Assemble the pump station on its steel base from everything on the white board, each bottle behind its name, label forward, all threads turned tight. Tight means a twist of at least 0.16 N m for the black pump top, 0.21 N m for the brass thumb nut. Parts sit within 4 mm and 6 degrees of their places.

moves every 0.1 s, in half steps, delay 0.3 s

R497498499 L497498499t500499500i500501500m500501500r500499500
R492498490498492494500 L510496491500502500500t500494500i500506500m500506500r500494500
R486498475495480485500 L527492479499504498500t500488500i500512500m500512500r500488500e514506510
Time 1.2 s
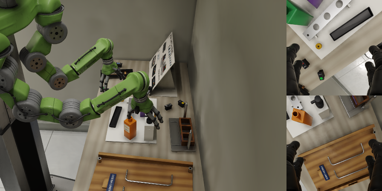C537 R503734512515596522589497454126t518426647i518574647m482574647r482426647e425709490 L457760615516599497431509429126t518574647i518426647m482426647r482574647e388724575

R478498457489464474500 L547486464501508496500t500489500i500512500m500512500r500488500
R473498442482450464500 L567480449501510496500t500491500i500511500m500511500r500489500
R468496433476442459500 L578478441501512496500t500494500i500511500m500511500r500489500
R467498431471442461500 L580478441500512494500t500495500i500511500m500511500r500489500
R468500433467444462500 L582478442499512492500t500495500i500504500m500504500r500496500
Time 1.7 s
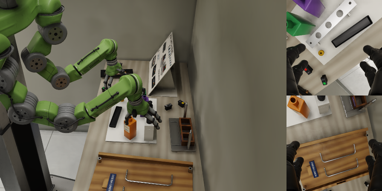C537 R499734504528594520595476479126t518426647i518574647m482574647r482426647e417716486 L468757608517599497427511432105t518561647i518440647m482440647r482560647e393724578

R468500433463444464500 L584478441499512492500t500493500i500504500m500504500r500496500
R470498432459446465500 L570480450500510494500t500500501i500506500m500506500r500494500
R469498430454446469500 L552484460501508496500t500487501i500526498m500526498r500474498
R466498429450446476500 L530490476499506496500t500499500i500501500m500501500r500499500
R466498427447446479500 L510494491t500494499i500503500m500503500r500497500
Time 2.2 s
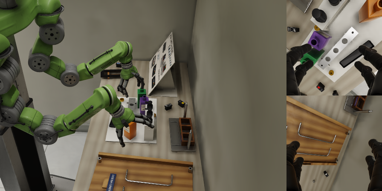C537 R492733487550586513578449535126t518426647i518574647m482574647r482426647e401725481 L489753593521598496421514440087t518552647i518449647m482449647r482551647e405722581

R465498425443446485500 Lt500503499i500487500m500487500r500513500
R465498423438446491500 L498498501t500501499
R467496423436446498500 Le502510499
R467496423434446503500
R467498423433446507500 Li500499500m500499500r500501500
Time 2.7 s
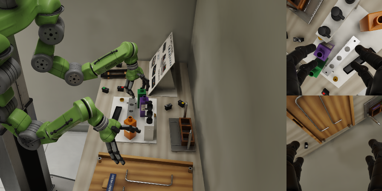C537 R484732466563578502535469588126t518426647i518574647m482574647r482426647e386730478 L495751589522597495419515443076t518548647i518455647m482455647r482545647e411721581

R467498423434446511500
R467498423435444513500
R467496423435444515500
R467496423437446518500
R467496423437446525500e498484492
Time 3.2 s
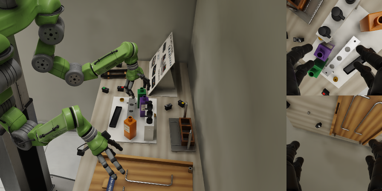C537 R475732444562578487483529594126t518426647i518574647m482574647r482426647e380729477 L495751589522597494419515443082t518549646i518451647m482451647r482549647e411721581

R467496423438446529500e501484491 Le502506499
R467496423440444528500e503486489
R467498423442444529500e503488489 Le502504499
R466494421441444532500
R466498421442444536500
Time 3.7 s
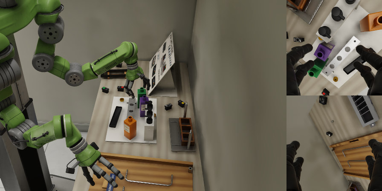C537 R465731420555578472430562535126t518426647i518574647m482574647r482426647e379726474 L495751589522597495419515443082t518549646i518451647m482451647r482549647e411722581

R466496421445446539500
R467496423448446540500
R467496423448444542500
R472496433456452539500
R477496449468464531500
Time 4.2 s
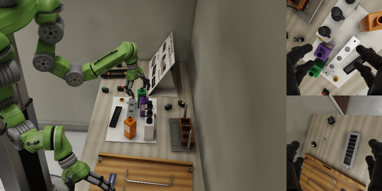C537 R456730397547578458413533463126t518426647i518574647m482574647r482426647e380722470 L495751589522597494419515443082t518549646i518451647m482451647r482549647e411722581

R484496470481478519500
R492498490
hold
hold
hold
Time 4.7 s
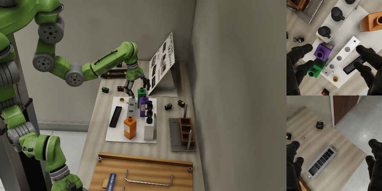C537 R451730385542577452425500434126t518426647i518574647m482574647r482426647e381720466 L495751589522597495419515443082t518549646i518451647m482451647r482549647e411722581

hold
hold
R496498501 L496498501
hold
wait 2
B500503498
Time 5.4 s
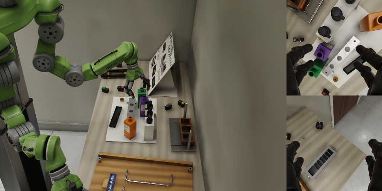C537 R451730385542577452424500435126t518426647i518574647m482574647r482426647e381720466 L495751589522597495419515443082t518549646i518451647m482451647r482549647e411722581

B498510492
B497520484
L499500509 B495531477
B494540471
B493547465
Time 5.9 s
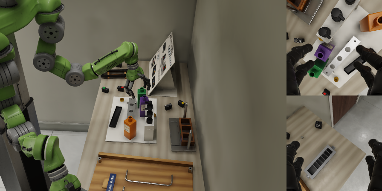C537 R448730386541577451423501437126t518426647i518574647m482574647r482426647e380720470 L496750589522597495418516445082t518549646i518451647m482451647r482549647e413722584

B493553460
R500498500498500501500 B493558457
B492560455
B492560455
R499500503 B493560456
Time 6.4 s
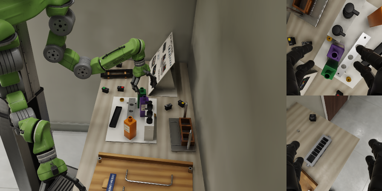C537 R432729402535577446416500446126t518426647i518574647m482574647r482426647e376720489 L505751597522597491412515455082t518549646i518451647m482451647r482549647e420722599

B493557457
B493552460
B493546465
B494539471
B496529478
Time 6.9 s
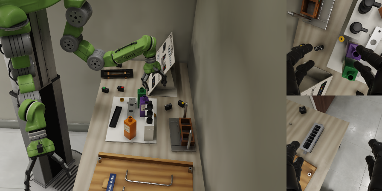C537 R413729426524577440407500463126t518426647i518574647m482574647r482426647e373720525 L520751605519597487405515472082t518549646i518451647m482451647r482549647e439722623

B497519486
B498509493
hold
hold
hold
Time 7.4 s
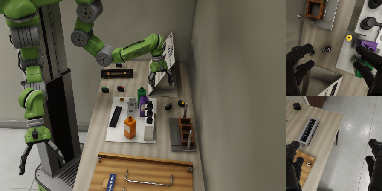C537 R407729437519577439405500470126t518426647i518574647m482574647r482426647e374720538 L527751607518597486403515479082t518549646i518451647m482451647r482549647e447722632

hold
hold
L513510489499502498500
L527522468501504497500
L542536447501508497500
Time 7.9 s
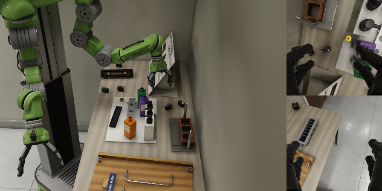C537 R406730436520577439405500470126t518426647i518574647m482574647r482426647e374720538 L526751606519597486403516479082t518549646i518451647m482451647r482549647e446722632

L553546430503510495500
L559550424503510495500
L559548424503510495500
L560548426503512495500
L560548426503512495500
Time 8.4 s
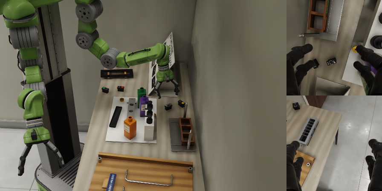C537 R406730436519577439405500470126t518426647i518574647m482574647r482426647e374720538 L537760593519597487403518486082t518549646i518451647m482451647r482549647e454723627

L558548426503510497500
L556546427503510497500
L546538441503508495500
L533526460501506496500
L515512481
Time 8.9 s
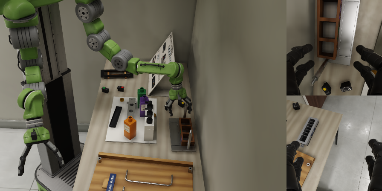C537 R406729436519577439405500470126t518426647i518574647m482574647r482426647e374720538 L555775570519598489402519497082t518549646i518451647m482451647r482549647e474716612

L503500495499502498500
hold
hold
L503514501
L508532499
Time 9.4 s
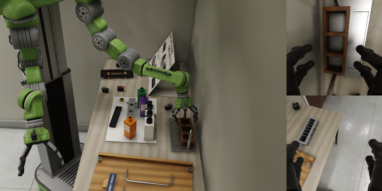C537 R406730436520577439405500470126t518426647i518574647m482574647r482426647e374720538 L560779564520597489402520501082t518549646i518451647m482451647r482549647e479712608

L510550499
L512560498499500498500
L506554500
L501542502
L497530503
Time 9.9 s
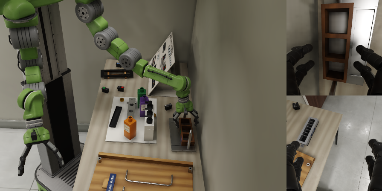C537 R406730436519577439405500470126t518426647i518574647m482574647r482426647e374720538 L563789564520597489402520501082t518549646i518451647m482451647r482549647e483710606

L496520501
hold
L497502503
hold
hold
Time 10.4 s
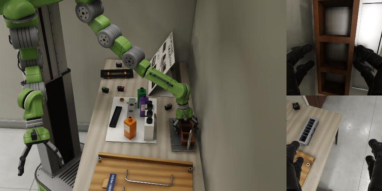C537 R406729436520577439405500470126t518426647i518574647m482574647r482426647e374720538 L563797564521597489402521501082t518549646i518451647m482451647r482549646e486708605

Lt500494500i500506500m500506500r500494500
Lt500489500i500511500m500511500r500488500
Lt500489500i500512500m500512500r500487500
Lt500491500i500510500m500510500r500487501
Lt500492499i500514498m500513498r500485499
Lt500478495i500534491m500534491r500466493
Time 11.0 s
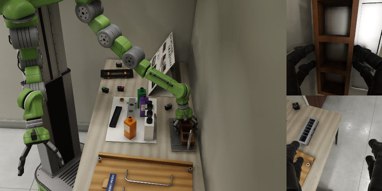C537 R406730436520577439405500470126t518426647i518574647m482574647r482426647e374720538 L563797564520597489402521501067t518541647i518458647m482458647r482546646e487707605

Lt500465488i500551480m500551480r500448482
Lt500464488i500552479m500551479r500446480
L496502501
L490502501
L482502502m500551479
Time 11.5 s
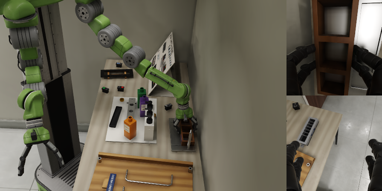C537 R406730436519577439405500470126t518426647i518574647m482574647r482426647e374720538 L563797564519598489402519501062t518538646i518460646m482460646r482544646e487706604

L471502501t500466489
L459500503
L451500503
L448500502
L448502502
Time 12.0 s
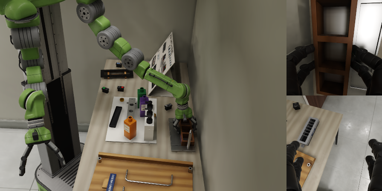C537 R408730436519577439405499469126t518426647i518574647m482574647r482426647e374720538 L561797564520597489402520501062t518535646i518457647m482458647r482541646e482712607

L454502500
L462502500
L470502499
hold
L484502501
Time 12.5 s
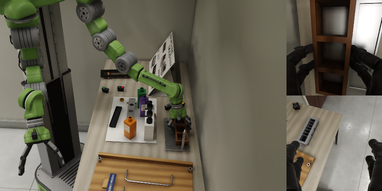C537 R407729436519577439405500470126t518426647i518574647m482574647r482426647e374720538 L553797564520597489402520501062t518535646i518456647m482457647r482540646e475718609

L494500502
L498500501
L498500501
hold
hold
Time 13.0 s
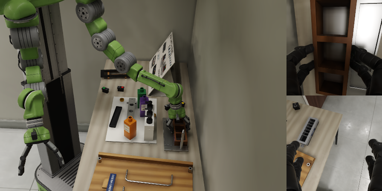C537 R406729436519577439405500470126t518426647i518574647m482574647r482426647e374720538 L552797564519598489402519501062t518535646i518457647m482457647r482541646e475718609

Lt500483496i500530494m500530494r500472494
Lt500499500i500500501m500500501r500499500
Lt500501500i500499500m500499500r500501500
Lt500501500i500498500m500498500r500502500
Lt500501500i500499500m500499500r500503500
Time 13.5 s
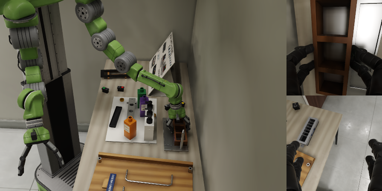C537 R406730436519577439405500470126t518426647i518574647m482574647r482426647e374720538 L553797564519598489402520501064t518536646i518456647m482457647r482542646e475718609

Lt500502500i500498500m500498500r500504500
Lt500512500i500492500m500492500r500511501
Lt500513501r500513501
Lt500509500i500496499m500496499r500512500
Li500501499m500501499r500509500
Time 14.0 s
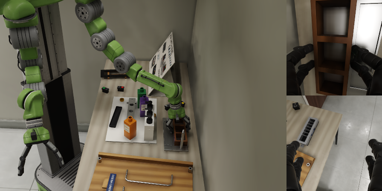C537 R406730436519577439405500470126t518426647i518574647m482574647r482426647e374720538 L553797564520597489402521501074t518542646i518452647m482452647r482545646e475718609

Li500503500r500508500
Li500502500
L497494503
L497478503
L498454501r500499500
L498432501r500494500e493502504
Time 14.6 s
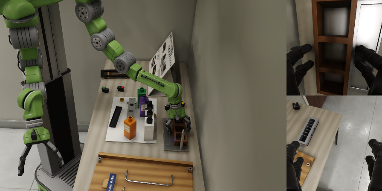C537 R406730436519577439405500470126t518426647i518574647m482574647r482426647e374720538 L553797564521597489402521501085t518550646i518449647m482450646r482552647e475718609

L497432503e496498501
L499446503r500495500e502494499
L501464502
hold
L501496502
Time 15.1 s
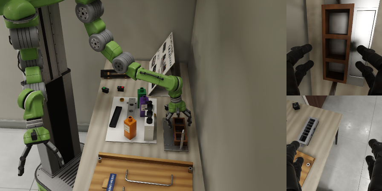C537 R406729436519577439405500470126t518426647i518574647m482574647r482426647e374720538 L552783564521597489402522501085t518550646i518450647m482450646r482552647e472719610

hold
hold
L479478507499500496500t500495500i500506500m500506500r500494500
L456456514496502493500t500489500i500511500m500512500r500489500
L434434523492504490500t500489500i500512500m500513500r500488500
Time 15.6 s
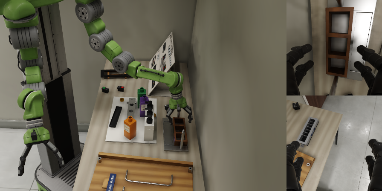C537 R406730436519577439405500470126t518426647i518574647m482574647r482426647e374721538 L553780564521597489402521501085t518550646i518450647m482450646r482550647e473718610

L417418529492504488500t500492500i500512500m500512500r500488500
L407414532492504488500t500494500i500512500m500512500r500488500
L405418531492504488500t500491500i500512500m500512500r500488500
L399434533493504492500t500489500i500512500m500512500r500488500
L392452537494504496500t500489500i500512500m500512500r500488500e415510551
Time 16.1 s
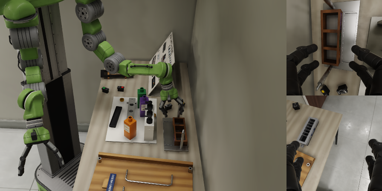C537 R406730436519577439405500470126t518426647i518574647m482574647r482426647e374721538 L537764569530594483405530502059t518538646i518464647m482464646r482536647e453726621

L386472539496506499500t500489500i500505500m500505500r500495500e413510556
L381490541499506503500t500494500i500505500m500505500r500495500e410504561
L378504539500506506500t500496500i500504500m500503500r500497500e410498567
L380518539501506508500t500498500i500505499m500504499r500495499e415492569
L390542536507506515500t500487496i500519493m500518493r500481493e433490566
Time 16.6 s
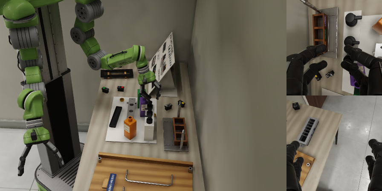C537 R406730436519577439405500470126t518426647i518574647m482574647r482426647e374720538 L508750578535590476407537504028t518522646i518478647m482479646r482521647e428729636

L404564533512504519500t500499500i500501500m500501500r500499500e453490555
L417584529518504522500t500492497i500511496m500511496r500489496e472494543
L422596525521504525500t500505502i500491503m500492503r500509503e489498531
L425600522522504529500e499500521
L428598523521502527500e504502513
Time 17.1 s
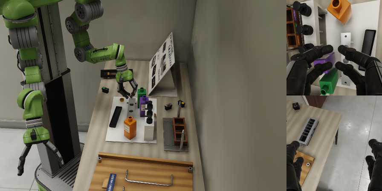C537 R406730436520577439405500470126t518426647i518574647m482574647r482426647e374721538 L478761588524595480404527510010t518515645i518489644m482489644r482511644e412727653

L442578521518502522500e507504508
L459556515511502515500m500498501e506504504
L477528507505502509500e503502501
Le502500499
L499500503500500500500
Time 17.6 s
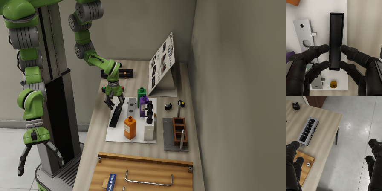C537 R406730436519577439405500470126t518426647i518574647m482574647r482426647e374721538 L461784594504600497401504515019t518518646i518483646m482483646r482517646e412727657

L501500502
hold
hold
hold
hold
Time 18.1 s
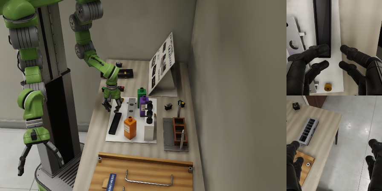C537 R406730436519577439405500470126t518426647i518574647m482574647r482426647e374721538 L458788594500600500401500516020t518518646i518482646m482482647r482518646e413727657

L499498465
L500498429
L500498416
L500500422
L500498449498502501500
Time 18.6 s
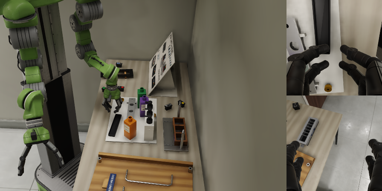C537 R406729436520577439405500470126t518426647i518574647m482574647r482426647e374721538 L458788592500600500401500516020t518518646i518482646m482482647r482518646e415728655

hold
L497498503498500501500
hold
L499502504
L501518504
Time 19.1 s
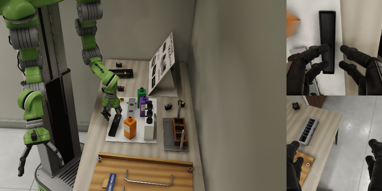C537 R406730436519577439405500470126t518426647i518574647m482574647r482426647e374721538 L458788575500600500401500516020t518518646i518482646m482482647r482518646e423730645

L502536506
L500548506
L499550504
L499536504
L499520503
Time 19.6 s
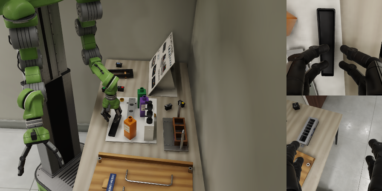C537 R406730436519577439405500470126t518426647i518574647m482574647r482426647e374721538 L458793576500600500401500516020t518518646i518482646m482482647r482518646e423731645

L499508503
hold
hold
hold
L499500503i500499501
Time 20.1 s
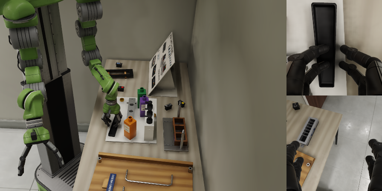C537 R406730436520577439405500470126t518426647i518574647m482574647r482426647e374721538 L458800576500600500401500516020t518518646i518483646m482483646r482518646e423732645

hold
Lm500499501
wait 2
Lt500496500i500505500m500505500r500496500
hold
Lt500496500i500505500m500505500r500496500
Lt500496500i500505500m500505500r500496500
Lt500496500i500505500m500505500r500496500
Lt500498500i500505500m500505500r500495500
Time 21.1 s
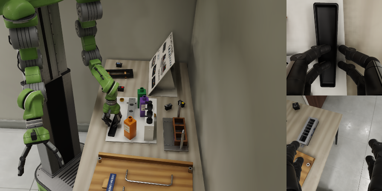C537 R406730436519577439405500470126t518426647i518574647m482574647r482426647e374721538 L458800576500600500401500516013t518515646i518486647m482486647r482515646e423732645

Lt500501500i500505500m500505500r500501500
Li500505500m500505500
Lt500496499i500505498m500504498r500494498
Lt500489495i500512493m500512493r500483493
Lt500483492i500519488m500519488r500475488
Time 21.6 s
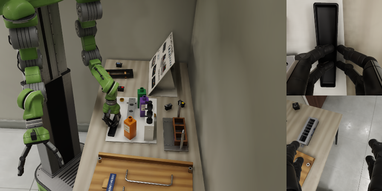C537 R406730436520577439405500470126t518426647i518574647m482574647r482426647e374721538 L458800576500600500401500516004t518513647i518493647m482494647r482513647e423732645

Lt500484492i500521487m500521487r500477488
L499496503t500485493i500520488m500521488
L499490503
L499482503
L499476503
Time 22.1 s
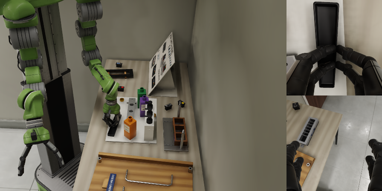C537 R406730436519577439405500470126t518426647i518574647m482574647r482426647e374721538 L458800577500600500401500516000t518509645i518496645m482496645r482509646e423732645

L499470503
L501464502
L500470500
L500484500
hold
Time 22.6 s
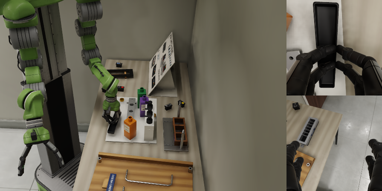C537 R406730436519577439405500470126t518426647i518574647m482574647r482426647e374721538 L458794577500600500401500516000t518509645i518496645m482496645r482509646e423731646

hold
Re500498500 L505474509492498496500e490502516
L511446515486498490500
L518416524477498482500
L526394527472498478500
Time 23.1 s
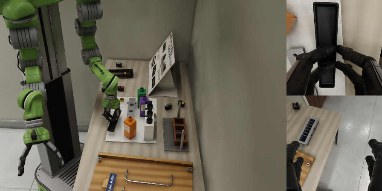C537 R406730436519577439405500470126t518426647i518574647m482574647r482426647e374720538 L459789577501600497401502516000t518509645i518496645m482496645r482509646e422730647

L529384531469496474500
L532386527470496474500
L542398520474496477500
L560412510481494479500
Re500498500 L585438491491492486500e520518439
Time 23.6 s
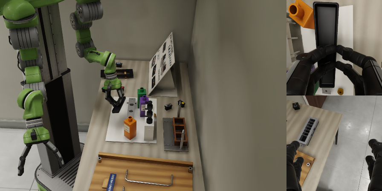C537 R406729436520577439405500470126t518426647i518574647m482574647r482426647e374720538 L466761583521594473404525510000t518509645i518496645m482496645r482509646e410724660

L605468474503492495500e562524406
L616488462511494507500e605514388
Re501506497 L618500455518496517500e629494385
L618506455522496522500
L616506456523494524500
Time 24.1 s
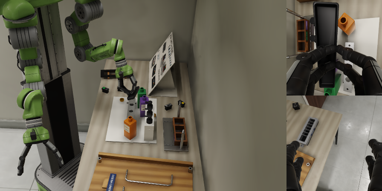C537 R406729436520577439405500470126t518426647i518574647m482574647r482426647e374719538 L490747579530590469405532503000t518509645i518496645m482496645r482509646e420727642

L615508459522494522500
L609510460519496521500
L594526465516496518500
L572546470515496514500
L546574481509498508500
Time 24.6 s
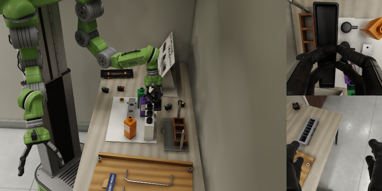C537 R406730436519577439405500470126t518426647i518574647m482574647r482426647e374721538 L522750567508599490400508503000t518509645i518496645m482496645r482509646e458714615

L524596490503500501500
Re501498497 L506614498i500519489r500478488e503542497
L496618501499500498500
L494600502
L496572501499500496500
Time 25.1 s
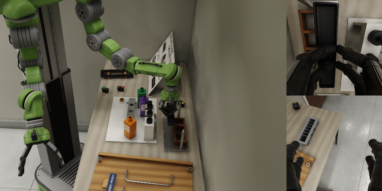C537 R406730436519577439405500469126t518426647i518574647m482574647r482426647e374721538 L535768562499600499400499502000t518509645i518496645m482496645r482509646e471711607

L496540501
L496516501
hold
hold
hold
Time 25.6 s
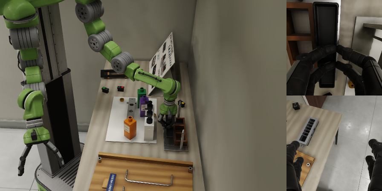C537 R406730436519577439405500470126t518426647i518574647m482574647r482426647e374721538 L535788562500600499400500502000t518509645i518496645m482496645r482509645e471717607

hold
L498510501
L498522501499500498500
L496534501
L496538501
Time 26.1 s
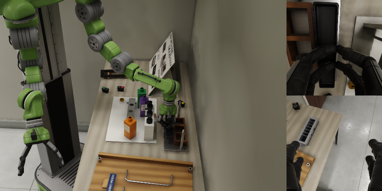C537 R406730436519577439405500470126t518426647i518574647m482574647r482426647e374721538 L534789562500600499400500502000t518509645i518496645m482496645r482509645e471718607

L498530501
L499518503
L497512503
L501506502
L499504503
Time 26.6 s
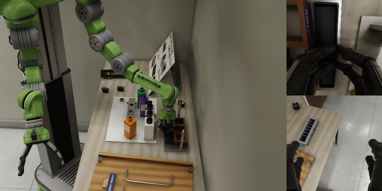C537 R406730436519577439405500470126t518426647i518574647m482574647r482426647e374721538 L534798562500600499400500502000t518509645i518496645m482496645r482509645e471719606

L499500503
Li500518490m500520489
hold
Lt500489495i500515493m500515492r500483492
Lt500496499i500505498m500505498r500494498
Lt500501500i500499500m500499500r500501500
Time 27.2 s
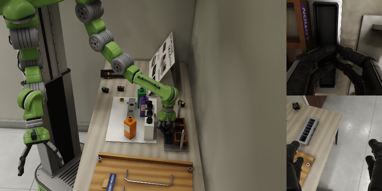C537 R406730436519577439405500470126t518426647i518574647m482574647r482426647e374721538 L534799562501600498400501502000t518509645i518496645m482496645r482509646e471719606

Lt500501500i500499500m500499500r500501500
Lt500502500i500499500m500499500r500502500
Lt500502500i500498500m500498500r500502500
Lt500504500i500496500m500496500r500503500
Lt500502500i500496500
Lt500500499i500496500m500496500
hold
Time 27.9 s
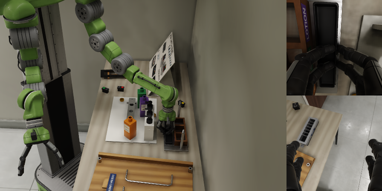C537 R406730436519577439405500470126t518426647i518574647m482574647r482426647e374721538 L534799562501600498400501502004t518513646i518493645m482493645r482512646e471719606

Li500497500
hold
L498494501
L498474501i500501500
L499454503t500501501i500498501m500497501
L499444503t500502501i500497501m500496501r500501500
L499446503t500502501i500496501m500496501
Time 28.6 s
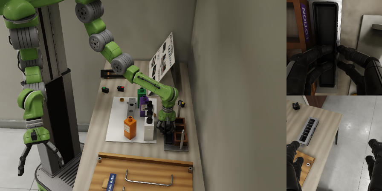C537 R406730436519577439405500470126t518426647i518574647m482574647r482426647e374721538 L534798562501600498400501502008t518513645i518489645m482489645r482514646e471719606

L499466503i500497501m500497501r500502500
Lt500501501i500498501
hold
hold
L498470501t500503500i500496500m500497500r500503500
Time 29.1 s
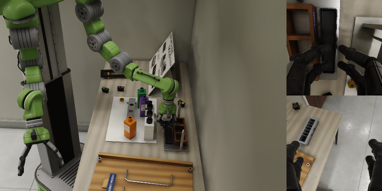C537 R406730436520577439405500470126t518426647i518574647m482574647r482426647e374721538 L534786562501600498400501502014t518515646i518485646m482485646r482515646e470718607

L498440501t500509500i500491500m500491500r500508500
L496408501t500514500i500486500m500486500r500514500e499484498
L490392503499496498500t500517500i500483500m500483500r500517500e499484498
Re500500500 L477398499494488494500t500514500i500485500m500485500r500515500e479488507
L454424496490480489500
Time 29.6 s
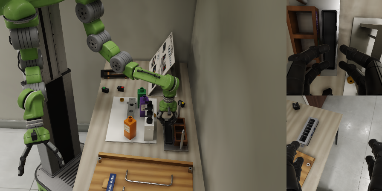C537 R406730436519577439405500470126t518426647i518574647m482574647r482426647e374721538 L534778562501600498400501502026t518521647i518479646m482479646r482521646e469716608

L429454494484470482500
L410478494478460478500
L399490493470454478500
L394498492465454482500
L394502492459454484500
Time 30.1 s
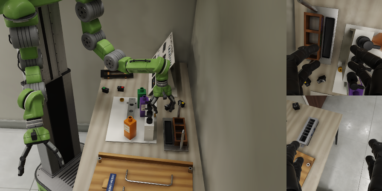C537 R406730436519577439405500470126t518426647i518574647m482574647r482426647e374720538 L522757561515598489402513482059t518538647i518463646m482463646r482537646e452720616

L396504492456456487500
L399508493451460491500
L408512494451466493500
L438526497467480496500
L473540500483492499500
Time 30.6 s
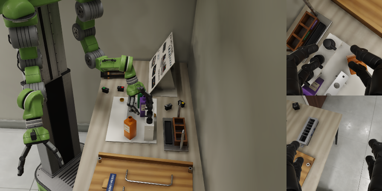C537 R406730436519577439405500470126t518426647i518574647m482574647r482426647e374720538 L498756558538588469420514442060t518538647i518462646m482462646r482538646e429728634

L492530501
hold
L498500501
hold
hold
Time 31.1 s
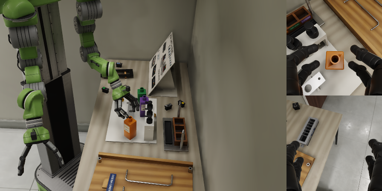C537 R406730436519577439405500470126t518426647i518574647m482574647r482426647e374720538 L484763556547577456432500427060t518538647i518462646m482462646r482538646e420729651

hold
L499514503e500508500
L498532501e501510502
L498548501e499508504
L499554503e497506505
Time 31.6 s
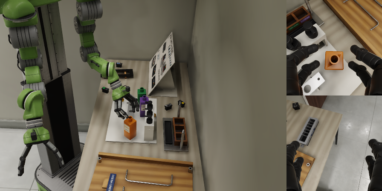C537 R406730436520577439405500470126t518426647i518574647m482574647r482426647e374721538 L484763556547576456431500427060t518538647i518462646m482462646r482538646e420730651

Re499494504 L497550503500500500500
L499536503
L499526503
L499516503
hold
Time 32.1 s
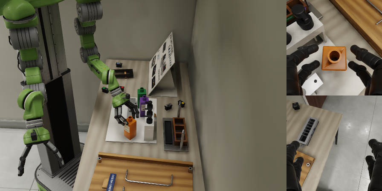C537 R406729436519577439405500470126t518426647i518574647m482574647r482426647e374720538 L484776556546577456431500427060t518538647i518462646m482462646r482538646e419731652

hold
hold
Lt500495499i500505500m500505500r500495500
Lt500495499
Lt500495500i500505500m500505500
Lt500496500i500505500m500505500r500495500
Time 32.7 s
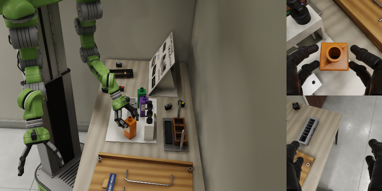C537 R406730436519577439405500470126t518426647i518574647m482574647r482426647e374720538 L484779556547577456431500427059t518538647i518462646m482462646r482538646e419731652

Lt500496500i500505500m500505500r500495500
Lt500494499i500509499m500509499r500492499
Lt500481494i500528491m500528491r500473491
Lt500468488i500544480m500544480r500457480
Lt500468487i500544479m500544479r500456479
Lt500471489i500541481m500541481r500459482
Lt500474491i500538484m500538484r500463485
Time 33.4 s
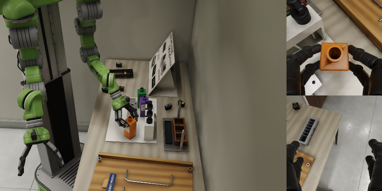C537 R406730436519577439405500470126t518426647i518574647m482574647r482426647e374720538 L484779556547577456431500427044t518530646i518470646m482470646r482530646e419731652

Lt500476492i500535486m500535486r500465487
Lt500477492i500533487m500534487r500467488
R508502512501502496500t500505500i500495500m500495500r500505500 L499490503t500478493i500532488m500532488r500469489
R523508531503506489500t500511500i500489500m500489500r500511500 L499474503t500479493i500531488m500531488
R544516553506510481500t500511500i500489500m500489500r500511500 L501456497500506500500r500470489
R564522574510514474500t500509500i500489500m500489500r500511500 L503436491500518500500i500531489m500531489e501500485
R577528582515514470500t500507500i500489500m500489500r500511500 L508426480501536502500e505500469
R582530578517514469500t500505500i500489500m500489500r500511500 L515424468501552502500e516498451
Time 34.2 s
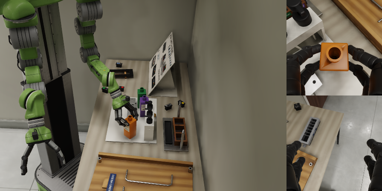C537 R410731440522576439404506473115t518434647i518566647m482566647r482435647e374722542 L484776556546577456431500428044t518530646i518470646m482470646r482530646e419731652

R589528572517514469500t500505500i500489500m500489500r500511500 L520420458500562500500e533496435
R592528569519514469500t500506500i500489500m500489500r500511500 L521422455499566498500e550494427
R590526572522512470500t500508500i500489500m500489500r500511500 L519422456500566500500e568486423
R586526577522510472500t500509500i500490500m500490500r500509500 L519420456500566500500e583474418
R578522586523510474500t500509500i500496500m500496500r500504500 L519420456500568500500e597464418
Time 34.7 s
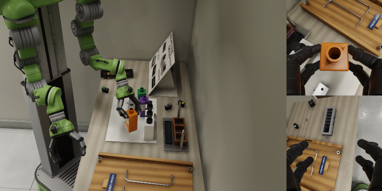C537 R433739461535577446407535490088t518445647i518549647m482549647r482451647e372727551 L487756547524577441407500463044t518530646i518470646m482470646r482530646e426730638

R568520592524508476500t500509500i500497500m500497500r500503500 L520422458501568502500
R551522599524508477500t500498500 L517428463501560502500
R531520603525508479500t500507499i500484497m500484497r500516497 L514444470498544501500
R510518608528508483500t500502500i500499500m500499500r500501500 L507464483498528501500
R491518614526506483500t500505500r500498500 L501482496
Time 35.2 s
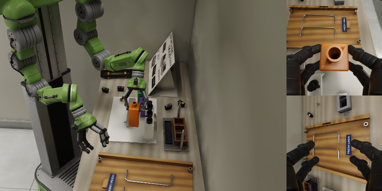C537 R455746484549577458418557509065t518458647i518539647m482539647r482460647e369729557 L491735535484577438403500524044t518530646i518470646m482470646r482530646e450719617

R479518618527506485500i500507501m500507501
R476520619527506487500
R479518604524506488500 L498498501
R484514579520504491500
R491508549513502494500
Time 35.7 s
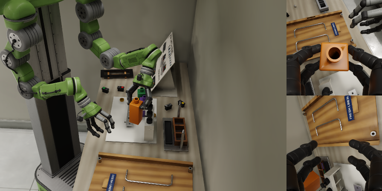C537 R455751515558577472429564530059t518462647i518537647m482537647r482463647e352730565 L492729532474577442409500541044t518530646i518470646m482470646r482530646e455714613

R497504522506500498500
hold
hold
hold
hold
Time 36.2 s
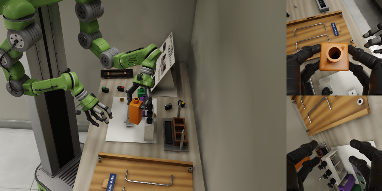C537 R452754530561577480434563540060t518462647i518538647m482538647r482463647e344729565 L493729532474577442409500541044t518530646i518470646m482470646r482530646e456714613

hold
L496498501
hold
hold
hold
B500501504
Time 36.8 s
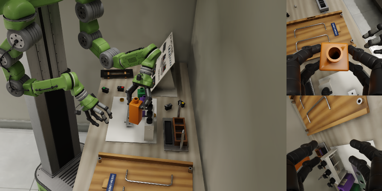C537 R452754530561577480434563540060t518462647i518538647m482538647r482463647e344729565 L492729532474577442409500541044t518530646i518470646m482470646r482530646e455715613

B502505515
B504510531
B506516546
B507520558
B507523565
B507524568
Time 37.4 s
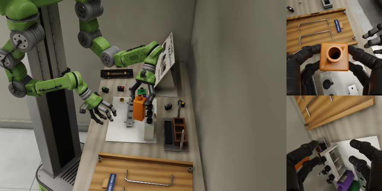C537 R459754536562577484431563536060t518462647i518538647m482538647r482463647e348729565 L499729540478577440406500535044t518530646i518470646m482470646r482530646e457714618

B507523567
B507521561
B506517552
B504513538
B502507522
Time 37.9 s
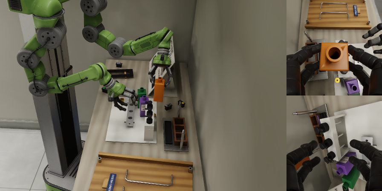C537 R488754570564577501424563516060t518462647i518538647m482538647r482463647e373728566 L525729584494577436400500508044t518530646i518470646m482470646r482530646e463715648

hold
hold
hold
hold
hold
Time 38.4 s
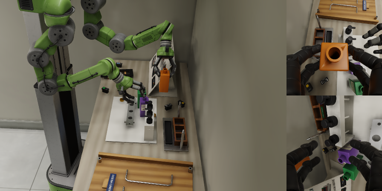C537 R493754580564577506423563510060t518462647i518538647m482538647r482463647e380728568 L529729598499577436400500501044t518530646i518470646m482470646r482530646e463715657

hold
R497498511497498509500 L522498489
R496498520496494520500 L545498469
R497498528495490531500 L571498447
R497498537495488542500 L590502435
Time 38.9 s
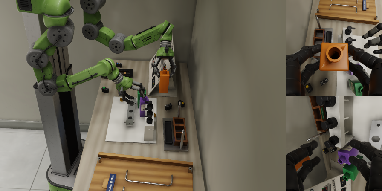C537 R493754580563578506422562510060t518462647i518538647m482538647r482463647e380729568 L530729596499577436400500501044t518530646i518470646m482470646r482530646e463715656

R496498541492486547500 L588514440
R497496543491486545500 L571532452
R494496546489486545500 L541568472
R492496547489486544500 L512600492
R491494539493490536500 L496618501
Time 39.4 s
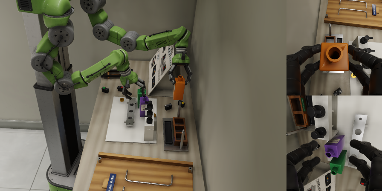C537 R492755590529596505404529497060t518462647i518538647m482538647r482462647e404725571 L553733580498577436400498502044t518530646i518470646m482470646r482530646e483704646

R494496527496494527500 L496616501
R497498511498496513500 L496598499
R498500501 L497570499
L496538499
R496500499500500500500 L496510501
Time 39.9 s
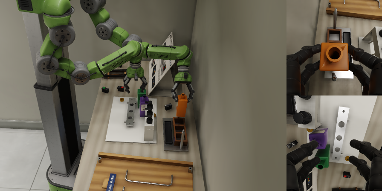C537 R490754598500600499401500487060t518462647i518538647m482538647r482462647e420715576 L555762579498577436400499501044t518530646i518470646m482470646r482530646e483711646

R496498501
hold
L498498501
L497506497
L494512496
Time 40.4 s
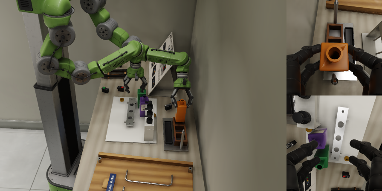C537 R490754598500600500401500487060t518462647i518538647m482538647r482462647e420715576 L554767579499577436400500501044t518530646i518470646m482470646r482530646e483713646

L495516497
L496522499
L496536501
L498546501
L498536501
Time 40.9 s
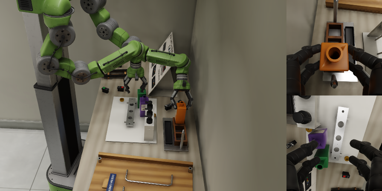C537 R490754598500600500401500487060t518462647i518538647m482538647r482462647e420715576 L554771579499577436400500501044t518530646i518470646m482470646r482530646e483713646

L498518501
hold
L496500501
Lt500479494i500532488m500532488
hold
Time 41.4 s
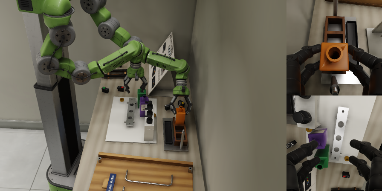C537 R490754598500600500401500487060t518462647i518538647m482538647r482462647e420715576 L554779579499577436400500501044t518530646i518470646m482470646r482530646e484713645

Lt500484496i500525492m500525492r500477493
Lt500494498i500509498m500509498r500492498
Lt500501500i500499500m500499500r500500501
Li500499500m500499500r500501500
Lt500501500i500498500m500498500r500501500
Lt500502500i500498500m500498500r500501500
Lt500505500i500494500m500494500r500505500
Lt500505500m500494500
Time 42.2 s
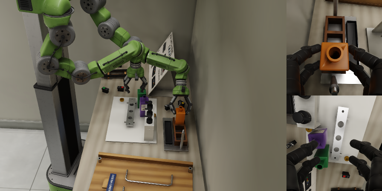C537 R490754598500600500401500487060t518462647i518538647m482538647r482462647e420715576 L554779579499577436400500501048t518532646i518468646m482468646r482532646e484713646

Lm500496500
hold
hold
hold
L498494501
L498482501
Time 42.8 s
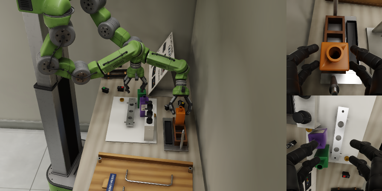C537 R490754598500600500401500487060t518462647i518538647m482538647r482462647e420715576 L554779579499577436400500501059t518538646i518462646m482462646r482537646e484713646

L498468501
L498450501
L498438501498500501500
L496444501
L496460501e502498499
Re500492500 L497478499e504500499
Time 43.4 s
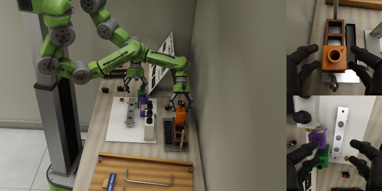C537 R490754598500600500401500487060t518462647i518538647m482538647r482462647e420715576 L554770579500577436400500501059t518538646i518462646m482462646r482537646e482713646

hold
hold
hold
R524516509 L495478518501496496500
R552534517 L494454540501490491500
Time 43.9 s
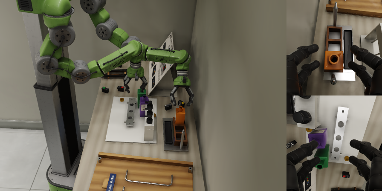C537 R490754598500600500401500487060t518462647i518538647m482538647r482462647e419714576 L554763579499576435400500501059t518538646i518462646m482462646r482537646e482713646

R563538520 L493432561500482487500
R558534517 L491414576499478485500
R533520510 L489406583499478484500
R509504503 L489404583499478484500
L489404583499476484500
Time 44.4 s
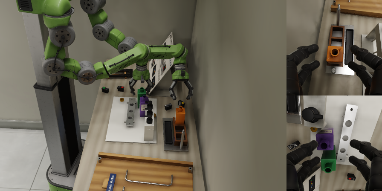C537 R501762601499600499401499487060t518462647i518538647m482538647r482462647e431717579 L553752589512576436401507490059t518538646i518462646m482462646r482537646e472718653

L489408583501476483500
R497500499 L491426589504476486500e473504526
L492444599506474487500e474506525
L491466610510472491500e470506524
L491482616511470494500e469506523
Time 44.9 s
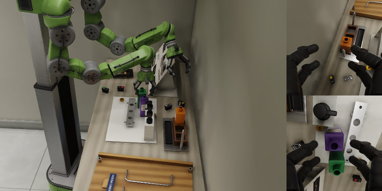C537 R503763602500600500401499487060t518462647i518538647m482538647r482462647e432717580 L552729610535572440407522471059t518538646i518462646m482462646r482537646e462719660

L489494621514468498500e471506522
L489496623516468499500e477502520
L489498623517468501500e487500517
L489498623518466505500e495496516
L492498625519466506500e503496516
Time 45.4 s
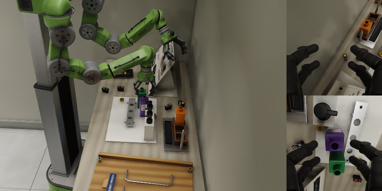C537 R504763602500600500401500487060t518462647i518538647m482538647r482462647e432717580 L550721644556573462421533448059t518538646i518462646m482462646r482537646e453721668

L492500625518466505500e506496517
L491500623518468505500e506498517
L489498623518468505500e508496518
L490498625520466502500e509500520
Re502500499 L490498619519466500500e512504519
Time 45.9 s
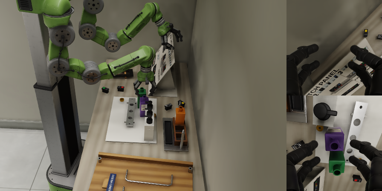C537 R504763602500600500401500487060t518462647i518538647m482538647r482462647e432717580 L548721679561579491439540432059t518538646i518462646m482462646r482537646e452721672

L492498597515472499500
L493498570513480500500
L495498535
L497498509
hold
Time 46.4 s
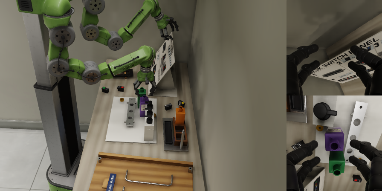C537 R504763603500600500401500487060t518462647i518538647m482538647r482462647e432717580 L546721710558579519458549424059t518538646i518462646m482462646r482537646e455721677

hold
hold
hold
hold
R497500497
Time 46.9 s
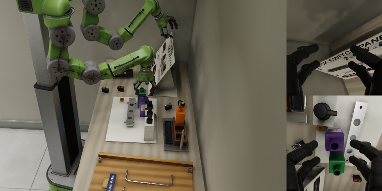C537 R504763602500600500401500487060t518462647i518538647m482538647r482462647e432717580 L546721713557579522459551424059t518538646i518462646m482462646r482537646e455721677

hold
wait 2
R497514497
R497530497500502500500
R499544498
R497554499
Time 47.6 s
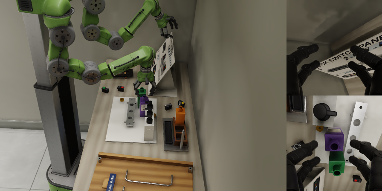C537 R503763602500600500401500487060t518462647i518538647m482538647r482462647e432717579 L546721713557579522459551424059t518538646i518462646m482462646r482537646e455721677

R497548499
R497536499
R497524497
R497514497
R497506499
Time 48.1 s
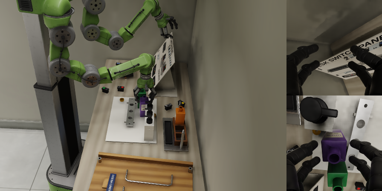C537 R504776602499600499401499488060t518462647i518538647m482538647r482462647e431723579 L546721713557579522459551424059t518538646i518462646m482462646r482537646e455721677

hold
hold
hold
Rt500505500i500495500m500495500r500505500
R497498499
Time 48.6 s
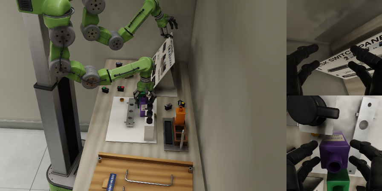C537 R503779602500600499401499488060t518462647i518538647m482538647r482462647e430724579 L546721713557579522459551424059t518538646i518462646m482462646r482537646e455721677

Rt500505500i500495500m500495500r500505500
Rt500506500i500495500m500495500r500505500
Rt500502500i500499500m500499500r500501500
Rt500511497i500484496m500485496r500515496
Rt500523492i500467488m500467488r500533488
Rt500531487i500457480m500457480r500542481
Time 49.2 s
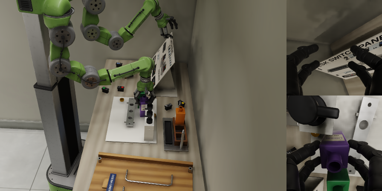C537 R503779602500600499401500488048t518469647i518532647m482532647r482468647e430724579 L546721713557579522459551424059t518538646i518462646m482462646r482537646e455721677

R497490499t500527490i500461484m500462484r500538485
R497476499t500524491i500464486m500465486r500534487
R503456501t500522493i500467488m500467488r500532489
R510434505t500520493i500469489m500469489r500530489
R510410505t500520494i500470490m500470490r500529490
R505390503t500519494m500471490r500528491
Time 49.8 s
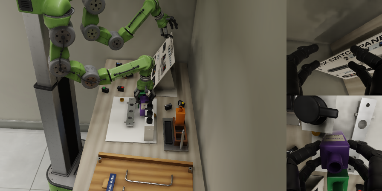C537 R503776602500600500401500488043t518471646i518530646m482530646r482471646e430723579 L546721713557579522459551424059t518538646i518462646m482462646r482537646e455721677

R505384496500504500500i500471490
R511388488500510500500e521420501 Le502502499
R529406472500524500500
R552436454500540500500
R574462436501554502500
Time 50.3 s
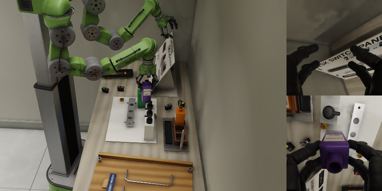C537 R507746602500600500400500492044t518471646i518531646m482530646r482470646e436707580 L546721713557579522459551424059t518538646i518462646m482462646r482537646e455721677

R589476423500566500500
R592488415499572498500
R589492412499574498500
R581494406499578498500
R571498401499584496500
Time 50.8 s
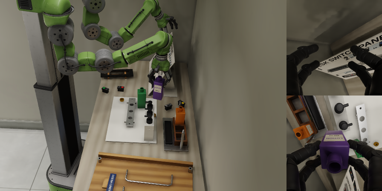C537 R525736587499600500407499537044t518471646i518531646m482530646r482470646e450698578 L546721713557579522459551424059t518538646i518462646m482462646r482537646e455721677

R560504399499586496500
R553512397499586496500
R543528406499578496500
R534550428499562496500
R523576453499542496500
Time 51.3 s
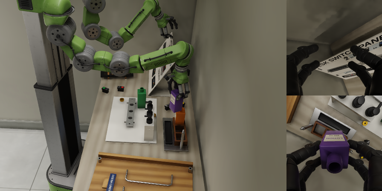C537 R546737561499600500460499592044t518471646i518531646m482530646r482470646e471695567 L546721713557579522460551424059t518538646i518462646m482462646r482537646e455721677

R509602476499522496500
R499604492501508496500
R497586499
R498554501
R497526503
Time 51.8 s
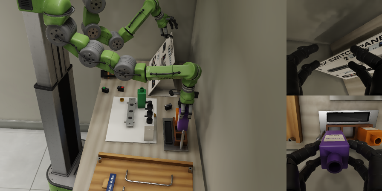C537 R553759546499600501501500600044t518471646i518531646m482530646r482470646e477696559 L546721712557579522459551424059t518538646i518462646m482462646r482537646e455721677

R496506501499500498500
hold
hold
hold
hold
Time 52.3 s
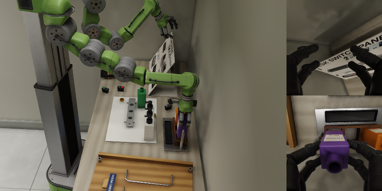C537 R553766546500600500502500600044t518471646i518531646m482530646r482470646e477697559 L546721712557579522459551424059t518538646i518462646m482462646r482537646e455721677

R494498502
hold
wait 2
R496504499
R497510499500498500500
R498514501
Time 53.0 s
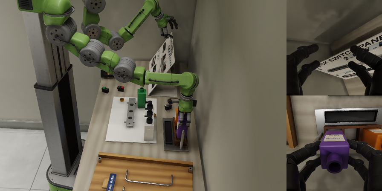C537 R553766547500600500502500600044t518471646i518531646m482530646r482470646e477698559 L546721712557579522459551424059t518538646i518462646m482462646r482537646e455721677

R496516501
R496520499
R496526499
R497530499500500500500
R496532499
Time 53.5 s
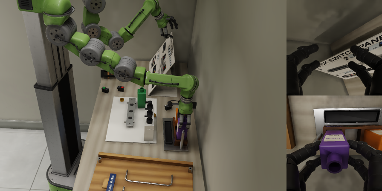C537 R553770547500600500501500600044t518471646i518531646m482530646r482470646e477697559 L546721712557579522459551424059t518538646i518462646m482462646r482537646e455721677

R496522499
R494512500
hold
hold
hold
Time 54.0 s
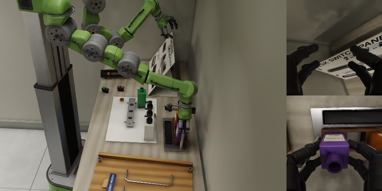C537 R553779547499600500501500600044t518471646i518531646m482530646r482470646e481689558 L546721712557579522459551424059t518538646i518462646m482462646r482537646e455721677

hold
Rt500514496i500478494m500478494r500521494
Rt500505499i500492499m500492499r500507499
Rt500499500i500501500m500501500r500499500
Rt500499500i500501500m500501500r500499500
Rt500499500i500502500m500502500r500499500
Rt500498500i500502500m500502500r500499500
Rt500494500i500505500m500505500r500495500
Rt500494500i500505500m500505500r500494500
hold
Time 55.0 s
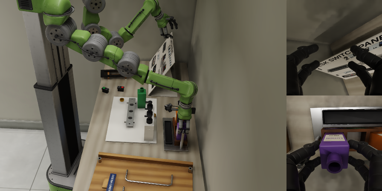C537 R553779547500600500501500600049t518468646i518533646m482533646r482468646e481690558 L546721712557579522459551424059t518538646i518462646m482462646r482537646e455721677

hold
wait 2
R496494499
R496482499
R496468499
R494450500
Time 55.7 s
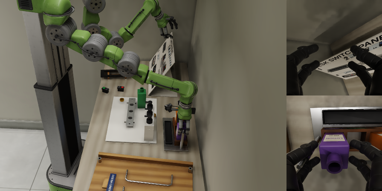C537 R553779547500600500501500600060t518462646i518538646m482538646r482462646e481689558 L546721713557579522459551424059t518538646i518462646m482462646r482537646e455721677

R494436500
R494444500
R494458500
R496478499
R497492499
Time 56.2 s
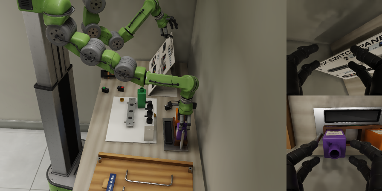C537 R554767547500600500501500600060t518462646i518538646m482538646r482462646e477698559 L546721712557579522459551424059t518538646i518462646m482462646r482537646e455721677

hold
R496498499
R494496502499498498500
R489492510499494490500
R480486521498488482500
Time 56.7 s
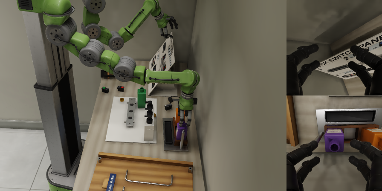C537 R554763547500600500501500600060t518462646i518538646m482538646r482462646e477697559 L546721712557579522459551424059t518538646i518462646m482462646r482537646e455721677

R467480534497478472500
R460474545496472461500
R455472550493470458500
R457472550491470459500
R459474549488470458500
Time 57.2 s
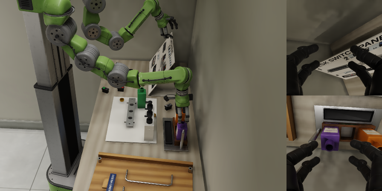C537 R551760551513599499491502600060t518462646i518538646m482538646r482462646e466711562 L546721712557579522459551424059t518538646i518462646m482462646r482537646e455721677

R458474552487470460500
R452476560484466465500
R445482570483460472500
R437488584479454481500
R431492592477448488500
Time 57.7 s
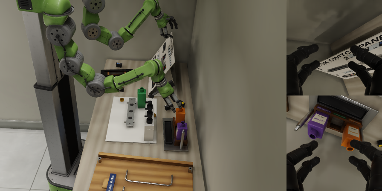C537 R539752566553585499466523591060t518462646i518538646m482538646r482462646e433732570 L546721713557579522459551424059t518538646i518462646m482462646r482537646e455721677

R430498594478446497500
R430504594480446502500
R438510587480450509500
R445516577478456518500
R454522565476462529500
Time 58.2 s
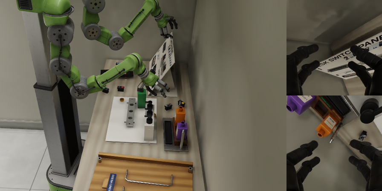C537 R522750591561579510434544561060t518462646i518538646m482538646r482462646e415736573 L546721713557579522460551424059t518538646i518462646m482462646r482537646e455721677

R463524556476468535500
R468526550479470538500
R468526550479470540500
R468524550481470540500
R467522548485470538500
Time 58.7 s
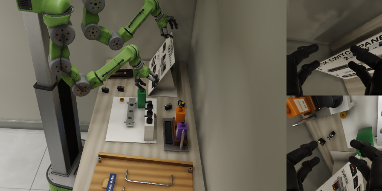C537 R509755608541591511411537526060t518462646i518538646m482538646r482462646e420733577 L546721712557579522460551424059t518538646i518462646m482462646r482537646e455721677

R472518536490476533500
R481514525493484523500
R489506512497492511500
R494500502
hold
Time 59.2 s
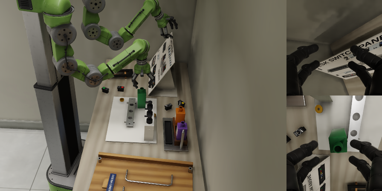C537 R500762621503600500400503495060t518462646i518538646m482538646r482462646e434724587 L546721713557579522460551424059t518538646i518462646m482462646r482537646e455721677

R497498497500500500500
hold
hold
hold
hold
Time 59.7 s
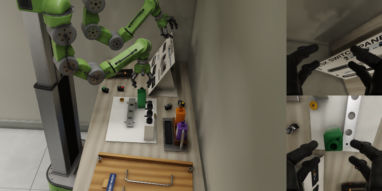C537 R499763622499600500400499493060t518462646i518538646m482538646r482462646e435723587 L546721712557579522459551424059t518538646i518462646m482462646r482537646e455721677

R499500498
hold
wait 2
R499514498
R499532498
R499546498
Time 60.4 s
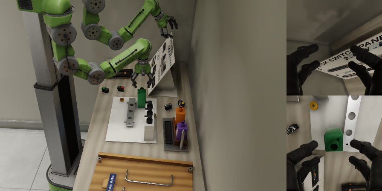C537 R499763622499600500400499493060t518462646i518538646m482538646r482462646e435723587 L546721713557579522459551424059t518538646i518462646m482462646r482537646e455721677

R497554499
R497550499
R497536499
R497524499
R497514499
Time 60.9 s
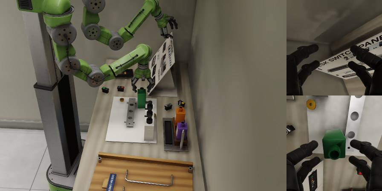C537 R500774622499600499400499493060t518462646i518538646m482538646r482462646e434728586 L546721713557579522459551424059t518538646i518462646m482462646r482537646e455721677

hold
R497500497
hold
hold
Rt500503500i500497500m500497500r500503500
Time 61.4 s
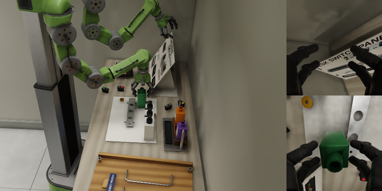C537 R500779622499600500400499493060t518462646i518538646m482538646r482462646e433729586 L546721713557579522459551424059t518538646i518462646m482462646r482537646e455721677

Rt500505500i500495500m500495500r500505500
hold
Rt500505500i500495500m500495500r500505500
Rt500505500i500495500m500495500r500505500
hold
Rt500506499i500491499m500491499r500509499
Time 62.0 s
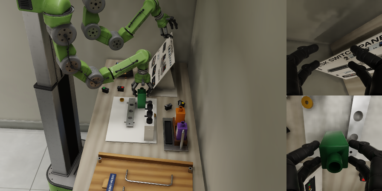C537 R500779622499600500400499493051t518467646i518534646m482534646r482466646e433729586 L546721713557579522459551424059t518538646i518462646m482462646r482537646e455721677

Rt500520494i500472491m500471491r500528491
Rt500532487i500456479m500456479r500543480
Rr500543480
R497496499t500528490i500461484m500461483r500538484
R497482499t500525491i500465486m500464486r500535486
R499466498t500523492i500467487m500466487r500533487
R506444492500512500500i500468488m500468488r500532488
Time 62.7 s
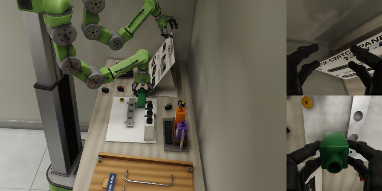C537 R500779622499600500400499493043t518470646i518530646m482530646r482470646e433729586 L546721713557579522459551424059t518538646i518462646m482462646r482537646e455721677

R515424481500530500500t500522493i500469489m500469489r500531489
R529408465500554500500t500521493
R540402454500572500500i500470489r500530489
R546402447500580500500
R547406445500584500500
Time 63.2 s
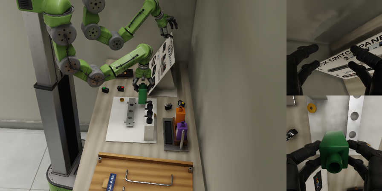C537 R501768620500600500400500504043t518470646i518530646m482530646r482470646e435726586 L546721713557579522459551424059t518538646i518462646m482462646r482537646e455721677

R547420445500584500500
R545436443500584500500
R545456443500584500500
R547472445500586500500
R549484444498586501500
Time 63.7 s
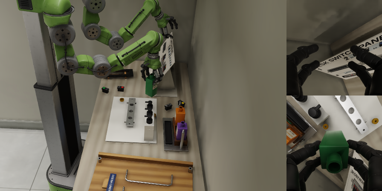C537 R514743606500600500429500571043t518470646i518530646m482530646r482470646e445709584 L546721713557579522459551424059t518538646i518462646m482462646r482537646e455721677

R549490442497586499500
R547496443499586498500
R547500443501586497500
R547502443499588498500
R547502443499588498500
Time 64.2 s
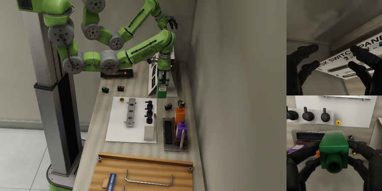C537 R528736591499600500504500600043t518470646i518530646m482530646r482470646e457701579 L546721713557579522459551424059t518538646i518462646m482462646r482537646e455721677

R547504443499586498500
R547504445499586498500
R545506445499584496500
R542514448499578496500
R533534458499562496500
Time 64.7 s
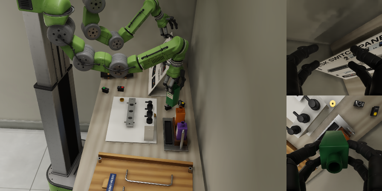C537 R543738574499600500582501558043t518470646i518530646m482530646r482470646e473701572 L546721713557579522459551424059t518538646i518462646m482462646r482537646e455721677

R522558470501546496500
R511586482501526497500
R504600492499510498500
R498590501
R497568503501500496500
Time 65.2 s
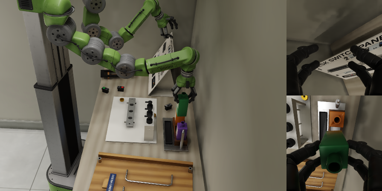C537 R553748563499600500600501501043t518470646i518530646m482530646r482470646e478699567 L546721713557579522459551424059t518538646i518462646m482462646r482537646e455721677

R497536503
R496512501
hold
hold
hold
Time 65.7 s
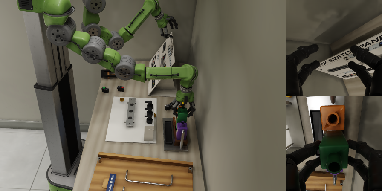C537 R554766562500600500600500498043t518470646i518530646m482530646r482470646e477700567 L546721713557579522459551424059t518538646i518462646m482462646r482537646e455721677

hold
R496496499
hold
hold
hold
R495504497
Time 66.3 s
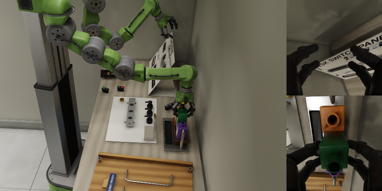C537 R554766563500600500600500499043t518470646i518530646m482530646r482470646e476701567 L546721713557579522459551424059t518538646i518462646m482462646r482537646e455721677

R495510497501500502500
R495514497
R495516497
R493522498
R496524499
R496530499
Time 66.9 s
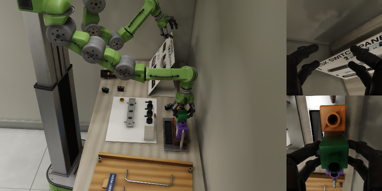C537 R554769562499600500600501499043t518470646i518530646m482530646r482470646e477700567 L546721713557579522459551424059t518538646i518462646m482462646r482537646e455721677

R496534499
R496526499
R496512499
hold
hold
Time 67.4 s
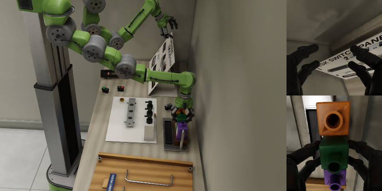C537 R553777562499600500600501499043t518470646i518530646m482530646r482470646e478698566 L546721713557579522459551424059t518538646i518462646m482462646r482537646e455721677

Rt500517495i500477493m500476493r500524493
Rt500506499i500492499m500492499r500508499
Rt500499500i500501500m500501500r500499500
Rt500499500i500501500m500501500r500499500
Rt500499500i500501500m500501500r500499500
Rt500498500i500502500m500502500r500499500
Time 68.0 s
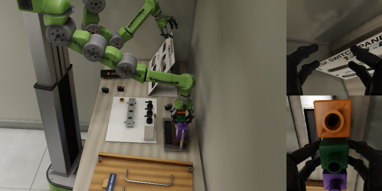C537 R554778562499600500600501499048t518468646i518532646m482532646r482468646e479697566 L546721713557579522459551424059t518538646i518462646m482462646r482537646e455721677

Rt500495500i500505500m500506500r500495500
Rt500494500i500506500r500494500
Rt500496500i500504500
Rr500498500
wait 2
R496494499
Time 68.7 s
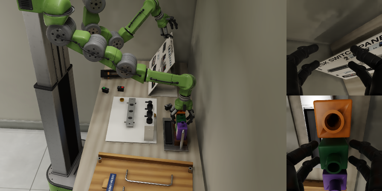C537 R554778562499600500600501499059t518462646i518537646m482538646r482462646e479697566 L546721713557579522459551424059t518538646i518462646m482462646r482537646e455721677

R496482499
R496468499
R495450497
R495436497
R495444497
R496460499
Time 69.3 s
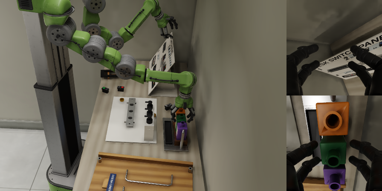C537 R554774562500600500600500499059t518462646i518537646m482538646r482462646e477699567 L546721713557579522459551424059t518538646i518462646m482462646r482537646e455721677

R496478499
hold
hold
hold
R478492505500488494500t500502500i500497500m500497500r500503500
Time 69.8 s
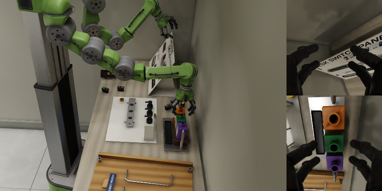C537 R553763562500600500600500499059t518462646i518537646m482538646r482462646e476701567 L546721713557579522459551424059t518538646i518462646m482462646r482537646e455721677

R458484512499474484500t500509499i500488498m500487498r500513498
R436480517498460475500t500503500i500496500m500496500r500504500
R421474521495450470500t500499501i500502501m500502501r500498501
R413472524491446467500t500496501m500506501r500494501
R411472525487444466500
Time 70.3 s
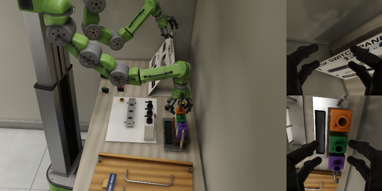C537 R546760565511599500598489517046t518468646i518530645m482530645r482470645e464716568 L546721713557579522459551424059t518538646i518462646m482462646r482537646e455721677

R413474524483444468500
R414476526479444469500
R416478527474440473500
R419482528470436478500
R421488530467430483500
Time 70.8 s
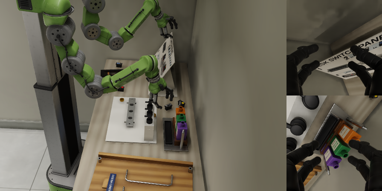C537 R526753571539592501573468561055t518464647i518535647m482536647r482464646e438732570 L546721713557579522459551424059t518538646i518462646m482462646r482537646e455721677

R424492531465426488500
R426494532462424493500
R429498534461424496500
R435504534461424498500
R442510534462424500500
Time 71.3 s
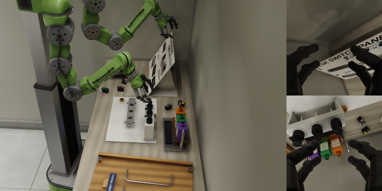C537 R503749581553585506507489599055t518464647i518536647m482536647r482464646e406738571 L546721713557579522459551424059t518538646i518462646m482462646r482537646e455721677

R450522533466428505500
R460534534468432510500
R473552534468436519500
R484566535470442524500
R491574537473444528500
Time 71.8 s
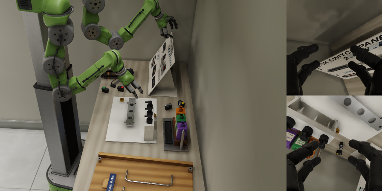C537 R488754590545589510441521578055t518464647i518536647m482536647r482464646e396737569 L546721712557579522460551424059t518538646i518462646m482462646r482537646e455721677

R493576536476444531500
R493576536481444531500
R492576534485446530500
R494562527491454524500
R496544520495466518500
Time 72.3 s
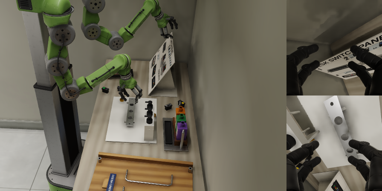C537 R485775600515599503405513530055t518464647i518536647m482536647r482464646e407737572 L546721712557579522459551424059t518538646i518462646m482462646r482537646e455721677

R495522510499482511500
R496506501501494502500
hold
hold
R497512499
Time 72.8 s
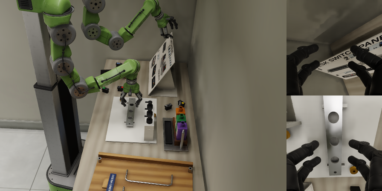C537 R484785605499600500400499503055t518464647i518536647m482536647r482464646e415737575 L546721713557579522459551424059t518538646i518462646m482462646r482537646e455721677

R497528499
R497542499
R499550498
R499542496
R497528497
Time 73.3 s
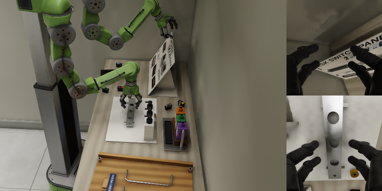C537 R484791605500600500400500503055t518464647i518536647m482536647r482464646e414738575 L546721713557579522459551424059t518538646i518462646m482462646r482537646e455721677

R497518499
R497512499
hold
hold
hold
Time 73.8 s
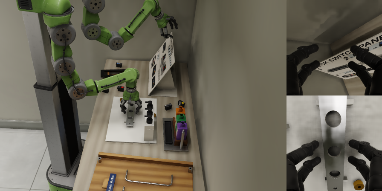C537 R484799605500600500400500503055t518464647i518536647m482536647r482464646e413738574 L546721713557579522459551424059t518538646i518462646m482462646r482537646e455721677

Rt500506500i500494500m500494500r500505500
Rt500511500i500489500m500489500r500511500
Rt500505499i500493499m500493499r500507499
Rt500516495i500476493m500476493r500524493
Rt500501500i500499500m500497500r500503500
Rt500510498i500486497m500486497r500514497
Rt500524492i500468487m500468488r500532488
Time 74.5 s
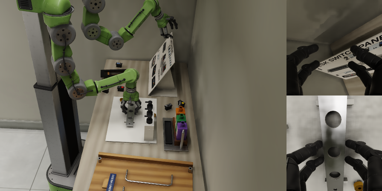C537 R484799605500600500400500503040t518471646i518528646m482528646r482472646e413738574 L546721713557579522459551424059t518538646i518462646m482462646r482537646e455721677

Rt500535483i500452472m500453473r500547473
Rt500532485i500456475m500456476r500544476
Rt500529487i500459479m500460479r500540480
Rt500526489i500462482m500462482r500537483
Rt500525490i500463483m500464483r500536484
Ri500464483r500535484
R497490499t500524490i500465484m500465484r500534485 L487494487t500495500i500505500m500505500r500495500
R497474499t500524491m500466485 L469490470500504500500t500489500i500511500m500511500r500489500
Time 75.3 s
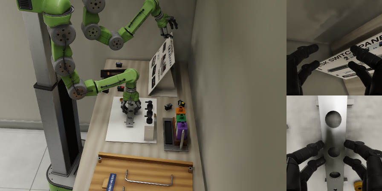C537 R484799605500600500400500503035t519474646i518526646m482526646r482474646e413738574 L546721713557579522459551424059t518538646i518462646m482462646r482537646e455721677

R498448492500500494500 L447482448501510497500t500489500i500512500m500512500r500488500
R500418481503500484500 L424478428501512497500t500489500i500512500m500512500r500489500
R500396468507500475500 L419474411499516498500t500490500i500511500m500511500r500489500
R503384457508500466500 L427476404499518498500t500492498i500512497m500512497r500488497
R505382452509500461500t500523491r500533486 L452482396497520499500t500500501i500501500m500501500r500499500e455502479
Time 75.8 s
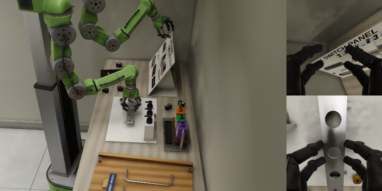C537 R484791604504600501400504503035t519474646i518526646m482526646r482474646e412738574 L538718704559578520457552426039t518527646i518472646m482472646r482527646e450722674

R507382451508500460500 L485490387494524500500t500500501i500501500m500501500r500500501e479502488
R524396450505500463500 L499498380490524501500t500488496i500516494m500516494r500484494e491496490
R550422448499500471500 L497502379489522504500t500498500i500500501m500500501r500500501e493496492
R578452443494500481500e549504514 L485512387487520506500t500493498i500508498m500508498r500491497
R601478442491502490500e582504513 L470528402489518512500t500505502i500492503m500492503r500508503
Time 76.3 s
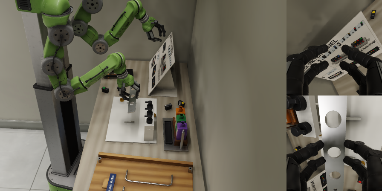C537 R488757591540591509408539505035t519474646i518526646m482526646r482474646e397736569 L525714672563577505444551435017t518517646i518484645m482485645r482516645e435723667

R612498445489502499500e607496507 L456550422495514516500i500495502m500495502
R617510447490502509500e623484502 L443572447500510519500
R619520451492500521500e642468496 L434588465503508522500t500502501r500503501
R619528457496500533500e657448491 L428596473504506524500
R615532465498500539500e658430489 L430596479504506526500
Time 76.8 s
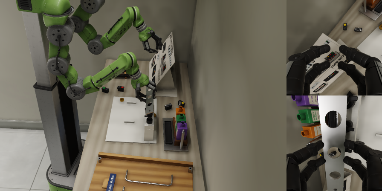C537 R516752575544590503410544503035t519474646i518526646m482526646r482474646e421735571 L516725649554584493430540441018t518517646i518483646m482483646r482517646e427724667

R605532468498500539500e647416488 L435586481504504524500
R596528471497500535500e637402489 L439582482503504522500
R579522477497500530500 L435588481505506522500
R560516483499500521500 L430594479505506523500
R530506490499500511500 L426596478504504526500
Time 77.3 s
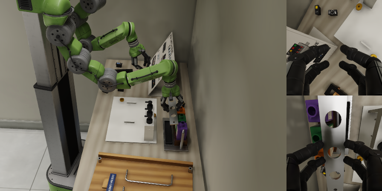C537 R543761565514599501401514501035t519474646i518526646m482526646r482474646e455720569 L500747643536593495421528445020t518518647i518482647m482483647r482518646e415725672

L426596478504504526500
L426598478504506526500
L427596477502506525500
L443576481500504521500
R498500501499500498500 L460554488501502515500
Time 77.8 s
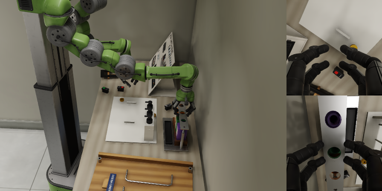C537 R553764562499600500400499501035t519474646i518526646m482526646r482474646e477699567 L478777636511599500413510451020t518518647i518482647m482483647r482518646e408726681

L479528494500502506500
R498498501
L497498499
hold
hold
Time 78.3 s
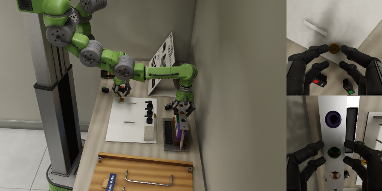C537 R554765562500600499400500501035t519474646i518526646m482526646r482474646e476700567 L469790634500600501412501453020t518518647i518482647m482483647r482518646e409727683

hold
hold
L499498498
hold
hold
L498500501
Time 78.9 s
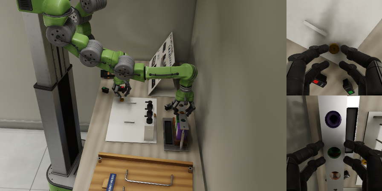C537 R554764562500600499400500501035t519474646i518526646m482526646r482474646e476700567 L469790633501600500412501453020t518518647i518482647m482483647r482518646e409727683

hold
R496500499
R496506499503502501500
R496512501
R498514501
R498516501
R496518501
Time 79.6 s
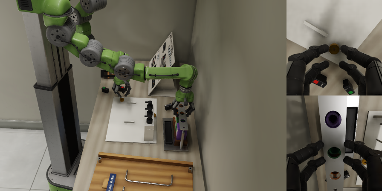C537 R553766562499600501400499502035t519474646i518526646m482526646r482474646e477700567 L469790633501600500412501453020t518518647i518482647m482483647r482518646e409727683

R496518499
R497512499
R497506499
R497500499499500498500
hold
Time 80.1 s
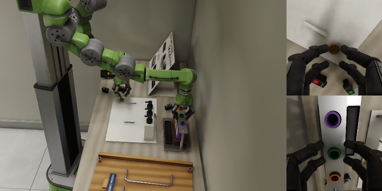C537 R553771562499600501400499502035t519474646i518526646m482526646r482474646e477699566 L469790633501600500412501453020t518518647i518482647m482483647r482518646e409727683

hold
R498502501t500518494i500473490m500473490r500526491
Rt500506499i500490498m500490498r500509498
Rt500499500i500501500m500500501r500499500
Rt500499500m500501500
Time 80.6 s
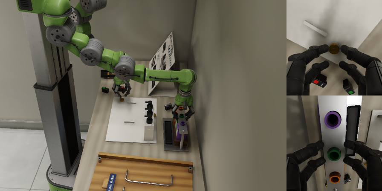C537 R554771562500600500400500502035t519474646i518526646m482526646r482474646e477700566 L469790633501600500412501453020t518518647i518482647m482483647r482518646e409727683

Rt500499500i500502500m500502500r500499500
R496502499t500499500i500502500m500502500r500499500
Rt500495500i500506500m500506500r500495500
Rt500492500i500507500m500507500r500494500
hold
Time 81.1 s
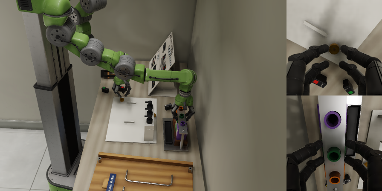C537 R553772562500600500400500502041t519471646i518528647m482528646r482471646e477700567 L469790633501600500412501453020t518518647i518482647m482483647r482518646e409727683

Rt500498500i500503500m500503500
Ri500501500
hold
R498490501
R498458501
R498432501
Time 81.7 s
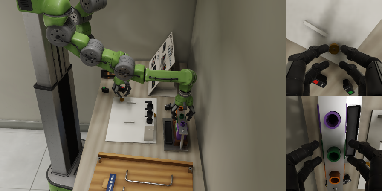C537 R553772562500600500400500502054t519465646i518535646m482535646r482466646e477700567 L469790633501600500412501453020t518518647i518482647m482483647r482518646e409727683

R496450499
hold
hold
R498498501
R496498501500502500500t500503500i500497500m500498500r500502500
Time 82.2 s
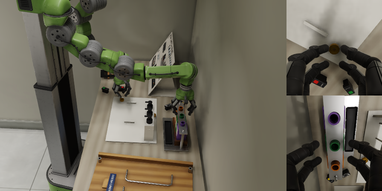C537 R553762562500600500400500502054t519465646i518535646m482535646r482466646e476700567 L469790633501600500412501453020t518518647i518482647m482483647r482518646e409727683

R490498508499518496500t500508500i500492500m500492500r500508500
R482498514499538492500t500512500i500488500m500488500r500511500
R472498524502560487500t500512500i500488500m500488500r500511500
R464498531505578484500t500507500i500493500
R460500534508588485500t500509497i500487496m500487496r500513496
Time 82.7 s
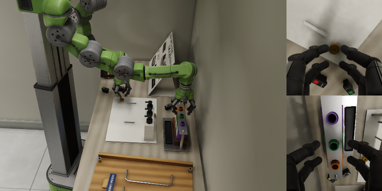C537 R553762563501600500400501508048t519468646i518532647m482533646r482468646e475702567 L469790633500600500412500453020t518518647i518482647m482483647r482518646e409727683

R461500536510588486500t500502500i500498500m500499500r500501500
R464500537513588487500t500501500i500498500m500498500r500501500
R464500537514590491500t500512496i500483494m500483494r500517494
R463500535515592495500t500500501i500500501m500500501r500499501
R461500536516592499500t500504499i500494499m500495499r500505499
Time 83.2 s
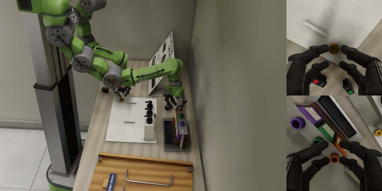C537 R543762572516599499437511577019t519482645i518517645m482518645r482482645e457720572 L469790633501600500412501453020t518518647i518482647m482483647r482518646e409727683

R462500538516592503500t500493503i500509504m500509504r500492504
R464498537514592506500i500506502
R466498536513590506500
R465498534511590509500
R465500534508592510500r500499500
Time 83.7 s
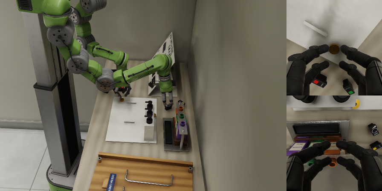C537 R535762581518598497511501599010t519486645i518512645m482513645r482487645e451725575 L469790633501600500412501453020t518518647i518482647m482483647r482518646e409727683

R466500536505592509500
R466500536504588507500
R467504534502586506500
R471526526500572506500
R477552520499554504500
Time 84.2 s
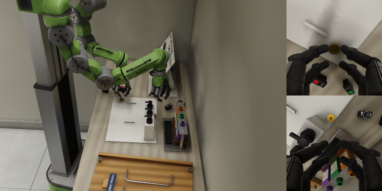C537 R525762591507600494584497555019t519482647i518517647m482518647r482482647e449725580 L469790633501600500412501453020t518518647i518482647m482483647r482518646e409727683

R485584511499532503500
R491604505500516500500
R496594501
R497570499
R497538499
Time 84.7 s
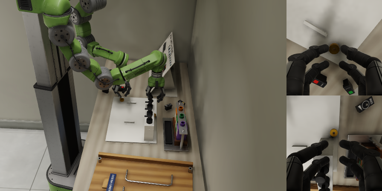C537 R518776598498600492600501498020t519482647i518518647m482518647r482482646e446729582 L469790633501600500412501453020t518518647i518482647m482483647r482518646e409727683

hold
hold
hold
L498516501501500502500
L498534501
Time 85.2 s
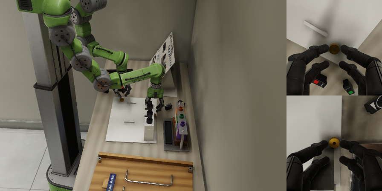C537 R518789598499600492600501496020t519482647i518518647m482518647r482482646e444730582 L469790633501600500412501453020t518518647i518482647m482483647r482518646e409727683

L498542501
L498540501
L496530501
L497518499497500499500
hold
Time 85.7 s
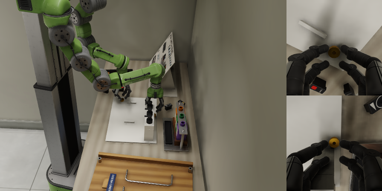C537 R518789598499600492600500497020t519482647i518518647m482518647r482482646e444730582 L469797634499600501412500453020t518518647i518482647m482483647r482518646e410729682

hold
R497500499
hold
Lt500497500i500503500m500502500r500498500
Lt500495500i500505500m500505500r500496500
R497498499 Lt500495500r500496500
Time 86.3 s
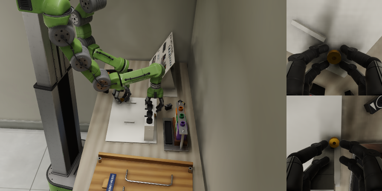C537 R518789598499600492600500497020t519482647i518518647m482518647r482482646e444730582 L469801634500600500412499453020t518518647i518482646m482483646r482518646e409729682

Lt500495500i500505500m500505500r500496500
Lt500495500i500505500m500505500r500496500
Lt500495500i500505500m500505500r500496500
Lt500495500i500505500m500505500r500495500
Lt500495500i500505500m500505500r500495500
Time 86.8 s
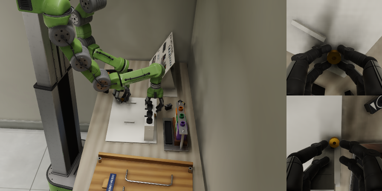C537 R518789598499600492600501497020t519482647i518518647m482518647r482482646e444730582 L469801634500600500412499453006t518511647i518489647m482489647r482513646e409729682

Li500505500m500505500r500495500
Rr500499501 Lr500495500
Lt500494497i500509496m500508496r500493497
Lt500488494i500516492m500516492r500485493
L497498499t500483492i500522488m500522488r500479489
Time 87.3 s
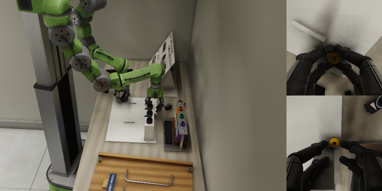C537 R518789598499600492600500497020t519482647i518518647m482518647r482482647e444730582 L469801634500600499412500453000t518507648i518493648m482493648r482508647e409729682

L499482498t500486493r500481490
L499466498m500517491
L498460501
L498462501
Rr500500499 L497478499
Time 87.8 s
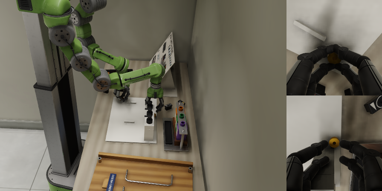C537 R518789598499600492600501497020t519482647i518518647m482518647r482482647e444730582 L469797633500600499412499453000t520502645i518496646m482499645r482505646e409729682

L499492498
Lt498492496i500515493m500511494r500487493
hold
R497502499 Lt499494497i500512494m500509496r500489495
R497516499502500499500 Lt499492496i500514493m500510495r500488494
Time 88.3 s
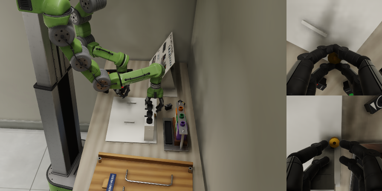C537 R518789598499600492600501497020t519482647i518518647m482518647r482482646e444730582 L469792634500600499412499453000t520502645i518496646m482499645r482505646e409728682

R497532499
R499542498 Lt499494497i500511495m500508496r500490495
R499544498 Lt499492496i500513493m500510494r500488494
R497532499
R497518499r500500501
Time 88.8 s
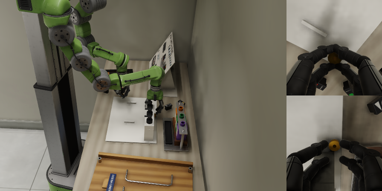C537 R518796598499600493600501496020t519482647i518518647m482518647r482482646e444730582 L469792634500600500412499453000t520502646i518496646m482499645r482505646e409728682

R497508499 Li500515493m500511495r500487494
Lt498491496
Li500515492m500512494r500486493
Ri500501500 Lt498492496i500514493m500511495r500487494
Rt500503500i500497500m500497500r500504500
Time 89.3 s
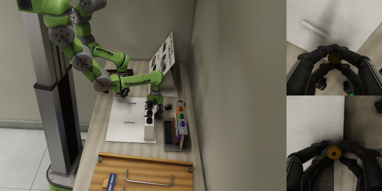C537 R518801598499600493600500496019t519482647i518517647m482518647r482482647e445730582 L469792634500600500412499453000t520502646i518496647m482499645r482505646e409728682

Rt500505500i500495500m500495500r500506500 Lt499491495i500516492m500512494r500486493
Rt500505500m500495500 Lt499496498i500509496m500505497r500493497
Rt500505500i500495500m500495500r500507499 Lt499497498i500508496
Rt500505500i500495500m500495500r500507499 Lt499492496i500515492m500511494r500487493
Rt500505500i500495500m500495500r500506499 Lt499495498i500510495m500507497r500491496
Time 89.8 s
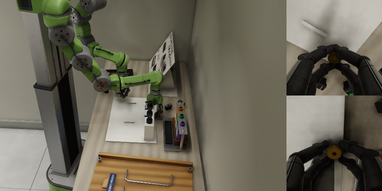C537 R518801598499600493600500496013t519485647i518515647m482515647r482485647e444730582 L469792634500600499412499453000t520502646i518496647m482499645r482505646e409728682

Rt500505500i500495500m500494500r500506500 Lt499491496i500514493m500511494r500486493
Rt500505500i500495500m500494500r500505500
Rt500501499i500499499m500498499r500502499
Rt500507497i500491496m500490495r500510495 Lt498492496r500487494
Rt500512494i500483492m500483491r500518491 Lt498491496i500516492m500512494r500486493
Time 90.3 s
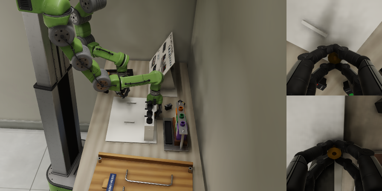C537 R518801598499600493600500496000t519492647i518508647m482508647r482492647e444730582 L469792634500600500412499453000t520502646i518496647m482499645r482505646e409728682

Rt500515493i500479490m500479489r500522489
Rr500519490 Lt499492496i500515493m500511495r500487494
Rm500484492 Li500516492
Lt499491495r500486493
hold
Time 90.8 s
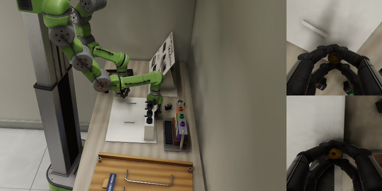C537 R518801598499600493600501496000t520497645i518503645m482502645r482496646e444730582 L469792634500600499412499453000t520501646i518495647m482499645r482505646e409728682

Rt499509496i500486493m500487493r500516492 Li500517491m500512493r500485492
R497496499t499507497i500489495m500490495r500513494 Li500516492m500512494r500486493
R497484499m500489495 Li500517491m500513493r500484492
R499468503i500488494 Lt498490495i500519490m500514493r500483492
R503446516 L496498499t498497499i500509496m500505498r500492497
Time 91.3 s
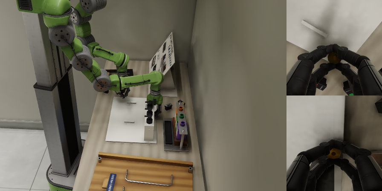C537 R518801598499600493600500496000t520497645i518504646m482502645r482496646e444730582 L469792634500600499412499453000t520501646i518495647m482499645r482505646e409728682

R507426527i500489495m500490495 Lt498491496i500517491m500512494r500485492
R505406523t498508496i500487494m500488494r500514493
R503390516t498509495i500486492m500486492r500516492 Lr500484492
R500384506500496500500t499510495i500485492 Lt499492496i500517492m500511494r500485493
R501388496500490500500i500484492m500485492r500517491 Lt499491495i500518491m500512493
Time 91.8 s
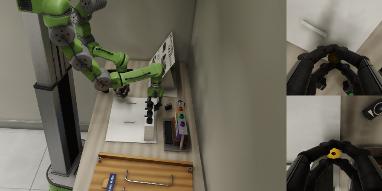C537 R519787602500600493600500497000t520497646i518504646m482502646r482496646e445729583 L468792634500600500412499453000t520501646i518495647m482499645r482506646e409727682

R504408486500474500500t499512494i500482490m500483490r500519489 Lr500484492
R506434479499456498500t498510495i500485492m500486492r500517491 Lm500513493
R509462470497438497500t498509495m500487493r500516492 Lt499490495i500519490m500514493r500482491
R513482462494422494500t499510494i500484491m500485492r500517491e493492483 L501498497
R514494460493414492500i500483491r500518491e484498482 L514494491496494493500i500520489e498506501
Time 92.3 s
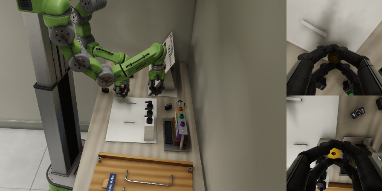C537 R520758601504600494599497516000t520498646i518504646m482502645r482496646e449724584 L468792634500600499412499453000t520501646i518495648m482499645r482506647e409727682

R514498458491412492500t499512494i500482490m500483491r500519489 L529488484488488483500t498489494i500521488m500516491r500480489
R512500458489412491500 L544480475481484475500i500522488
R512496460486414490500r500520489 L557474469476480470500t498488494m500517491r500479489
R514498458484414490500t498511494i500483491m500484491r500518490 L565474466472478467500
R514498458482414489500t498510495i500484492m500486492r500517491 L570472463471478467500
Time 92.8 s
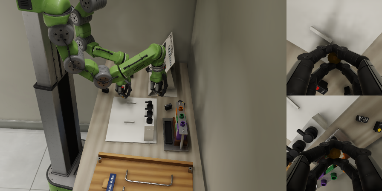C537 R525756590516599494556496582000t520498646i518504646m482502645r482495646e446724579 L475790630511599492416505446000t520501646i518494648m482500645r482506647e408728683

R514498458480414490500m500486493 L575470459473476475500i500523487
R514498458475414489500i500483491m500485492r500519490 L583468456478474484500
R514500458474414490500t499512494i500481490m500483491r500520489 L591464451482472491500i500524487r500478488
R514498460472416490500t499508496i500487493m500488494r500515493 L597462448485472499500
R514498460468418492500i500488494m500490495r500514493 L598460447487470506500
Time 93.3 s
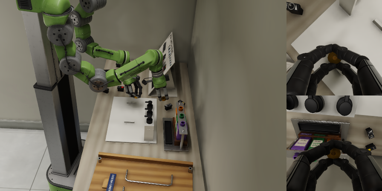C537 R530756578529596495478512597000t520498646i518504646m482501645r482495646e441726574 L496782619537589474432507427000t520500646i518494648m482500645r482507647e410731679

R514498458466418492500t498507497i500489495m500491496r500513494 L598460447490470509500
R512500458467418496500t498512494i500481490m500483491r500521489 L593462449497472516500
R514500458466416498500t499506497i500488495m500491495r500513494 L587464451501474523500
R514498460463416502500t499512493i500480489m500482490r500521488 L582466455507476529500
R514498460461418502500 L576468461514478536500
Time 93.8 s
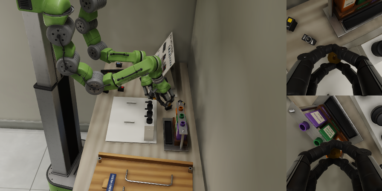C537 R534756568539592495423535553000t520498646i518504646m482501646r482495647e439727571 L521773606539589475452497412000t520500646i518493648m482500645r482506647e430732665

R514500460464420505500t498505498i500491496m500493497r500511495 L572468464516478537500
R515500462467422509500t498512493i500480489m500483490r500521488 L566470464517480534500
R515502462468422510500 L553474470516484529500
R515502462470420512500t499505498i500491496m500494497r500510495 L541478478511486522500e583420450
R514502464471420514500t499508496i500486493m500489494r500515492 L522484491508492510500
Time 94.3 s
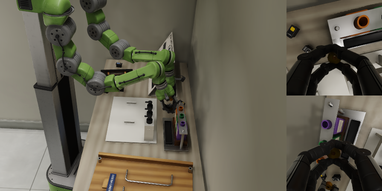C537 R539756556538592495414534463000t520498646i518504646m482501645r482495647e443724567 L544765594510599494477497403000t520500646i518493648m482500645r482506647e473711639

R514504464472420517500r500515493
R514506464475420521500t499506497i500489495m500491496r500513495 L496496501
R514506464480420521500t498508496i500487493m500489495r500515493 L496496501497500499500
R515508463484420522500t498507497i500488495m500491496r500513494
R517508463488420523500t498505498i500491496m500493497r500510495
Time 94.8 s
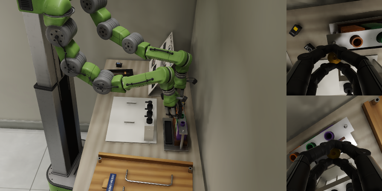C537 R544758545527596496463507407000t520498646i518504646m482501645r482495647e453716561 L550763591500600501483501401000t520500646i518493648m482500645r482507647e484700632

R517508463490418522500m500494497
R515508463494418521500t499502499i500494498m500497499r500507497
R510504474499438515500
R507500483499462509500i500494497
R503500489500474506500i500496498m500498499r500505498
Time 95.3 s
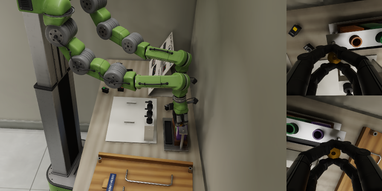C537 R549762534506600499538497408000t520497646i518504647m482502646r482495647e469700554 L550763591500600500483500401000t520500646i518492649m482500645r482507647e484700632

R498498494499480504500t499502499
Re525424494
R495500504500498500500t499503498i500494497m500496498r500506497e515464495
L499498503
Rt499504498i500493496m500495497r500508496
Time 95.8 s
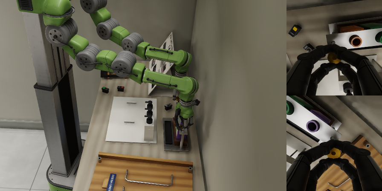C537 R550763531500600500560500420000t520497646i518504647m482502646r482496647e476685551 L550762591500600500483500401000t520499645i518492649m482500645r482507647e484700632

Rt499507497i500489495m500491496r500512494
Rt499508496i500487494m500489495r500514493 Li500527485
Ri500488494m500490495r500513493
R493496504t498505498i500491496m500493497r500510496 L495496504
Rt498506497i500489495m500491496r500512494 L496496506
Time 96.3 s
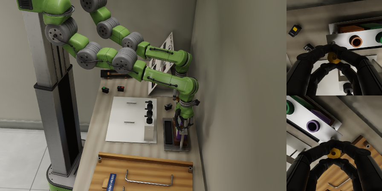C537 R550763531500600500560500420000t520497646i518504647m482502646r482495647e477680551 L550763591500600500483500401000t520500645i518491649m482500645r482507647e484699632

Rr500513494
R495496504t499504498i500493497m500495498r500508496 L497498503
Rt499505497i500491495m500493496r500510495
hold
R500498506t499507497i500489494m500491495r500513494 L503500501e509496495
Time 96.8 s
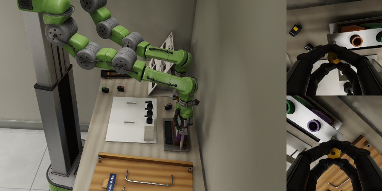C537 R550763531500600500560500420000t520497646i518503647m482501646r482495647e477680551 L550762591500600500483500401000t520500645i518491649m482500645r482507647e483700632

R504500511500498500500t499511495i500483491m500485492r500519490 L509502501e517492494
R509504514 L516506499
R511508515t498507496i500488494m500490495r500513493 L520508498500500500500
R508510512t498506497i500490495m500492496r500512494 L513512500
R500512506t498507497i500488495m500491496r500513494 L503512501
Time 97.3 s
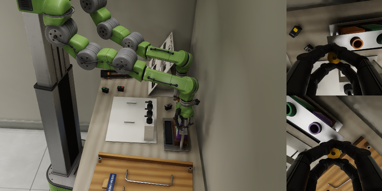C537 R551763533500600500561500420000t520498646i518504646m482501645r482495647e478681552 L552763591500600500483500401000t520500645i518491649m482500645r482507648e486699631

R495512504t499510495i500484492m500487493r500517491 L494514502
R492512502t499507497i500487494m500490496r500514494 L494514502
R495512504t499505497i500491495m500494497r500510495 L495518504
R495510504e498530501 L495518504e504498499
R495506504t499504498i500492496m500494497r500509496
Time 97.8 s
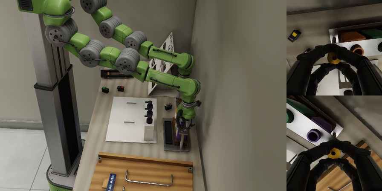C537 R553767534500600500561500420000t520498646i518504647m482501645r482496647e481682552 L554766590500600500483500401000t520499645i518492649m482500645r482507647e488697630

Rt499508496i500485492m500487493r500515492
Rt499509496i500483492m500485493r500516492 Lt499505502i500505498m500496502r500497499
Rt498508496i500485493m500487494r500515492 Lt499490494i500527485m500516491r500478488
R496500506500502500500t498507497i500486494m500489495r500514494 L499498503500502500500t499503501i500508497m500498501r500497499
R495500504500538500500t498504498i500490496m500493497r500509496 L498498501500536500500t499501500i500509496m500499500r500496498
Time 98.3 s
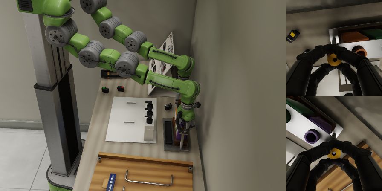C537 R553769534500600500561500420000t520498645i518504646m482502645r482496647e480686552 L554769591500600500483500401000t520500645i518490649m482500645r482506647e488697630

R495500504500582500500 L498498501500578500500i500510495m500501499r500494497
R496500506500606500500t499503499i500493497m500495498r500506497 L499498503498598501500t499497499i500513494m500504498r500492496
R496500506500612500500t499504498i500492496m500494497r500507496 L499498503498604501500t499494497i500517491m500509495r500488494
R496500506500614500500i500493496 L498498501498604501500t499492496i500520490m500511494r500486492
R495498504500614500500 L498498501500604500500i500519491m500511495r500486493
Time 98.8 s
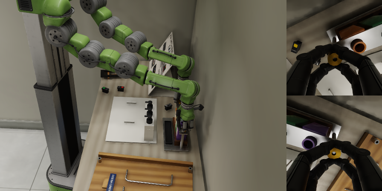C537 R553769534500600500514500401000t520497646i518504647m482503646r482497646e479688552 L554769591500600501440500420000t520502646i518491649m482499645r482505647e488698630

R495498504500612500500t499507497i500488494m500488495r500511495 L499498503500602500500t499487494i500526486m500518491r500480489
R495498504500612500500t499509496i500486493m500486494r500513494 L496496501498602501500t498493497i500518491m500513494r500483492
R495498504500612500500 L496496501498604501500t498495498i500514493m500509496r500486494
R495498504500612500500t499504498i500492496m500493497r500507496 L497498503500604500500t498498499i500510495m500504498r500490495
R497498503500612500500t498501499i500495498m500496498r500504498 L497498503500604500500t499488494i500524487m500517491r500479488
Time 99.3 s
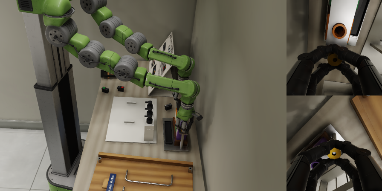C537 R553769534500600500427500432000t520498646i518504646m482503646r482497646e479692553 L554769591500600501400500497000t520500645i518494648m482500645r482506647e488699630

R497498503500612500500t498503499i500493497m500495498r500506497 L499498503498602501500t499498499i500509495m500504498r500492496
R495498504500612500500t499506497i500489495m500490495r500510495 L499498503498602501500t499497498i500511494m500505497r500490495
R495498504500612500500t499506497e504486501 L497498503500604500500t499488494i500524487m500517491r500479488
R495498504500612500500t499505498i500491496m500493497r500508496e506480498 L497498503500604500500t499494497i500515493m500509495r500486493e503504497
R496498501500612500500t498507497i500489495m500490496r500511495 L496498501500602500500t499494497i500516492m500511495r500485493
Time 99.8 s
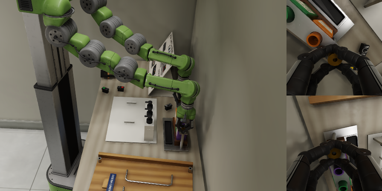C537 R553769534500600500409500541000t520497646i518504646m482503646r482497646e478694553 L554769591500600500450500587000t520501645i518495647m482500645r482506647e488701631

R496498501500612500500t498506497m500491496r500510495 L497498503500602500500t498488495i500524487m500517491r500479489
R494498502500612500500t499504498i500493497m500494498r500507497 L499498503500604500500
R494498502500612500500r500506497 L497500503500604500500
R494498502500612500500t499506498i500491496m500492497r500508496 L496498501500604500500r500478488
R494498502500612500500t499505497i500492496m500493496 L496498501498604501500
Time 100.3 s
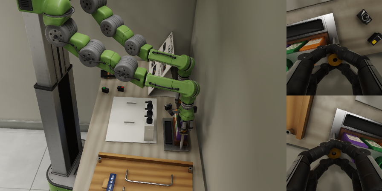C537 R553769534500600500491500600000t520497646i518504647m482502646r482497646e478693553 L554769591500600501545500589000t520499645i518493648m482500645r482507648e488702630

R494498502500612500500t498503498i500494497m500496497r500505497 L497498503498604501500
R494498502500612500500m500496498r500506497 L497498503500602500500
R492498502500612500500t499510496i500486493m500487494r500514493 L497498503500602500500t498504501i500505497m500496502r500498499
R493498504500612500500t499512494i500483491m500483492r500517491 L497498503500602500500t498488494i500528485m500517491r500477488
R495498504500608500500t499514493i500481489m500480489r500519489 L497498503497600499500m500517490
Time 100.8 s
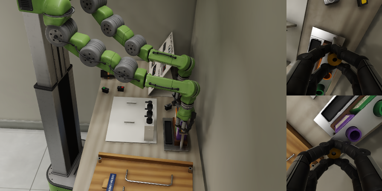C537 R553769534500600500577500564000t520497646i518503646m482503645r482497646e478693553 L554769590499600500598501521000t520500645i518491649m482500645r482507648e488703631

R493498504500574500500t499505497i500491496m500492496r500508496 L497498503497568499500r500479488
L497498503500526500500m500518490
R493498504502506499500t498506497i500489495m500491496r500510495 L497498503500506500500
Rt498509496i500485492m500486493r500514493
R493496504500498500500 Lr500477487
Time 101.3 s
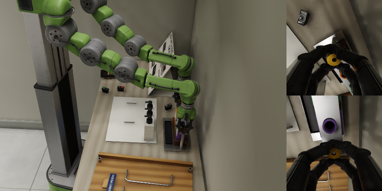C537 R553769534500600499599500484000t520498646i518504647m482503646r482497646e478694553 L554769590499600500584501445000t520498645i518492649m482500645r482507648e488703630

Rt499507497i500487494m500489495r500512495
R495498504t499506497i500489495m500491496r500509495
R495494504t499502498i500493496m500494497r500506496 L497494503t499494496i500523487m500512493r500482490
R493488504500496500500t499495499i500502498m500503499r500497498 L497488503500496500500t499505500i500509493m500499498r500495496
R495484504500462500500t499489501i500510500m500511501r500489501 L497484503500462500500t499515501i500497496m500488501r500506498
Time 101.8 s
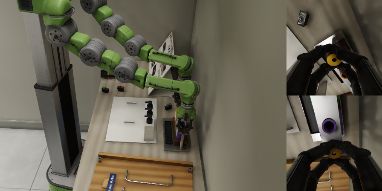C537 R553769534500600500599500483000t520497646i518504647m482503646r482497647e478694553 L554769590500600500583501445000t520498645i518490650m482500645r482507648e488703631

R495478504499416498500t499488501i500511500m500512501r500488501 L497482503500418500500t499515502i500495497m500486502r500509500
R493480504499392498500t499490501i500510501m500512501r500489501 L497486503500394500500t499513502m500486502r500511501
R493492504500388500500i500505500m500505500r500495500 L495494504502388499500m500492501r500506501
R497498503500388500500t500499500i500501500r500499500 L497498503502388499500t499501500m500498500r500502500
R496498501500388500500t500501500i500499500m500499500 L498500501500388500500e502496499
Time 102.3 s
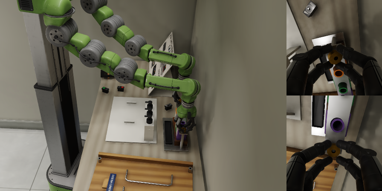C537 R553766534500600500594500535013t519485646i518514646m482514646r482486647e477695553 L554766590499600500600501494011t519514646i518487646m482487646r482513646e488703631

R496498501500388500500 L498498501500388500500t500499500
R494498502500388500500t500501500 L496496501500388500500
R494496502500388500500 L495498504500388500500
R492496502500388500500 L495498504500388500500e506496498
R494496502500388500500 L497498503500388500500
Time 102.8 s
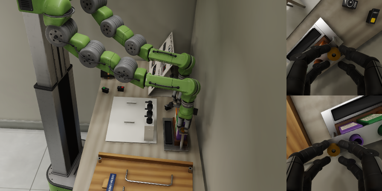C537 R553766534500600500525500597015t518484646i518515646m482515646r482485647e478694553 L555766590500600500562500578014t518515646i518485646m482484647r482515646e488702631

R494498502500388500500 L497498503500388500500
R497496503499388498500 L497498503502388499500
R495498504499388498500 L496498501502388499500
R494498502500388500500 L496496501500388500500
R494496502500390500500 L497498503500388500500
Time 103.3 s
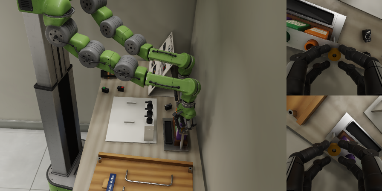C537 R553766534500600500420500560014t518485646i518515646m482515646r482485647e478691553 L554766591500600501452499588014t519515646i518485646m482484647r482515646e488701631

R494496502499388498500 L497498503500388500500
R494498502499388498500 L497498503500388500500
R494496502500388500500 L497498503500388500500
R495496504500388500500 L496498501501388497500
R495502504500388500500 L496502501501388497500
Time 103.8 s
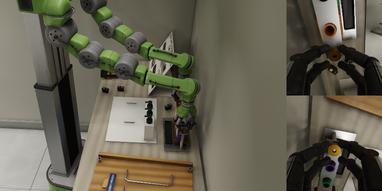C537 R553766534500600500409500459014t518485646i518515646m482515646r482485647e479688553 L554766591499600500400499500014t519515646i518485646m482484647r482515646e488698630

R494506502500388500500 L497506503500388500500
R494508502500388500500 L497510503500388500500
R494510502500390500500 L497510503500390500500
R494506502500426500500 L496506501500426500500
R494498502501472497500
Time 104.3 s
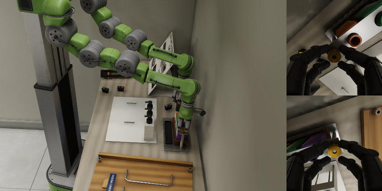C537 R553768534499600500492500400014t518485646i518515646m482515646r482485647e481684552 L554768591499600501452500412014t519515646i518485646m482484647r482515646e489694630

L496496501499496498500
hold
hold
hold
hold
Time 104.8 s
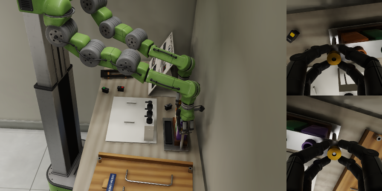C537 R553769534500600500525500403014t518485646i518515646m482515646r482485647e481682552 L554769590500600500483500401014t519515646i518485646m482484647r482515646e488693630

Rt500504500i500496500m500496500r500504500 Lt500496500i500504500m500504500r500496500
Ri500495500r500505500 Lm500505500
Rt500505500i500495500m500495500r500505500 L497498503t500495500i500504500m500505500r500496500
Rt500504500i500495500m500495500r500505500 Lt500495500i500504500m500505500r500496500
Rt500504500i500495500m500495500r500505500 Lt500495500i500504500m500505500r500496500
Rt500505500i500495500m500500499r500501500 Lt500495500i500504500m500506500r500495500
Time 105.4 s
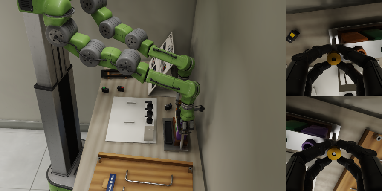C537 R553769534500600500525500403006t518489646i518511647m482511646r482489647e481682552 L554769590500600500483500401006t519511646i518489646m482488647r482512646e489693630

Rt500502499i500496498m500495498r500505498 Li500505500m500506499r500495500
Rt500509495i500486492m500485492r500516492 Lm500505499r500494500
Rt500513492i500480488m500478489r500522488 Lt500493497i500510496m500512495r500490496
Rt500512494i500481490 Lt500485492i500520489m500523488r500479489
Lt500478487i500530481m500532480r500471481
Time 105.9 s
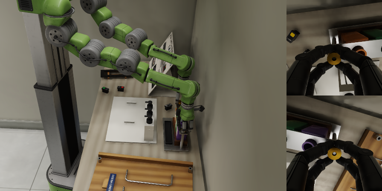C537 R553769534500600500525500403000t519493646i518507646m482509646r482491647e481682552 L554769591500600500483500401000t519506647i518493647m482492648r482508648e489693630

Rm500482491r500517491 Lt500479488i500529482m500530481
R495494504498518501500t499498502i500502502m500502502r500498502e501514502 L499494503500518500500t499484491i500523486m500524485r500479487e506492498
R495494504498562501500t499501502i500498502m500498502r500501502 L498494501500560500500m500524486
R496496506500596500500i500498501 L498496501500596500500
R495498504500610500500t500507497i500489495m500489495r500511495 L498496501498610501500t498484491i500527484m500525484r500475485
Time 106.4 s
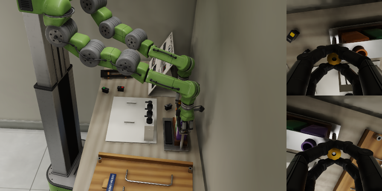C537 R553769534500600500519500402000t519494646i518506646m482507646r482494646e481684552 L554769591499600500478500403000t520502645i518496646m482497645r482503645e489693630

R495498504500614500500t500514492i500479489m500479489r500520489 L498496501498614501500i500528483
R495500504500614500500t499518490i500473485m500473485r500526485 L499496503498612501500m500525483
R495498504500614500500t499521488i500469481m500470482r500529482 L498496501498612501500r500474484
R495498504500612500500 L498496501498612501500t499484490
R495498504500612500500 L498496501498612501500
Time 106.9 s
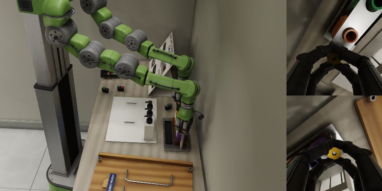C537 R553769534500600500428500431000t519496646i518506647m482506647r482495646e479690552 L554769591499600501406500466000t520500645i518494647m482499645r482505646e488696630

R495496504500614500500e502498499 L498496501497612499500e502514499
R495496504500614500500 L496496501497612499500
R495498504500612500500 L496496501500612500500r500472483
R495496504500612500500 L496496501500614500500
R495496504500612500500 L497496503500612500500
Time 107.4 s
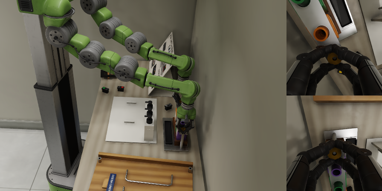C537 R553769534500600500405500530000t519496646i518506647m482506647r482496646e479692552 L554769591500600500425500566000t520500644i518494647m482499645r482506646e488700631

R495498504498614501500 L497498503500612500500
R495496504498614501500 L497498503500612500500
R495496504500612500500 L497496503498612501500i500530481
R495498504500612500500 L497496503498612501500t498485492m500523485
R495496504500612500500 L497498503500612500500
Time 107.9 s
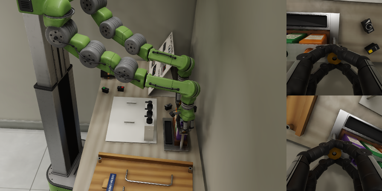C537 R553769534500600500480500598000t519496646i518506647m482506647r482496646e479694553 L554769590500600501522499598000t520499644i518493647m482500644r482507647e488701630

R495496504499612498500 L499498503500612500500
R494496502500612500500 L497496503500612500500
R495496504500612500500 L497496503497612499500
R495496504500612500500 L497498503498612501500r500470482
R493496504500612500500e504488499 L497498503500612500500m500524485
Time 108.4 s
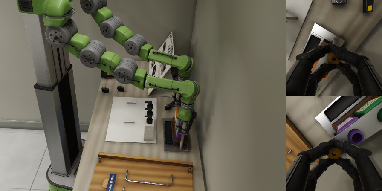C537 R553769534500600500576500565000t519496646i518506647m482506646r482496646e478695553 L554769591499600501596500528000t520498643i518491648m482500644r482507647e488702630

R495498504500594500500 L497498503500594500500
R495498504500552500500 L497498503499552498500i500534479
Lr500470481
Lt499491495i500529484m500518490r500475486
Lt499492496i500526486m500515492r500478488
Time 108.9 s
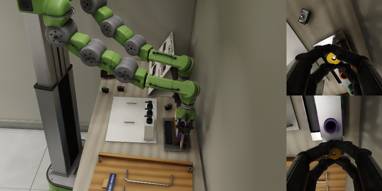C537 R553769534500600500599500484000t519496646i518506647m482505646r482496646e479694552 L554769590500600501584501445000t520497643i518490649m482500644r482508648e488703630

R495494504t499518490i500471483m500473484r500527484 L499496503t499494496i500525486m500514492r500479488
R495490504t499509494i500483490m500484490r500515491 L499490503t499501500i500516492m500505497r500488493
R495486504500482500500t499496499i500500497m500501498r500498498 L499486503498482501500t499512502i500502496m500491501r500501498
R495480504499438498500t499490501i500509500m500509500r500490501 L499480503500438500500t499517503i500494498m500485502r500507499
R493476504499402498500t499490501r500491501 L499478503500402500500t499516503i500492500m500485502r500510501e506490498
R490482503499390498500t499492501i500508501m500508501r500492501 L493484504500390500500i500493500m500489501
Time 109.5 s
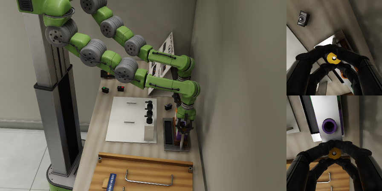C537 R553769534499600501599501485000t519495646i518506647m482506646r482495646e479694552 L554769590500600501584501446000t520499644i518492648m482500644r482507647e487703631

R490494503500388500500i500503500m500503500r500496500 L493494504500388500500t499502501i500495501m500495501
R494500502498388501500t500499500m500501500r500499500 L497500503502388499500i500499500m500499500r500501500
R496500501498388501500 L499502503502388499500t500499500m500502500
R496500501501388502500t500501500 L498500501500388500500
R496498501500388500500 L498498501500388500500i500501500
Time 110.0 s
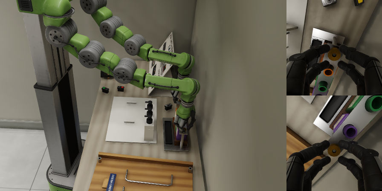C537 R553766534500600500563500578014t518484647i518515646m482515646r482484647e478695553 L554766591500600500589500545016t518516647i518484647m482483647r482515647e488702631

R494496502500388500500 L497498503500388500500e506492498
R493496504500388500500 L495496504500388500500
R495496504499388498500 L495496504500388500500
R492498502500388500500 L497498503500388500500
R494496502500390500500 L497500503500388500500
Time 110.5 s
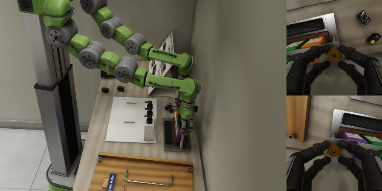C537 R553766534500600500472500596013t518485647i518515646m482515646r482485647e478693553 L554767591500600500514500599014t519515647i518485647m482485647r482515647e488701630

R496496501500388500500 L498498501500388500500e506492498
R497498503500388500500 L496498501500388500500
R497496503499388498500 L496496501502388499500
R494496502499388498500 L497496503502388499500
R492498502500388500500 L497496503499388498500
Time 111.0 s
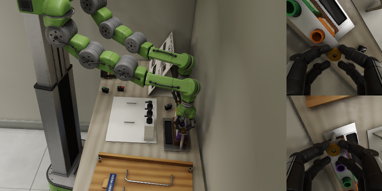C537 R553766534499600500402499522013t518485647i518515646m482515646r482485647e478691553 L554767591499600500420499560014t519515647i518485647m482485647r482515647e488699631

R494498502500388500500 L497498503500388500500
R494498502500388500500 L496502501500388500500e506490498
R496504501500388500500 L496504501500390500500
R494508502500388500500 L495510504500388500500
R494508502502388499500 L497510503502388499500
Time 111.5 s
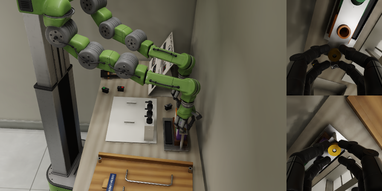C537 R553766534500600500434500425013t518485647i518515646m482515646r482485647e479688553 L554766590499600500409500458014t519515647i518485647m482485647r482515647e488695630

R495506504502406499500 L497508503502406499500
R494502502499450498500 L496502501499450498500
L497498503499486498500
hold
R495496504500500500500
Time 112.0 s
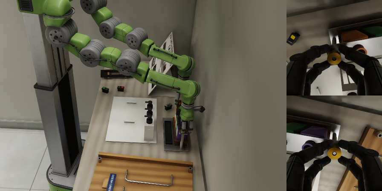C537 R553769534500600500524500403013t518485647i518515646m482515646r482485647e481683552 L554769591499600500482500402014t519515647i518485647m482485647r482515647e489692630

hold
L496498501500500500500
R492496502
hold
hold
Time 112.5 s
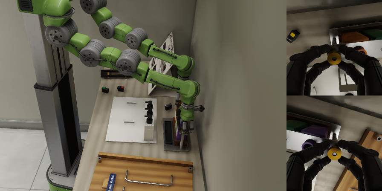C537 R553769534500600500525500403013t518485647i518515646m482515646r482485647e481683552 L554769591500600500483500401014t519515647i518485647m482485647r482515647e489692630

Rt500504500i500496500m500496500r500505500 L497498503t500495500i500504500m500504500r500496500
Rt500505500 Li500505500m500505500r500495500
Rt500505500i500495500m500495500r500506500 Lt500495500i500505500m500505500r500495500
Rt500505500i500495500m500495500r500506500 Lt500495500i500505500m500505500r500495500
Rt500505500i500495500m500495500r500506500 Lt500495500i500505500m500505500r500499500
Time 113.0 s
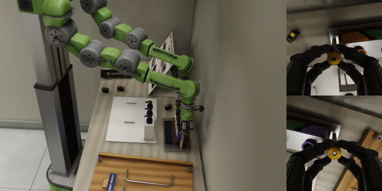C537 R553769534500600500525500403010t518487647i518513646m482513646r482487647e481683552 L554769591500600500483500401010t519513647i518486647m482487647r482514647e489692630

Rt500505500i500495500m500495500 Lt500495500i500505500m500501500
Rt500502499i500497499m500497499r500504498 Lt500497499i500503499m500505498r500494498
Rt500510495i500486493m500485493r500516492 Lt500491495i500512493m500514493r500484493
Rt500518490i500475486m500475486r500526485 Lt500487492i500519489m500521489r500477489
Rt500520489i500473484m500472484r500528483 Lt500487492i500519489m500520489r500481490
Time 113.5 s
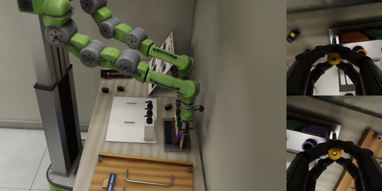C537 R553769534500600500525500403000t518493647i518508647m482508647r482493648e481683552 L554769591500600500483500401000t519506647i518492647m482491647r482511647e489692630

R496494501500518500500t500513494i500482491m500481490r500518490 L499496503500518500500t500484492i500522488m500522488r500479489
R495494504500562500500i500483491 L499496503500560500500t500483491i500524486m500525486r500477487e504512499
R495494504500598500500 L498494501497596499500t499482490i500526485m500524486r500478487
R495496504500610500500t499514492i500481489m500479488r500519489 L498494501498612501500r500477486
R494496502500612500500t499516491i500478487m500476486r500521487 L498496501498614501500
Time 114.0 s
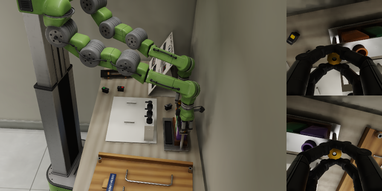C537 R553769534500600500504500400000t519497646i518503645m482505646r482499645e481685552 L554770591499600501463501407000t520502645i518497644m482497644r482503644e489694630

R494496502498612501500t499517489i500476485m500473483r500523485 L498496501497612499500t499483490
R494496502498612501500t499518489i500475484m500472483r500524484 L498496501497612499500
R495496504500612500500 L498496501500614500500m500523485
R495494504500612500500 L496496501500614500500r500475485
R492496502500612500500 L496496501498612501500
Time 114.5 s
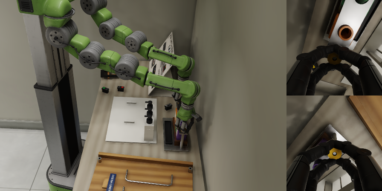C537 R553769534499600500421500439000t519497646i518503645m482506646r482500645e479689552 L554770591500600500403500476000t520502645i518496645m482498645r482504645e488697630

R493496504498612501500 L496496501498612501500i500526484
R493494504498612501500t499519489 L496496501500612500500
R495494504500612500500 L497496503500612500500
R495496504500612500500 L497496503498612501500
R493494504500612500500 L497496503498612501500t498484491
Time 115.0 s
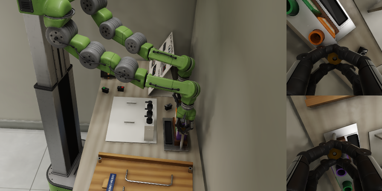C537 R553769534500600500413500549000t520496646i518503645m482506646r482500645e478694553 L554770590499600501441499581000t520501645i518495646m482499644r482505646e488700630

R493494504500612500500 L497496503498612501500i500527483
R495496504500614500500 L497496503497612499500m500523486r500473483
R495494504500614500500i500476485 L497496503499612498500
R495494504498612501500 L497496503500612500500r500472483
R495496504500612500500 L499496503500614500500
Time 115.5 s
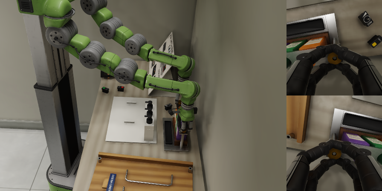C537 R553770534500600500502500600000t520495646i518503645m482506646r482500645e478695553 L554769590499600500542500591000t520500644i518494646m482499644r482506646e488702631

R495494504500612500500e502486499 L499496503498612501500
R495494504500612500500 L497496503498612501500i500529482
R495496504500612500500 L499498503499612498500
R495496504500612500500 L499496503499612498500
R495494504500594500500 L497496503500594500500
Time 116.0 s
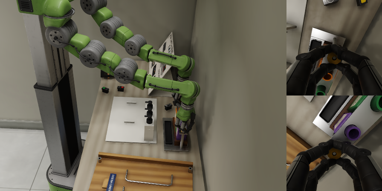C537 R553769534500600500583500556000t520495647i518503645m482506647r482500645e478695553 L554769590499600500598501518000t520499644i518493647m482499644r482506646e488702630

R495494504500550500500 L499498503500550500500
Rm500471482 L499496503498516501500
hold
hold
R495490504t499519489i500478486m500473483r500522486 L497492503t499488493i500529483m500521487r500474484
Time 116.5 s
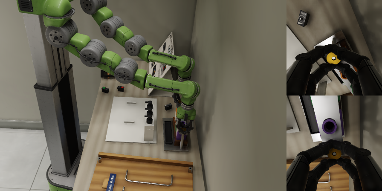C537 R553770534500600500599501484000t520495646i518502645m482506647r482500644e478695553 L554769590499600501583501444000t520498643i518492647m482499644r482505646e488703630

R495484504499492498500t499509494i500489493m500484491r500511493 L497488503499490498500t499497497i500518489m500510493r500485491
R495480504499454498500t499496499i500504500m500500498r500494500 L497482503499452498500t499510502i500502497m500495500r500501498
R495476504500412500500t499490500i500512502m500509500r500486502 L497478503500410500500t499516503i500493499m500487502r500510500e504490499
R495474504500392500500t499487502i500513502m500512501r500485502 L497478503499390498500t499515503i500490501m500487503r500513502e509488495
R489488506500388500500t499490502i500511502r500489501 L495486504502386499500t499510502i500491501m500490502r500513503e507488496
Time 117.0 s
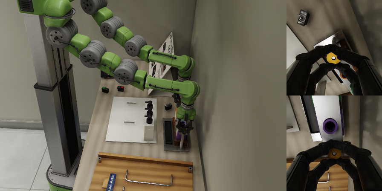C537 R553769534500600500600500499000t520496645i518503645m482504646r482498645e477697553 L554769590499600500591501458000t520501644i518494646m482497644r482503645e487704631

R489500504500388500500t500497501i500504501m500504501r500496501 L495500504501386502500t499503501m500496501r500505501e509492495
R494504500500386500500t500501500e502498499 L498502501500386500500i500499500m500499500r500501500
R497500499500388500500i500499500r500502500 L498500501500388500500t500499500i500501500m500501500r500498500
R496498501500388500500 L496500501501388502500
R495498504500388500500 L497498503500388500500r500499500
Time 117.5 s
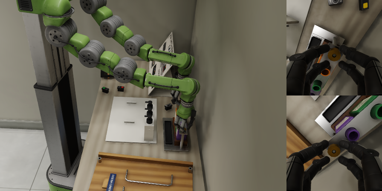C537 R553766534500600500550500586016t519484647i518516647m482516647r482483647e478695553 L554766591500600500581500558016t518516647i518484647m482484647r482517647e488703631

R495496504500388500500 L495496504502388499500
R493494504500388500500 L495496504500388500500
R494496502499388498500e498500501 L497496503500388500500
R494500502499388498500 L497498503500388500500
R494498502500388500500 L498498501500388500500
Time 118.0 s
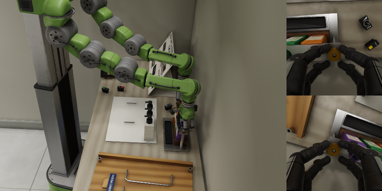C537 R553766534500600500449499586014t519485647i518515647m482515647r482485647e478693553 L554766590500600500488500599014t518515647i518485647m482485647r482515647e488702631

R494496502500388500500 L496500501500388500500
R494496502500388500500 L497498503502388499500
R494498502500388500500 L497498503500390500500
R497496503499388498500e504494499 L497496503500390500500
R495496504499388498500 L497498503500388500500
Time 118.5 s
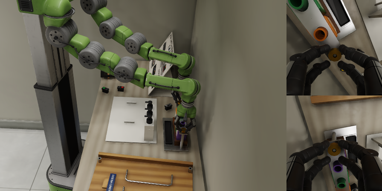C537 R553767534499600500400499496014t519485647i518515647m482515647r482485647e478693553 L554767591499600501407499537014t518515647i518485647m482485647r482515647e488699630

R494498502500388500500 L496498501501388497500
R494502502500388500500 L497502503502388499500
R494506502500388500500 L496508501500388500500
R494510502500388500500 L497510503500388500500
R496508501500396500500 L497510503500396500500
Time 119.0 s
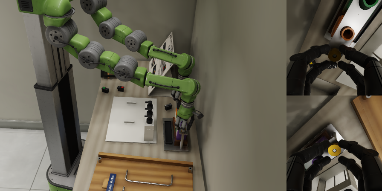C537 R553767534500600500446500416014t519485647i518515647m482515647r482485647e478692553 L554767590500600501416500446014t518515647i518485647m482485647r482515647e488696630

R496504501502436499500 L497504503499436498500e504494499
L497498503501478497500
R492496502499498498500
L494498502500500500500
R493496504500500500500
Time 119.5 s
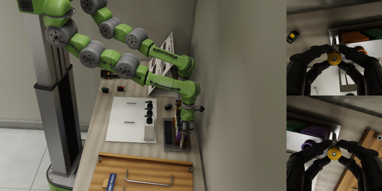C537 R553769534500600500525501403014t519485647i518515647m482515647r482485647e480688552 L554769591500600500483500401014t518515647i518485647m482485647r482515647e489692630

hold
hold
Rt500503500i500496500m500497500r500504500 Lt500496500i500503500m500504500r500497500
R494498502t500506500i500494500m500494500r500506500 Lt500494500i500505500m500506500r500495500
Ri500494500r500506500 Lt500494500i500505500m500506500r500495500
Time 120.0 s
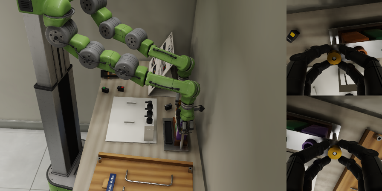C537 R553769534500600500525500403014t519485647i518515647m482515647r482485647e479689552 L554769591500600501483500401014t518515647i518485647m482485647r482515647e489692630

Rt500506500i500494500m500494500r500506500 Lt500494500i500505500m500507500r500495500
Rt500506500i500494500m500500499r500506500 Lt500494500i500505500m500507500r500499500
Rt500503499i500495498m500494498r500506498 Li500505500m500502499
Rt500507496i500488494m500486494r500512494 Lt500496498i500505498m500507497r500493498
Rt500512493i500481489m500479490r500519489 Lt500489493i500515492m500518490r500481491
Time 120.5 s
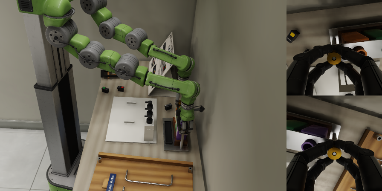C537 R553769534500600500525500403000t519493647i518508648m482510647r482492648e479689552 L554769591500600501483500401001t518507647i518491647m482491648r482511647e489692630

Rt500514492i500478488m500479489r500521488 Lt500485491i500520488m500523487r500477488
Lt500485492i500520489m500522488
R495494504500508500500m500480490r500521489 L499496503500508500500i500519490r500482491
R495494504500548500500t499511494i500479488m500482490r500519489 L498494501498548501500t499488494m500519490
R495494504500590500500t499510495i500480489m500483491r500518490e504498499 L498494501498590501500t499487493i500519489m500521488r500482490e502514499
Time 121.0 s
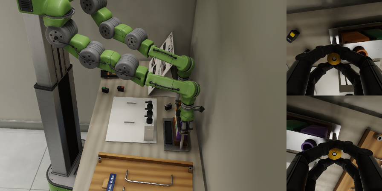C537 R553770534500600500525500403000t519498644i518504645m482503644r482497645e479689552 L554770591500600501483501401000t519503645i518497644m482497645r482503644e489693630

R495494504498608501500t499512494i500478487m500480489r500521488 L499494503497608499500t499486492i500522487m500523486r500479488
R495494504497612499500t499514493i500475485m500477487r500523486 L498494501497612499500t499484491i500525485m500525484r500476486
R495494504499612498500t499515491i500474483m500476485r500525484 L498496501500612500500r500475485
R495494504500612500500t499516491m500475485 L498496501500612500500
R495494504500614500500i500473483 L498496501498614501500i500527484
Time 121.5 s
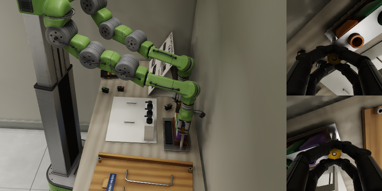C537 R553770534500600500450500414000t520498644i518504646m482503645r482498645e479691553 L554770591499600500419500441000t520501645i518495645m482499645r482505645e488696630

R495494504500612500500 L496496501498614501500r500474484
R495494504500612500500 L496496501497612499500
R495496504498612501500m500475484 L496496501498612501500
R495494504498612501500 L496496501498612501500m500525484r500473484
R495494504500612500500i500472482 L496496501500614500500
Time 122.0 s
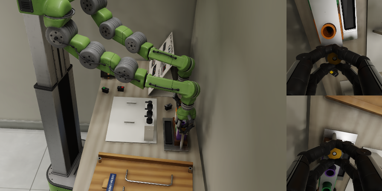C537 R553770534500600501400500502000t520499644i518505646m482503645r482497645e478694552 L554770591500600500410500543000t520500645i518494646m482499645r482506646e488699631

R495496504500614500500 L496496501500614500500
R494494502500612500500r500526483 L497496503498612501500i500528483
R495494504497612499500 L497496503498612501500r500472483
R495496504497612499500 L497496503499612498500
R495494504500612500500 L497496503499612498500t498485491
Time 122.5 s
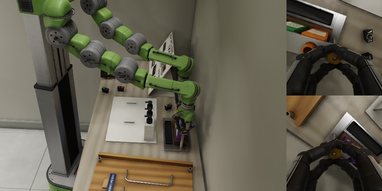C537 R553770534499600501454499589000t520499644i518505647m482502645r482497646e479694552 L554770590499600500495500600000t520500644i518494647m482500645r482506646e488701630

R494494502500612500500r500527483e504480499 L497498503500612500500i500529482
R495496504500612500500m500476485e504482499 L497498503500612500500e508500498
R495496504500614500500 L497498503498612501500
R493494504500614500500 L499498503498612501500
R493496504500612500500 L499498503500612500500
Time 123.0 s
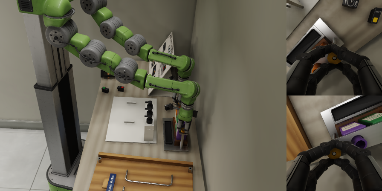C537 R553770534500600500546500589000t520498645i518505647m482502645r482497646e478694553 L554770590500600501579500562000t520499644i518493647m482500645r482507646e488702630

R492498502500612500500 L497498503499612498500
R490498503500606500500 L497498503497604499500
R489498506500566500500m500472483 L497498503500566500500
R491498505500524500500 Lr500471482
L499498503t499489494i500528484m500521488r500474485
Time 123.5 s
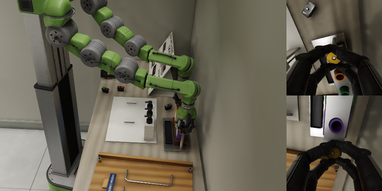C537 R554769534500600500600500494000t520497645i518505647m482506646r482498645e479694553 L554769590499600500589501454000t520498644i518491647m482500645r482507647e488704631

L499498503497500499500t499492495i500524486m500517490r500477487
Lt499490494i500527484m500520488r500474485
Lt499488493i500531482m500522486r500472483
Rm500473483r500524484 Li500532481m500523485
R495494504t499508494i500481488m500482489r500514490 L497494503t499497497i500522487m500513491r500481489
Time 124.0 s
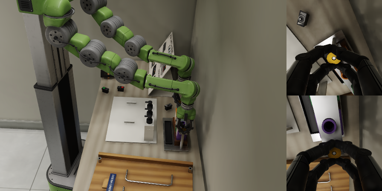C537 R553769534500600500599500484000t520497645i518506647m482506646r482498645e478695553 L554770590500600500583500445000t520497643i518490648m482500645r482507647e488704631

R495490504t499492500i500502497m500502498r500493499 L497488503t499514502i500502495m500492499r500501497
R495480504t499479502i500519500m500517500r500478502 L499480503t499524503i500487498m500476502r500516500
R493468504t499477503i500523502m500520502r500475503 L499468503t499526504i500482500m500475503r500519501
R491466505i500521502m500518502r500477502 L495468504t499518502i500482501m500477502r500518502
R491478505t499495500i500508500m500508500r500491500 L493480504t499507501i500492501m500490501r500508501
Rm500502500r500499500 L495490504t500501500i500498500m500498500r500502500
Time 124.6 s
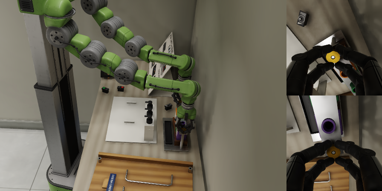C537 R554766534500600500599500484022t519479646i518518646m482517646r482482646e477696553 L555766590500600500583500445021t519519646i518482646m482483646r482518646e487704631

R498496501i500499500 Li500501500
Rt500501500i500499500
Rr500501500
hold
R493496504 L495496504 B500499500
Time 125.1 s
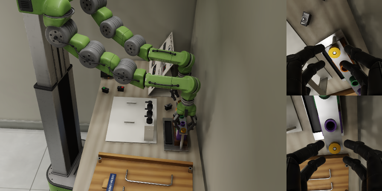C537 R553764534500600500599500484035t518475647i518526646m482525647r482474647e478696553 L554764591500600500583500445035t519526647i518474646m482474646r482525647e488703631

R492496507 L496496506 B501497501
R492498509 L497498509 B502495502
R493500511 L495500512500502500500 B502493502
R491500511500502500500 L495500512 B502491503
R490498514 L494498514 B503489504
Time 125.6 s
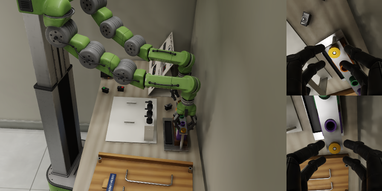C537 R553763535500600500599500484034t518475647i518526646m482525647r482475647e477697552 L554764591500600500584500445035t519525647i518475646m482474646r482525647e487704630

R489496518 L493496517 B504488504
R490496520500502500500 L494496519500502500500 B504487504
R490498520 L494500521 B504486504
R490498522500502500500 L495498523500502500500 B504485505
R488500521 L493498523 B504485505
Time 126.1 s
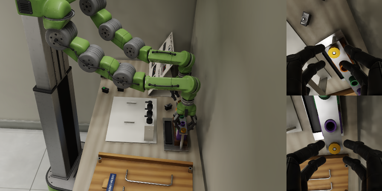C537 R553764535500600500599500484034t518475647i518526646m482525647r482475647e476701550 L554764591500600500583500445035t519525647i518475646m482474646r482525647e486707628

R490498520500502500500 L494498521500502500500 B505485505
R488498521 L494498521 B505485505
R490496522500502500500 L494498521500502500500 B504486505
R490498520 L494500519 B503487504
R491496518500502500500 L494498519500502500500 B503488504
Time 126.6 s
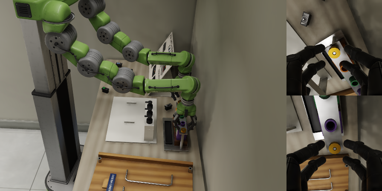C537 R553764534500600500599500484034t518475647i518526646m482525647r482475647e476705545 L554764591500600500584500445035t519525647i518475646m482474646r482525647e485710624

R490498516 L495498516 B503490504
R494498513 L496498514 B503491503
R495498512 L495498512500502500500 B503493502
R495498510 L497498509 B502495502
R496498506500502500500 B501497501
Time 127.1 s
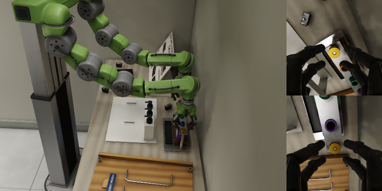C537 R553764535500600500599500484034t518475647i518526646m482525647r482475647e476707543 L554764591500600500584500445035t519525647i518475646m482474646r482525647e483711622

hold
R495496504500500500500
hold
R496498501
hold
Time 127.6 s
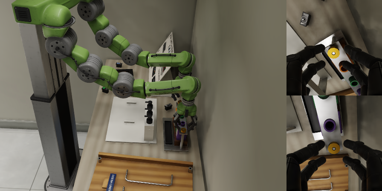C537 R553764534500600500599500484034t518475647i518526646m482525647r482475647e476707541 L554764591500600500583500445035t519525647i518475646m482474646r482525647e483712621

hold
hold
L496498501
hold
hold
R499498498500464500500 L496498501500462500500
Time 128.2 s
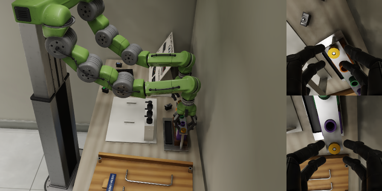C537 R553764535500600500599500484034t518475647i518526646m482525647r482475647e476707541 L554764591500600500583500445035t519525647i518475646m482474646r482525647e483712621

R505498496500430500500 L494498502500424500500
R507498496500418500500 L494500502500410500500
R506498494500418500500 L494500502500410500500
R504498494499418498500 L494498502500410500500
R505498496499416498500 L494498502500410500500
R505500496500416500500 L494498502501410502500
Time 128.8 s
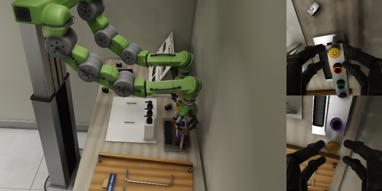C537 R555764534499600500594501533034t518475647i518525646m482525647r482475647e478704541 L554764591500600500600500496035t519525647i518475646m482474646r482525647e482711621

R504498494500422500500 L494498502500410500500
R501498497500452500500 L495498504500410500500
L494498502500410500500
L494498502500410500500
L494500502501410502500e502494499
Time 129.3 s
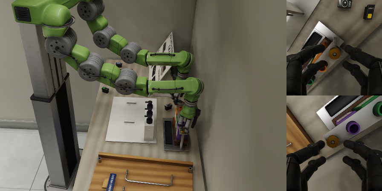C537 R557764532500600500547500588034t518475647i518525646m482525647r482475647e480701540 L553764591500600500568500573035t519525647i518475646m482474646r482525647e481709621

L496498501500410500500
L494498502500410500500
L494498502500410500500
L495498504500410500500
L494498502500410500500
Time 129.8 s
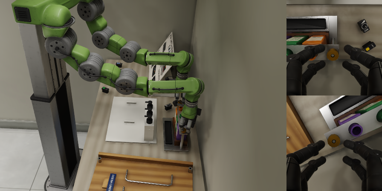C537 R557764532500600500545500589034t518475647i518525646m482525647r482475647e480702540 L552764592500600500489500599035t519525647i518475646m482474646r482525647e481708622

L494500502500410500500
L494498502500410500500e500492500
L494498502500410500500
L494498502500410500500
L494498502500410500500
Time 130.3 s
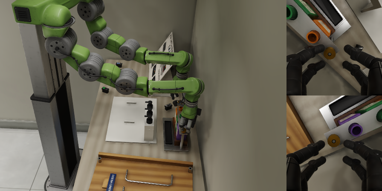C537 R557764532500600500545500589034t518475647i518525646m482525647r482475647e480702540 L552764592500600500422500563035t519525647i518475646m482474646r482525647e480705622

L495498504500410500500
L496498501500408500500e503492501
L494498502500410500500
L494500502500410500500
L494500502500410500500
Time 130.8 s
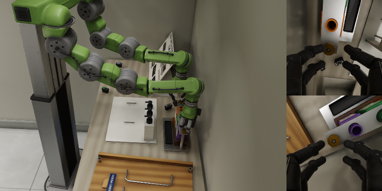C537 R557764532500600500545500589034t518475647i518525646m482525647r482475647e480702540 L551764592500600500404500473035t519525647i518475646m482474646r482525647e479702622

L494498502500416500500
L496498501500448500500
L496498501500482500500
hold
L498498501
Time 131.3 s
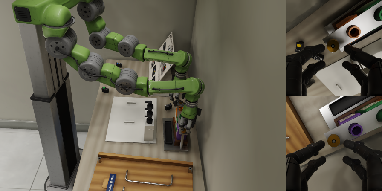C537 R557764532500600500545500589034t518475647i518525646m482525647r482475647e480702540 L550764593500600500452500412035t519525647i518475646m482474646r482525647e478699623

hold
hold
R498498501
L498498501
R497498499
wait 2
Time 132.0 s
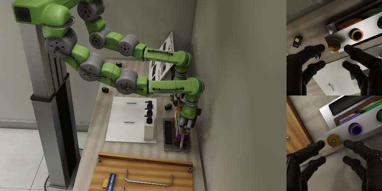C537 R557764532500600500545500589034t518475647i518525646m482525647r482475647e480701540 L550764593500600500455500411035t519525647i518475646m482474646r482525647e479699623

hold
R496504501 L496506501
R496512501 L494514502
R496516501 L496518501
R496514501 L498516501
R496512501 L498512501
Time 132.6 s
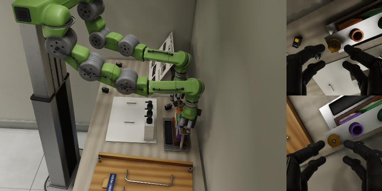C537 R557766532500600500545500589034t518475647i518525646m482525647r482475647e480701540 L550766593500600500455500411035t519525647i518475646m482474646r482525647e478700623

R496508499 L496508501
hold
hold
R494498502 L498498501
hold
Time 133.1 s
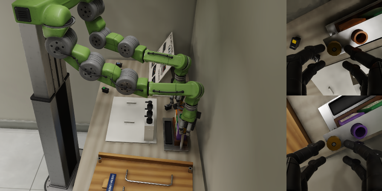C537 R557769532500600500545500589034t518475647i518525646m482525647r482475647e480702540 L550769593500600500455500411035t519525647i518475646m482474646r482525647e478701623

Rt500503500i500498500m500497500r500503500 Lt500497500i500502500m500502500r500497500
Rt500505500i500495500m500495500r500505500 Lt500495500i500505500m500505500r500495500
Rt500505500m500495500r500505500 Lr500495500
Rt500505500i500495500m500495500r500505500 Lt500495500i500505500m500505500r500495500
Rt500505500i500495500m500495500r500505500 Lt500495500i500505500m500505500r500495500
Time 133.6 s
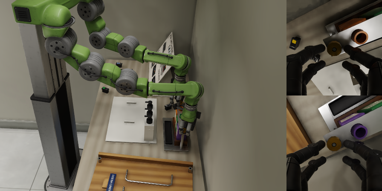C537 R557769532500600500545500589031t518477647i518525646m482524647r482476647e480702540 L550769593500600500455500411032t519524646i518476646m482475646r482524647e478701623

Rt501500500i500495500m500495500r500505500 Lt500501500i500499500r500495500
Rt500499500i500501500m500495500r500505500 Lt500501500i500499500m500505500r500495500
Rm500495500r500505500 Lm500505500r500495500
Ri500501500m500495500r500505500 Li500501500r500495500
Rm500495500r500505500 Lm500505500r500495500
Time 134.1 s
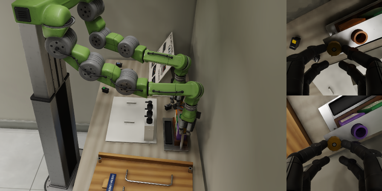C537 R557769532500600500545500589024t519480647i518520647m482515647r482484647e480702540 L550769593500600500455500411027t519521647i518478647m482483646r482516647e478701623

Rm500495500r500505500 Lm500505500r500494500
Rm500495500r500505500 Lm500505500r500494500
Rm500495500r500505500 Lm500505500r500494500
Rt500507498i500490497m500492497r500508497 Lm500505500
Rt500521491i500471487m500474484r500526484 Lt500498499i500502499m500501499r500498499
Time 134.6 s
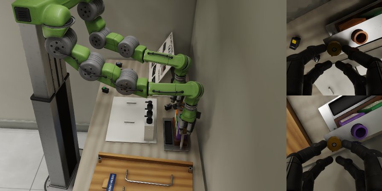C537 R557769532500600500545500589025t518480647i518521647m482508647r482491647e480702540 L550769593500600500455500411027t519521647i518478647m482490647r482508647e478701623

Rt500532483i500457474m500461470r500539470 Lt500485494i500521492m500519490r500480489
Rt500535479i500454468m500458464r500542464 Lt500472487i500538480m500535476r500464474
Rt500534480i500454469m500459465r500541466 Lt500465480i500547468m500543464r500456462
R496496501499504498500m500459466 L496496501500506500500i500546469m500542465r500457463
R495496497499534498500 L500496506499534498500t500467481m500542466
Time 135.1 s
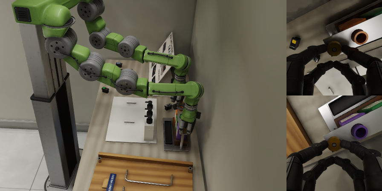C537 R557769532500600500545500589019t518483646i518518646m482504645r482495645e480702540 L550769593500600500455500411021t519518646i518481646m482494646r482504646e478701623

R491496492500566500500e503494497 L503496510499566498500i500546470e507514502
R489496491500580500500e496500495 L508496510500580500500e511514501
R487496494500578500500e494506496 L509496508500576500500
R492496496500550500500e497502497 L504496505499546498500
L501496502499516498500
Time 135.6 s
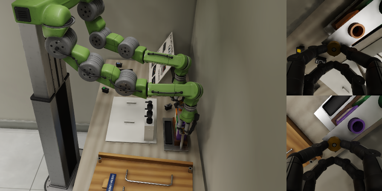C537 R556769531500600500571500570018t517483646i518518646m482504645r482495645e479703540 L551769594500600500428500431019t519517645i518481646m482494645r482503646e479703623

R497496499 Lt499470484i500543473m500539470r500460468
Lt499473486i500541476m500537473r500462471
hold
Lt500478489i500534482m500531480r500468478
Lt500484494i500525489m500523487r500476486
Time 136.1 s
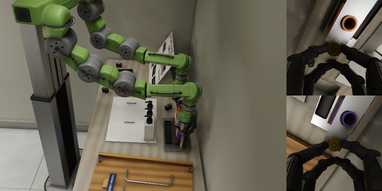C537 R555769530500600500588500547019t517483646i518518646m482504645r482495645e478705539 L552769595500600500411500454020t518517645i518481646m482494645r482503646e480705623

L498494501t500485494i500523490m500521488r500478487
hold
Lm500521488
Ri499454469
Ri499454469
R497496499500506500500i498454469 L501496502500514500500
R496496499500514500500i498454469 L503496503500538500500
R496496499499516498500i498454469 L505496503500554500500
Ri498454469 L507496502499560498500t500480492i500528487m500526485r500473483
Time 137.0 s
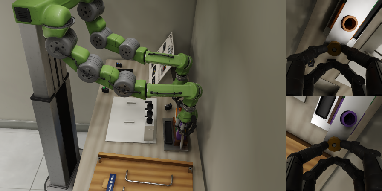C537 R555769530500600500589500546019t517483646i518518646m482504645r482495645e478704539 L552769595500600500410500457021t518518646i518482646m482494646r482504646e480704623

R497496499t503533480i498454469 L504496501497546499500t500482493i500525489m500524487r500476485
Ri498454469 L501496502500522500500t500479490i500530485m500528483r500471481
Ri498454469 L498496501t500480491i500529486m500527484r500472482
Ri498454469 Lt500484493i500523490m500522488r500478487
Ri497454469
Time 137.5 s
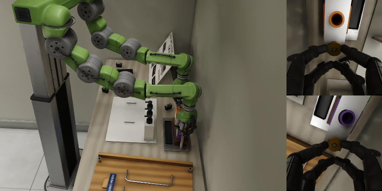C537 R555769530500600500591500541019t517483646i518518646m482504645r482495645e477705539 L554769595500600500400500498021t519518646i518482646m482494646r482503646e481705623

Ri497454469 L500496500497512499500
Ri497454469 L504496499498536501500
Ri497454469 L506496498500554500500
Ri497454469 L508496498499560498500
Ri497454469 L504496499499546498500t499480491i500528487m500526484r500473483
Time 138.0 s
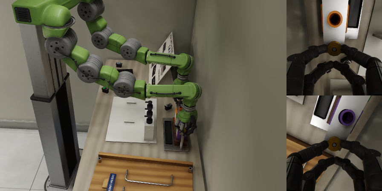C537 R555769530500600500591500541019t518483646i518518646m482504645r482495645e477705539 L554769595500600500401500510021t519518646i518481646m482494646r482504646e482705623

Ri497454469 L500496500500520500500t499477489i500532484m500530481r500469479
Ri497454469 Lt499478490i500531485m500529482r500470480
Ri497454469 Lt500484493i500523490m500522488r500478487
Ri497454469 L498494501
Ri497454469 L500496500498514501500
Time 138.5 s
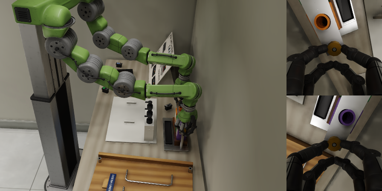C537 R555769530500600500591500541019t518483646i518518646m482504645r482495645e477705539 L556769595500600501409500541020t518518646i518482646m482494645r482503646e483705622

Ri497454469 L503496497498538501500
Rt501533481i497454469 L504496494499554498500
Ri497454469 L504494494499558498500t500482492i500525489m500524486r500476485
Ri497454469 L503496495500546500500t500478490i500529486m500528483r500471481
Ri497454469 L499496498500522500500t500475488i500534482m500532479r500467477
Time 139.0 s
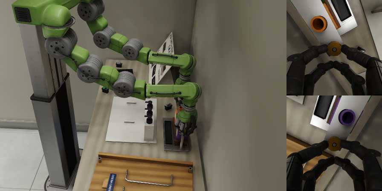C537 R555769530500600500591500541019t518483646i518518646m482504645r482495645e477705539 L557769594500600500422500562021t519519646i518482646m482494646r482504646e484705622

Ri497454469 Lt499478490i500529486m500528483r500471481
Ri497454469 Lt499479491i500528487m500527484r500473483
Ri497454469 Lt500484493i500522490m500522488r500478487
Ri497454469 L499496498500516500500
Ri497454469 L502496493500546500500
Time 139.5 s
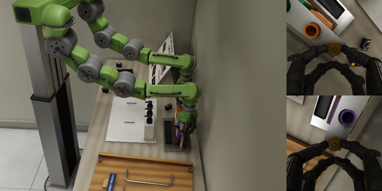C537 R555769530500600500591500541019t518483646i518518646m482504645r482495645e477705539 L557769594500600500437500577020t519518646i518482646m482494645r482503646e485705622

Ri497454469 L502496493498550501500
Ri497454469 L499496496498526501500t499480491i500527487m500526484r500473483
Ri497454469 Lt499476489i500532484m500530481r500469479
Ri497454469 Lt499480491i500527487m500526484r500474483
Ri496454469 Lt500477489i500531484m500530481r500470479
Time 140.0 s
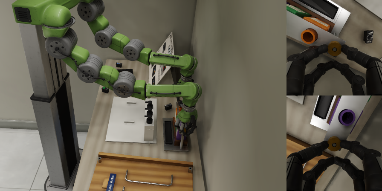C537 R555769530500600500591500541019t518483646i518518646m482504645r482495645e477705539 L558769592500600500460500592021t519519646i518482646m482494646r482503646e486705621

Rt501518492i498474488m500476486r500524486 L498494501500500500500t500488495i500517493m500516492r500483491
Rt500499500i500499500m500499500r500501500 Lt501500500i500501500m500501500r500499500
Ri500501500m500501500r500499500 Lt500501500i500499500m500499500r500501500
Rt500499500i500501500m500501500r500499500 Lt500501500i500499500m500499500r500501500
Rt500499499i500501499m500501499r500499499 Lt499501499i500498499m500499499r500501499
Rt500498499i500502499m500502499r500498499 Lt500502499i500497499m500498499r500502499
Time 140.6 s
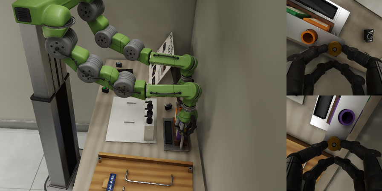C537 R555769530500600500591500541022t517481646i518519646m482506646r482494646e477705539 L558769592500600500460500592023t519520647i518481647m482492646r482505647e486705621

Rt501492500i500508500m500512500r500488500 Lt500508500i500492500m500488500r500512500
Ri500509501m500517501r500484501 Li500494501m500485501r500518501
Rt501496501i500505501 Lt500504501i500497501m500487501
Rt500501501i500500501r500492501 Lt500499500i500501500r500510500
R496496501i500497500 Lt500496500i500501500
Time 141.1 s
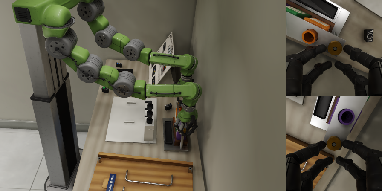C537 R555769530500600500592500540033t518475646i518525646m482513645r482487645e477705539 L558769592500600500460500592035t519526646i518476646m482485646r482512646e486705621

Rt500502500m500502500r500498500 L496498501
hold
Rr500499500
R496486501 L495496504500478500500
R496466501 L492496509500438500500
R496452501 L489498512500410500500
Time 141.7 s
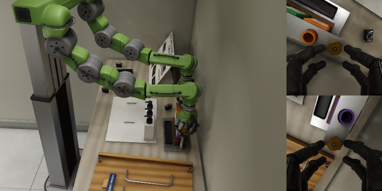C537 R555769530500600500592500540034t518475647i518526647m482525646r482475646e477705539 L558769592500600500460500592034t519525647i518475647m482475647r482525647e486705621

R496448501 L485498511500402500500e492502507
R496458501 L484498509500402500500
L483498506500400500500
L482500504500400500500
R497498499 L483498499500402500500
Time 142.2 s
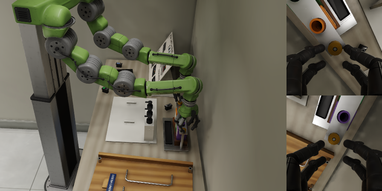C537 R555759530501600500592499540034t518475647i518525647m482525646r482475646e477703539 L556768594500600500411500546034t519525647i518475647m482475647r482525647e483705623

L482498497500402500500
L484498495500400500500
L485500492500400500500e497494497
L487498492500402500500e498496494
Re504500499 L489500493501424502500
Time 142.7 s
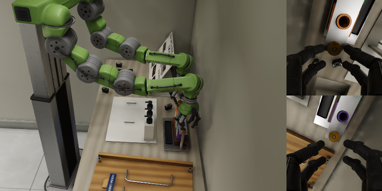C537 R555758530500600500592500540034t518475647i518525647m482525646r482475646e478702539 L552768594500600500411500455034t519525647i518475647m482475647r482525647e479703623

L494500496500464500500
L497500499500490500500
hold
hold
hold
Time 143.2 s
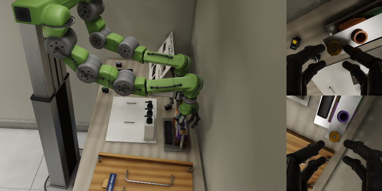C537 R555758530500600500592500540034t518475647i518525647m482525646r482475646e478703539 L550769592500600500455500410034t519525647i518475647m482475647r482525647e478703623

L496498501
Lt500497500i500503500m500503500r500497500
Lt500495500i500505500m500505500r500495500
Lt500495500
Lt500495500i500505500m500505500r500495500
Lt500495500i500505500m500505500r500495500
Lt499500500i500501500m500505500r500495500
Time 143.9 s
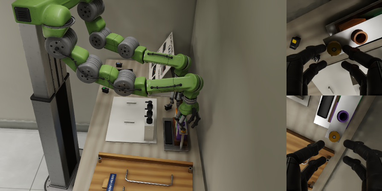C537 R555758530500600500592500540034t518475647i518525647m482525646r482475646e478703539 L550769592500600500456500410027t519521647i518478647m482479647r482522647e478703623

Lt500501500m500505500r500495500
Li500500499m500505500r500495500
Lm500505500r500495500
Lm500505500r500495500
Lm500505500r500495500
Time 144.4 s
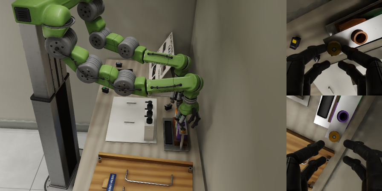C537 R555758530500600500592500540034t518475647i518525647m482525646r482475646e478703539 L550769592500600500456500410025t518520647i518479647m482486647r482514647e478703623

Lm500505500r500495500
Lm500505500r500495500
Lt500493497i500508497m500508496r500492496
Lt500479491i500527488m500525484r500475484
Lt500469484i500542476m500538470r500462470
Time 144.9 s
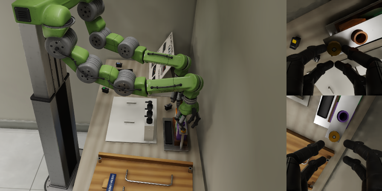C537 R555758530500600500592500540034t518475647i518525647m482525646r482475646e478703539 L550769592500600500456500410025t519520647i518479646m482493647r482507647e478703623

L499496503500506500500t500467481i500545471m500541466r500459466
L500496506500530500500t500467481
L502496508499554498500
L505496509499566498500
L505496509500564500500
L504496505500540500500
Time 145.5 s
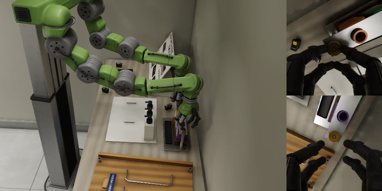C537 R555758530500600500592500540034t518475647i518525647m482525646r482475646e478703539 L550769593500600500442500418019t519517646i518482645m482496645r482505645e479703623

hold
hold
hold
L501496504499524498500
L506496504499550498500
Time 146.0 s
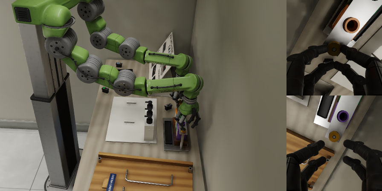C537 R555758530500600500592500540034t518475647i518525647m482525646r482475646e478703539 L551769594500600500416500445019t519517646i518482645m482496645r482505645e480704623

L508496504500558500500
L508496504500554500500
L503496503499534498500
hold
L498496501
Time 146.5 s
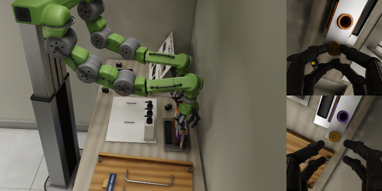C537 R555758530500600500592500540034t518475647i518525647m482525646r482475646e478703539 L553769595500600501403500477019t519517646i518482645m482496645r482505645e481704623

hold
L500496500500504500500
L503496501498526501500
L506496500498546501500
L508496499500556500500
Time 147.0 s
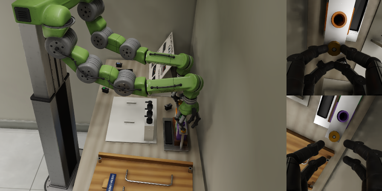C537 R555758530500600500592500540034t518475647i518525647m482525646r482475646e478703539 L553769595500600501401500488019t519517646i518482645m482496645r482505645e481705623

L506496498499556498500
L504496499499534498500
L500496500500512500500
hold
hold
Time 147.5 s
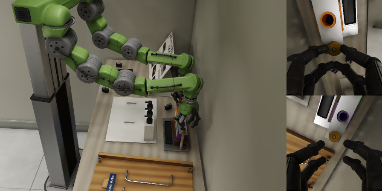C537 R555758530500600500592500540034t518475647i518525647m482525646r482475646e478703539 L555769595500600500405500530019t519517646i518482645m482496645r482505645e483705623

L502496499499524498500
L505496496497548499500
L507496496498558501500
L504496494500556500500
L503496495499534498500
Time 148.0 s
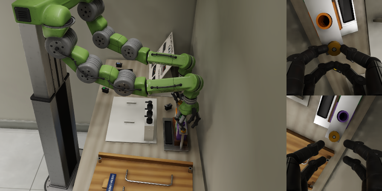C537 R555758530500600500592500540034t518475647i518525647m482525646r482475646e478703539 L556769595500600501408500539019t519517646i518482645m482496645r482505645e483705623

L499496498
hold
hold
L501496497500520500500
L503496495500542500500
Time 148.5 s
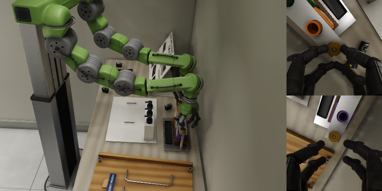C537 R555758530500600500592500540034t518475647i518525647m482525646r482475646e478703539 L557769594500600500429500570019t519517646i518482645m482496645r482505645e484705622

L502496493500550500500
L502496493500546500500
L501496496498528501500
hold
hold
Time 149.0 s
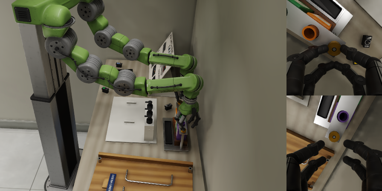C537 R555758530500600500592500540034t518475647i518525647m482525646r482475646e478703539 L558769593500600501449500586019t519517646i518482645m482496645r482505645e485705621

Lt500474487i501535481m500533477r500467477
Lt500491497i500513496m500512494r500488494
Lt500501500i500500501m500500501r500500501
Lt500501500i500499500m500499500r500501500
Lt500501499i500498499m500499499r500501499
L496498501t500501499i500498499m500499499r500501499
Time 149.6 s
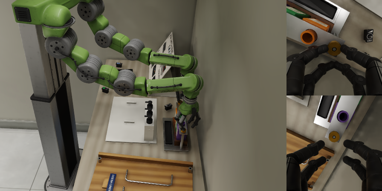C537 R555758530500600500592500540034t518475647i518525647m482525646r482475646e478703539 L558769592500600500461500592022t519519646i518481646m482494646r482506645e486704621

Lt500504500i500494500m500493500r500507500
Lt499508500i500493501m500484501r500516501
Li500495501m500484501r500515501
Lt500502500i500499501r500511501
Lt500498500
Lt500497500
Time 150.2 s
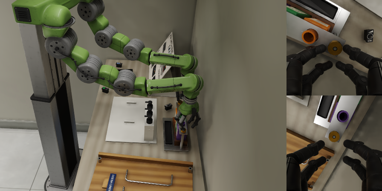C537 R555758530500600500592500540034t518475647i518525647m482525646r482475646e478703539 L558769592500600500460500592036t519527646i518475646m482484646r482517646e486704621

hold
Lm500499500r500501500
L496496501500494500500
L494496506502458499500
L489498512502420499500e494502506
L485498513500404500500e492504507
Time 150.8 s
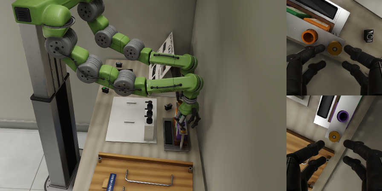C537 R555758530500600500592500540034t518475647i518525647m482525646r482475646e478703539 L558769592500600500459500591035t518525646i518475647m482475646r482524646e486704621

L484498509500402500500
L485498507500402500500
L482498504500402500500
L482498502500400500500
L483498499500400500500
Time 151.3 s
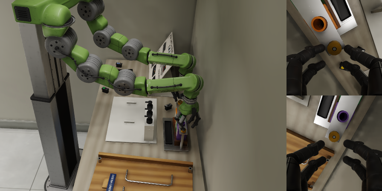C537 R555758530500600500592500540034t518475647i518525647m482525646r482475646e478702539 L556768595500600500407500537035t518525646i518475647m482475646r482525646e483705623

L484498497500402500500
L483498493500402500500e495496497
L485500492500400500500
L489500491500408500500
L492500494500444500500
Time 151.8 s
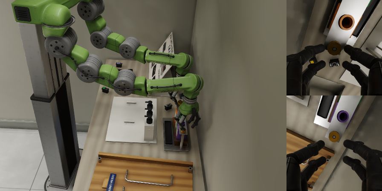C537 R555758530500600500592500540034t518475647i518525647m482525646r482475646e478702539 L552768594500600500416500446035t518525646i518475647m482475646r482525646e479703623

L497500497500480500500
hold
hold
hold
hold
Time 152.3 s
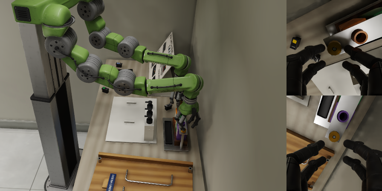C537 R555758530500600500592500540034t518475647i518525647m482525646r482475646e478702539 L550769592500600500456500410035t518525646i518475647m482475646r482525646e478702623

L496498501
hold
L496500501
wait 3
Lt500496500i500505500m500504500r500495500
hold
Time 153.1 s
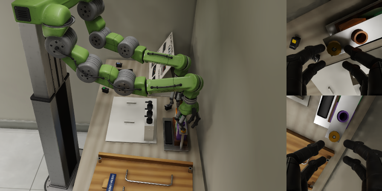C537 R555758530500600500592500540034t518475647i518525647m482525646r482475646e478702539 L550769593500600500456500410035t518525646i518475647m482475646r482525646e478702623

Lt500496500i500505500m500504500
Lt500496500i500505500m500504500r500495500
Lt500496500i500506500m500504500r500495500
Lt500496500i500500499m500504500r500495500
Lt500501500i500500499m500504500r500495500
Lm500504500r500495500
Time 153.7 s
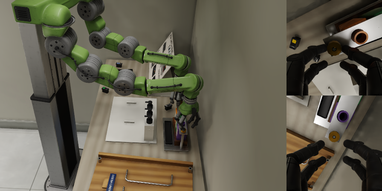C537 R555758530500600500592500540034t518475647i518525647m482525646r482475646e478702539 L550769593500600500456500410023t518520646i518480647m482481646r482518646e478702623

Lm500504500r500495500
Lm500504500r500495500
Lm500504500r500495500
Lm500504500r500495500
Lm500504500r500495500
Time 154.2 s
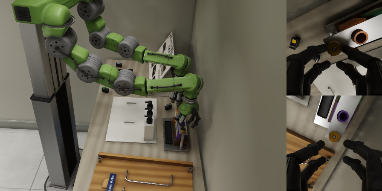C537 R555758530500600500592500540034t518475647i518525647m482525646r482475646e478702539 L550769593500600500456500410025t518520646i518479647m482486646r482511647e478702623

Lm500504500r500496500
Lm500504500
Lm500505500
Lt500494498i500509497m500508496r500491495
Lt500481492i500528488m500526484r500472483
Lt500470485i500542475m500539470r500459468
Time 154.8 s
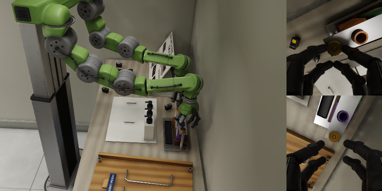C537 R555758530500600500592500540034t518475647i518525647m482525646r482475646e478702539 L550769593500600500456500410025t518520646i518479647m482492647r482506647e478702623

Lt500468482i500545470m500542465r500457463
L499496503500516500500t500468482i500545470r500457463
L500496506500544500500m500542466
L503496510499562498500
L505496509499568498500
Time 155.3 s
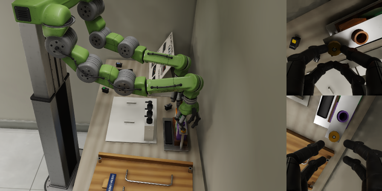C537 R555758530500600500592500540034t518475647i518525647m482525646r482475646e478702539 L550769593500600500454500411019t518517645i518482646m482494645r482503646e478702623

L504496507500554500500
L501496504500526500500
hold
hold
hold
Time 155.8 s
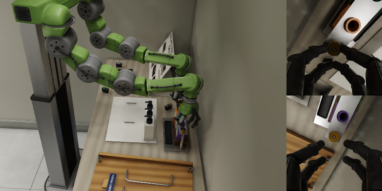C537 R555758530500600500592500540034t518475647i518525647m482525646r482475646e478702539 L551769594500600500417500444019t518517645i518482646m482494645r482503646e479703623

hold
hold
L498494501
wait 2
L501494502499526498500
L506494504499550498500
L506494504500558500500
L505494503500556500500
L503496501498534501500
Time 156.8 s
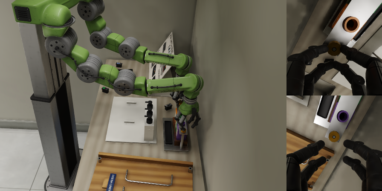C537 R555758530500600500592500540034t518475647i518525647m482525646r482475646e478702539 L552769595500600500410500457019t518517645i518482646m482494645r482503646e480704623

L500494500497512499500
L498494501
hold
hold
L498494501500500500500
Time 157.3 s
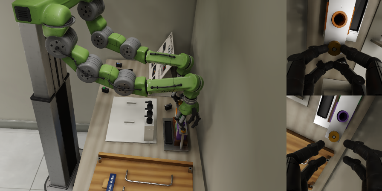C537 R555758530500600500592500540034t518475647i518525647m482525646r482475646e478702539 L553769595500600500401500487019t519517645i518482646m482494645r482503646e481704623

L500494500500512500500e508502498
L503494501500536500500
L506494500498554501500
L506496498498558501500
L504494499499546498500
L500494500499522498500
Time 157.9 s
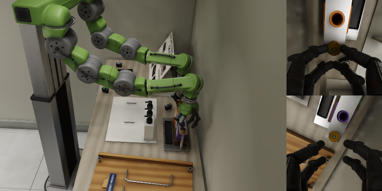C537 R555758530500600500592500540034t518475647i518525647m482525646r482475646e478703539 L554769595500600501400500499019t519517645i518482646m482494645r482503646e481705623

L497494499
hold
hold
L499494498498522501500
L503494497500540500500
L501494497500528500500
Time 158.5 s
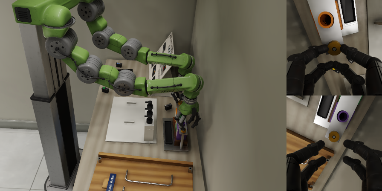C537 R555758530500600500592500540034t518475647i518525647m482525646r482475646e478703539 L555769595500600501404500529019t520517645i518482646m482494645r482503646e482705623

hold
L497494499498504501500i501545470
Li501545470
Lt498468482i502545470
Li502545470
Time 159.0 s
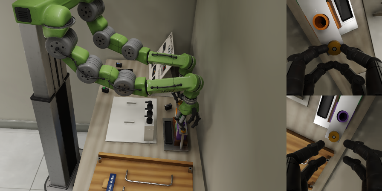C537 R555758530500600500592500540034t518475647i518525647m482525646r482475646e478703539 L556769595500600501411500546019t520517645i518482646m482494645r482503646e484705622

L497494499499510498500i502545470
L499494498499516498500i502545470
L497494499500512500500i502545470
Li502545470
Li502545470
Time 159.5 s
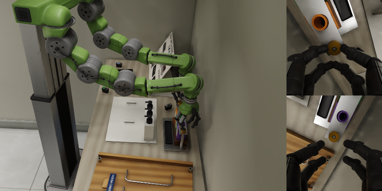C537 R555758530500600500592500540034t518475647i518525647m482525646r482475646e478703539 L556769595500600501414500551019t520517645i518482646m482494645r482503646e483705622

Li502545470
Lt498475488i502536480m500534477r500465475
Lt499491497i501514495m500513494r500487493
Lt500501500i500500501m500500501r500501500
Lt500501500i500499500m500499500
Lt500501499i500499499m500499499r500501499
Lt500501499i500499499m500498499r500501499
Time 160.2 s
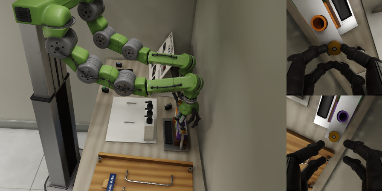C537 R555758530500600500592500540034t518475647i518525647m482525646r482475646e478703539 L556769595500600501415500552022t520519646i518481647m482493646r482504646e483705622

Lt500505500i500495500m500493500r500506500
Lt499509501i500492500m500486501r500514501
Lt499506501i500494500m500486501r500517501
Lt499502500i500498500
Lt499498500i500502500
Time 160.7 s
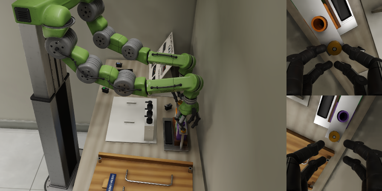C537 R555758530500600500592500540034t518475647i518525647m482525646r482475646e478703539 L556768594500600500415500553030t520523646i518477646m482488646r482509646e484705622

Lt499497500i500503500
L498494501
L498476501
L498458501
L496450501
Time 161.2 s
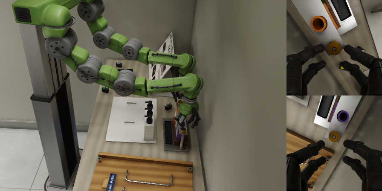C537 R555758530500600500592500540034t518475647i518525647m482525646r482475646e478703539 L556768595500600501415500553034t518525646i518475646m482476647r482524647e484705622

L496452501
L496468501
hold
hold
hold
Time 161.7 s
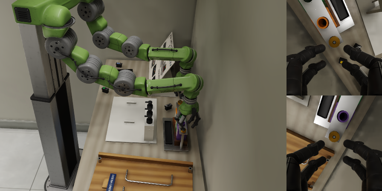C537 R555758530500600500592500540034t518475647i518525647m482525646r482475646e478703539 L556757594500600500415500553033t518525646i518475646m482476647r482524647e484700622

hold
hold
hold
L496500501
hold
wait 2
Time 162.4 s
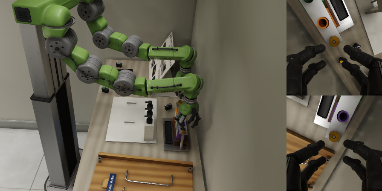C537 R555758530500600500592500540034t518475647i518525647m482525646r482475646e478703539 L556758594500600500415500553033t518525646i518475646m482476647r482524647e484700622

R489494491499502490500 L484492488495496491500i500501500m500502500r500498500
R478490478496506480500 L467486477490492482500t500493498i500511497m500511497r500488497e451538510
R464486466492510469500 L449478466486486475500t500498500i500501500m500502500r500498500e424552512
R454480456489512459500e455546498 L435472454480482471500t500494498i500508498m500509497r500491497e410556514
R450480451490514457500 L423474445479480473500t500501501i500497501m500496501r500504501
R452482450491512452500 L421482437480478483500r500504501
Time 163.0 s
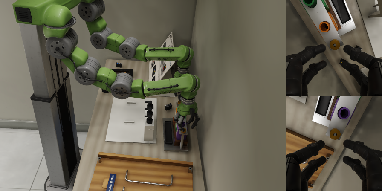C537 R553756526511599497592491537034t518475647i518525647m482525646r482475646e468713539 L553756591509599496413510549025t518521645i518481645m482481645r482518646e473708624

R454486450492512456500 L419494432482476497500i500496502
R457482447493514460500 L420498427485476507500i500498501
R450480436494516468500 L422508428493476517500
R442476426495520477500 L424514434501478523500
R436470418497522484500 L430522439512480530500
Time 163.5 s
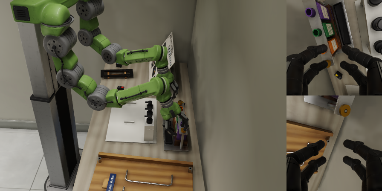C537 R541751513548587486586457528034t518475647i518525647m482525646r482475646e441729539 L532751574527595483409531526027t518521646i518478646m482479646r482521646e453715626

R430466413498524492500 L438524444519482534500
R429466410498524501500 L452520457517484528500
R431464409499526503500 L467516471512488519500
R431464411499526503500 L483508487508494510500
R429462411499526504500
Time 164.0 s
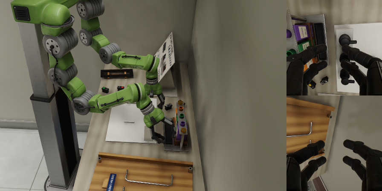C537 R527744493558577474581444516034t518475647i518525647m482525646r482475646e429733538 L514756558509599493401510510027t518522646i518478647m482478646r482522647e455709616

R429462411501526504500
R432464415501526504500
R443470428499522504500
R460478448499514503500
R479488473499508503500
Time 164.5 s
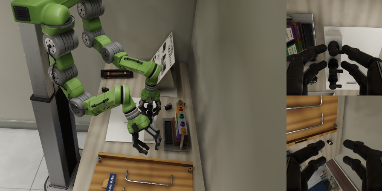C537 R505733465548578461584446494034t518475647i518525647m482525646r482475646e429729529 L510758554500600500400500504027t518522646i518478647m482478646r482522647e458705611

hold
hold
hold
hold
hold
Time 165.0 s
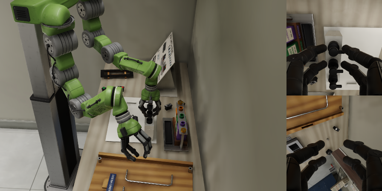C537 R498730455543579457584447486034t518475647i518525647m482525646r482475646e429728526 L510758554500600500400500504027t518522646i518478647m482478646r482522647e458705611

hold
R501498502
Re510518491
Re510516491 Le502498499
hold
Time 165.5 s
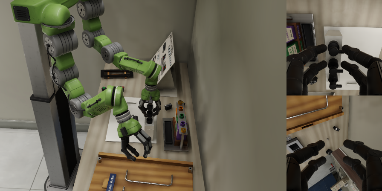C537 R498730455543579456584447486034t518475647i518525647m482525646r482475646e429727526 L510758554500600500400500504027t518522646i518478647m482478646r482522647e458705611

R497498503
L499504503
L500522506
L500536506
L499548504500500500500
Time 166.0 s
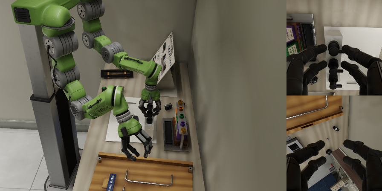C537 R498730455543579456584447486034t518475647i518525647m482525646r482475646e431729525 L510758554500600500400500504027t518522646i518478647m482478646r482522647e458705611

L499548504
L499540504
R499498503 L499528503
L497518503
L497508503
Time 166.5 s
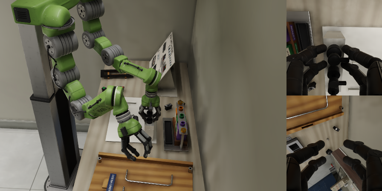C537 R498730455543579456584447486034t518475647i518525647m482525646r482475646e431729525 L510770555500600500400500504027t518522646i518478647m482478646r482522647e458710611

hold
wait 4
L499500503
hold
hold
Lt500496500i500505500m500504500r500495500
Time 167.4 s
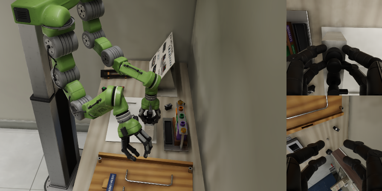C537 R498730455543579456584447486034t518475647i518525647m482525646r482475646e431729525 L510773555500600500400500504027t518522646i518478646m482478646r482522646e457711612

hold
Lt500496500m500504500r500495500
Lt500496500i500505500m500504500r500495500
Lt500496500i500505500m500504500r500495500
Lt500496500m500504500r500495500
Lt500496500i500505500m500504500r500495500
Lt501500500i500499500m500504500r500499500
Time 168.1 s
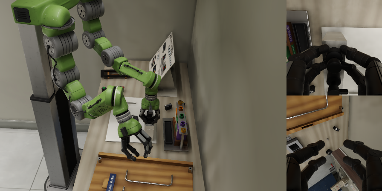C537 R498730455543579456584447486034t518475647i518525647m482525646r482475646e431729525 L510773555500600500400500504016t518516646i518484646m482483646r482516646e458711612

L499500503t500498499i500505498m500504499r500496498
Lt500493497i500511496m500510496r500490496
Lt500489495i500517493m500515493r500484493
Lt500489495m500515493r500484493
hold
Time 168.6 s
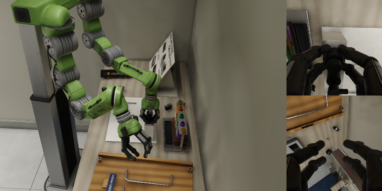C537 R498730455543579456584447486034t518475647i518525647m482525646r482475646e431729525 L510773555500600500400500504011t519514646i518486646m482486647r482513647e458711612

hold
R502502520494484506500t500501500i500499500m500499500r500501500 L499476504e504496499
R507506542487468513500t500508498i500488497m500489497r500511497 L499448504e504488499
R512510563478450518500t500502500i500498500m500498500r500502500 L497422503
R515516579469434523500t500506498i500492498m500492498r500508498 L497404503
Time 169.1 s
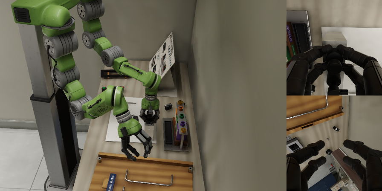C537 R499730456543579457585449491034t518475647i518525647m482525646r482475646e430730526 L510771555500600500400500504006t519511645i518489646m482488645r482511646e458710612

R515518586468430525500t500498501i500503501m500503501r500497501 L499396503
R517518585466430524500m500502501 L505396503
R519520584466428524500 L530418507494500496500
R519520584467428521500r500498501 L561444512490500489500
R519518584466428519500 L593468516489498487500
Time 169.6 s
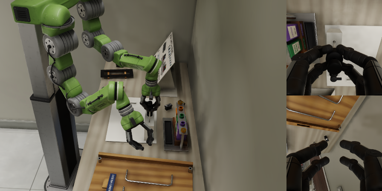C537 R503734477550578463581473553025t518479646i518520646m482520646r482480646e423733537 L511746555501600499400501504006t519511645i518489646m482488645r482511646e459699611

R516518583466430517500e485500513 L616486519492498490500e565498492
R516518583465430516500 L624496521499500498500
R518520580464432514500 L623498517506500504500
R518518580464432514500 L604496515509498510500
R516518581464430512500 L573496512510498511500
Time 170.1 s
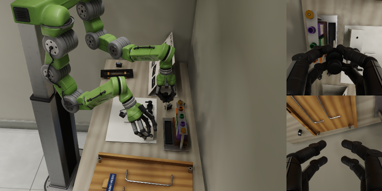C537 R509740500557578473530511595027t518478647i518522646m482522646r482478647e416735544 L537739559507600494400507503006t519511645i518489646m482488645r482511646e473695609

R514518584463428510500 L538494507
R514518584463428508500 L509494503500500500500
R514518584463430508500
R516516581462432506500 L495498504
R514514569469442502500 L497500503499500498500
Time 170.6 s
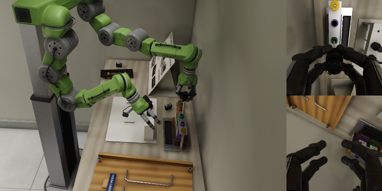C537 R515746522562577486464544582028t518478647i518522646m482522646r482478647e410735547 L554738561499600500400499503006t519511645i518489646m482488645r482511646e490681604

R510512549477458501500
R506506525487478500500
R501500508497492499500
hold
hold
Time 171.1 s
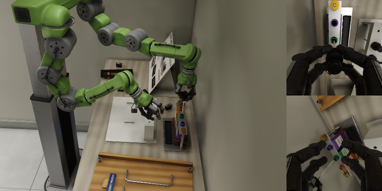C537 R518749538564577494433559545028t518478647i518522646m482522646r482478647e408735547 L554738562500600500400500503006t519511645i518489646m482488645r482511646e489681604

hold
R499498503
L499500504500496500500
L500504506498484501500
L499510509498478501500
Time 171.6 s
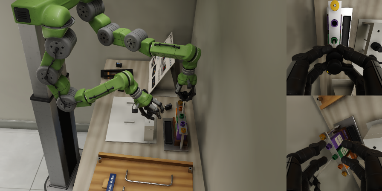C537 R518749538565576495433560544028t518478647i518522646m482522646r482478647e408735547 L554738561500600500400500503006t519511645i518489646m482488645r482511646e489681604

L497520509500484500500
L496538508500492500500
L497562503502496499500
L497576499506498500500
L499578496513500500500
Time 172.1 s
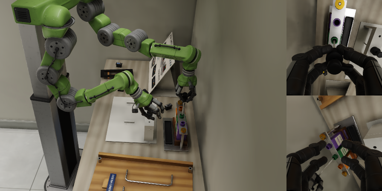C537 R518749538565576495433560544028t518478647i518522646m482522646r482478647e408735547 L554744563499600499401499490006t519511645i518489646m482488645r482511646e489684605

L498566494516500497500
L498544494514502498500
L497528497510502497500
L496516499505500496500
L493512504e506482494
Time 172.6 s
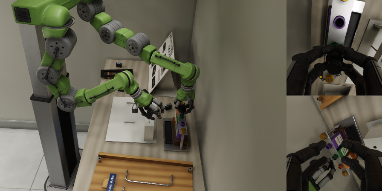C537 R518749538564576495433560544028t518478647i518522646m482522646r482478647e408735547 L554762562499599510401500489005t519511645i518489646m482488645r482511646e493684599

L496506506
L496506506
L496504506e497516503
L498500507e496524508
L497500509e498520507
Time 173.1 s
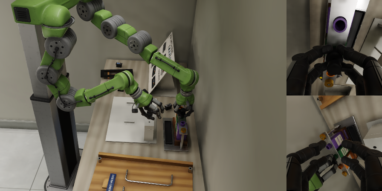C537 R518749538565576495433560544028t518478647i518522646m482522646r482478647e408735547 L554766562500599513401501489005t519511645i518489645m482488645r482511646e494680597

L497502511e500508506
L499504511496500501500e495522512
L497504511488500502500e490554526
Re506504500 L495504512484500501500
L497506509484500501500
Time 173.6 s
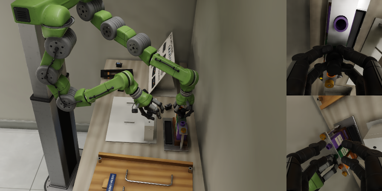C537 R518749538565576495433560544028t518478647i518522646m482522646r482478647e408735547 L554766562500599511401501489005t519510645i518489645m482488645r482511646e493686599

L497510505487500500500
L498506501
L496504501
L496504501
L497504503500504500500
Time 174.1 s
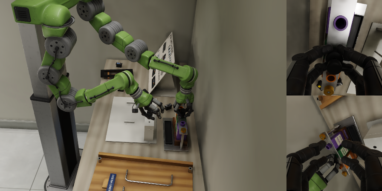C537 R518749538564576495433560544028t518478647i518522646m482522646r482478647e409736547 L554768563500600499401499489005t519511645i518489645m482489645r482511646e489698605

L499504503500512500500
L499504503500532500500
L499504503501558502500
L499504503501552502500
hold
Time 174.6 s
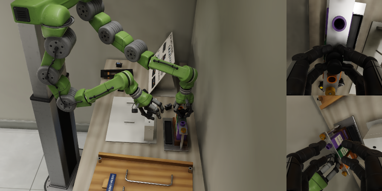C537 R518749538565576495433560544028t518478647i518522646m482522646r482478647e409736547 L554768563500600499400500501005t519510645i518489645m482489645r482511645e490697604

hold
L497504503498502501500t499492497m500512495
Lt499500500i500505498m500504499r500494498
L497502503500500500500t499522504i500481503m500481504r500518503
Lt499537503i500458502m500458503r500541502
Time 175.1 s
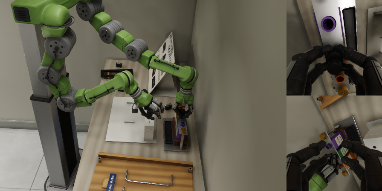C537 R518749538565576495433560544028t518478647i518522646m482522646r482478647e409736547 L554768562499600499403499524005t519510645i518489645m482489645r482511645e490696604

Lt499541501i500454501m500455501r500545501
Lt500528498r500532498
Li500486498
hold
hold
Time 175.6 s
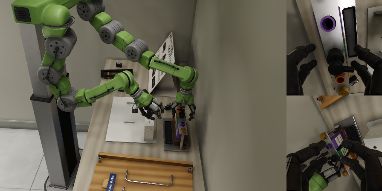C537 R518749538564576495433560544028t518478647i518522646m482522646r482478647e409736547 L554769563499600499403499524084t518550648i518450648m482451648r482549648e490697604

hold
hold
hold
hold
L497486503
L495474504
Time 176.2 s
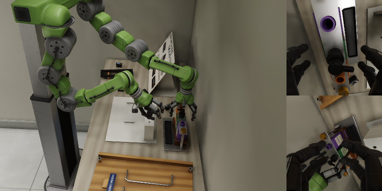C537 R518749538565576495433560544028t518478647i518522646m482522646r482478647e408736547 L554769563499600499403499524100t518558647i518442647m482442647r482558646e490697604

L495458504499498498500
L496444506501492497500
L494444508502478493500
L493452511500460487500
L492462513499444484500
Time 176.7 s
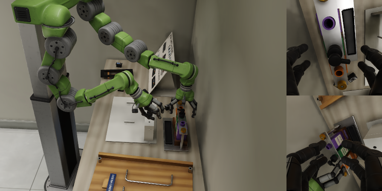C537 R518749538564576495433560544028t518478647i518522646m482522646r482478647e408736547 L554762563500600499402500522100t518558647i518442647m482442647r482558646e489698605

L494468514498434480500
L494478514495430477500
L494490514492430475500
L493498517490430476500
L493500517488430475500
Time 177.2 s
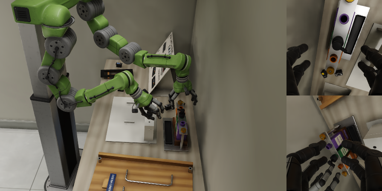C537 R518749538565576495433560544028t518478647i518522646m482522646r482478647e408736547 L553750566518598501407517468100t518558647i518442647m482442647r482558646e480704608

L491500518485432473500
L492500520481434473500
L492500520476436472500
L493500517476436472500
Re502498499 L495500510477446476500e475528508
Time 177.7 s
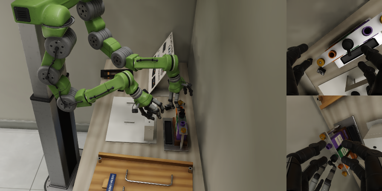C537 R518749538564576495433560544028t518478647i518522646m482522646r482478647e409736547 L552750571539592506452526416100t518558647i518442647m482442647r482558646e469713612

L497500503481462481500
L499500503490478489500
L499500503496492495500
L496500501499498498500
hold
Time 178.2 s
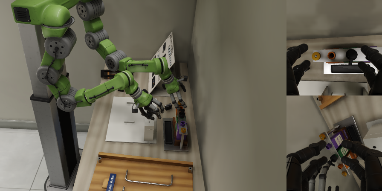C537 R518749538564576495433560544028t518478647i518522646m482522646r482478647e408735547 L552750573553584510496514401100t518558647i518442647m482442647r482558646e463719615

hold
L497508503
L497522503
L497528503
L497524503
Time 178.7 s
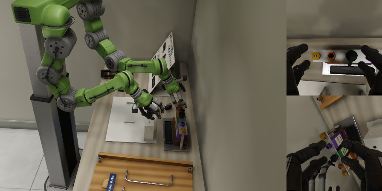C537 R518749538565576495433560544028t518478647i518522646m482522646r482478647e408735547 L552750573553584510497514401100t518558647i518442647m482442647r482558646e462720615

L495514512
L492504528
L497500537500500500500
L509500539
L521500531r500497501
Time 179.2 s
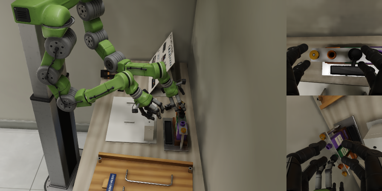C537 R518749538564576495433560544028t518478647i518522646m482522646r482478647e408735547 L551756575553584510497514401100t518558647i518442647m482442647r482558646e461722616

L531500524
L535500512r500494501
L537498498r500494501
L531498486r500495501
L524498476
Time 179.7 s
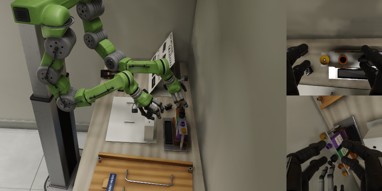C537 R518749538565576495433560544028t518478647i518522646m482522646r482478647e408735547 L556756583553584510497514401100t518558647i518442647m482442647r482561646e461723620

L512498467
L502498461r500502500
L488500464r500504499
L477502469r500506499
L468502479r500508499
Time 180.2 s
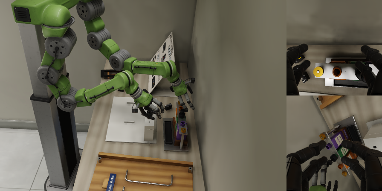C537 R518749538565576495433560544028t518478647i518522646m482522646r482478647e408735547 L563756576553584510497514401100t518558647i518442647m482442647r482552648e469717614

L461502490r500508499
L458500501r500507498
L463498514r500505498
L471500526r500503499
L479500534
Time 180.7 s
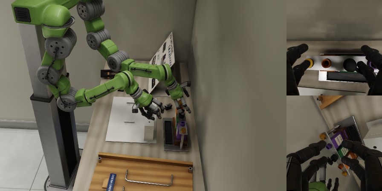C537 R518749538564576495433560544028t518478647i518522646m482522646r482478647e408735547 L555757571553584510497514401100t518558647i518442647m482442647r482559647e464719613

L491500539r500498500
L505500541r500496501
L516500535r500495501
L526498527r500493502
L533498517r500492502
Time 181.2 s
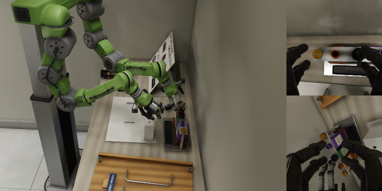C537 R518749538565576495433560544028t518478647i518522646m482522646r482478647e408735547 L551757579553584510497514401100t518558647i518442647m482442647r482564645e459723619

L537500505r500492502
L535498491r500493501
L529498480
L518500471
L507498464r500502500
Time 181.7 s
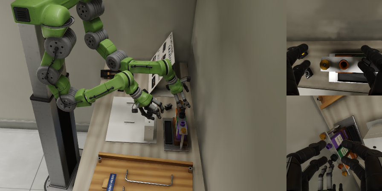C537 R518749538565576495433560544028t518478647i518522646m482522646r482478647e409735547 L560757582553584510497514401100t518558647i518442647m482442647r482556647e465720618

L494498462r500504500
L482500464r500506500
L472500473r500508499
L463502485r500508499
L459502496r500508498
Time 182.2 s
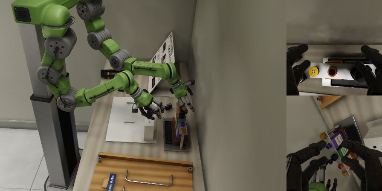C537 R518749538565576495433560544028t518478647i518522646m482522646r482478647e408735547 L562757574553584511497514401100t518558647i518442647m482442647r482552648e468717614

L461500509
L468498519
L476498524
L487498523r500499500
L494500521r500496501
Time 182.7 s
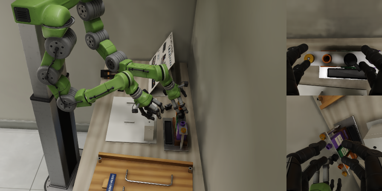C537 R518749538565576495433560544028t518478647i518522646m482522646r482478647e408735547 L553757572553584510497514401100t518558647i518442647m482442647r482562646e462721615

L496500520r500492502
L496498520r500489502
L496498520r500486503
L497500522r500482503
L498500520r500479504
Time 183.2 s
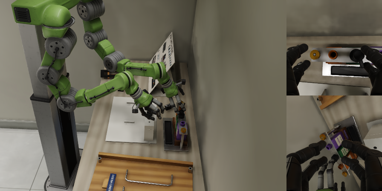C537 R518749538564576495433559544028t518478647i518522646m482522646r482478647e408735547 L551757576553584510498513401100t518558647i518442647m482442647r482570644e459722618

Lr500475504
L498498513r500472504
Lr500470504
Lr500467504
Lr500466503
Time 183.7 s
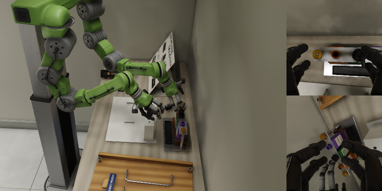C537 R518749538564576495433559544028t518478647i518522646m482522646r482478647e408735547 L551757577553584510498513401100t518558647i518442647m482442647r482571643e459723619

Lr500465503
L499500517r500464502
Lr500462502
Lr500461502
Lr500459501
Lr500458501
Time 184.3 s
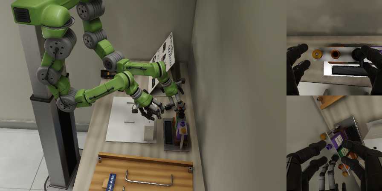C537 R518749538564576495433559544028t518478647i518522646m482522646r482478647e408735547 L551757577553584509498513401100t518558647i518442647m482442647r482567644e459723619

Lr500456500
L499498517r500455500
L498498507r500454500
L498496494r500454499
L498488488r500456498
L499470490
Re502498499 L499436498r500467497e517484482
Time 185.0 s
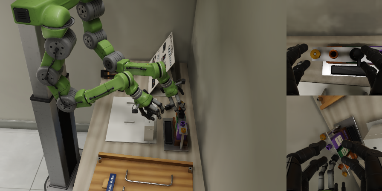C537 R518749538565576495433559544028t518478647i518522646m482522646r482478647e408735547 L551757575553584509498513401100t518558647i518442647m482442647r482557647e459722618

L500422506r500475497
L499452503r500519502
Lr500532502
Lr500531501
Lr500518499
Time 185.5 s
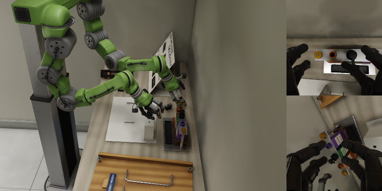C537 R518749539565576495433560544028t518478647i518522646m482522646r482478647e408735547 L551745574553584510497514401100t518558647i518442647m482442647r482526646e462718614

Lr500508499
L497498505
R495500518500496506500 L497490522497496497500
R494504540499490517500 L494478546494492494500
R492510568499482530500 L493466576490488489500
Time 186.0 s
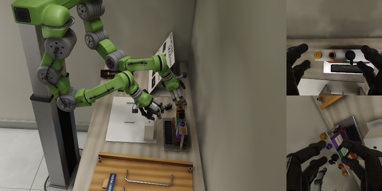C537 R518749538564576495433560544028t518478647i518522646m482522646r482478647e408735547 L551745573553584510497514401100t518558647i518442647m482442647r482557647e462718614

R490514592498476540500 L492456604484484484500
R490516604498474545500 L490452617482482483500
R489516609496472546500 L491452621482480483500
R487516609492470547500 L491462623483480487500
R488518607490472547500 L491474623487478492500e472516545
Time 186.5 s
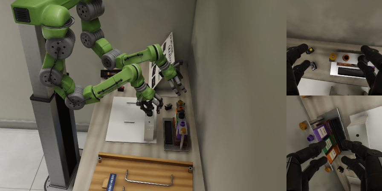C537 R515753557540592503412537530028t518478647i518522646m482522646r482478647e422731548 L549735594561579507510501400100t518558647i518442647m482442647r482558647e454724627

R490514592491476539500 L490486625490476495500e480516536
R492510568495482529500e532478521 L490494625491474499500e481508533
R493506538497490518500e532480521 L490498625492474501500e490502516
R496502514 L490498625492474501500e493502525
L488498626492474501500e495496525
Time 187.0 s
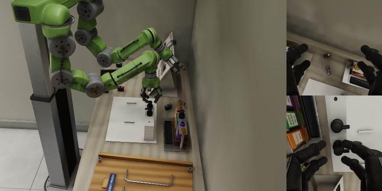C537 R512758583503600500400503506028t518478647i518522646m482522646r482478647e441720559 L547729629565575510530487405100t518558647i518442647m482442647r482558647e446727639

L488498624492474501500
R497498497 L490498625492474501500
L492498625492474502500
L493496626492474501500
L492498625492474501500
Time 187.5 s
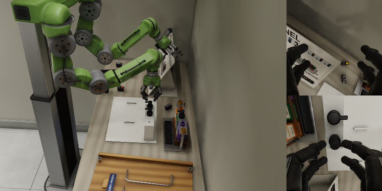C537 R511758585499600500400499504028t518478647i518522646m482522646r482478647e443718560 L545729664561577518551479417100t518558647i518442647m482442647r482558647e445727646

L490498606494478500500
L492496578497484499500
L493496544500490500500
L496496514
hold
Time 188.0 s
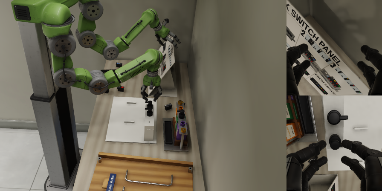C537 R512758585499600500400499505028t518478647i518522646m482522646r482478647e443718560 L543729695557579524567473431100t518558647i518442647m482442647r482558647e449724654

hold
hold
hold
hold
R497498497 L496498495
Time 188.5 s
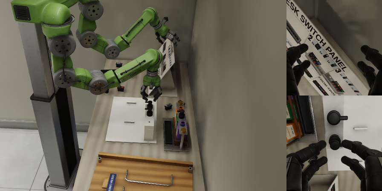C537 R512758585499600500400499505028t518478647i518522646m482522646r482478647e443718560 L543729697556579526568474432100t518558647i518442647m482442647r482558647e450724654

hold
hold
hold
hold
R497514497500498500500 L499498498
R494530496
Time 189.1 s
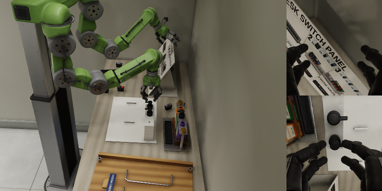C537 R512758585500600500400500505028t518478647i518522646m482522646r482478647e442718559 L543729696556579526568474432100t518558647i518442647m482442647r482558647e450724654

R495542497
R497548497
R497542499
R497532499
R497522499
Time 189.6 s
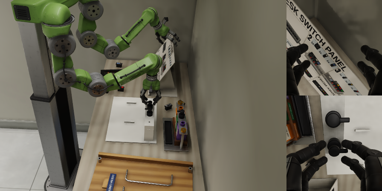C537 R511767584499600499400499504028t518478647i518522646m482522646r482478647e441722559 L543729696556579526568474432100t518558647i518442647m482442647r482558647e450724654

R497512499
R497504499
hold
hold
Rt500505500i500496500m500496500r500505500
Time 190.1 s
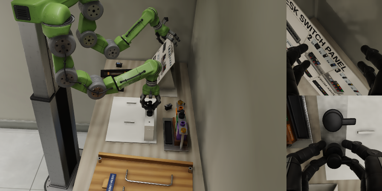C537 R511773585499600500400499504028t518478647i518522646m482522646r482478647e440725559 L543729696556579526568474432100t518558647i518442647m482442647r482558647e450724654

hold
Rt500505500i500496500m500496500r500505500
Rt500505500i500496500m500496500r500505500
Rt500505500i500496500m500496500r500505500
Rt500505500i500496500m500496500r500505500
Rt500505500i500495500m500495500r500505500
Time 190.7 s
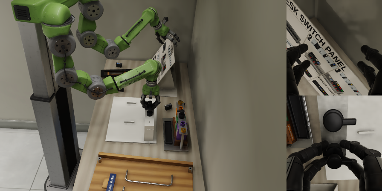C537 R511773584499600500400499504018t518483647i518518646m482518646r482483647e440725558 L543729696556579526568474432100t518558647i518442647m482442647r482558647e450724654

Rt500500499i500499500m500501500r500505500
Rt500504498i500495498m500495498r500505498
Rt500508496i500489495m500489495r500510495
Rt500512495i500483492m500482492r500515492
Rt500508497i500489496m500488496r500510496
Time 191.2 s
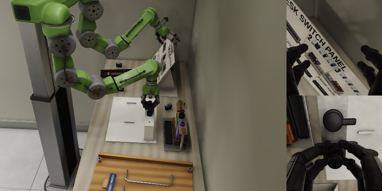C537 R511773585499600500400499504011t518487646i518515647m482515647r482488647e440725558 L543729696556579526568474432100t518558647i518442647m482442647r482558647e450724654

Rm500490496
hold
Ri500489496r500510496
hold
hold
R497478499 L489502474506512500500t500493500i500505500m500505500r500495500e491516490
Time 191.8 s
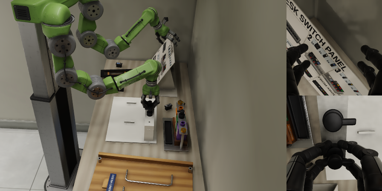C537 R511773585499600500400499504008t519489646i518514646m482513646r482489646e440725558 L543729696556579526568474432100t518558647i518442647m482442647r482558647e450724654

R497454499 L480508445514528504500t500487500i500511500m500511500r500490500
R497428497 L469514418523546505500t500488500i500511500m500512500r500489500
R497410497t499508496i500487494m500488495r500513494e511448503 L462520397527558506500i500511500m500512500r500489500e467514481
R496402499t499509496i500485494m500487495r500514494e509464503 L459522385529562505500t500497500i500512500m500512500r500489500e431522468
R499402498500498500500t500510496m500486494r500515493 L461522385530564503500t500497500i500512500m500512500r500489500
R511404490502498493500i500485494 L463524386530564503500t500495500i500512500m500512500r500488500
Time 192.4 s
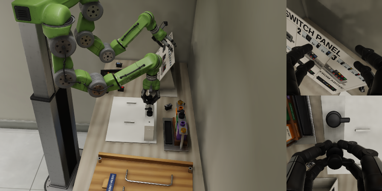C537 R511758584500600500400500504008t519489646i518513646m482513646r482489646e442718559 L538732679560578519544488411076t518545647i518454647m482454647r482546647e441729648

R522408476504500486500 L465524385528566503500t500493500i500512500m500512500r500488500
R539416458507500475500t499509496e487440479 L467524385528566503500t500490500i500512500m500512500r500488500e470506497
R558424439507500464500 L473524383526566502500t500488500i500507500m500505500r500489500e468510504
R574444430505500469500 L476522382525566498500t500488500i500506500m500505500r500494500
R580468424500500481500 L479524383525566498500t500494500i500502500m500502500
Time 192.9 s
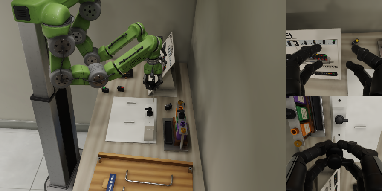C537 R516733579511599503401511503007t519490646i518513646m482511645r482490645e442704557 L528739648564576504485517403050t518537647i518472647m482472647r482529647e423733644

R588490421496500493500 L473524385524566496500t500496499i500509498m500510498r500492498
R590512420495500504500 L464524390522566495500t500497500i500502500m500502500r500499500
R587538425494500519500 L455524393522566495500t500497499i500503499m500502499r500497499
R577556433493500532500 L450522396521564493500t500493498i500507498m500507498r500493498
R559550447495500531500e594442480 L456518416515552493500t500499500i500499500m500499500r500501500
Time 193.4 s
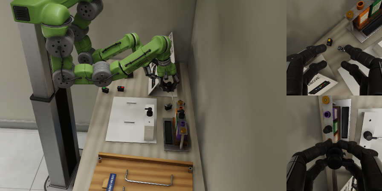C537 R540726559524597503403524503007t519490646i518513646m482511645r482490645e456699551 L521745616562576483434540436029t518525646i518480646m482480646r482520646e417734648

R539536464499500521500i501484493m501488495r501513494e569450486 L468512439509538495500t500500501i500497501m500497501r500503501
R517520482499500511500 L481506468505522496500t500501501
Li500497501
L496498499
L496498499498500501500r500501500
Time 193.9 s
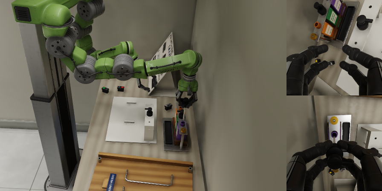C537 R554738546500600501400500502007t519490646i518513646m482511645r482490645e476687547 L512750596557577470418550473026t518522646i518480646m482480646r482520646e416734651

R498500501499500498500
R499500498
L502500499
L503500501
hold
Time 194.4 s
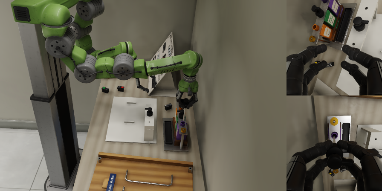C537 R554738546500600500400500502007t519490646i518513646m482511645r482490645e477686547 L511750595556576468418550474028t518522646i518478647m482478646r482522647e416734651

R496498501i501484493m501488495r501513494
Ri501484493m501488495r501513494
Ri501484493m501488495r501513494
R496500501500494500500i501484493m501488495r501513494 L497500499
R496504506497482499500i501484493m501488495r501513494
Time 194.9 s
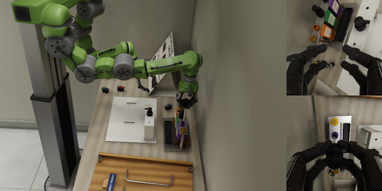C537 R554738546500600500400500502007t519490646i518513646m482511645r482490645e477686547 L512750596556576468418550473028t518522646i518478647m482478646r482522647e416734651

R496512508496478499500i502484493m502488495r502513494
R496522506497484499500i502484493m502488495r502513494
R496540501500492500500t498509496i502484493m502488495r502513494
R496566499502496499500i502484493m502488495r502513494
R497578497508500499500i502484493m502488495r502513494
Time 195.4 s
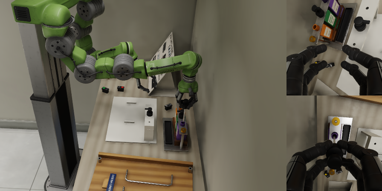C537 R553741547501600498401501489007t519490646i518513646m482511645r482490645e476688548 L512750596556576468417550473028t518522646i518478647m482478646r482522647e416734651

R498578492515500499500i502484493m502488495r502513494
R498564492516500499500i502484493m502488495r502513494
R496548493516500497500i502484493m502488495r502513494
R496530495511500496500i502484493m502488495r502513494
R497518499i502484493m502488495r502513494
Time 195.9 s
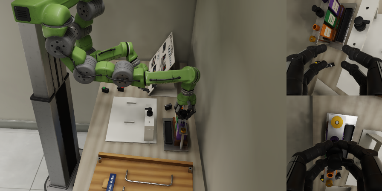C537 R553760547500600507401501488007t519490646i518513646m482511645r482490645e476697545 L512750595556576468417550473028t518522646i518478647m482478646r482522647e416735651

R498512501i502484493m502488495r502513494
R499508503i502484493m502488495r502513494
R497504503i502484493m502488495r502513494
R497500505i502485493m502488495r502513494
R498500507i502485493m502488495r502513494
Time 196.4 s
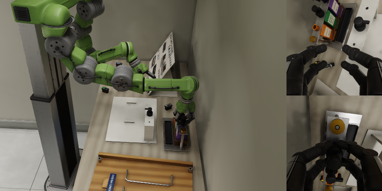C537 R553766546501599512401503488006t519490646i518513645m482511645r482490645e475700543 L512750595556576468418550474028t518522646i518478647m482478646r482522647e416734651

R496502508i502485494m502488495r502513494
R496502508496500501500i502485494m502488495r502513494
R496502508490500501500i502485494m502488495r502513494
R496504508485500501500i502485494m502488495r502513494
R497506505484500501500i502484493m502488495r502513494
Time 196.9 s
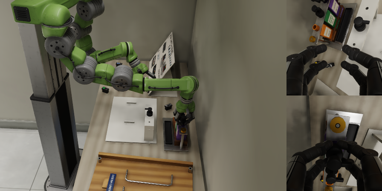C537 R553766547501599510401503488006t519490646i518513645m482511645r482490645e475700544 L511750595556576468418550474028t518522646i518478647m482478646r482522647e416734651

R496508501485500501500i502484493m502488495r502513494
R497506499i502484493m502488495r502513494
R497504499i502484494m502488495r502513495
R497504499i502484494m502488495r502513495
R496504499500504500500i502485494m502488495r502513495
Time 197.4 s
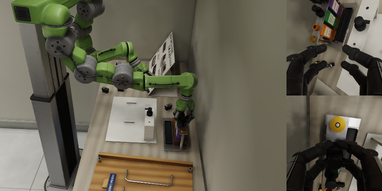C537 R553768547501600498401501487006t519490646i518513645m482511645r482490645e475700548 L512750596556576468417550473028t518522646i518478647m482478646r482522647e416735651

R496504499500510500500i502485493m502488495r502513494
R498504501500526500500i502485493m502488495r502513494
R498504501500554500500i502485493m502488495r502513494
R496504501500554500500i502485494m502488496r502513495
R496504499500530500500i502485494m502488496r502513495
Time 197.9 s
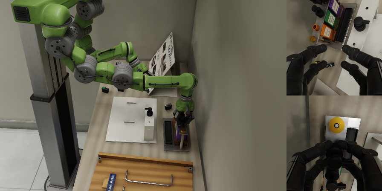C537 R553768547501600498400501497006t519490646i518512645m482511645r482490645e476700548 L511750596556576468418550473028t518522646i518478647m482478646r482522647e416734651

Ri502485494m502488496r502513495
Ri502485494m502488495r502513494
Ri502485494m502488495r502513494
Rt499505498i501492497m501494498r501507497
Rt499500500i500499500m500500501r500500501
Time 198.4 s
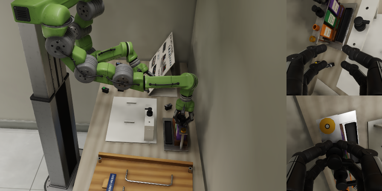C537 R553768547501600498403501523009t519489646i518514646m482512646r482489646e476701548 L511750596556576468418550473028t518522646i518478647m482478646r482522647e416735651

R496502499t500499500i500501500m500501500r500499500
Rt500499500i500501500m500502500r500499500
Rt500498500i500502500m500502500r500498500
Rt500497500i500502500m500503500r500498500
Rt499489500i500510500m500510500r500489500
Rt499482500i500517500m500516500r500481500
Rt499478500i500519501m500519501r500477500
Rt500482500i500519501m500519501r500481500
R498498501t500485500i500518500m500518500r500483500
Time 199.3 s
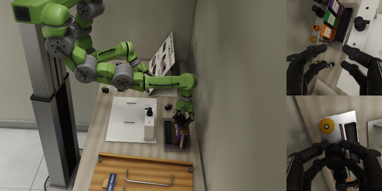C537 R553769547500600498403501523030t518477646i518523646m482521646r482479646e475701548 L512750596556576468417550473028t518522646i518478647m482478646r482522647e416735651

Rt500486500i500518500m500518500r500484500
Rt500484500i500518500m500519500r500483500
Rt500487500i500513500m500514500r500486500
Ri500506500
hold
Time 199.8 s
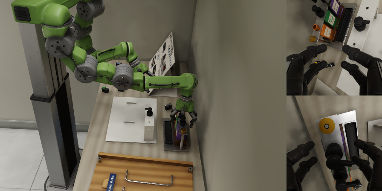C537 R553769547501600498403501523080t518453647i518549647m482547647r482453647e475701548 L512750596556576468417550473028t518522646i518478647m482478646r482522647e416734651

hold
hold
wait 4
R497490499
R497476499
R498458501500498500500
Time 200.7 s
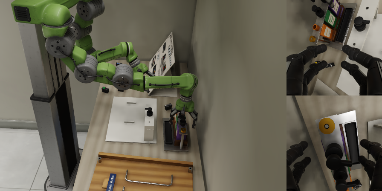C537 R553769547501600498403501523099t518442647i518558647m482557647r482442647e475701548 L512750596556576468417550473028t518522646i518478647m482478646r482522647e416734651

R498442501
R497434499499482496500
R497438497496458489500
R492452490493440483500
R491474478490430482500
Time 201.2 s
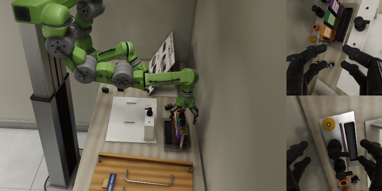C537 R553760547501600498402501522099t518442647i518558647m482557647r482442647e475699548 L512750596556576468417550473028t518522646i518478647m482478646r482522647e416734651

R490490470486426483500
R491498467482428483500e455520491 Le502502499
R492500469479428481500
R491500471475428483500
R492500475472430484500
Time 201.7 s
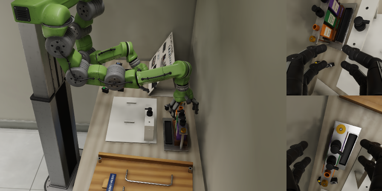C537 R552750542520598495410516459099t518442647i518558647m482557647r482442647e463703546 L511750596556576468417550474028t518522646i518478647m482478646r482522647e416735651

R492500475470432485500
R492500475465432484500
R493500477463434485500
R491502480467444488500
R494500483472458490500
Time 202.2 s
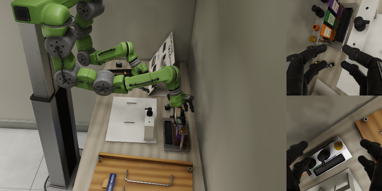C537 R551750534540591490459509409099t518442647i518558647m482557647r482442647e450710545 L512750596556576468417550474028t518522646i518478647m482478646r482522647e416735651

R497500490481474494500
R497500497491488499500
R497498499497498499500
hold
hold
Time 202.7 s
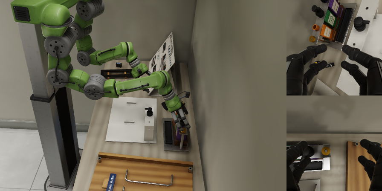C537 R551750530552584487498486401099t518442647i518558647m482557647r482442647e443714544 L512750595556576468417550474028t518522646i518478647m482478646r482522647e416735651

R499514503
R499526503502500499500
R498528501
R499522503
R495512516
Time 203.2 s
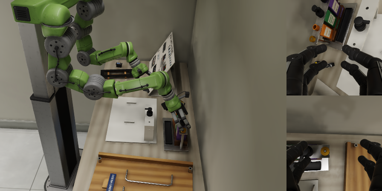C537 R551752530553584487498486401099t518442647i518558647m482557647r482442647e442715544 L512750595556576468418550473028t518522646i518478647m482478646r482522647e416735651

R493502532
R500498538
R510500537
R522500529
R531498519r500496499
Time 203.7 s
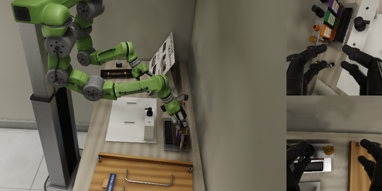C537 R550756533553584487498486401099t518442647i518558647m482557647r482444647e441716545 L512750595556576468417550474028t518522646i518478647m482478646r482522647e416735651

R537498505r500495499
R536498495
R530498482r500497500
R520498472
R509498463
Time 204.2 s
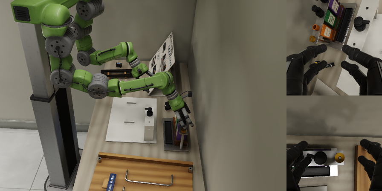C537 R558757539552584487498486401099t518442647i518558647m482557647r482442646e450714547 L512750596556576468418550473028t518522646i518478647m482478646r482522647e416735651

R498498461r500502501
R486500464r500504501
R476500470r500506501
R466500479r500508501
R457504491r500507501
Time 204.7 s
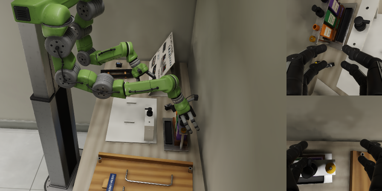C537 R562757531553584488498486401099t518442647i518558647m482557647r482436646e452713544 L512750596556576468417550473028t518522646i518478647m482478646r482522647e416735651

R457504503r500505501
R461502517
R471502528
R482502535r500498499
R496502539r500496499
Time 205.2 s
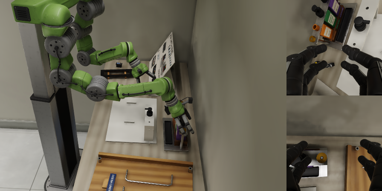C537 R553756528553584488498487401099t518442647i518558647m482557647r482446647e443716544 L511750595556576468417550474028t518522646i518478647m482478646r482522647e416735651

R509502539r500494499
R519500532r500493499
R527498525r500492499
R533496510r500493499
R535498499
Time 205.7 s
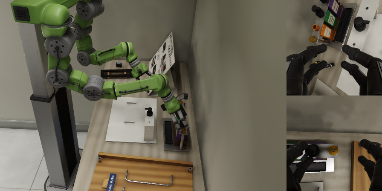C537 R552757537553584487498486401099t518442647i518558647m482557647r482447647e443716547 L512750595556576468417550474028t518522646i518478647m482478646r482522647e416735651

R534500487r500496499
R526498477r500498500
R515498468
R504498461r500502501
R490498463r500504501
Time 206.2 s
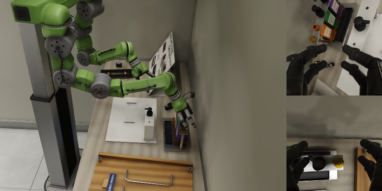C537 R560757538552584488499486401099t518442647i518558647m482557647r482439646e450714547 L512750596556576468418550473028t518522646i518478647m482478646r482522647e416735651

R479500467r500506501
R469500476r500508501
R461502483r500508501
R458504499r500506501
R459502511
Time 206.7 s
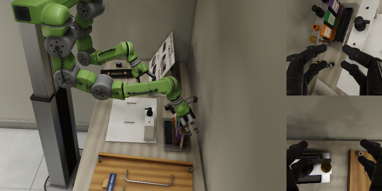C537 R560757528553584487498487401099t518442646i518558647m482557647r482438646e449714543 L512750596556576468417550473028t518522646i518478647m482478646r482522647e416735651

R468502519
R478504524r500499500
R487504525r500496499
R493504523r500492499
R494504521r500487499
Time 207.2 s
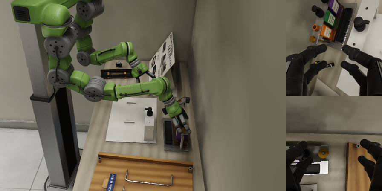C537 R552757529553584487498487401099t518442647i518558647m482557647r482448647e442717544 L511750595556576468417550474028t518522646i518478647m482478646r482522647e416735651

R494504521r500482498
R495504523r500479498
R495506523r500475497
R496506520r500472496
Rr500468495
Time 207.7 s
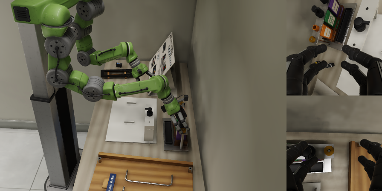C537 R551757533553584487498486401099t518442647i518558647m482557647r482457648e441717545 L512750595556576468417550474028t518522646i518478647m482478646r482522647e416735651

Rr500465493
Rr500463492
Rr500462491
Rr500460490
Rr500458488
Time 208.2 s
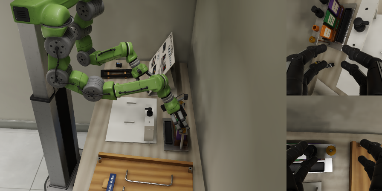C537 R551757534553584487498486401099t518442647i518558647m482557647r482456648e441717546 L511750595556576468417550474028t518522646i518478647m482478646r482522647e416735651

R495508512r500457487
R495508504r500455486
R494502496r500456485
R494492489r500458484
R494468494r500462484
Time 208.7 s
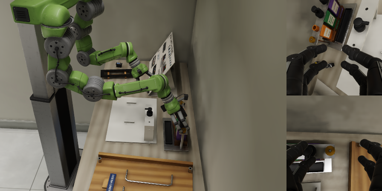C537 R551757532553583487498486401099t518442647i518558647m482557647r482450648e441717545 L511750595556576469417550474028t518522646i518478647m482478646r482522647e416735651

R494436502r500468486e508472498 Le502502499
R496432506r500487495
R499462503r500522509
R500490500r500529511
Rr500526508
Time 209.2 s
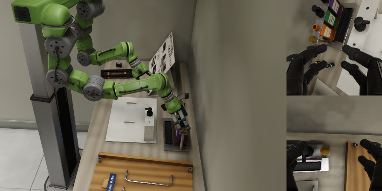C537 R550748530553584487499486401099t518442647i518558647m482557647r482411636e442713544 L512750596556576468418550473028t518522646i518478647m482478646r482522647e416735651

hold
hold
R481494481499506498500 L496502489505502509500
R466488459500512494500 L498506473512506517500
R449484433501516489500 L498510456517510526500
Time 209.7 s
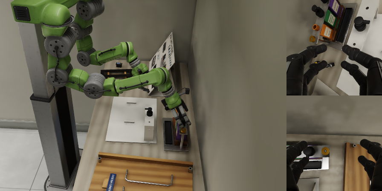C537 R550745530553584488498486401099t518442647i518558647m482557647r482440646e443712544 L512750595556576468417550474028t518522646i518478647m482478646r482522647e416735651

R436482412500522487500 L499514444522512535500
R431482405501524489500 L501514439525514538500
R431480405501524491500 L501514439527514538500
R432480406501524496500 L500516441529514537500
R432478406499526498500 L499514444528514535500
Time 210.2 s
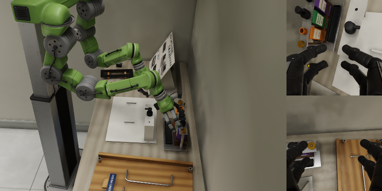C537 R538741513557580480483488402099t518442647i518558647m482557647r482441646e430716542 L511753585535591477406533487028t518522646i518478647m482478646r482522647e437732637

R432478406500526500500 L498512454522512529500
R432478406500526500500 L498508469516508522500
R430476407500526500500 L498504486
R430476407501526502500
R431478409503526501500 L497500503
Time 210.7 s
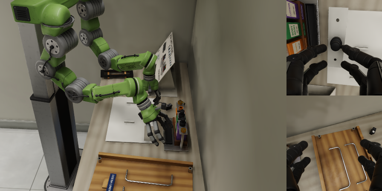C537 R522737489555578469463490408099t518442647i518558647m482557647r482441646e423716540 L511757571505600497400505502028t518522646i518478647m482478646r482522647e453721622

R433478410501524502500
R447482427501520502500
R462486449501516502500
R481492473
hold
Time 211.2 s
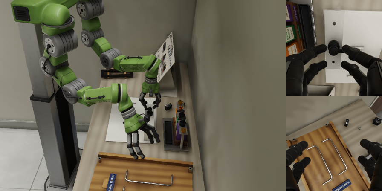C537 R501730461546579458441491420099t518442647i518558647m482557647r482441646e422714534 L510758569501600500400501503028t518522646i518478647m482478646r482522647e455719619

R497498503
hold
hold
hold
R499498503 L497498503
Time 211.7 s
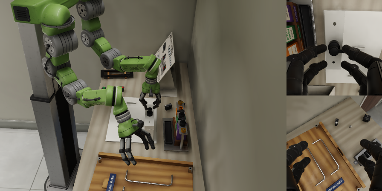C537 R498730455543579456437491423099t518442647i518558647m482557647r482441646e423713533 L510758569500600500400500503028t518522646i518478647m482478646r482522647e455719619

R499498504
L497498503
hold
hold
hold
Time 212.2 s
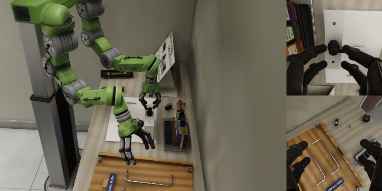C537 R498730456543579456437491423099t518442647i518558647m482557647r482441646e423713533 L510758570500600500400500503028t518522646i518478647m482478646r482522647e455719619

L501512502501502502500
L503528503
L501544504
L499552504
L499542503
L499532503
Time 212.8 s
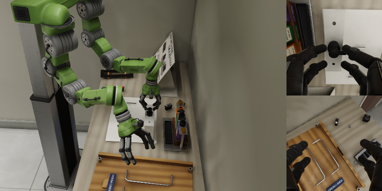C537 R498730456543579456437491423099t518442647i518558647m482557647r482441646e423713533 L511762570499600500400499504028t518522646i518478647m482478646r482522647e456720619

L497522503
L497512503
L499504503
hold
hold
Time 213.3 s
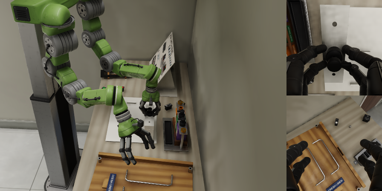C537 R498729456543579456437491423099t518442647i518558647m482557647r482441646e423713533 L511773570499600501400499504028t518522646i518478647m482478646r482522647e454724620

Lt500498500i500503500m500502500r500497500
Lt500496500i500505500m500504500r500495500
Lt500496500i500505500m500504500r500495500
Lt500496500i500505500m500504500r500495500
Lt500496500i500505500m500504500r500495500
Lt500496500i500505500m500504500r500495500
Lt500496500i500506500m500504500r500495500
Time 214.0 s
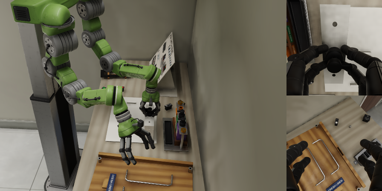C537 R498730456543579456437491423099t518442647i518558647m482557647r482441646e423713533 L511773570500600500400500504019t518518646i518483647m482482646r482518647e454724620

Lt500495500i500501500m500505500r500498500
Lt500501500m500505500r500500499
Lt500497499i500507498m500504499r500494498
Lt500493497i500514495m500509496r500488495
Lt500491496i500514494m500510495r500486494
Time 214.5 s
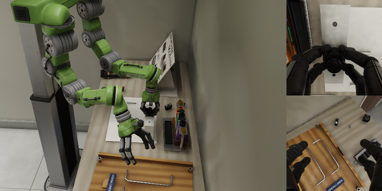C537 R498729456543579456437491423099t518442647i518558647m482557647r482441646e423713533 L511773570500600500400500504012t518514647i518486648m482486647r482513647e454724620

L498496501r500487495
L499478503i500512495
L499454503
L499426503r500489496
L499406503t500492497i500513494m500511495r500487495
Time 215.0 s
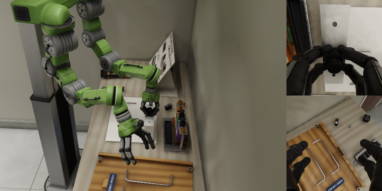C537 R498730456543579456437491423099t518442647i518558647m482557647r482441646e423713533 L511772570500600500400499504008t519513646i518489647m482488646r482511646e454724620

L499396503t499491496i500515493m500513494r500485494
L503398503500500500500t499490496i500517493m500514494r500484493
L528418508494500496500i500517493m500514494
L557444513490498489500
L590470519491498486500t500492497i500514494m500511495r500487494
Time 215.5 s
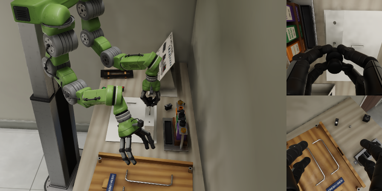C537 R498730456543579456437491423099t518442647i518558647m482557647r482441646e423713533 L511752570500600500400500504007t519512646i518489646m482488646r482511646e456714619

L617488523494498487500t500494497i500511495m500509496r500489495
L627496522499498496500t500492497i500513494m500510496r500487495
L624496521504498507500i500515494m500512495r500486494
L602496517508498510500t499490496i500516493m500513494r500484493
L571496513508500510500
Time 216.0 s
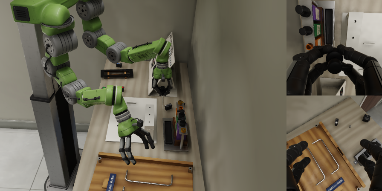C537 R498729456543579456437491423099t518442647i518558647m482557647r482441646e423713533 L534739574509599494400509503007t519512646i518489646m482489645r482511646e472706616

L532496508504500505500
L506496506m500513494
L495498504499500498500t499493497i500514494m500511495r500487494
R497496503 Lt499495498i500511496m500508497r500489496
hold
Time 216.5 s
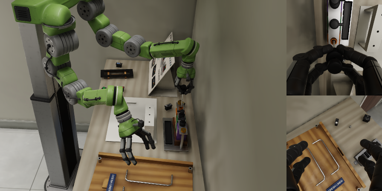C537 R498730455543579456437491423099t518442647i518558647m482557647r482441646e423713533 L554738577499600500400499502005t519511646i518490646m482489645r482511646e488694612

Li500511495
hold
L499500504500494500500
L501502508498486501500
L502510512496482501500
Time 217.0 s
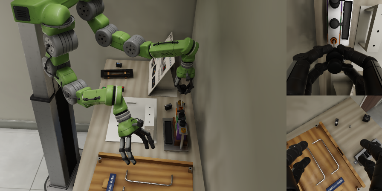C537 R498729456543579456437491423099t518442647i518558647m482557647r482441646e423713533 L554738577500600499400500502006t519512646i518489647m482489646r482511646e487694612

L499520511496486501500
L498538507498492501500
L499562504502496499500
L498578501508498499500
L497578497515500499500t499493497i500513495m500511496r500487495
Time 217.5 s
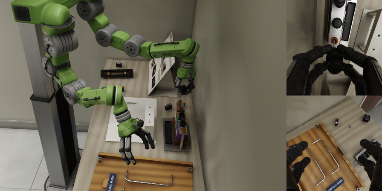C537 R498729456543579456437491423099t518442647i518558647m482557647r482441646e423713533 L554742578499600497400499490006t519512646i518489646m482489646r482511646e487697614

L498566494516502499500t499492496i500515493m500512494r500485493
L496548495514502498500t499490496i500516493m500514494r500484493
L497530499510500497500
L498518501
L497510503t500492497i500514494m500512495r500486494
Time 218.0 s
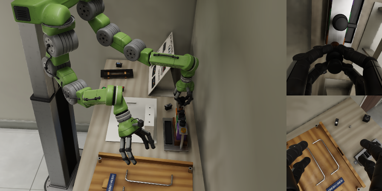C537 R498729456543579456437491423099t518442647i518558647m482557647r482441646e423713533 L555760578498600507401499489006t519511646i518489646m482489646r482511646e488700611

L497506503t500495497i500511495m500508496r500489495
L497506505
L497504505
L497502509t499494498i500513495m500511496r500488495
L497502511t499493497i500515493m500512495r500486494
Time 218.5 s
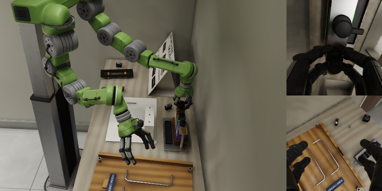C537 R498729456543579456437491423099t518442647i518558647m482557647r482441646e423713533 L555766577499599511401500489006t519511645i518489646m482489645r482511646e488700609

L497504511496500501500t499491497i500516493m500514494r500484493
L497504511490500501500
L497506509485500501500
L497508509483500499500
L496510508485500501500
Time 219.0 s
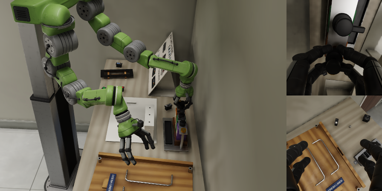C537 R498730455543579456437491423099t518442647i518558647m482557647r482441646e423713533 L555766578499600508401500489005t519510645i518489646m482489645r482510646e487702611

L497514503
L499516503
L497518503
L496520506501504502500
L496518506499508503500
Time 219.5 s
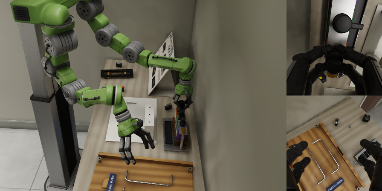C537 R498729456543579456437491423099t518442647i518558647m482557647r482441646e423713533 L555766578500600497401499489005t519510645i518489646m482490645r482510645e486705615

L497518505498526501500
L497518505500554500500
L497518505501556502500
L497518505501530502500
hold
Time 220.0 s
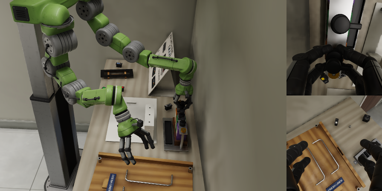C537 R498729456543579456437491423099t518442647i518558647m482557647r482441646e423713533 L555767578499600497400499499005t519510645i518489646m482490644r482510645e487704614

hold
L494508506500482500500
L494500506501462502500
L497494503504456501500e499498496
L496488499512458498500
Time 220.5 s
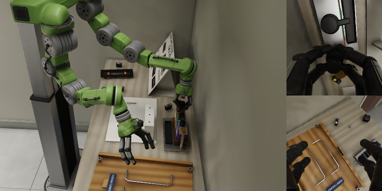C537 R498729456543579456437491423099t518442647i518558647m482557647r482441646e423713533 L555767578499600498402499522005t520510645i518489646m482492644r482510645e487704614

L496486495518474498500
L496488495518490498500t498493497i500515494m500509496r500487495
L493498498512498498500t498494497i500513494m500507497r500489495
L495504504t498496498i500512495m500506498r500490496
L496508506
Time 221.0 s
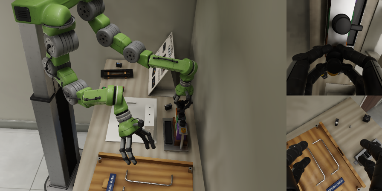C537 R498729456543579456437491423099t518442647i518558647m482557647r482441646e423713533 L555765577499600507401500490005t520510645i518489646m482492644r482510645e488700610

L498508507
L498504507
L497502509
L497502511t498493497i500514494m500509496r500487494
L497504511t498492497i500515493m500511495r500485493
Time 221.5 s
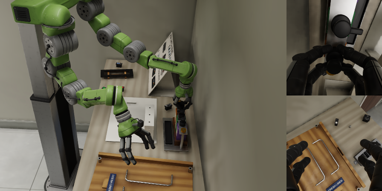C537 R498729456543579456437491423099t518442647i518558647m482557647r482441646e423713533 L554766577500599511401501489006t520511645i518489646m482491645r482510646e487701610

L497504511494500502500t498491497i500516493
L497502509485500501500
L496502508481500500500
L497504505484500501500
L499504503490500501500
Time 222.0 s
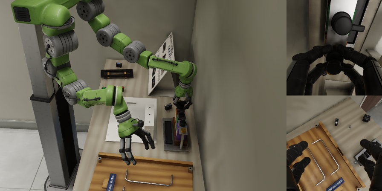C537 R498730455543579456437491423099t518442647i518558647m482557647r482441646e423713533 L554767579499600507401500489005t520510645i518489646m482492645r482510646e486704613

L498506501
L498506501t498493497i500515494m500509496r500487494
L496504501t498494497i500513495m500507497r500488495
L496504501500506500500t498493497i500515494m500509496r500487494
L497504503500516500500t498491496i500516493m500510495r500485493
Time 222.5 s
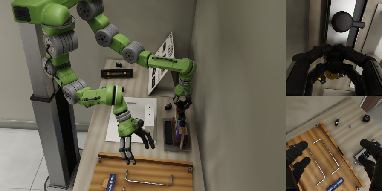C537 R498729456543579456437491423099t518442647i518558647m482557647r482441646e423713533 L554768579499600497401499489005t520511646i518489646m482492645r482510646e486706615

L497504503500540500500
L499504503500560500500
L499504503500544500500
hold
hold
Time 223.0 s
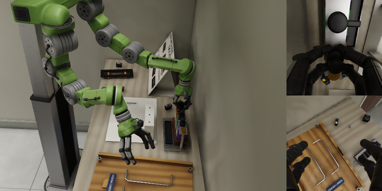C537 R498729456543579456437491423099t518442647i518558647m482557647r482441646e423713533 L554768578499600497400499505005t520511646i518489646m482492644r482510646e486706615

hold
Lt499496498i500511496m500505498r500490496
L497502503t499516503i500488502m500484504r500513502
Lt499539502i500462502m500459504r500539502
Lt499545501i500453501m500451502r500546501
L499498503500502500500t499532498i500463498r500537498
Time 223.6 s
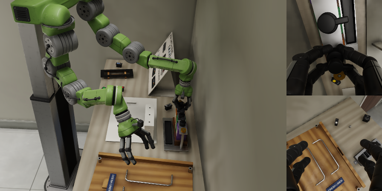C537 R498729456543579456437491423099t518442647i518558647m482557647r482441646e423713533 L554768578498600497403499523008t520513646i518489646m482491645r482512646e486705615

Lt499513498r500518497
L497496503500500500500i500494498
Li500498500r500502500
hold
hold
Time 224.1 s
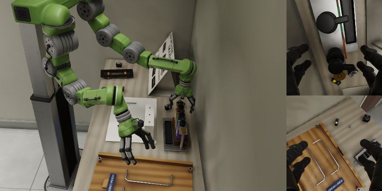C537 R498729456543579456437491423099t518442647i518558647m482557647r482441646e423713533 L554769578498600498403499524099t518558647i518442646m482443647r482557646e486706615

hold
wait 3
L497490503
L497478503
L497462503499498498500e501498502
L497446505499494498500e498496501
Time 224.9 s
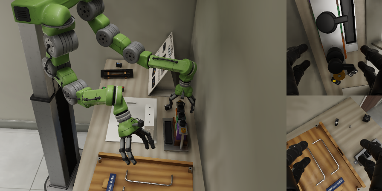C537 R498729456543579456437491423099t518442647i518558647m482557647r482441646e423713533 L554769579498600498403499524100t518558647i518441647m482442647r482558647e486706615

L494450508501482496500e494498502
L493462511503462489500e484510503
L494476513501446485500
L495482512500434479500
L495486512496430476500
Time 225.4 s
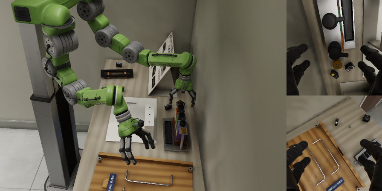C537 R498729455543579456437491423099t518442647i518558647m482557647r482441646e423713533 L554757579502600498401502514100t518558647i518442647m482442647r482558647e483707616

L494490514495430477500
L494492514490430476500
L494492514488430475500
L492492515485432473500
L492492515483432472500
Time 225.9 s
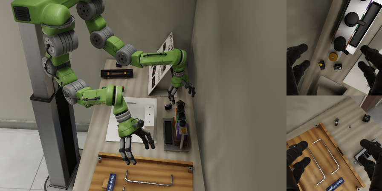C537 R498729456543579456437491423099t518442647i518558647m482557647r482441646e423713533 L554753583523597502415521452100t518558647i518442647m482442647r482558647e473714618

L492492515478434471500
L492492515476436470500
L494494514477444474500
L495494512481456481500
L496496508487474487500
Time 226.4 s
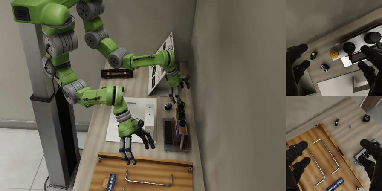C537 R498729456543579456437491423099t518442647i518558647m482557647r482441646e423713533 L553751586544589508468523408100t518558647i518442647m482442647r482558647e462720622

L497500505496490493500
L499500503
hold
L499498503500500500500
L497506503
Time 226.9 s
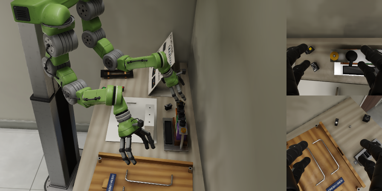C537 R498729456543579456437491423099t518442647i518558647m482557647r482441646e423713533 L552750588553584511498514401100t518558647i518442647m482442647r482558647e458723623

L495518504
L495524504
L497524503
L495518512
L494508527
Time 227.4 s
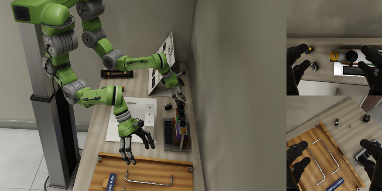C537 R498729456543579456437491423099t518442647i518558647m482557647r482441646e423713533 L552752588553584511498514401100t518558647i518442647m482442647r482558647e458723623

L497502537500500500500
L506500538
L517500534r500497500
L528500527r500495500
L535500516r500494501
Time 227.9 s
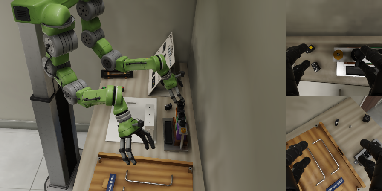C537 R498729455543579456437491423099t518442647i518558647m482557647r482441646e423713533 L551756593553584511498514401100t518558647i518442647m482442647r482561646e456725626

L537500503r500494501
L534498489
L526498477
Re500498500 L515498468e522494478
L503498463r500502500
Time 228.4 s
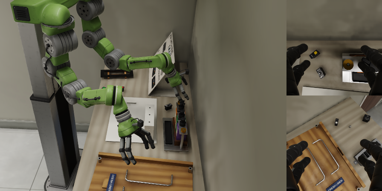C537 R498729456543579456437491423099t518442647i518558647m482557647r482441646e423713533 L559757598553584511498514401100t518558647i518442647m482442647r482557647e460724627

L491500465r500504500
L481500468r500506499
L471500476r500507499
L462500487r500508499
L460500500r500507499
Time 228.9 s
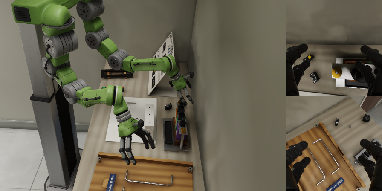C537 R498729456543579456437491423099t518442647i518558647m482557647r482441646e423713533 L562756589553584511498514401100t518558647i518442647m482442647r482552648e465722621

L462500512r500505499
L468500523r500503499
L477500533
L490500539r500499500
L503500541r500497500
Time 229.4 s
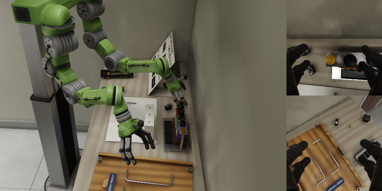C537 R498730455543579456437491423099t518442647i518558647m482557647r482441646e423713533 L554757587553584511498514401100t518558647i518442647m482442647r482561646e459724623

L514500537r500495501
L524500530r500493501
L531500519r500492502
L536498507r500492502
L536498495r500493502
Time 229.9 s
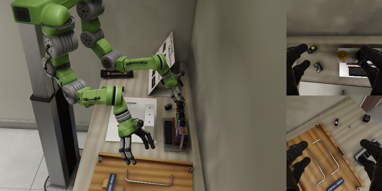C537 R498729455543579456437491423099t518442647i518558647m482557647r482441646e423713533 L553757597553584511498514401100t518558647i518442647m482442647r482564645e457726627

L530498482
L520500472r500498500
L510498465r500501500
L497500465r500503499
L485500467r500506499
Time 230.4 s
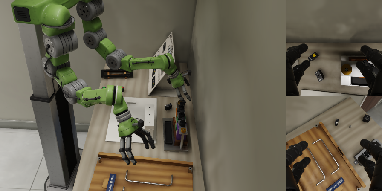C537 R498729456543579456437491423099t518442647i518558647m482557647r482441646e423713533 L562757596553584511498514401100t518558647i518442647m482442647r482553648e464722624

L474500473r500507499
L467500481r500509499
L460502494r500508499
L460500507r500507498
L465498516
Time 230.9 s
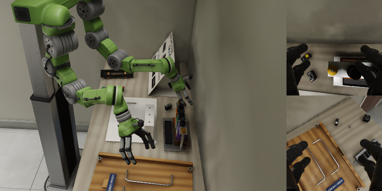C537 R498729456543579456437491423099t518442647i518558647m482557647r482441646e423713533 L561757587553584511498514401100t518558647i518442647m482442647r482553647e464722621

L474500523
L485500526
L493500523r500497501
L496500520r500493502
L495498518r500489503
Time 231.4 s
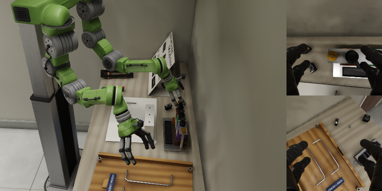C537 R498729455543579456437491423099t518442647i518558647m482557647r482441646e423713533 L552757589554584511499514401100t518558647i518442647m482442647r482565645e456725625

L496498520r500485503
L497500522r500482503
L499500521r500479504
Lr500476504
Lr500473504
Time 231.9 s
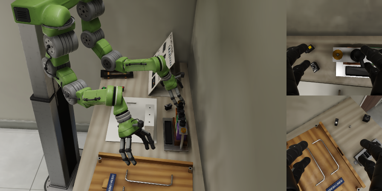C537 R498730455543579456437491423099t518442647i518558647m482557647r482441646e422713533 L551757592553584511499513401100t518558646i518442647m482442647r482571644e455726626

Lr500470504
Lr500467504
Lr500465504
Lr500464503
L499498515r500463503
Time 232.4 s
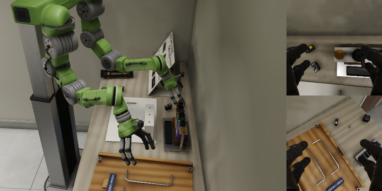C537 R498730455543579456437491423099t518442647i518558647m482557647r482441646e422713533 L551758593553584510499513401100t518558646i518442647m482442647r482571643e455726627

L500498519r500462502
Lr500460502
Lr500458501
Lr500456501
L498500520r500455501
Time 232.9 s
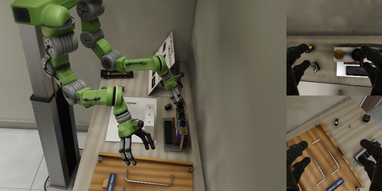C537 R498730455543579456437491423099t518442647i518558647m482557647r482441646e422713533 L551757593553584510499513401100t518558647i518442647m482442647r482568644e455726627

Lr500453500
L499498511r500452500
L497498499r500451499
L499492492r500453498
L501480489r500457497
L501450496
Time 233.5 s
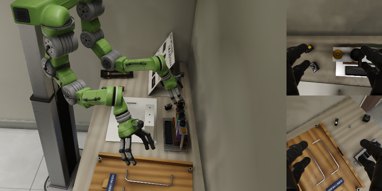C537 R498730455543579456437491423099t518442647i518558647m482557647r482441646e422713534 L551757590553584510499512401100t518558647i518442647m482442647r482560646e455726626

L499420504r500467496
L497440505r500503501
L498474501r500530503
Lr500534502e511502494
Lr500524499
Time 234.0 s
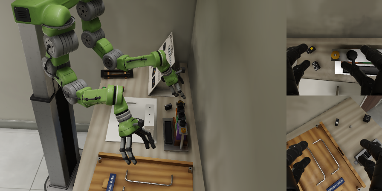C537 R498729456543579456437491423099t518442647i518558647m482557647r482441646e423713534 L551746589553584511499514401100t518558647i518442647m482442647r482522645e458721623

hold
hold
L481486512493502498500
L459472524484504497500
L437462533477506495500
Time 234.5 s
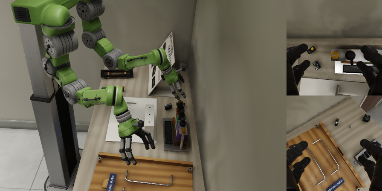C537 R498730455543579456437491423099t518442647i518558647m482557647r482441646e423713533 L551745588553584511498514401100t518558647i518442647m482442647r482557647e459721622

L422452538471508495500
L415448542467510494500
L419448541468510493500
L435458534475508495500
L453472524482506497500
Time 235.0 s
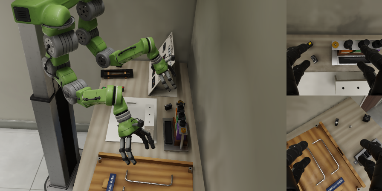C537 R498729456543579456437491423099t518442647i518558647m482557647r482441646e423713533 L537736595557582492493495400100t518558647i518442647m482442647r482557647e447725632

L475486512489502499500
hold
hold
hold
Le509506495
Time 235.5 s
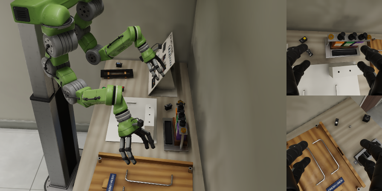C537 R498729456543579456437491423099t518442647i518558647m482557647r482441646e423713533 L524727601559576474487478403100t518558647i518442647m482442647r482557647e431727642

L496498501
hold
hold
hold
hold
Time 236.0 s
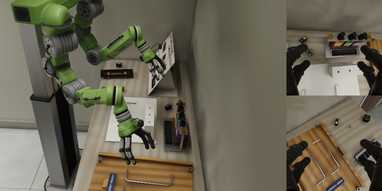C537 R498729456543579456437491423099t518442647i518558647m482557647r482441646e423713533 L524727601559577474487478403100t518558647i518442647m482442647r482557647e432727642

Le507504496
hold
hold
hold
hold
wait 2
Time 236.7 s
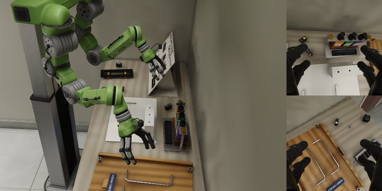C537 R498729456543579456437491423099t518442647i518558647m482557647r482441646e423713533 L524727601559577474487478403100t518558647i518442647m482442647r482557647e432727642

hold
hold
hold
hold
hold
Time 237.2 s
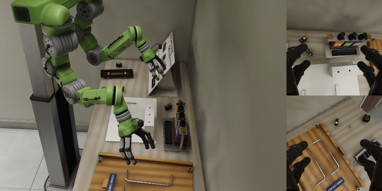C537 R498729456543579456437491423099t518442647i518558647m482557647r482441646e423713533 L524727601559577474487478403100t518558647i518442647m482442647r482557647e432727642

done
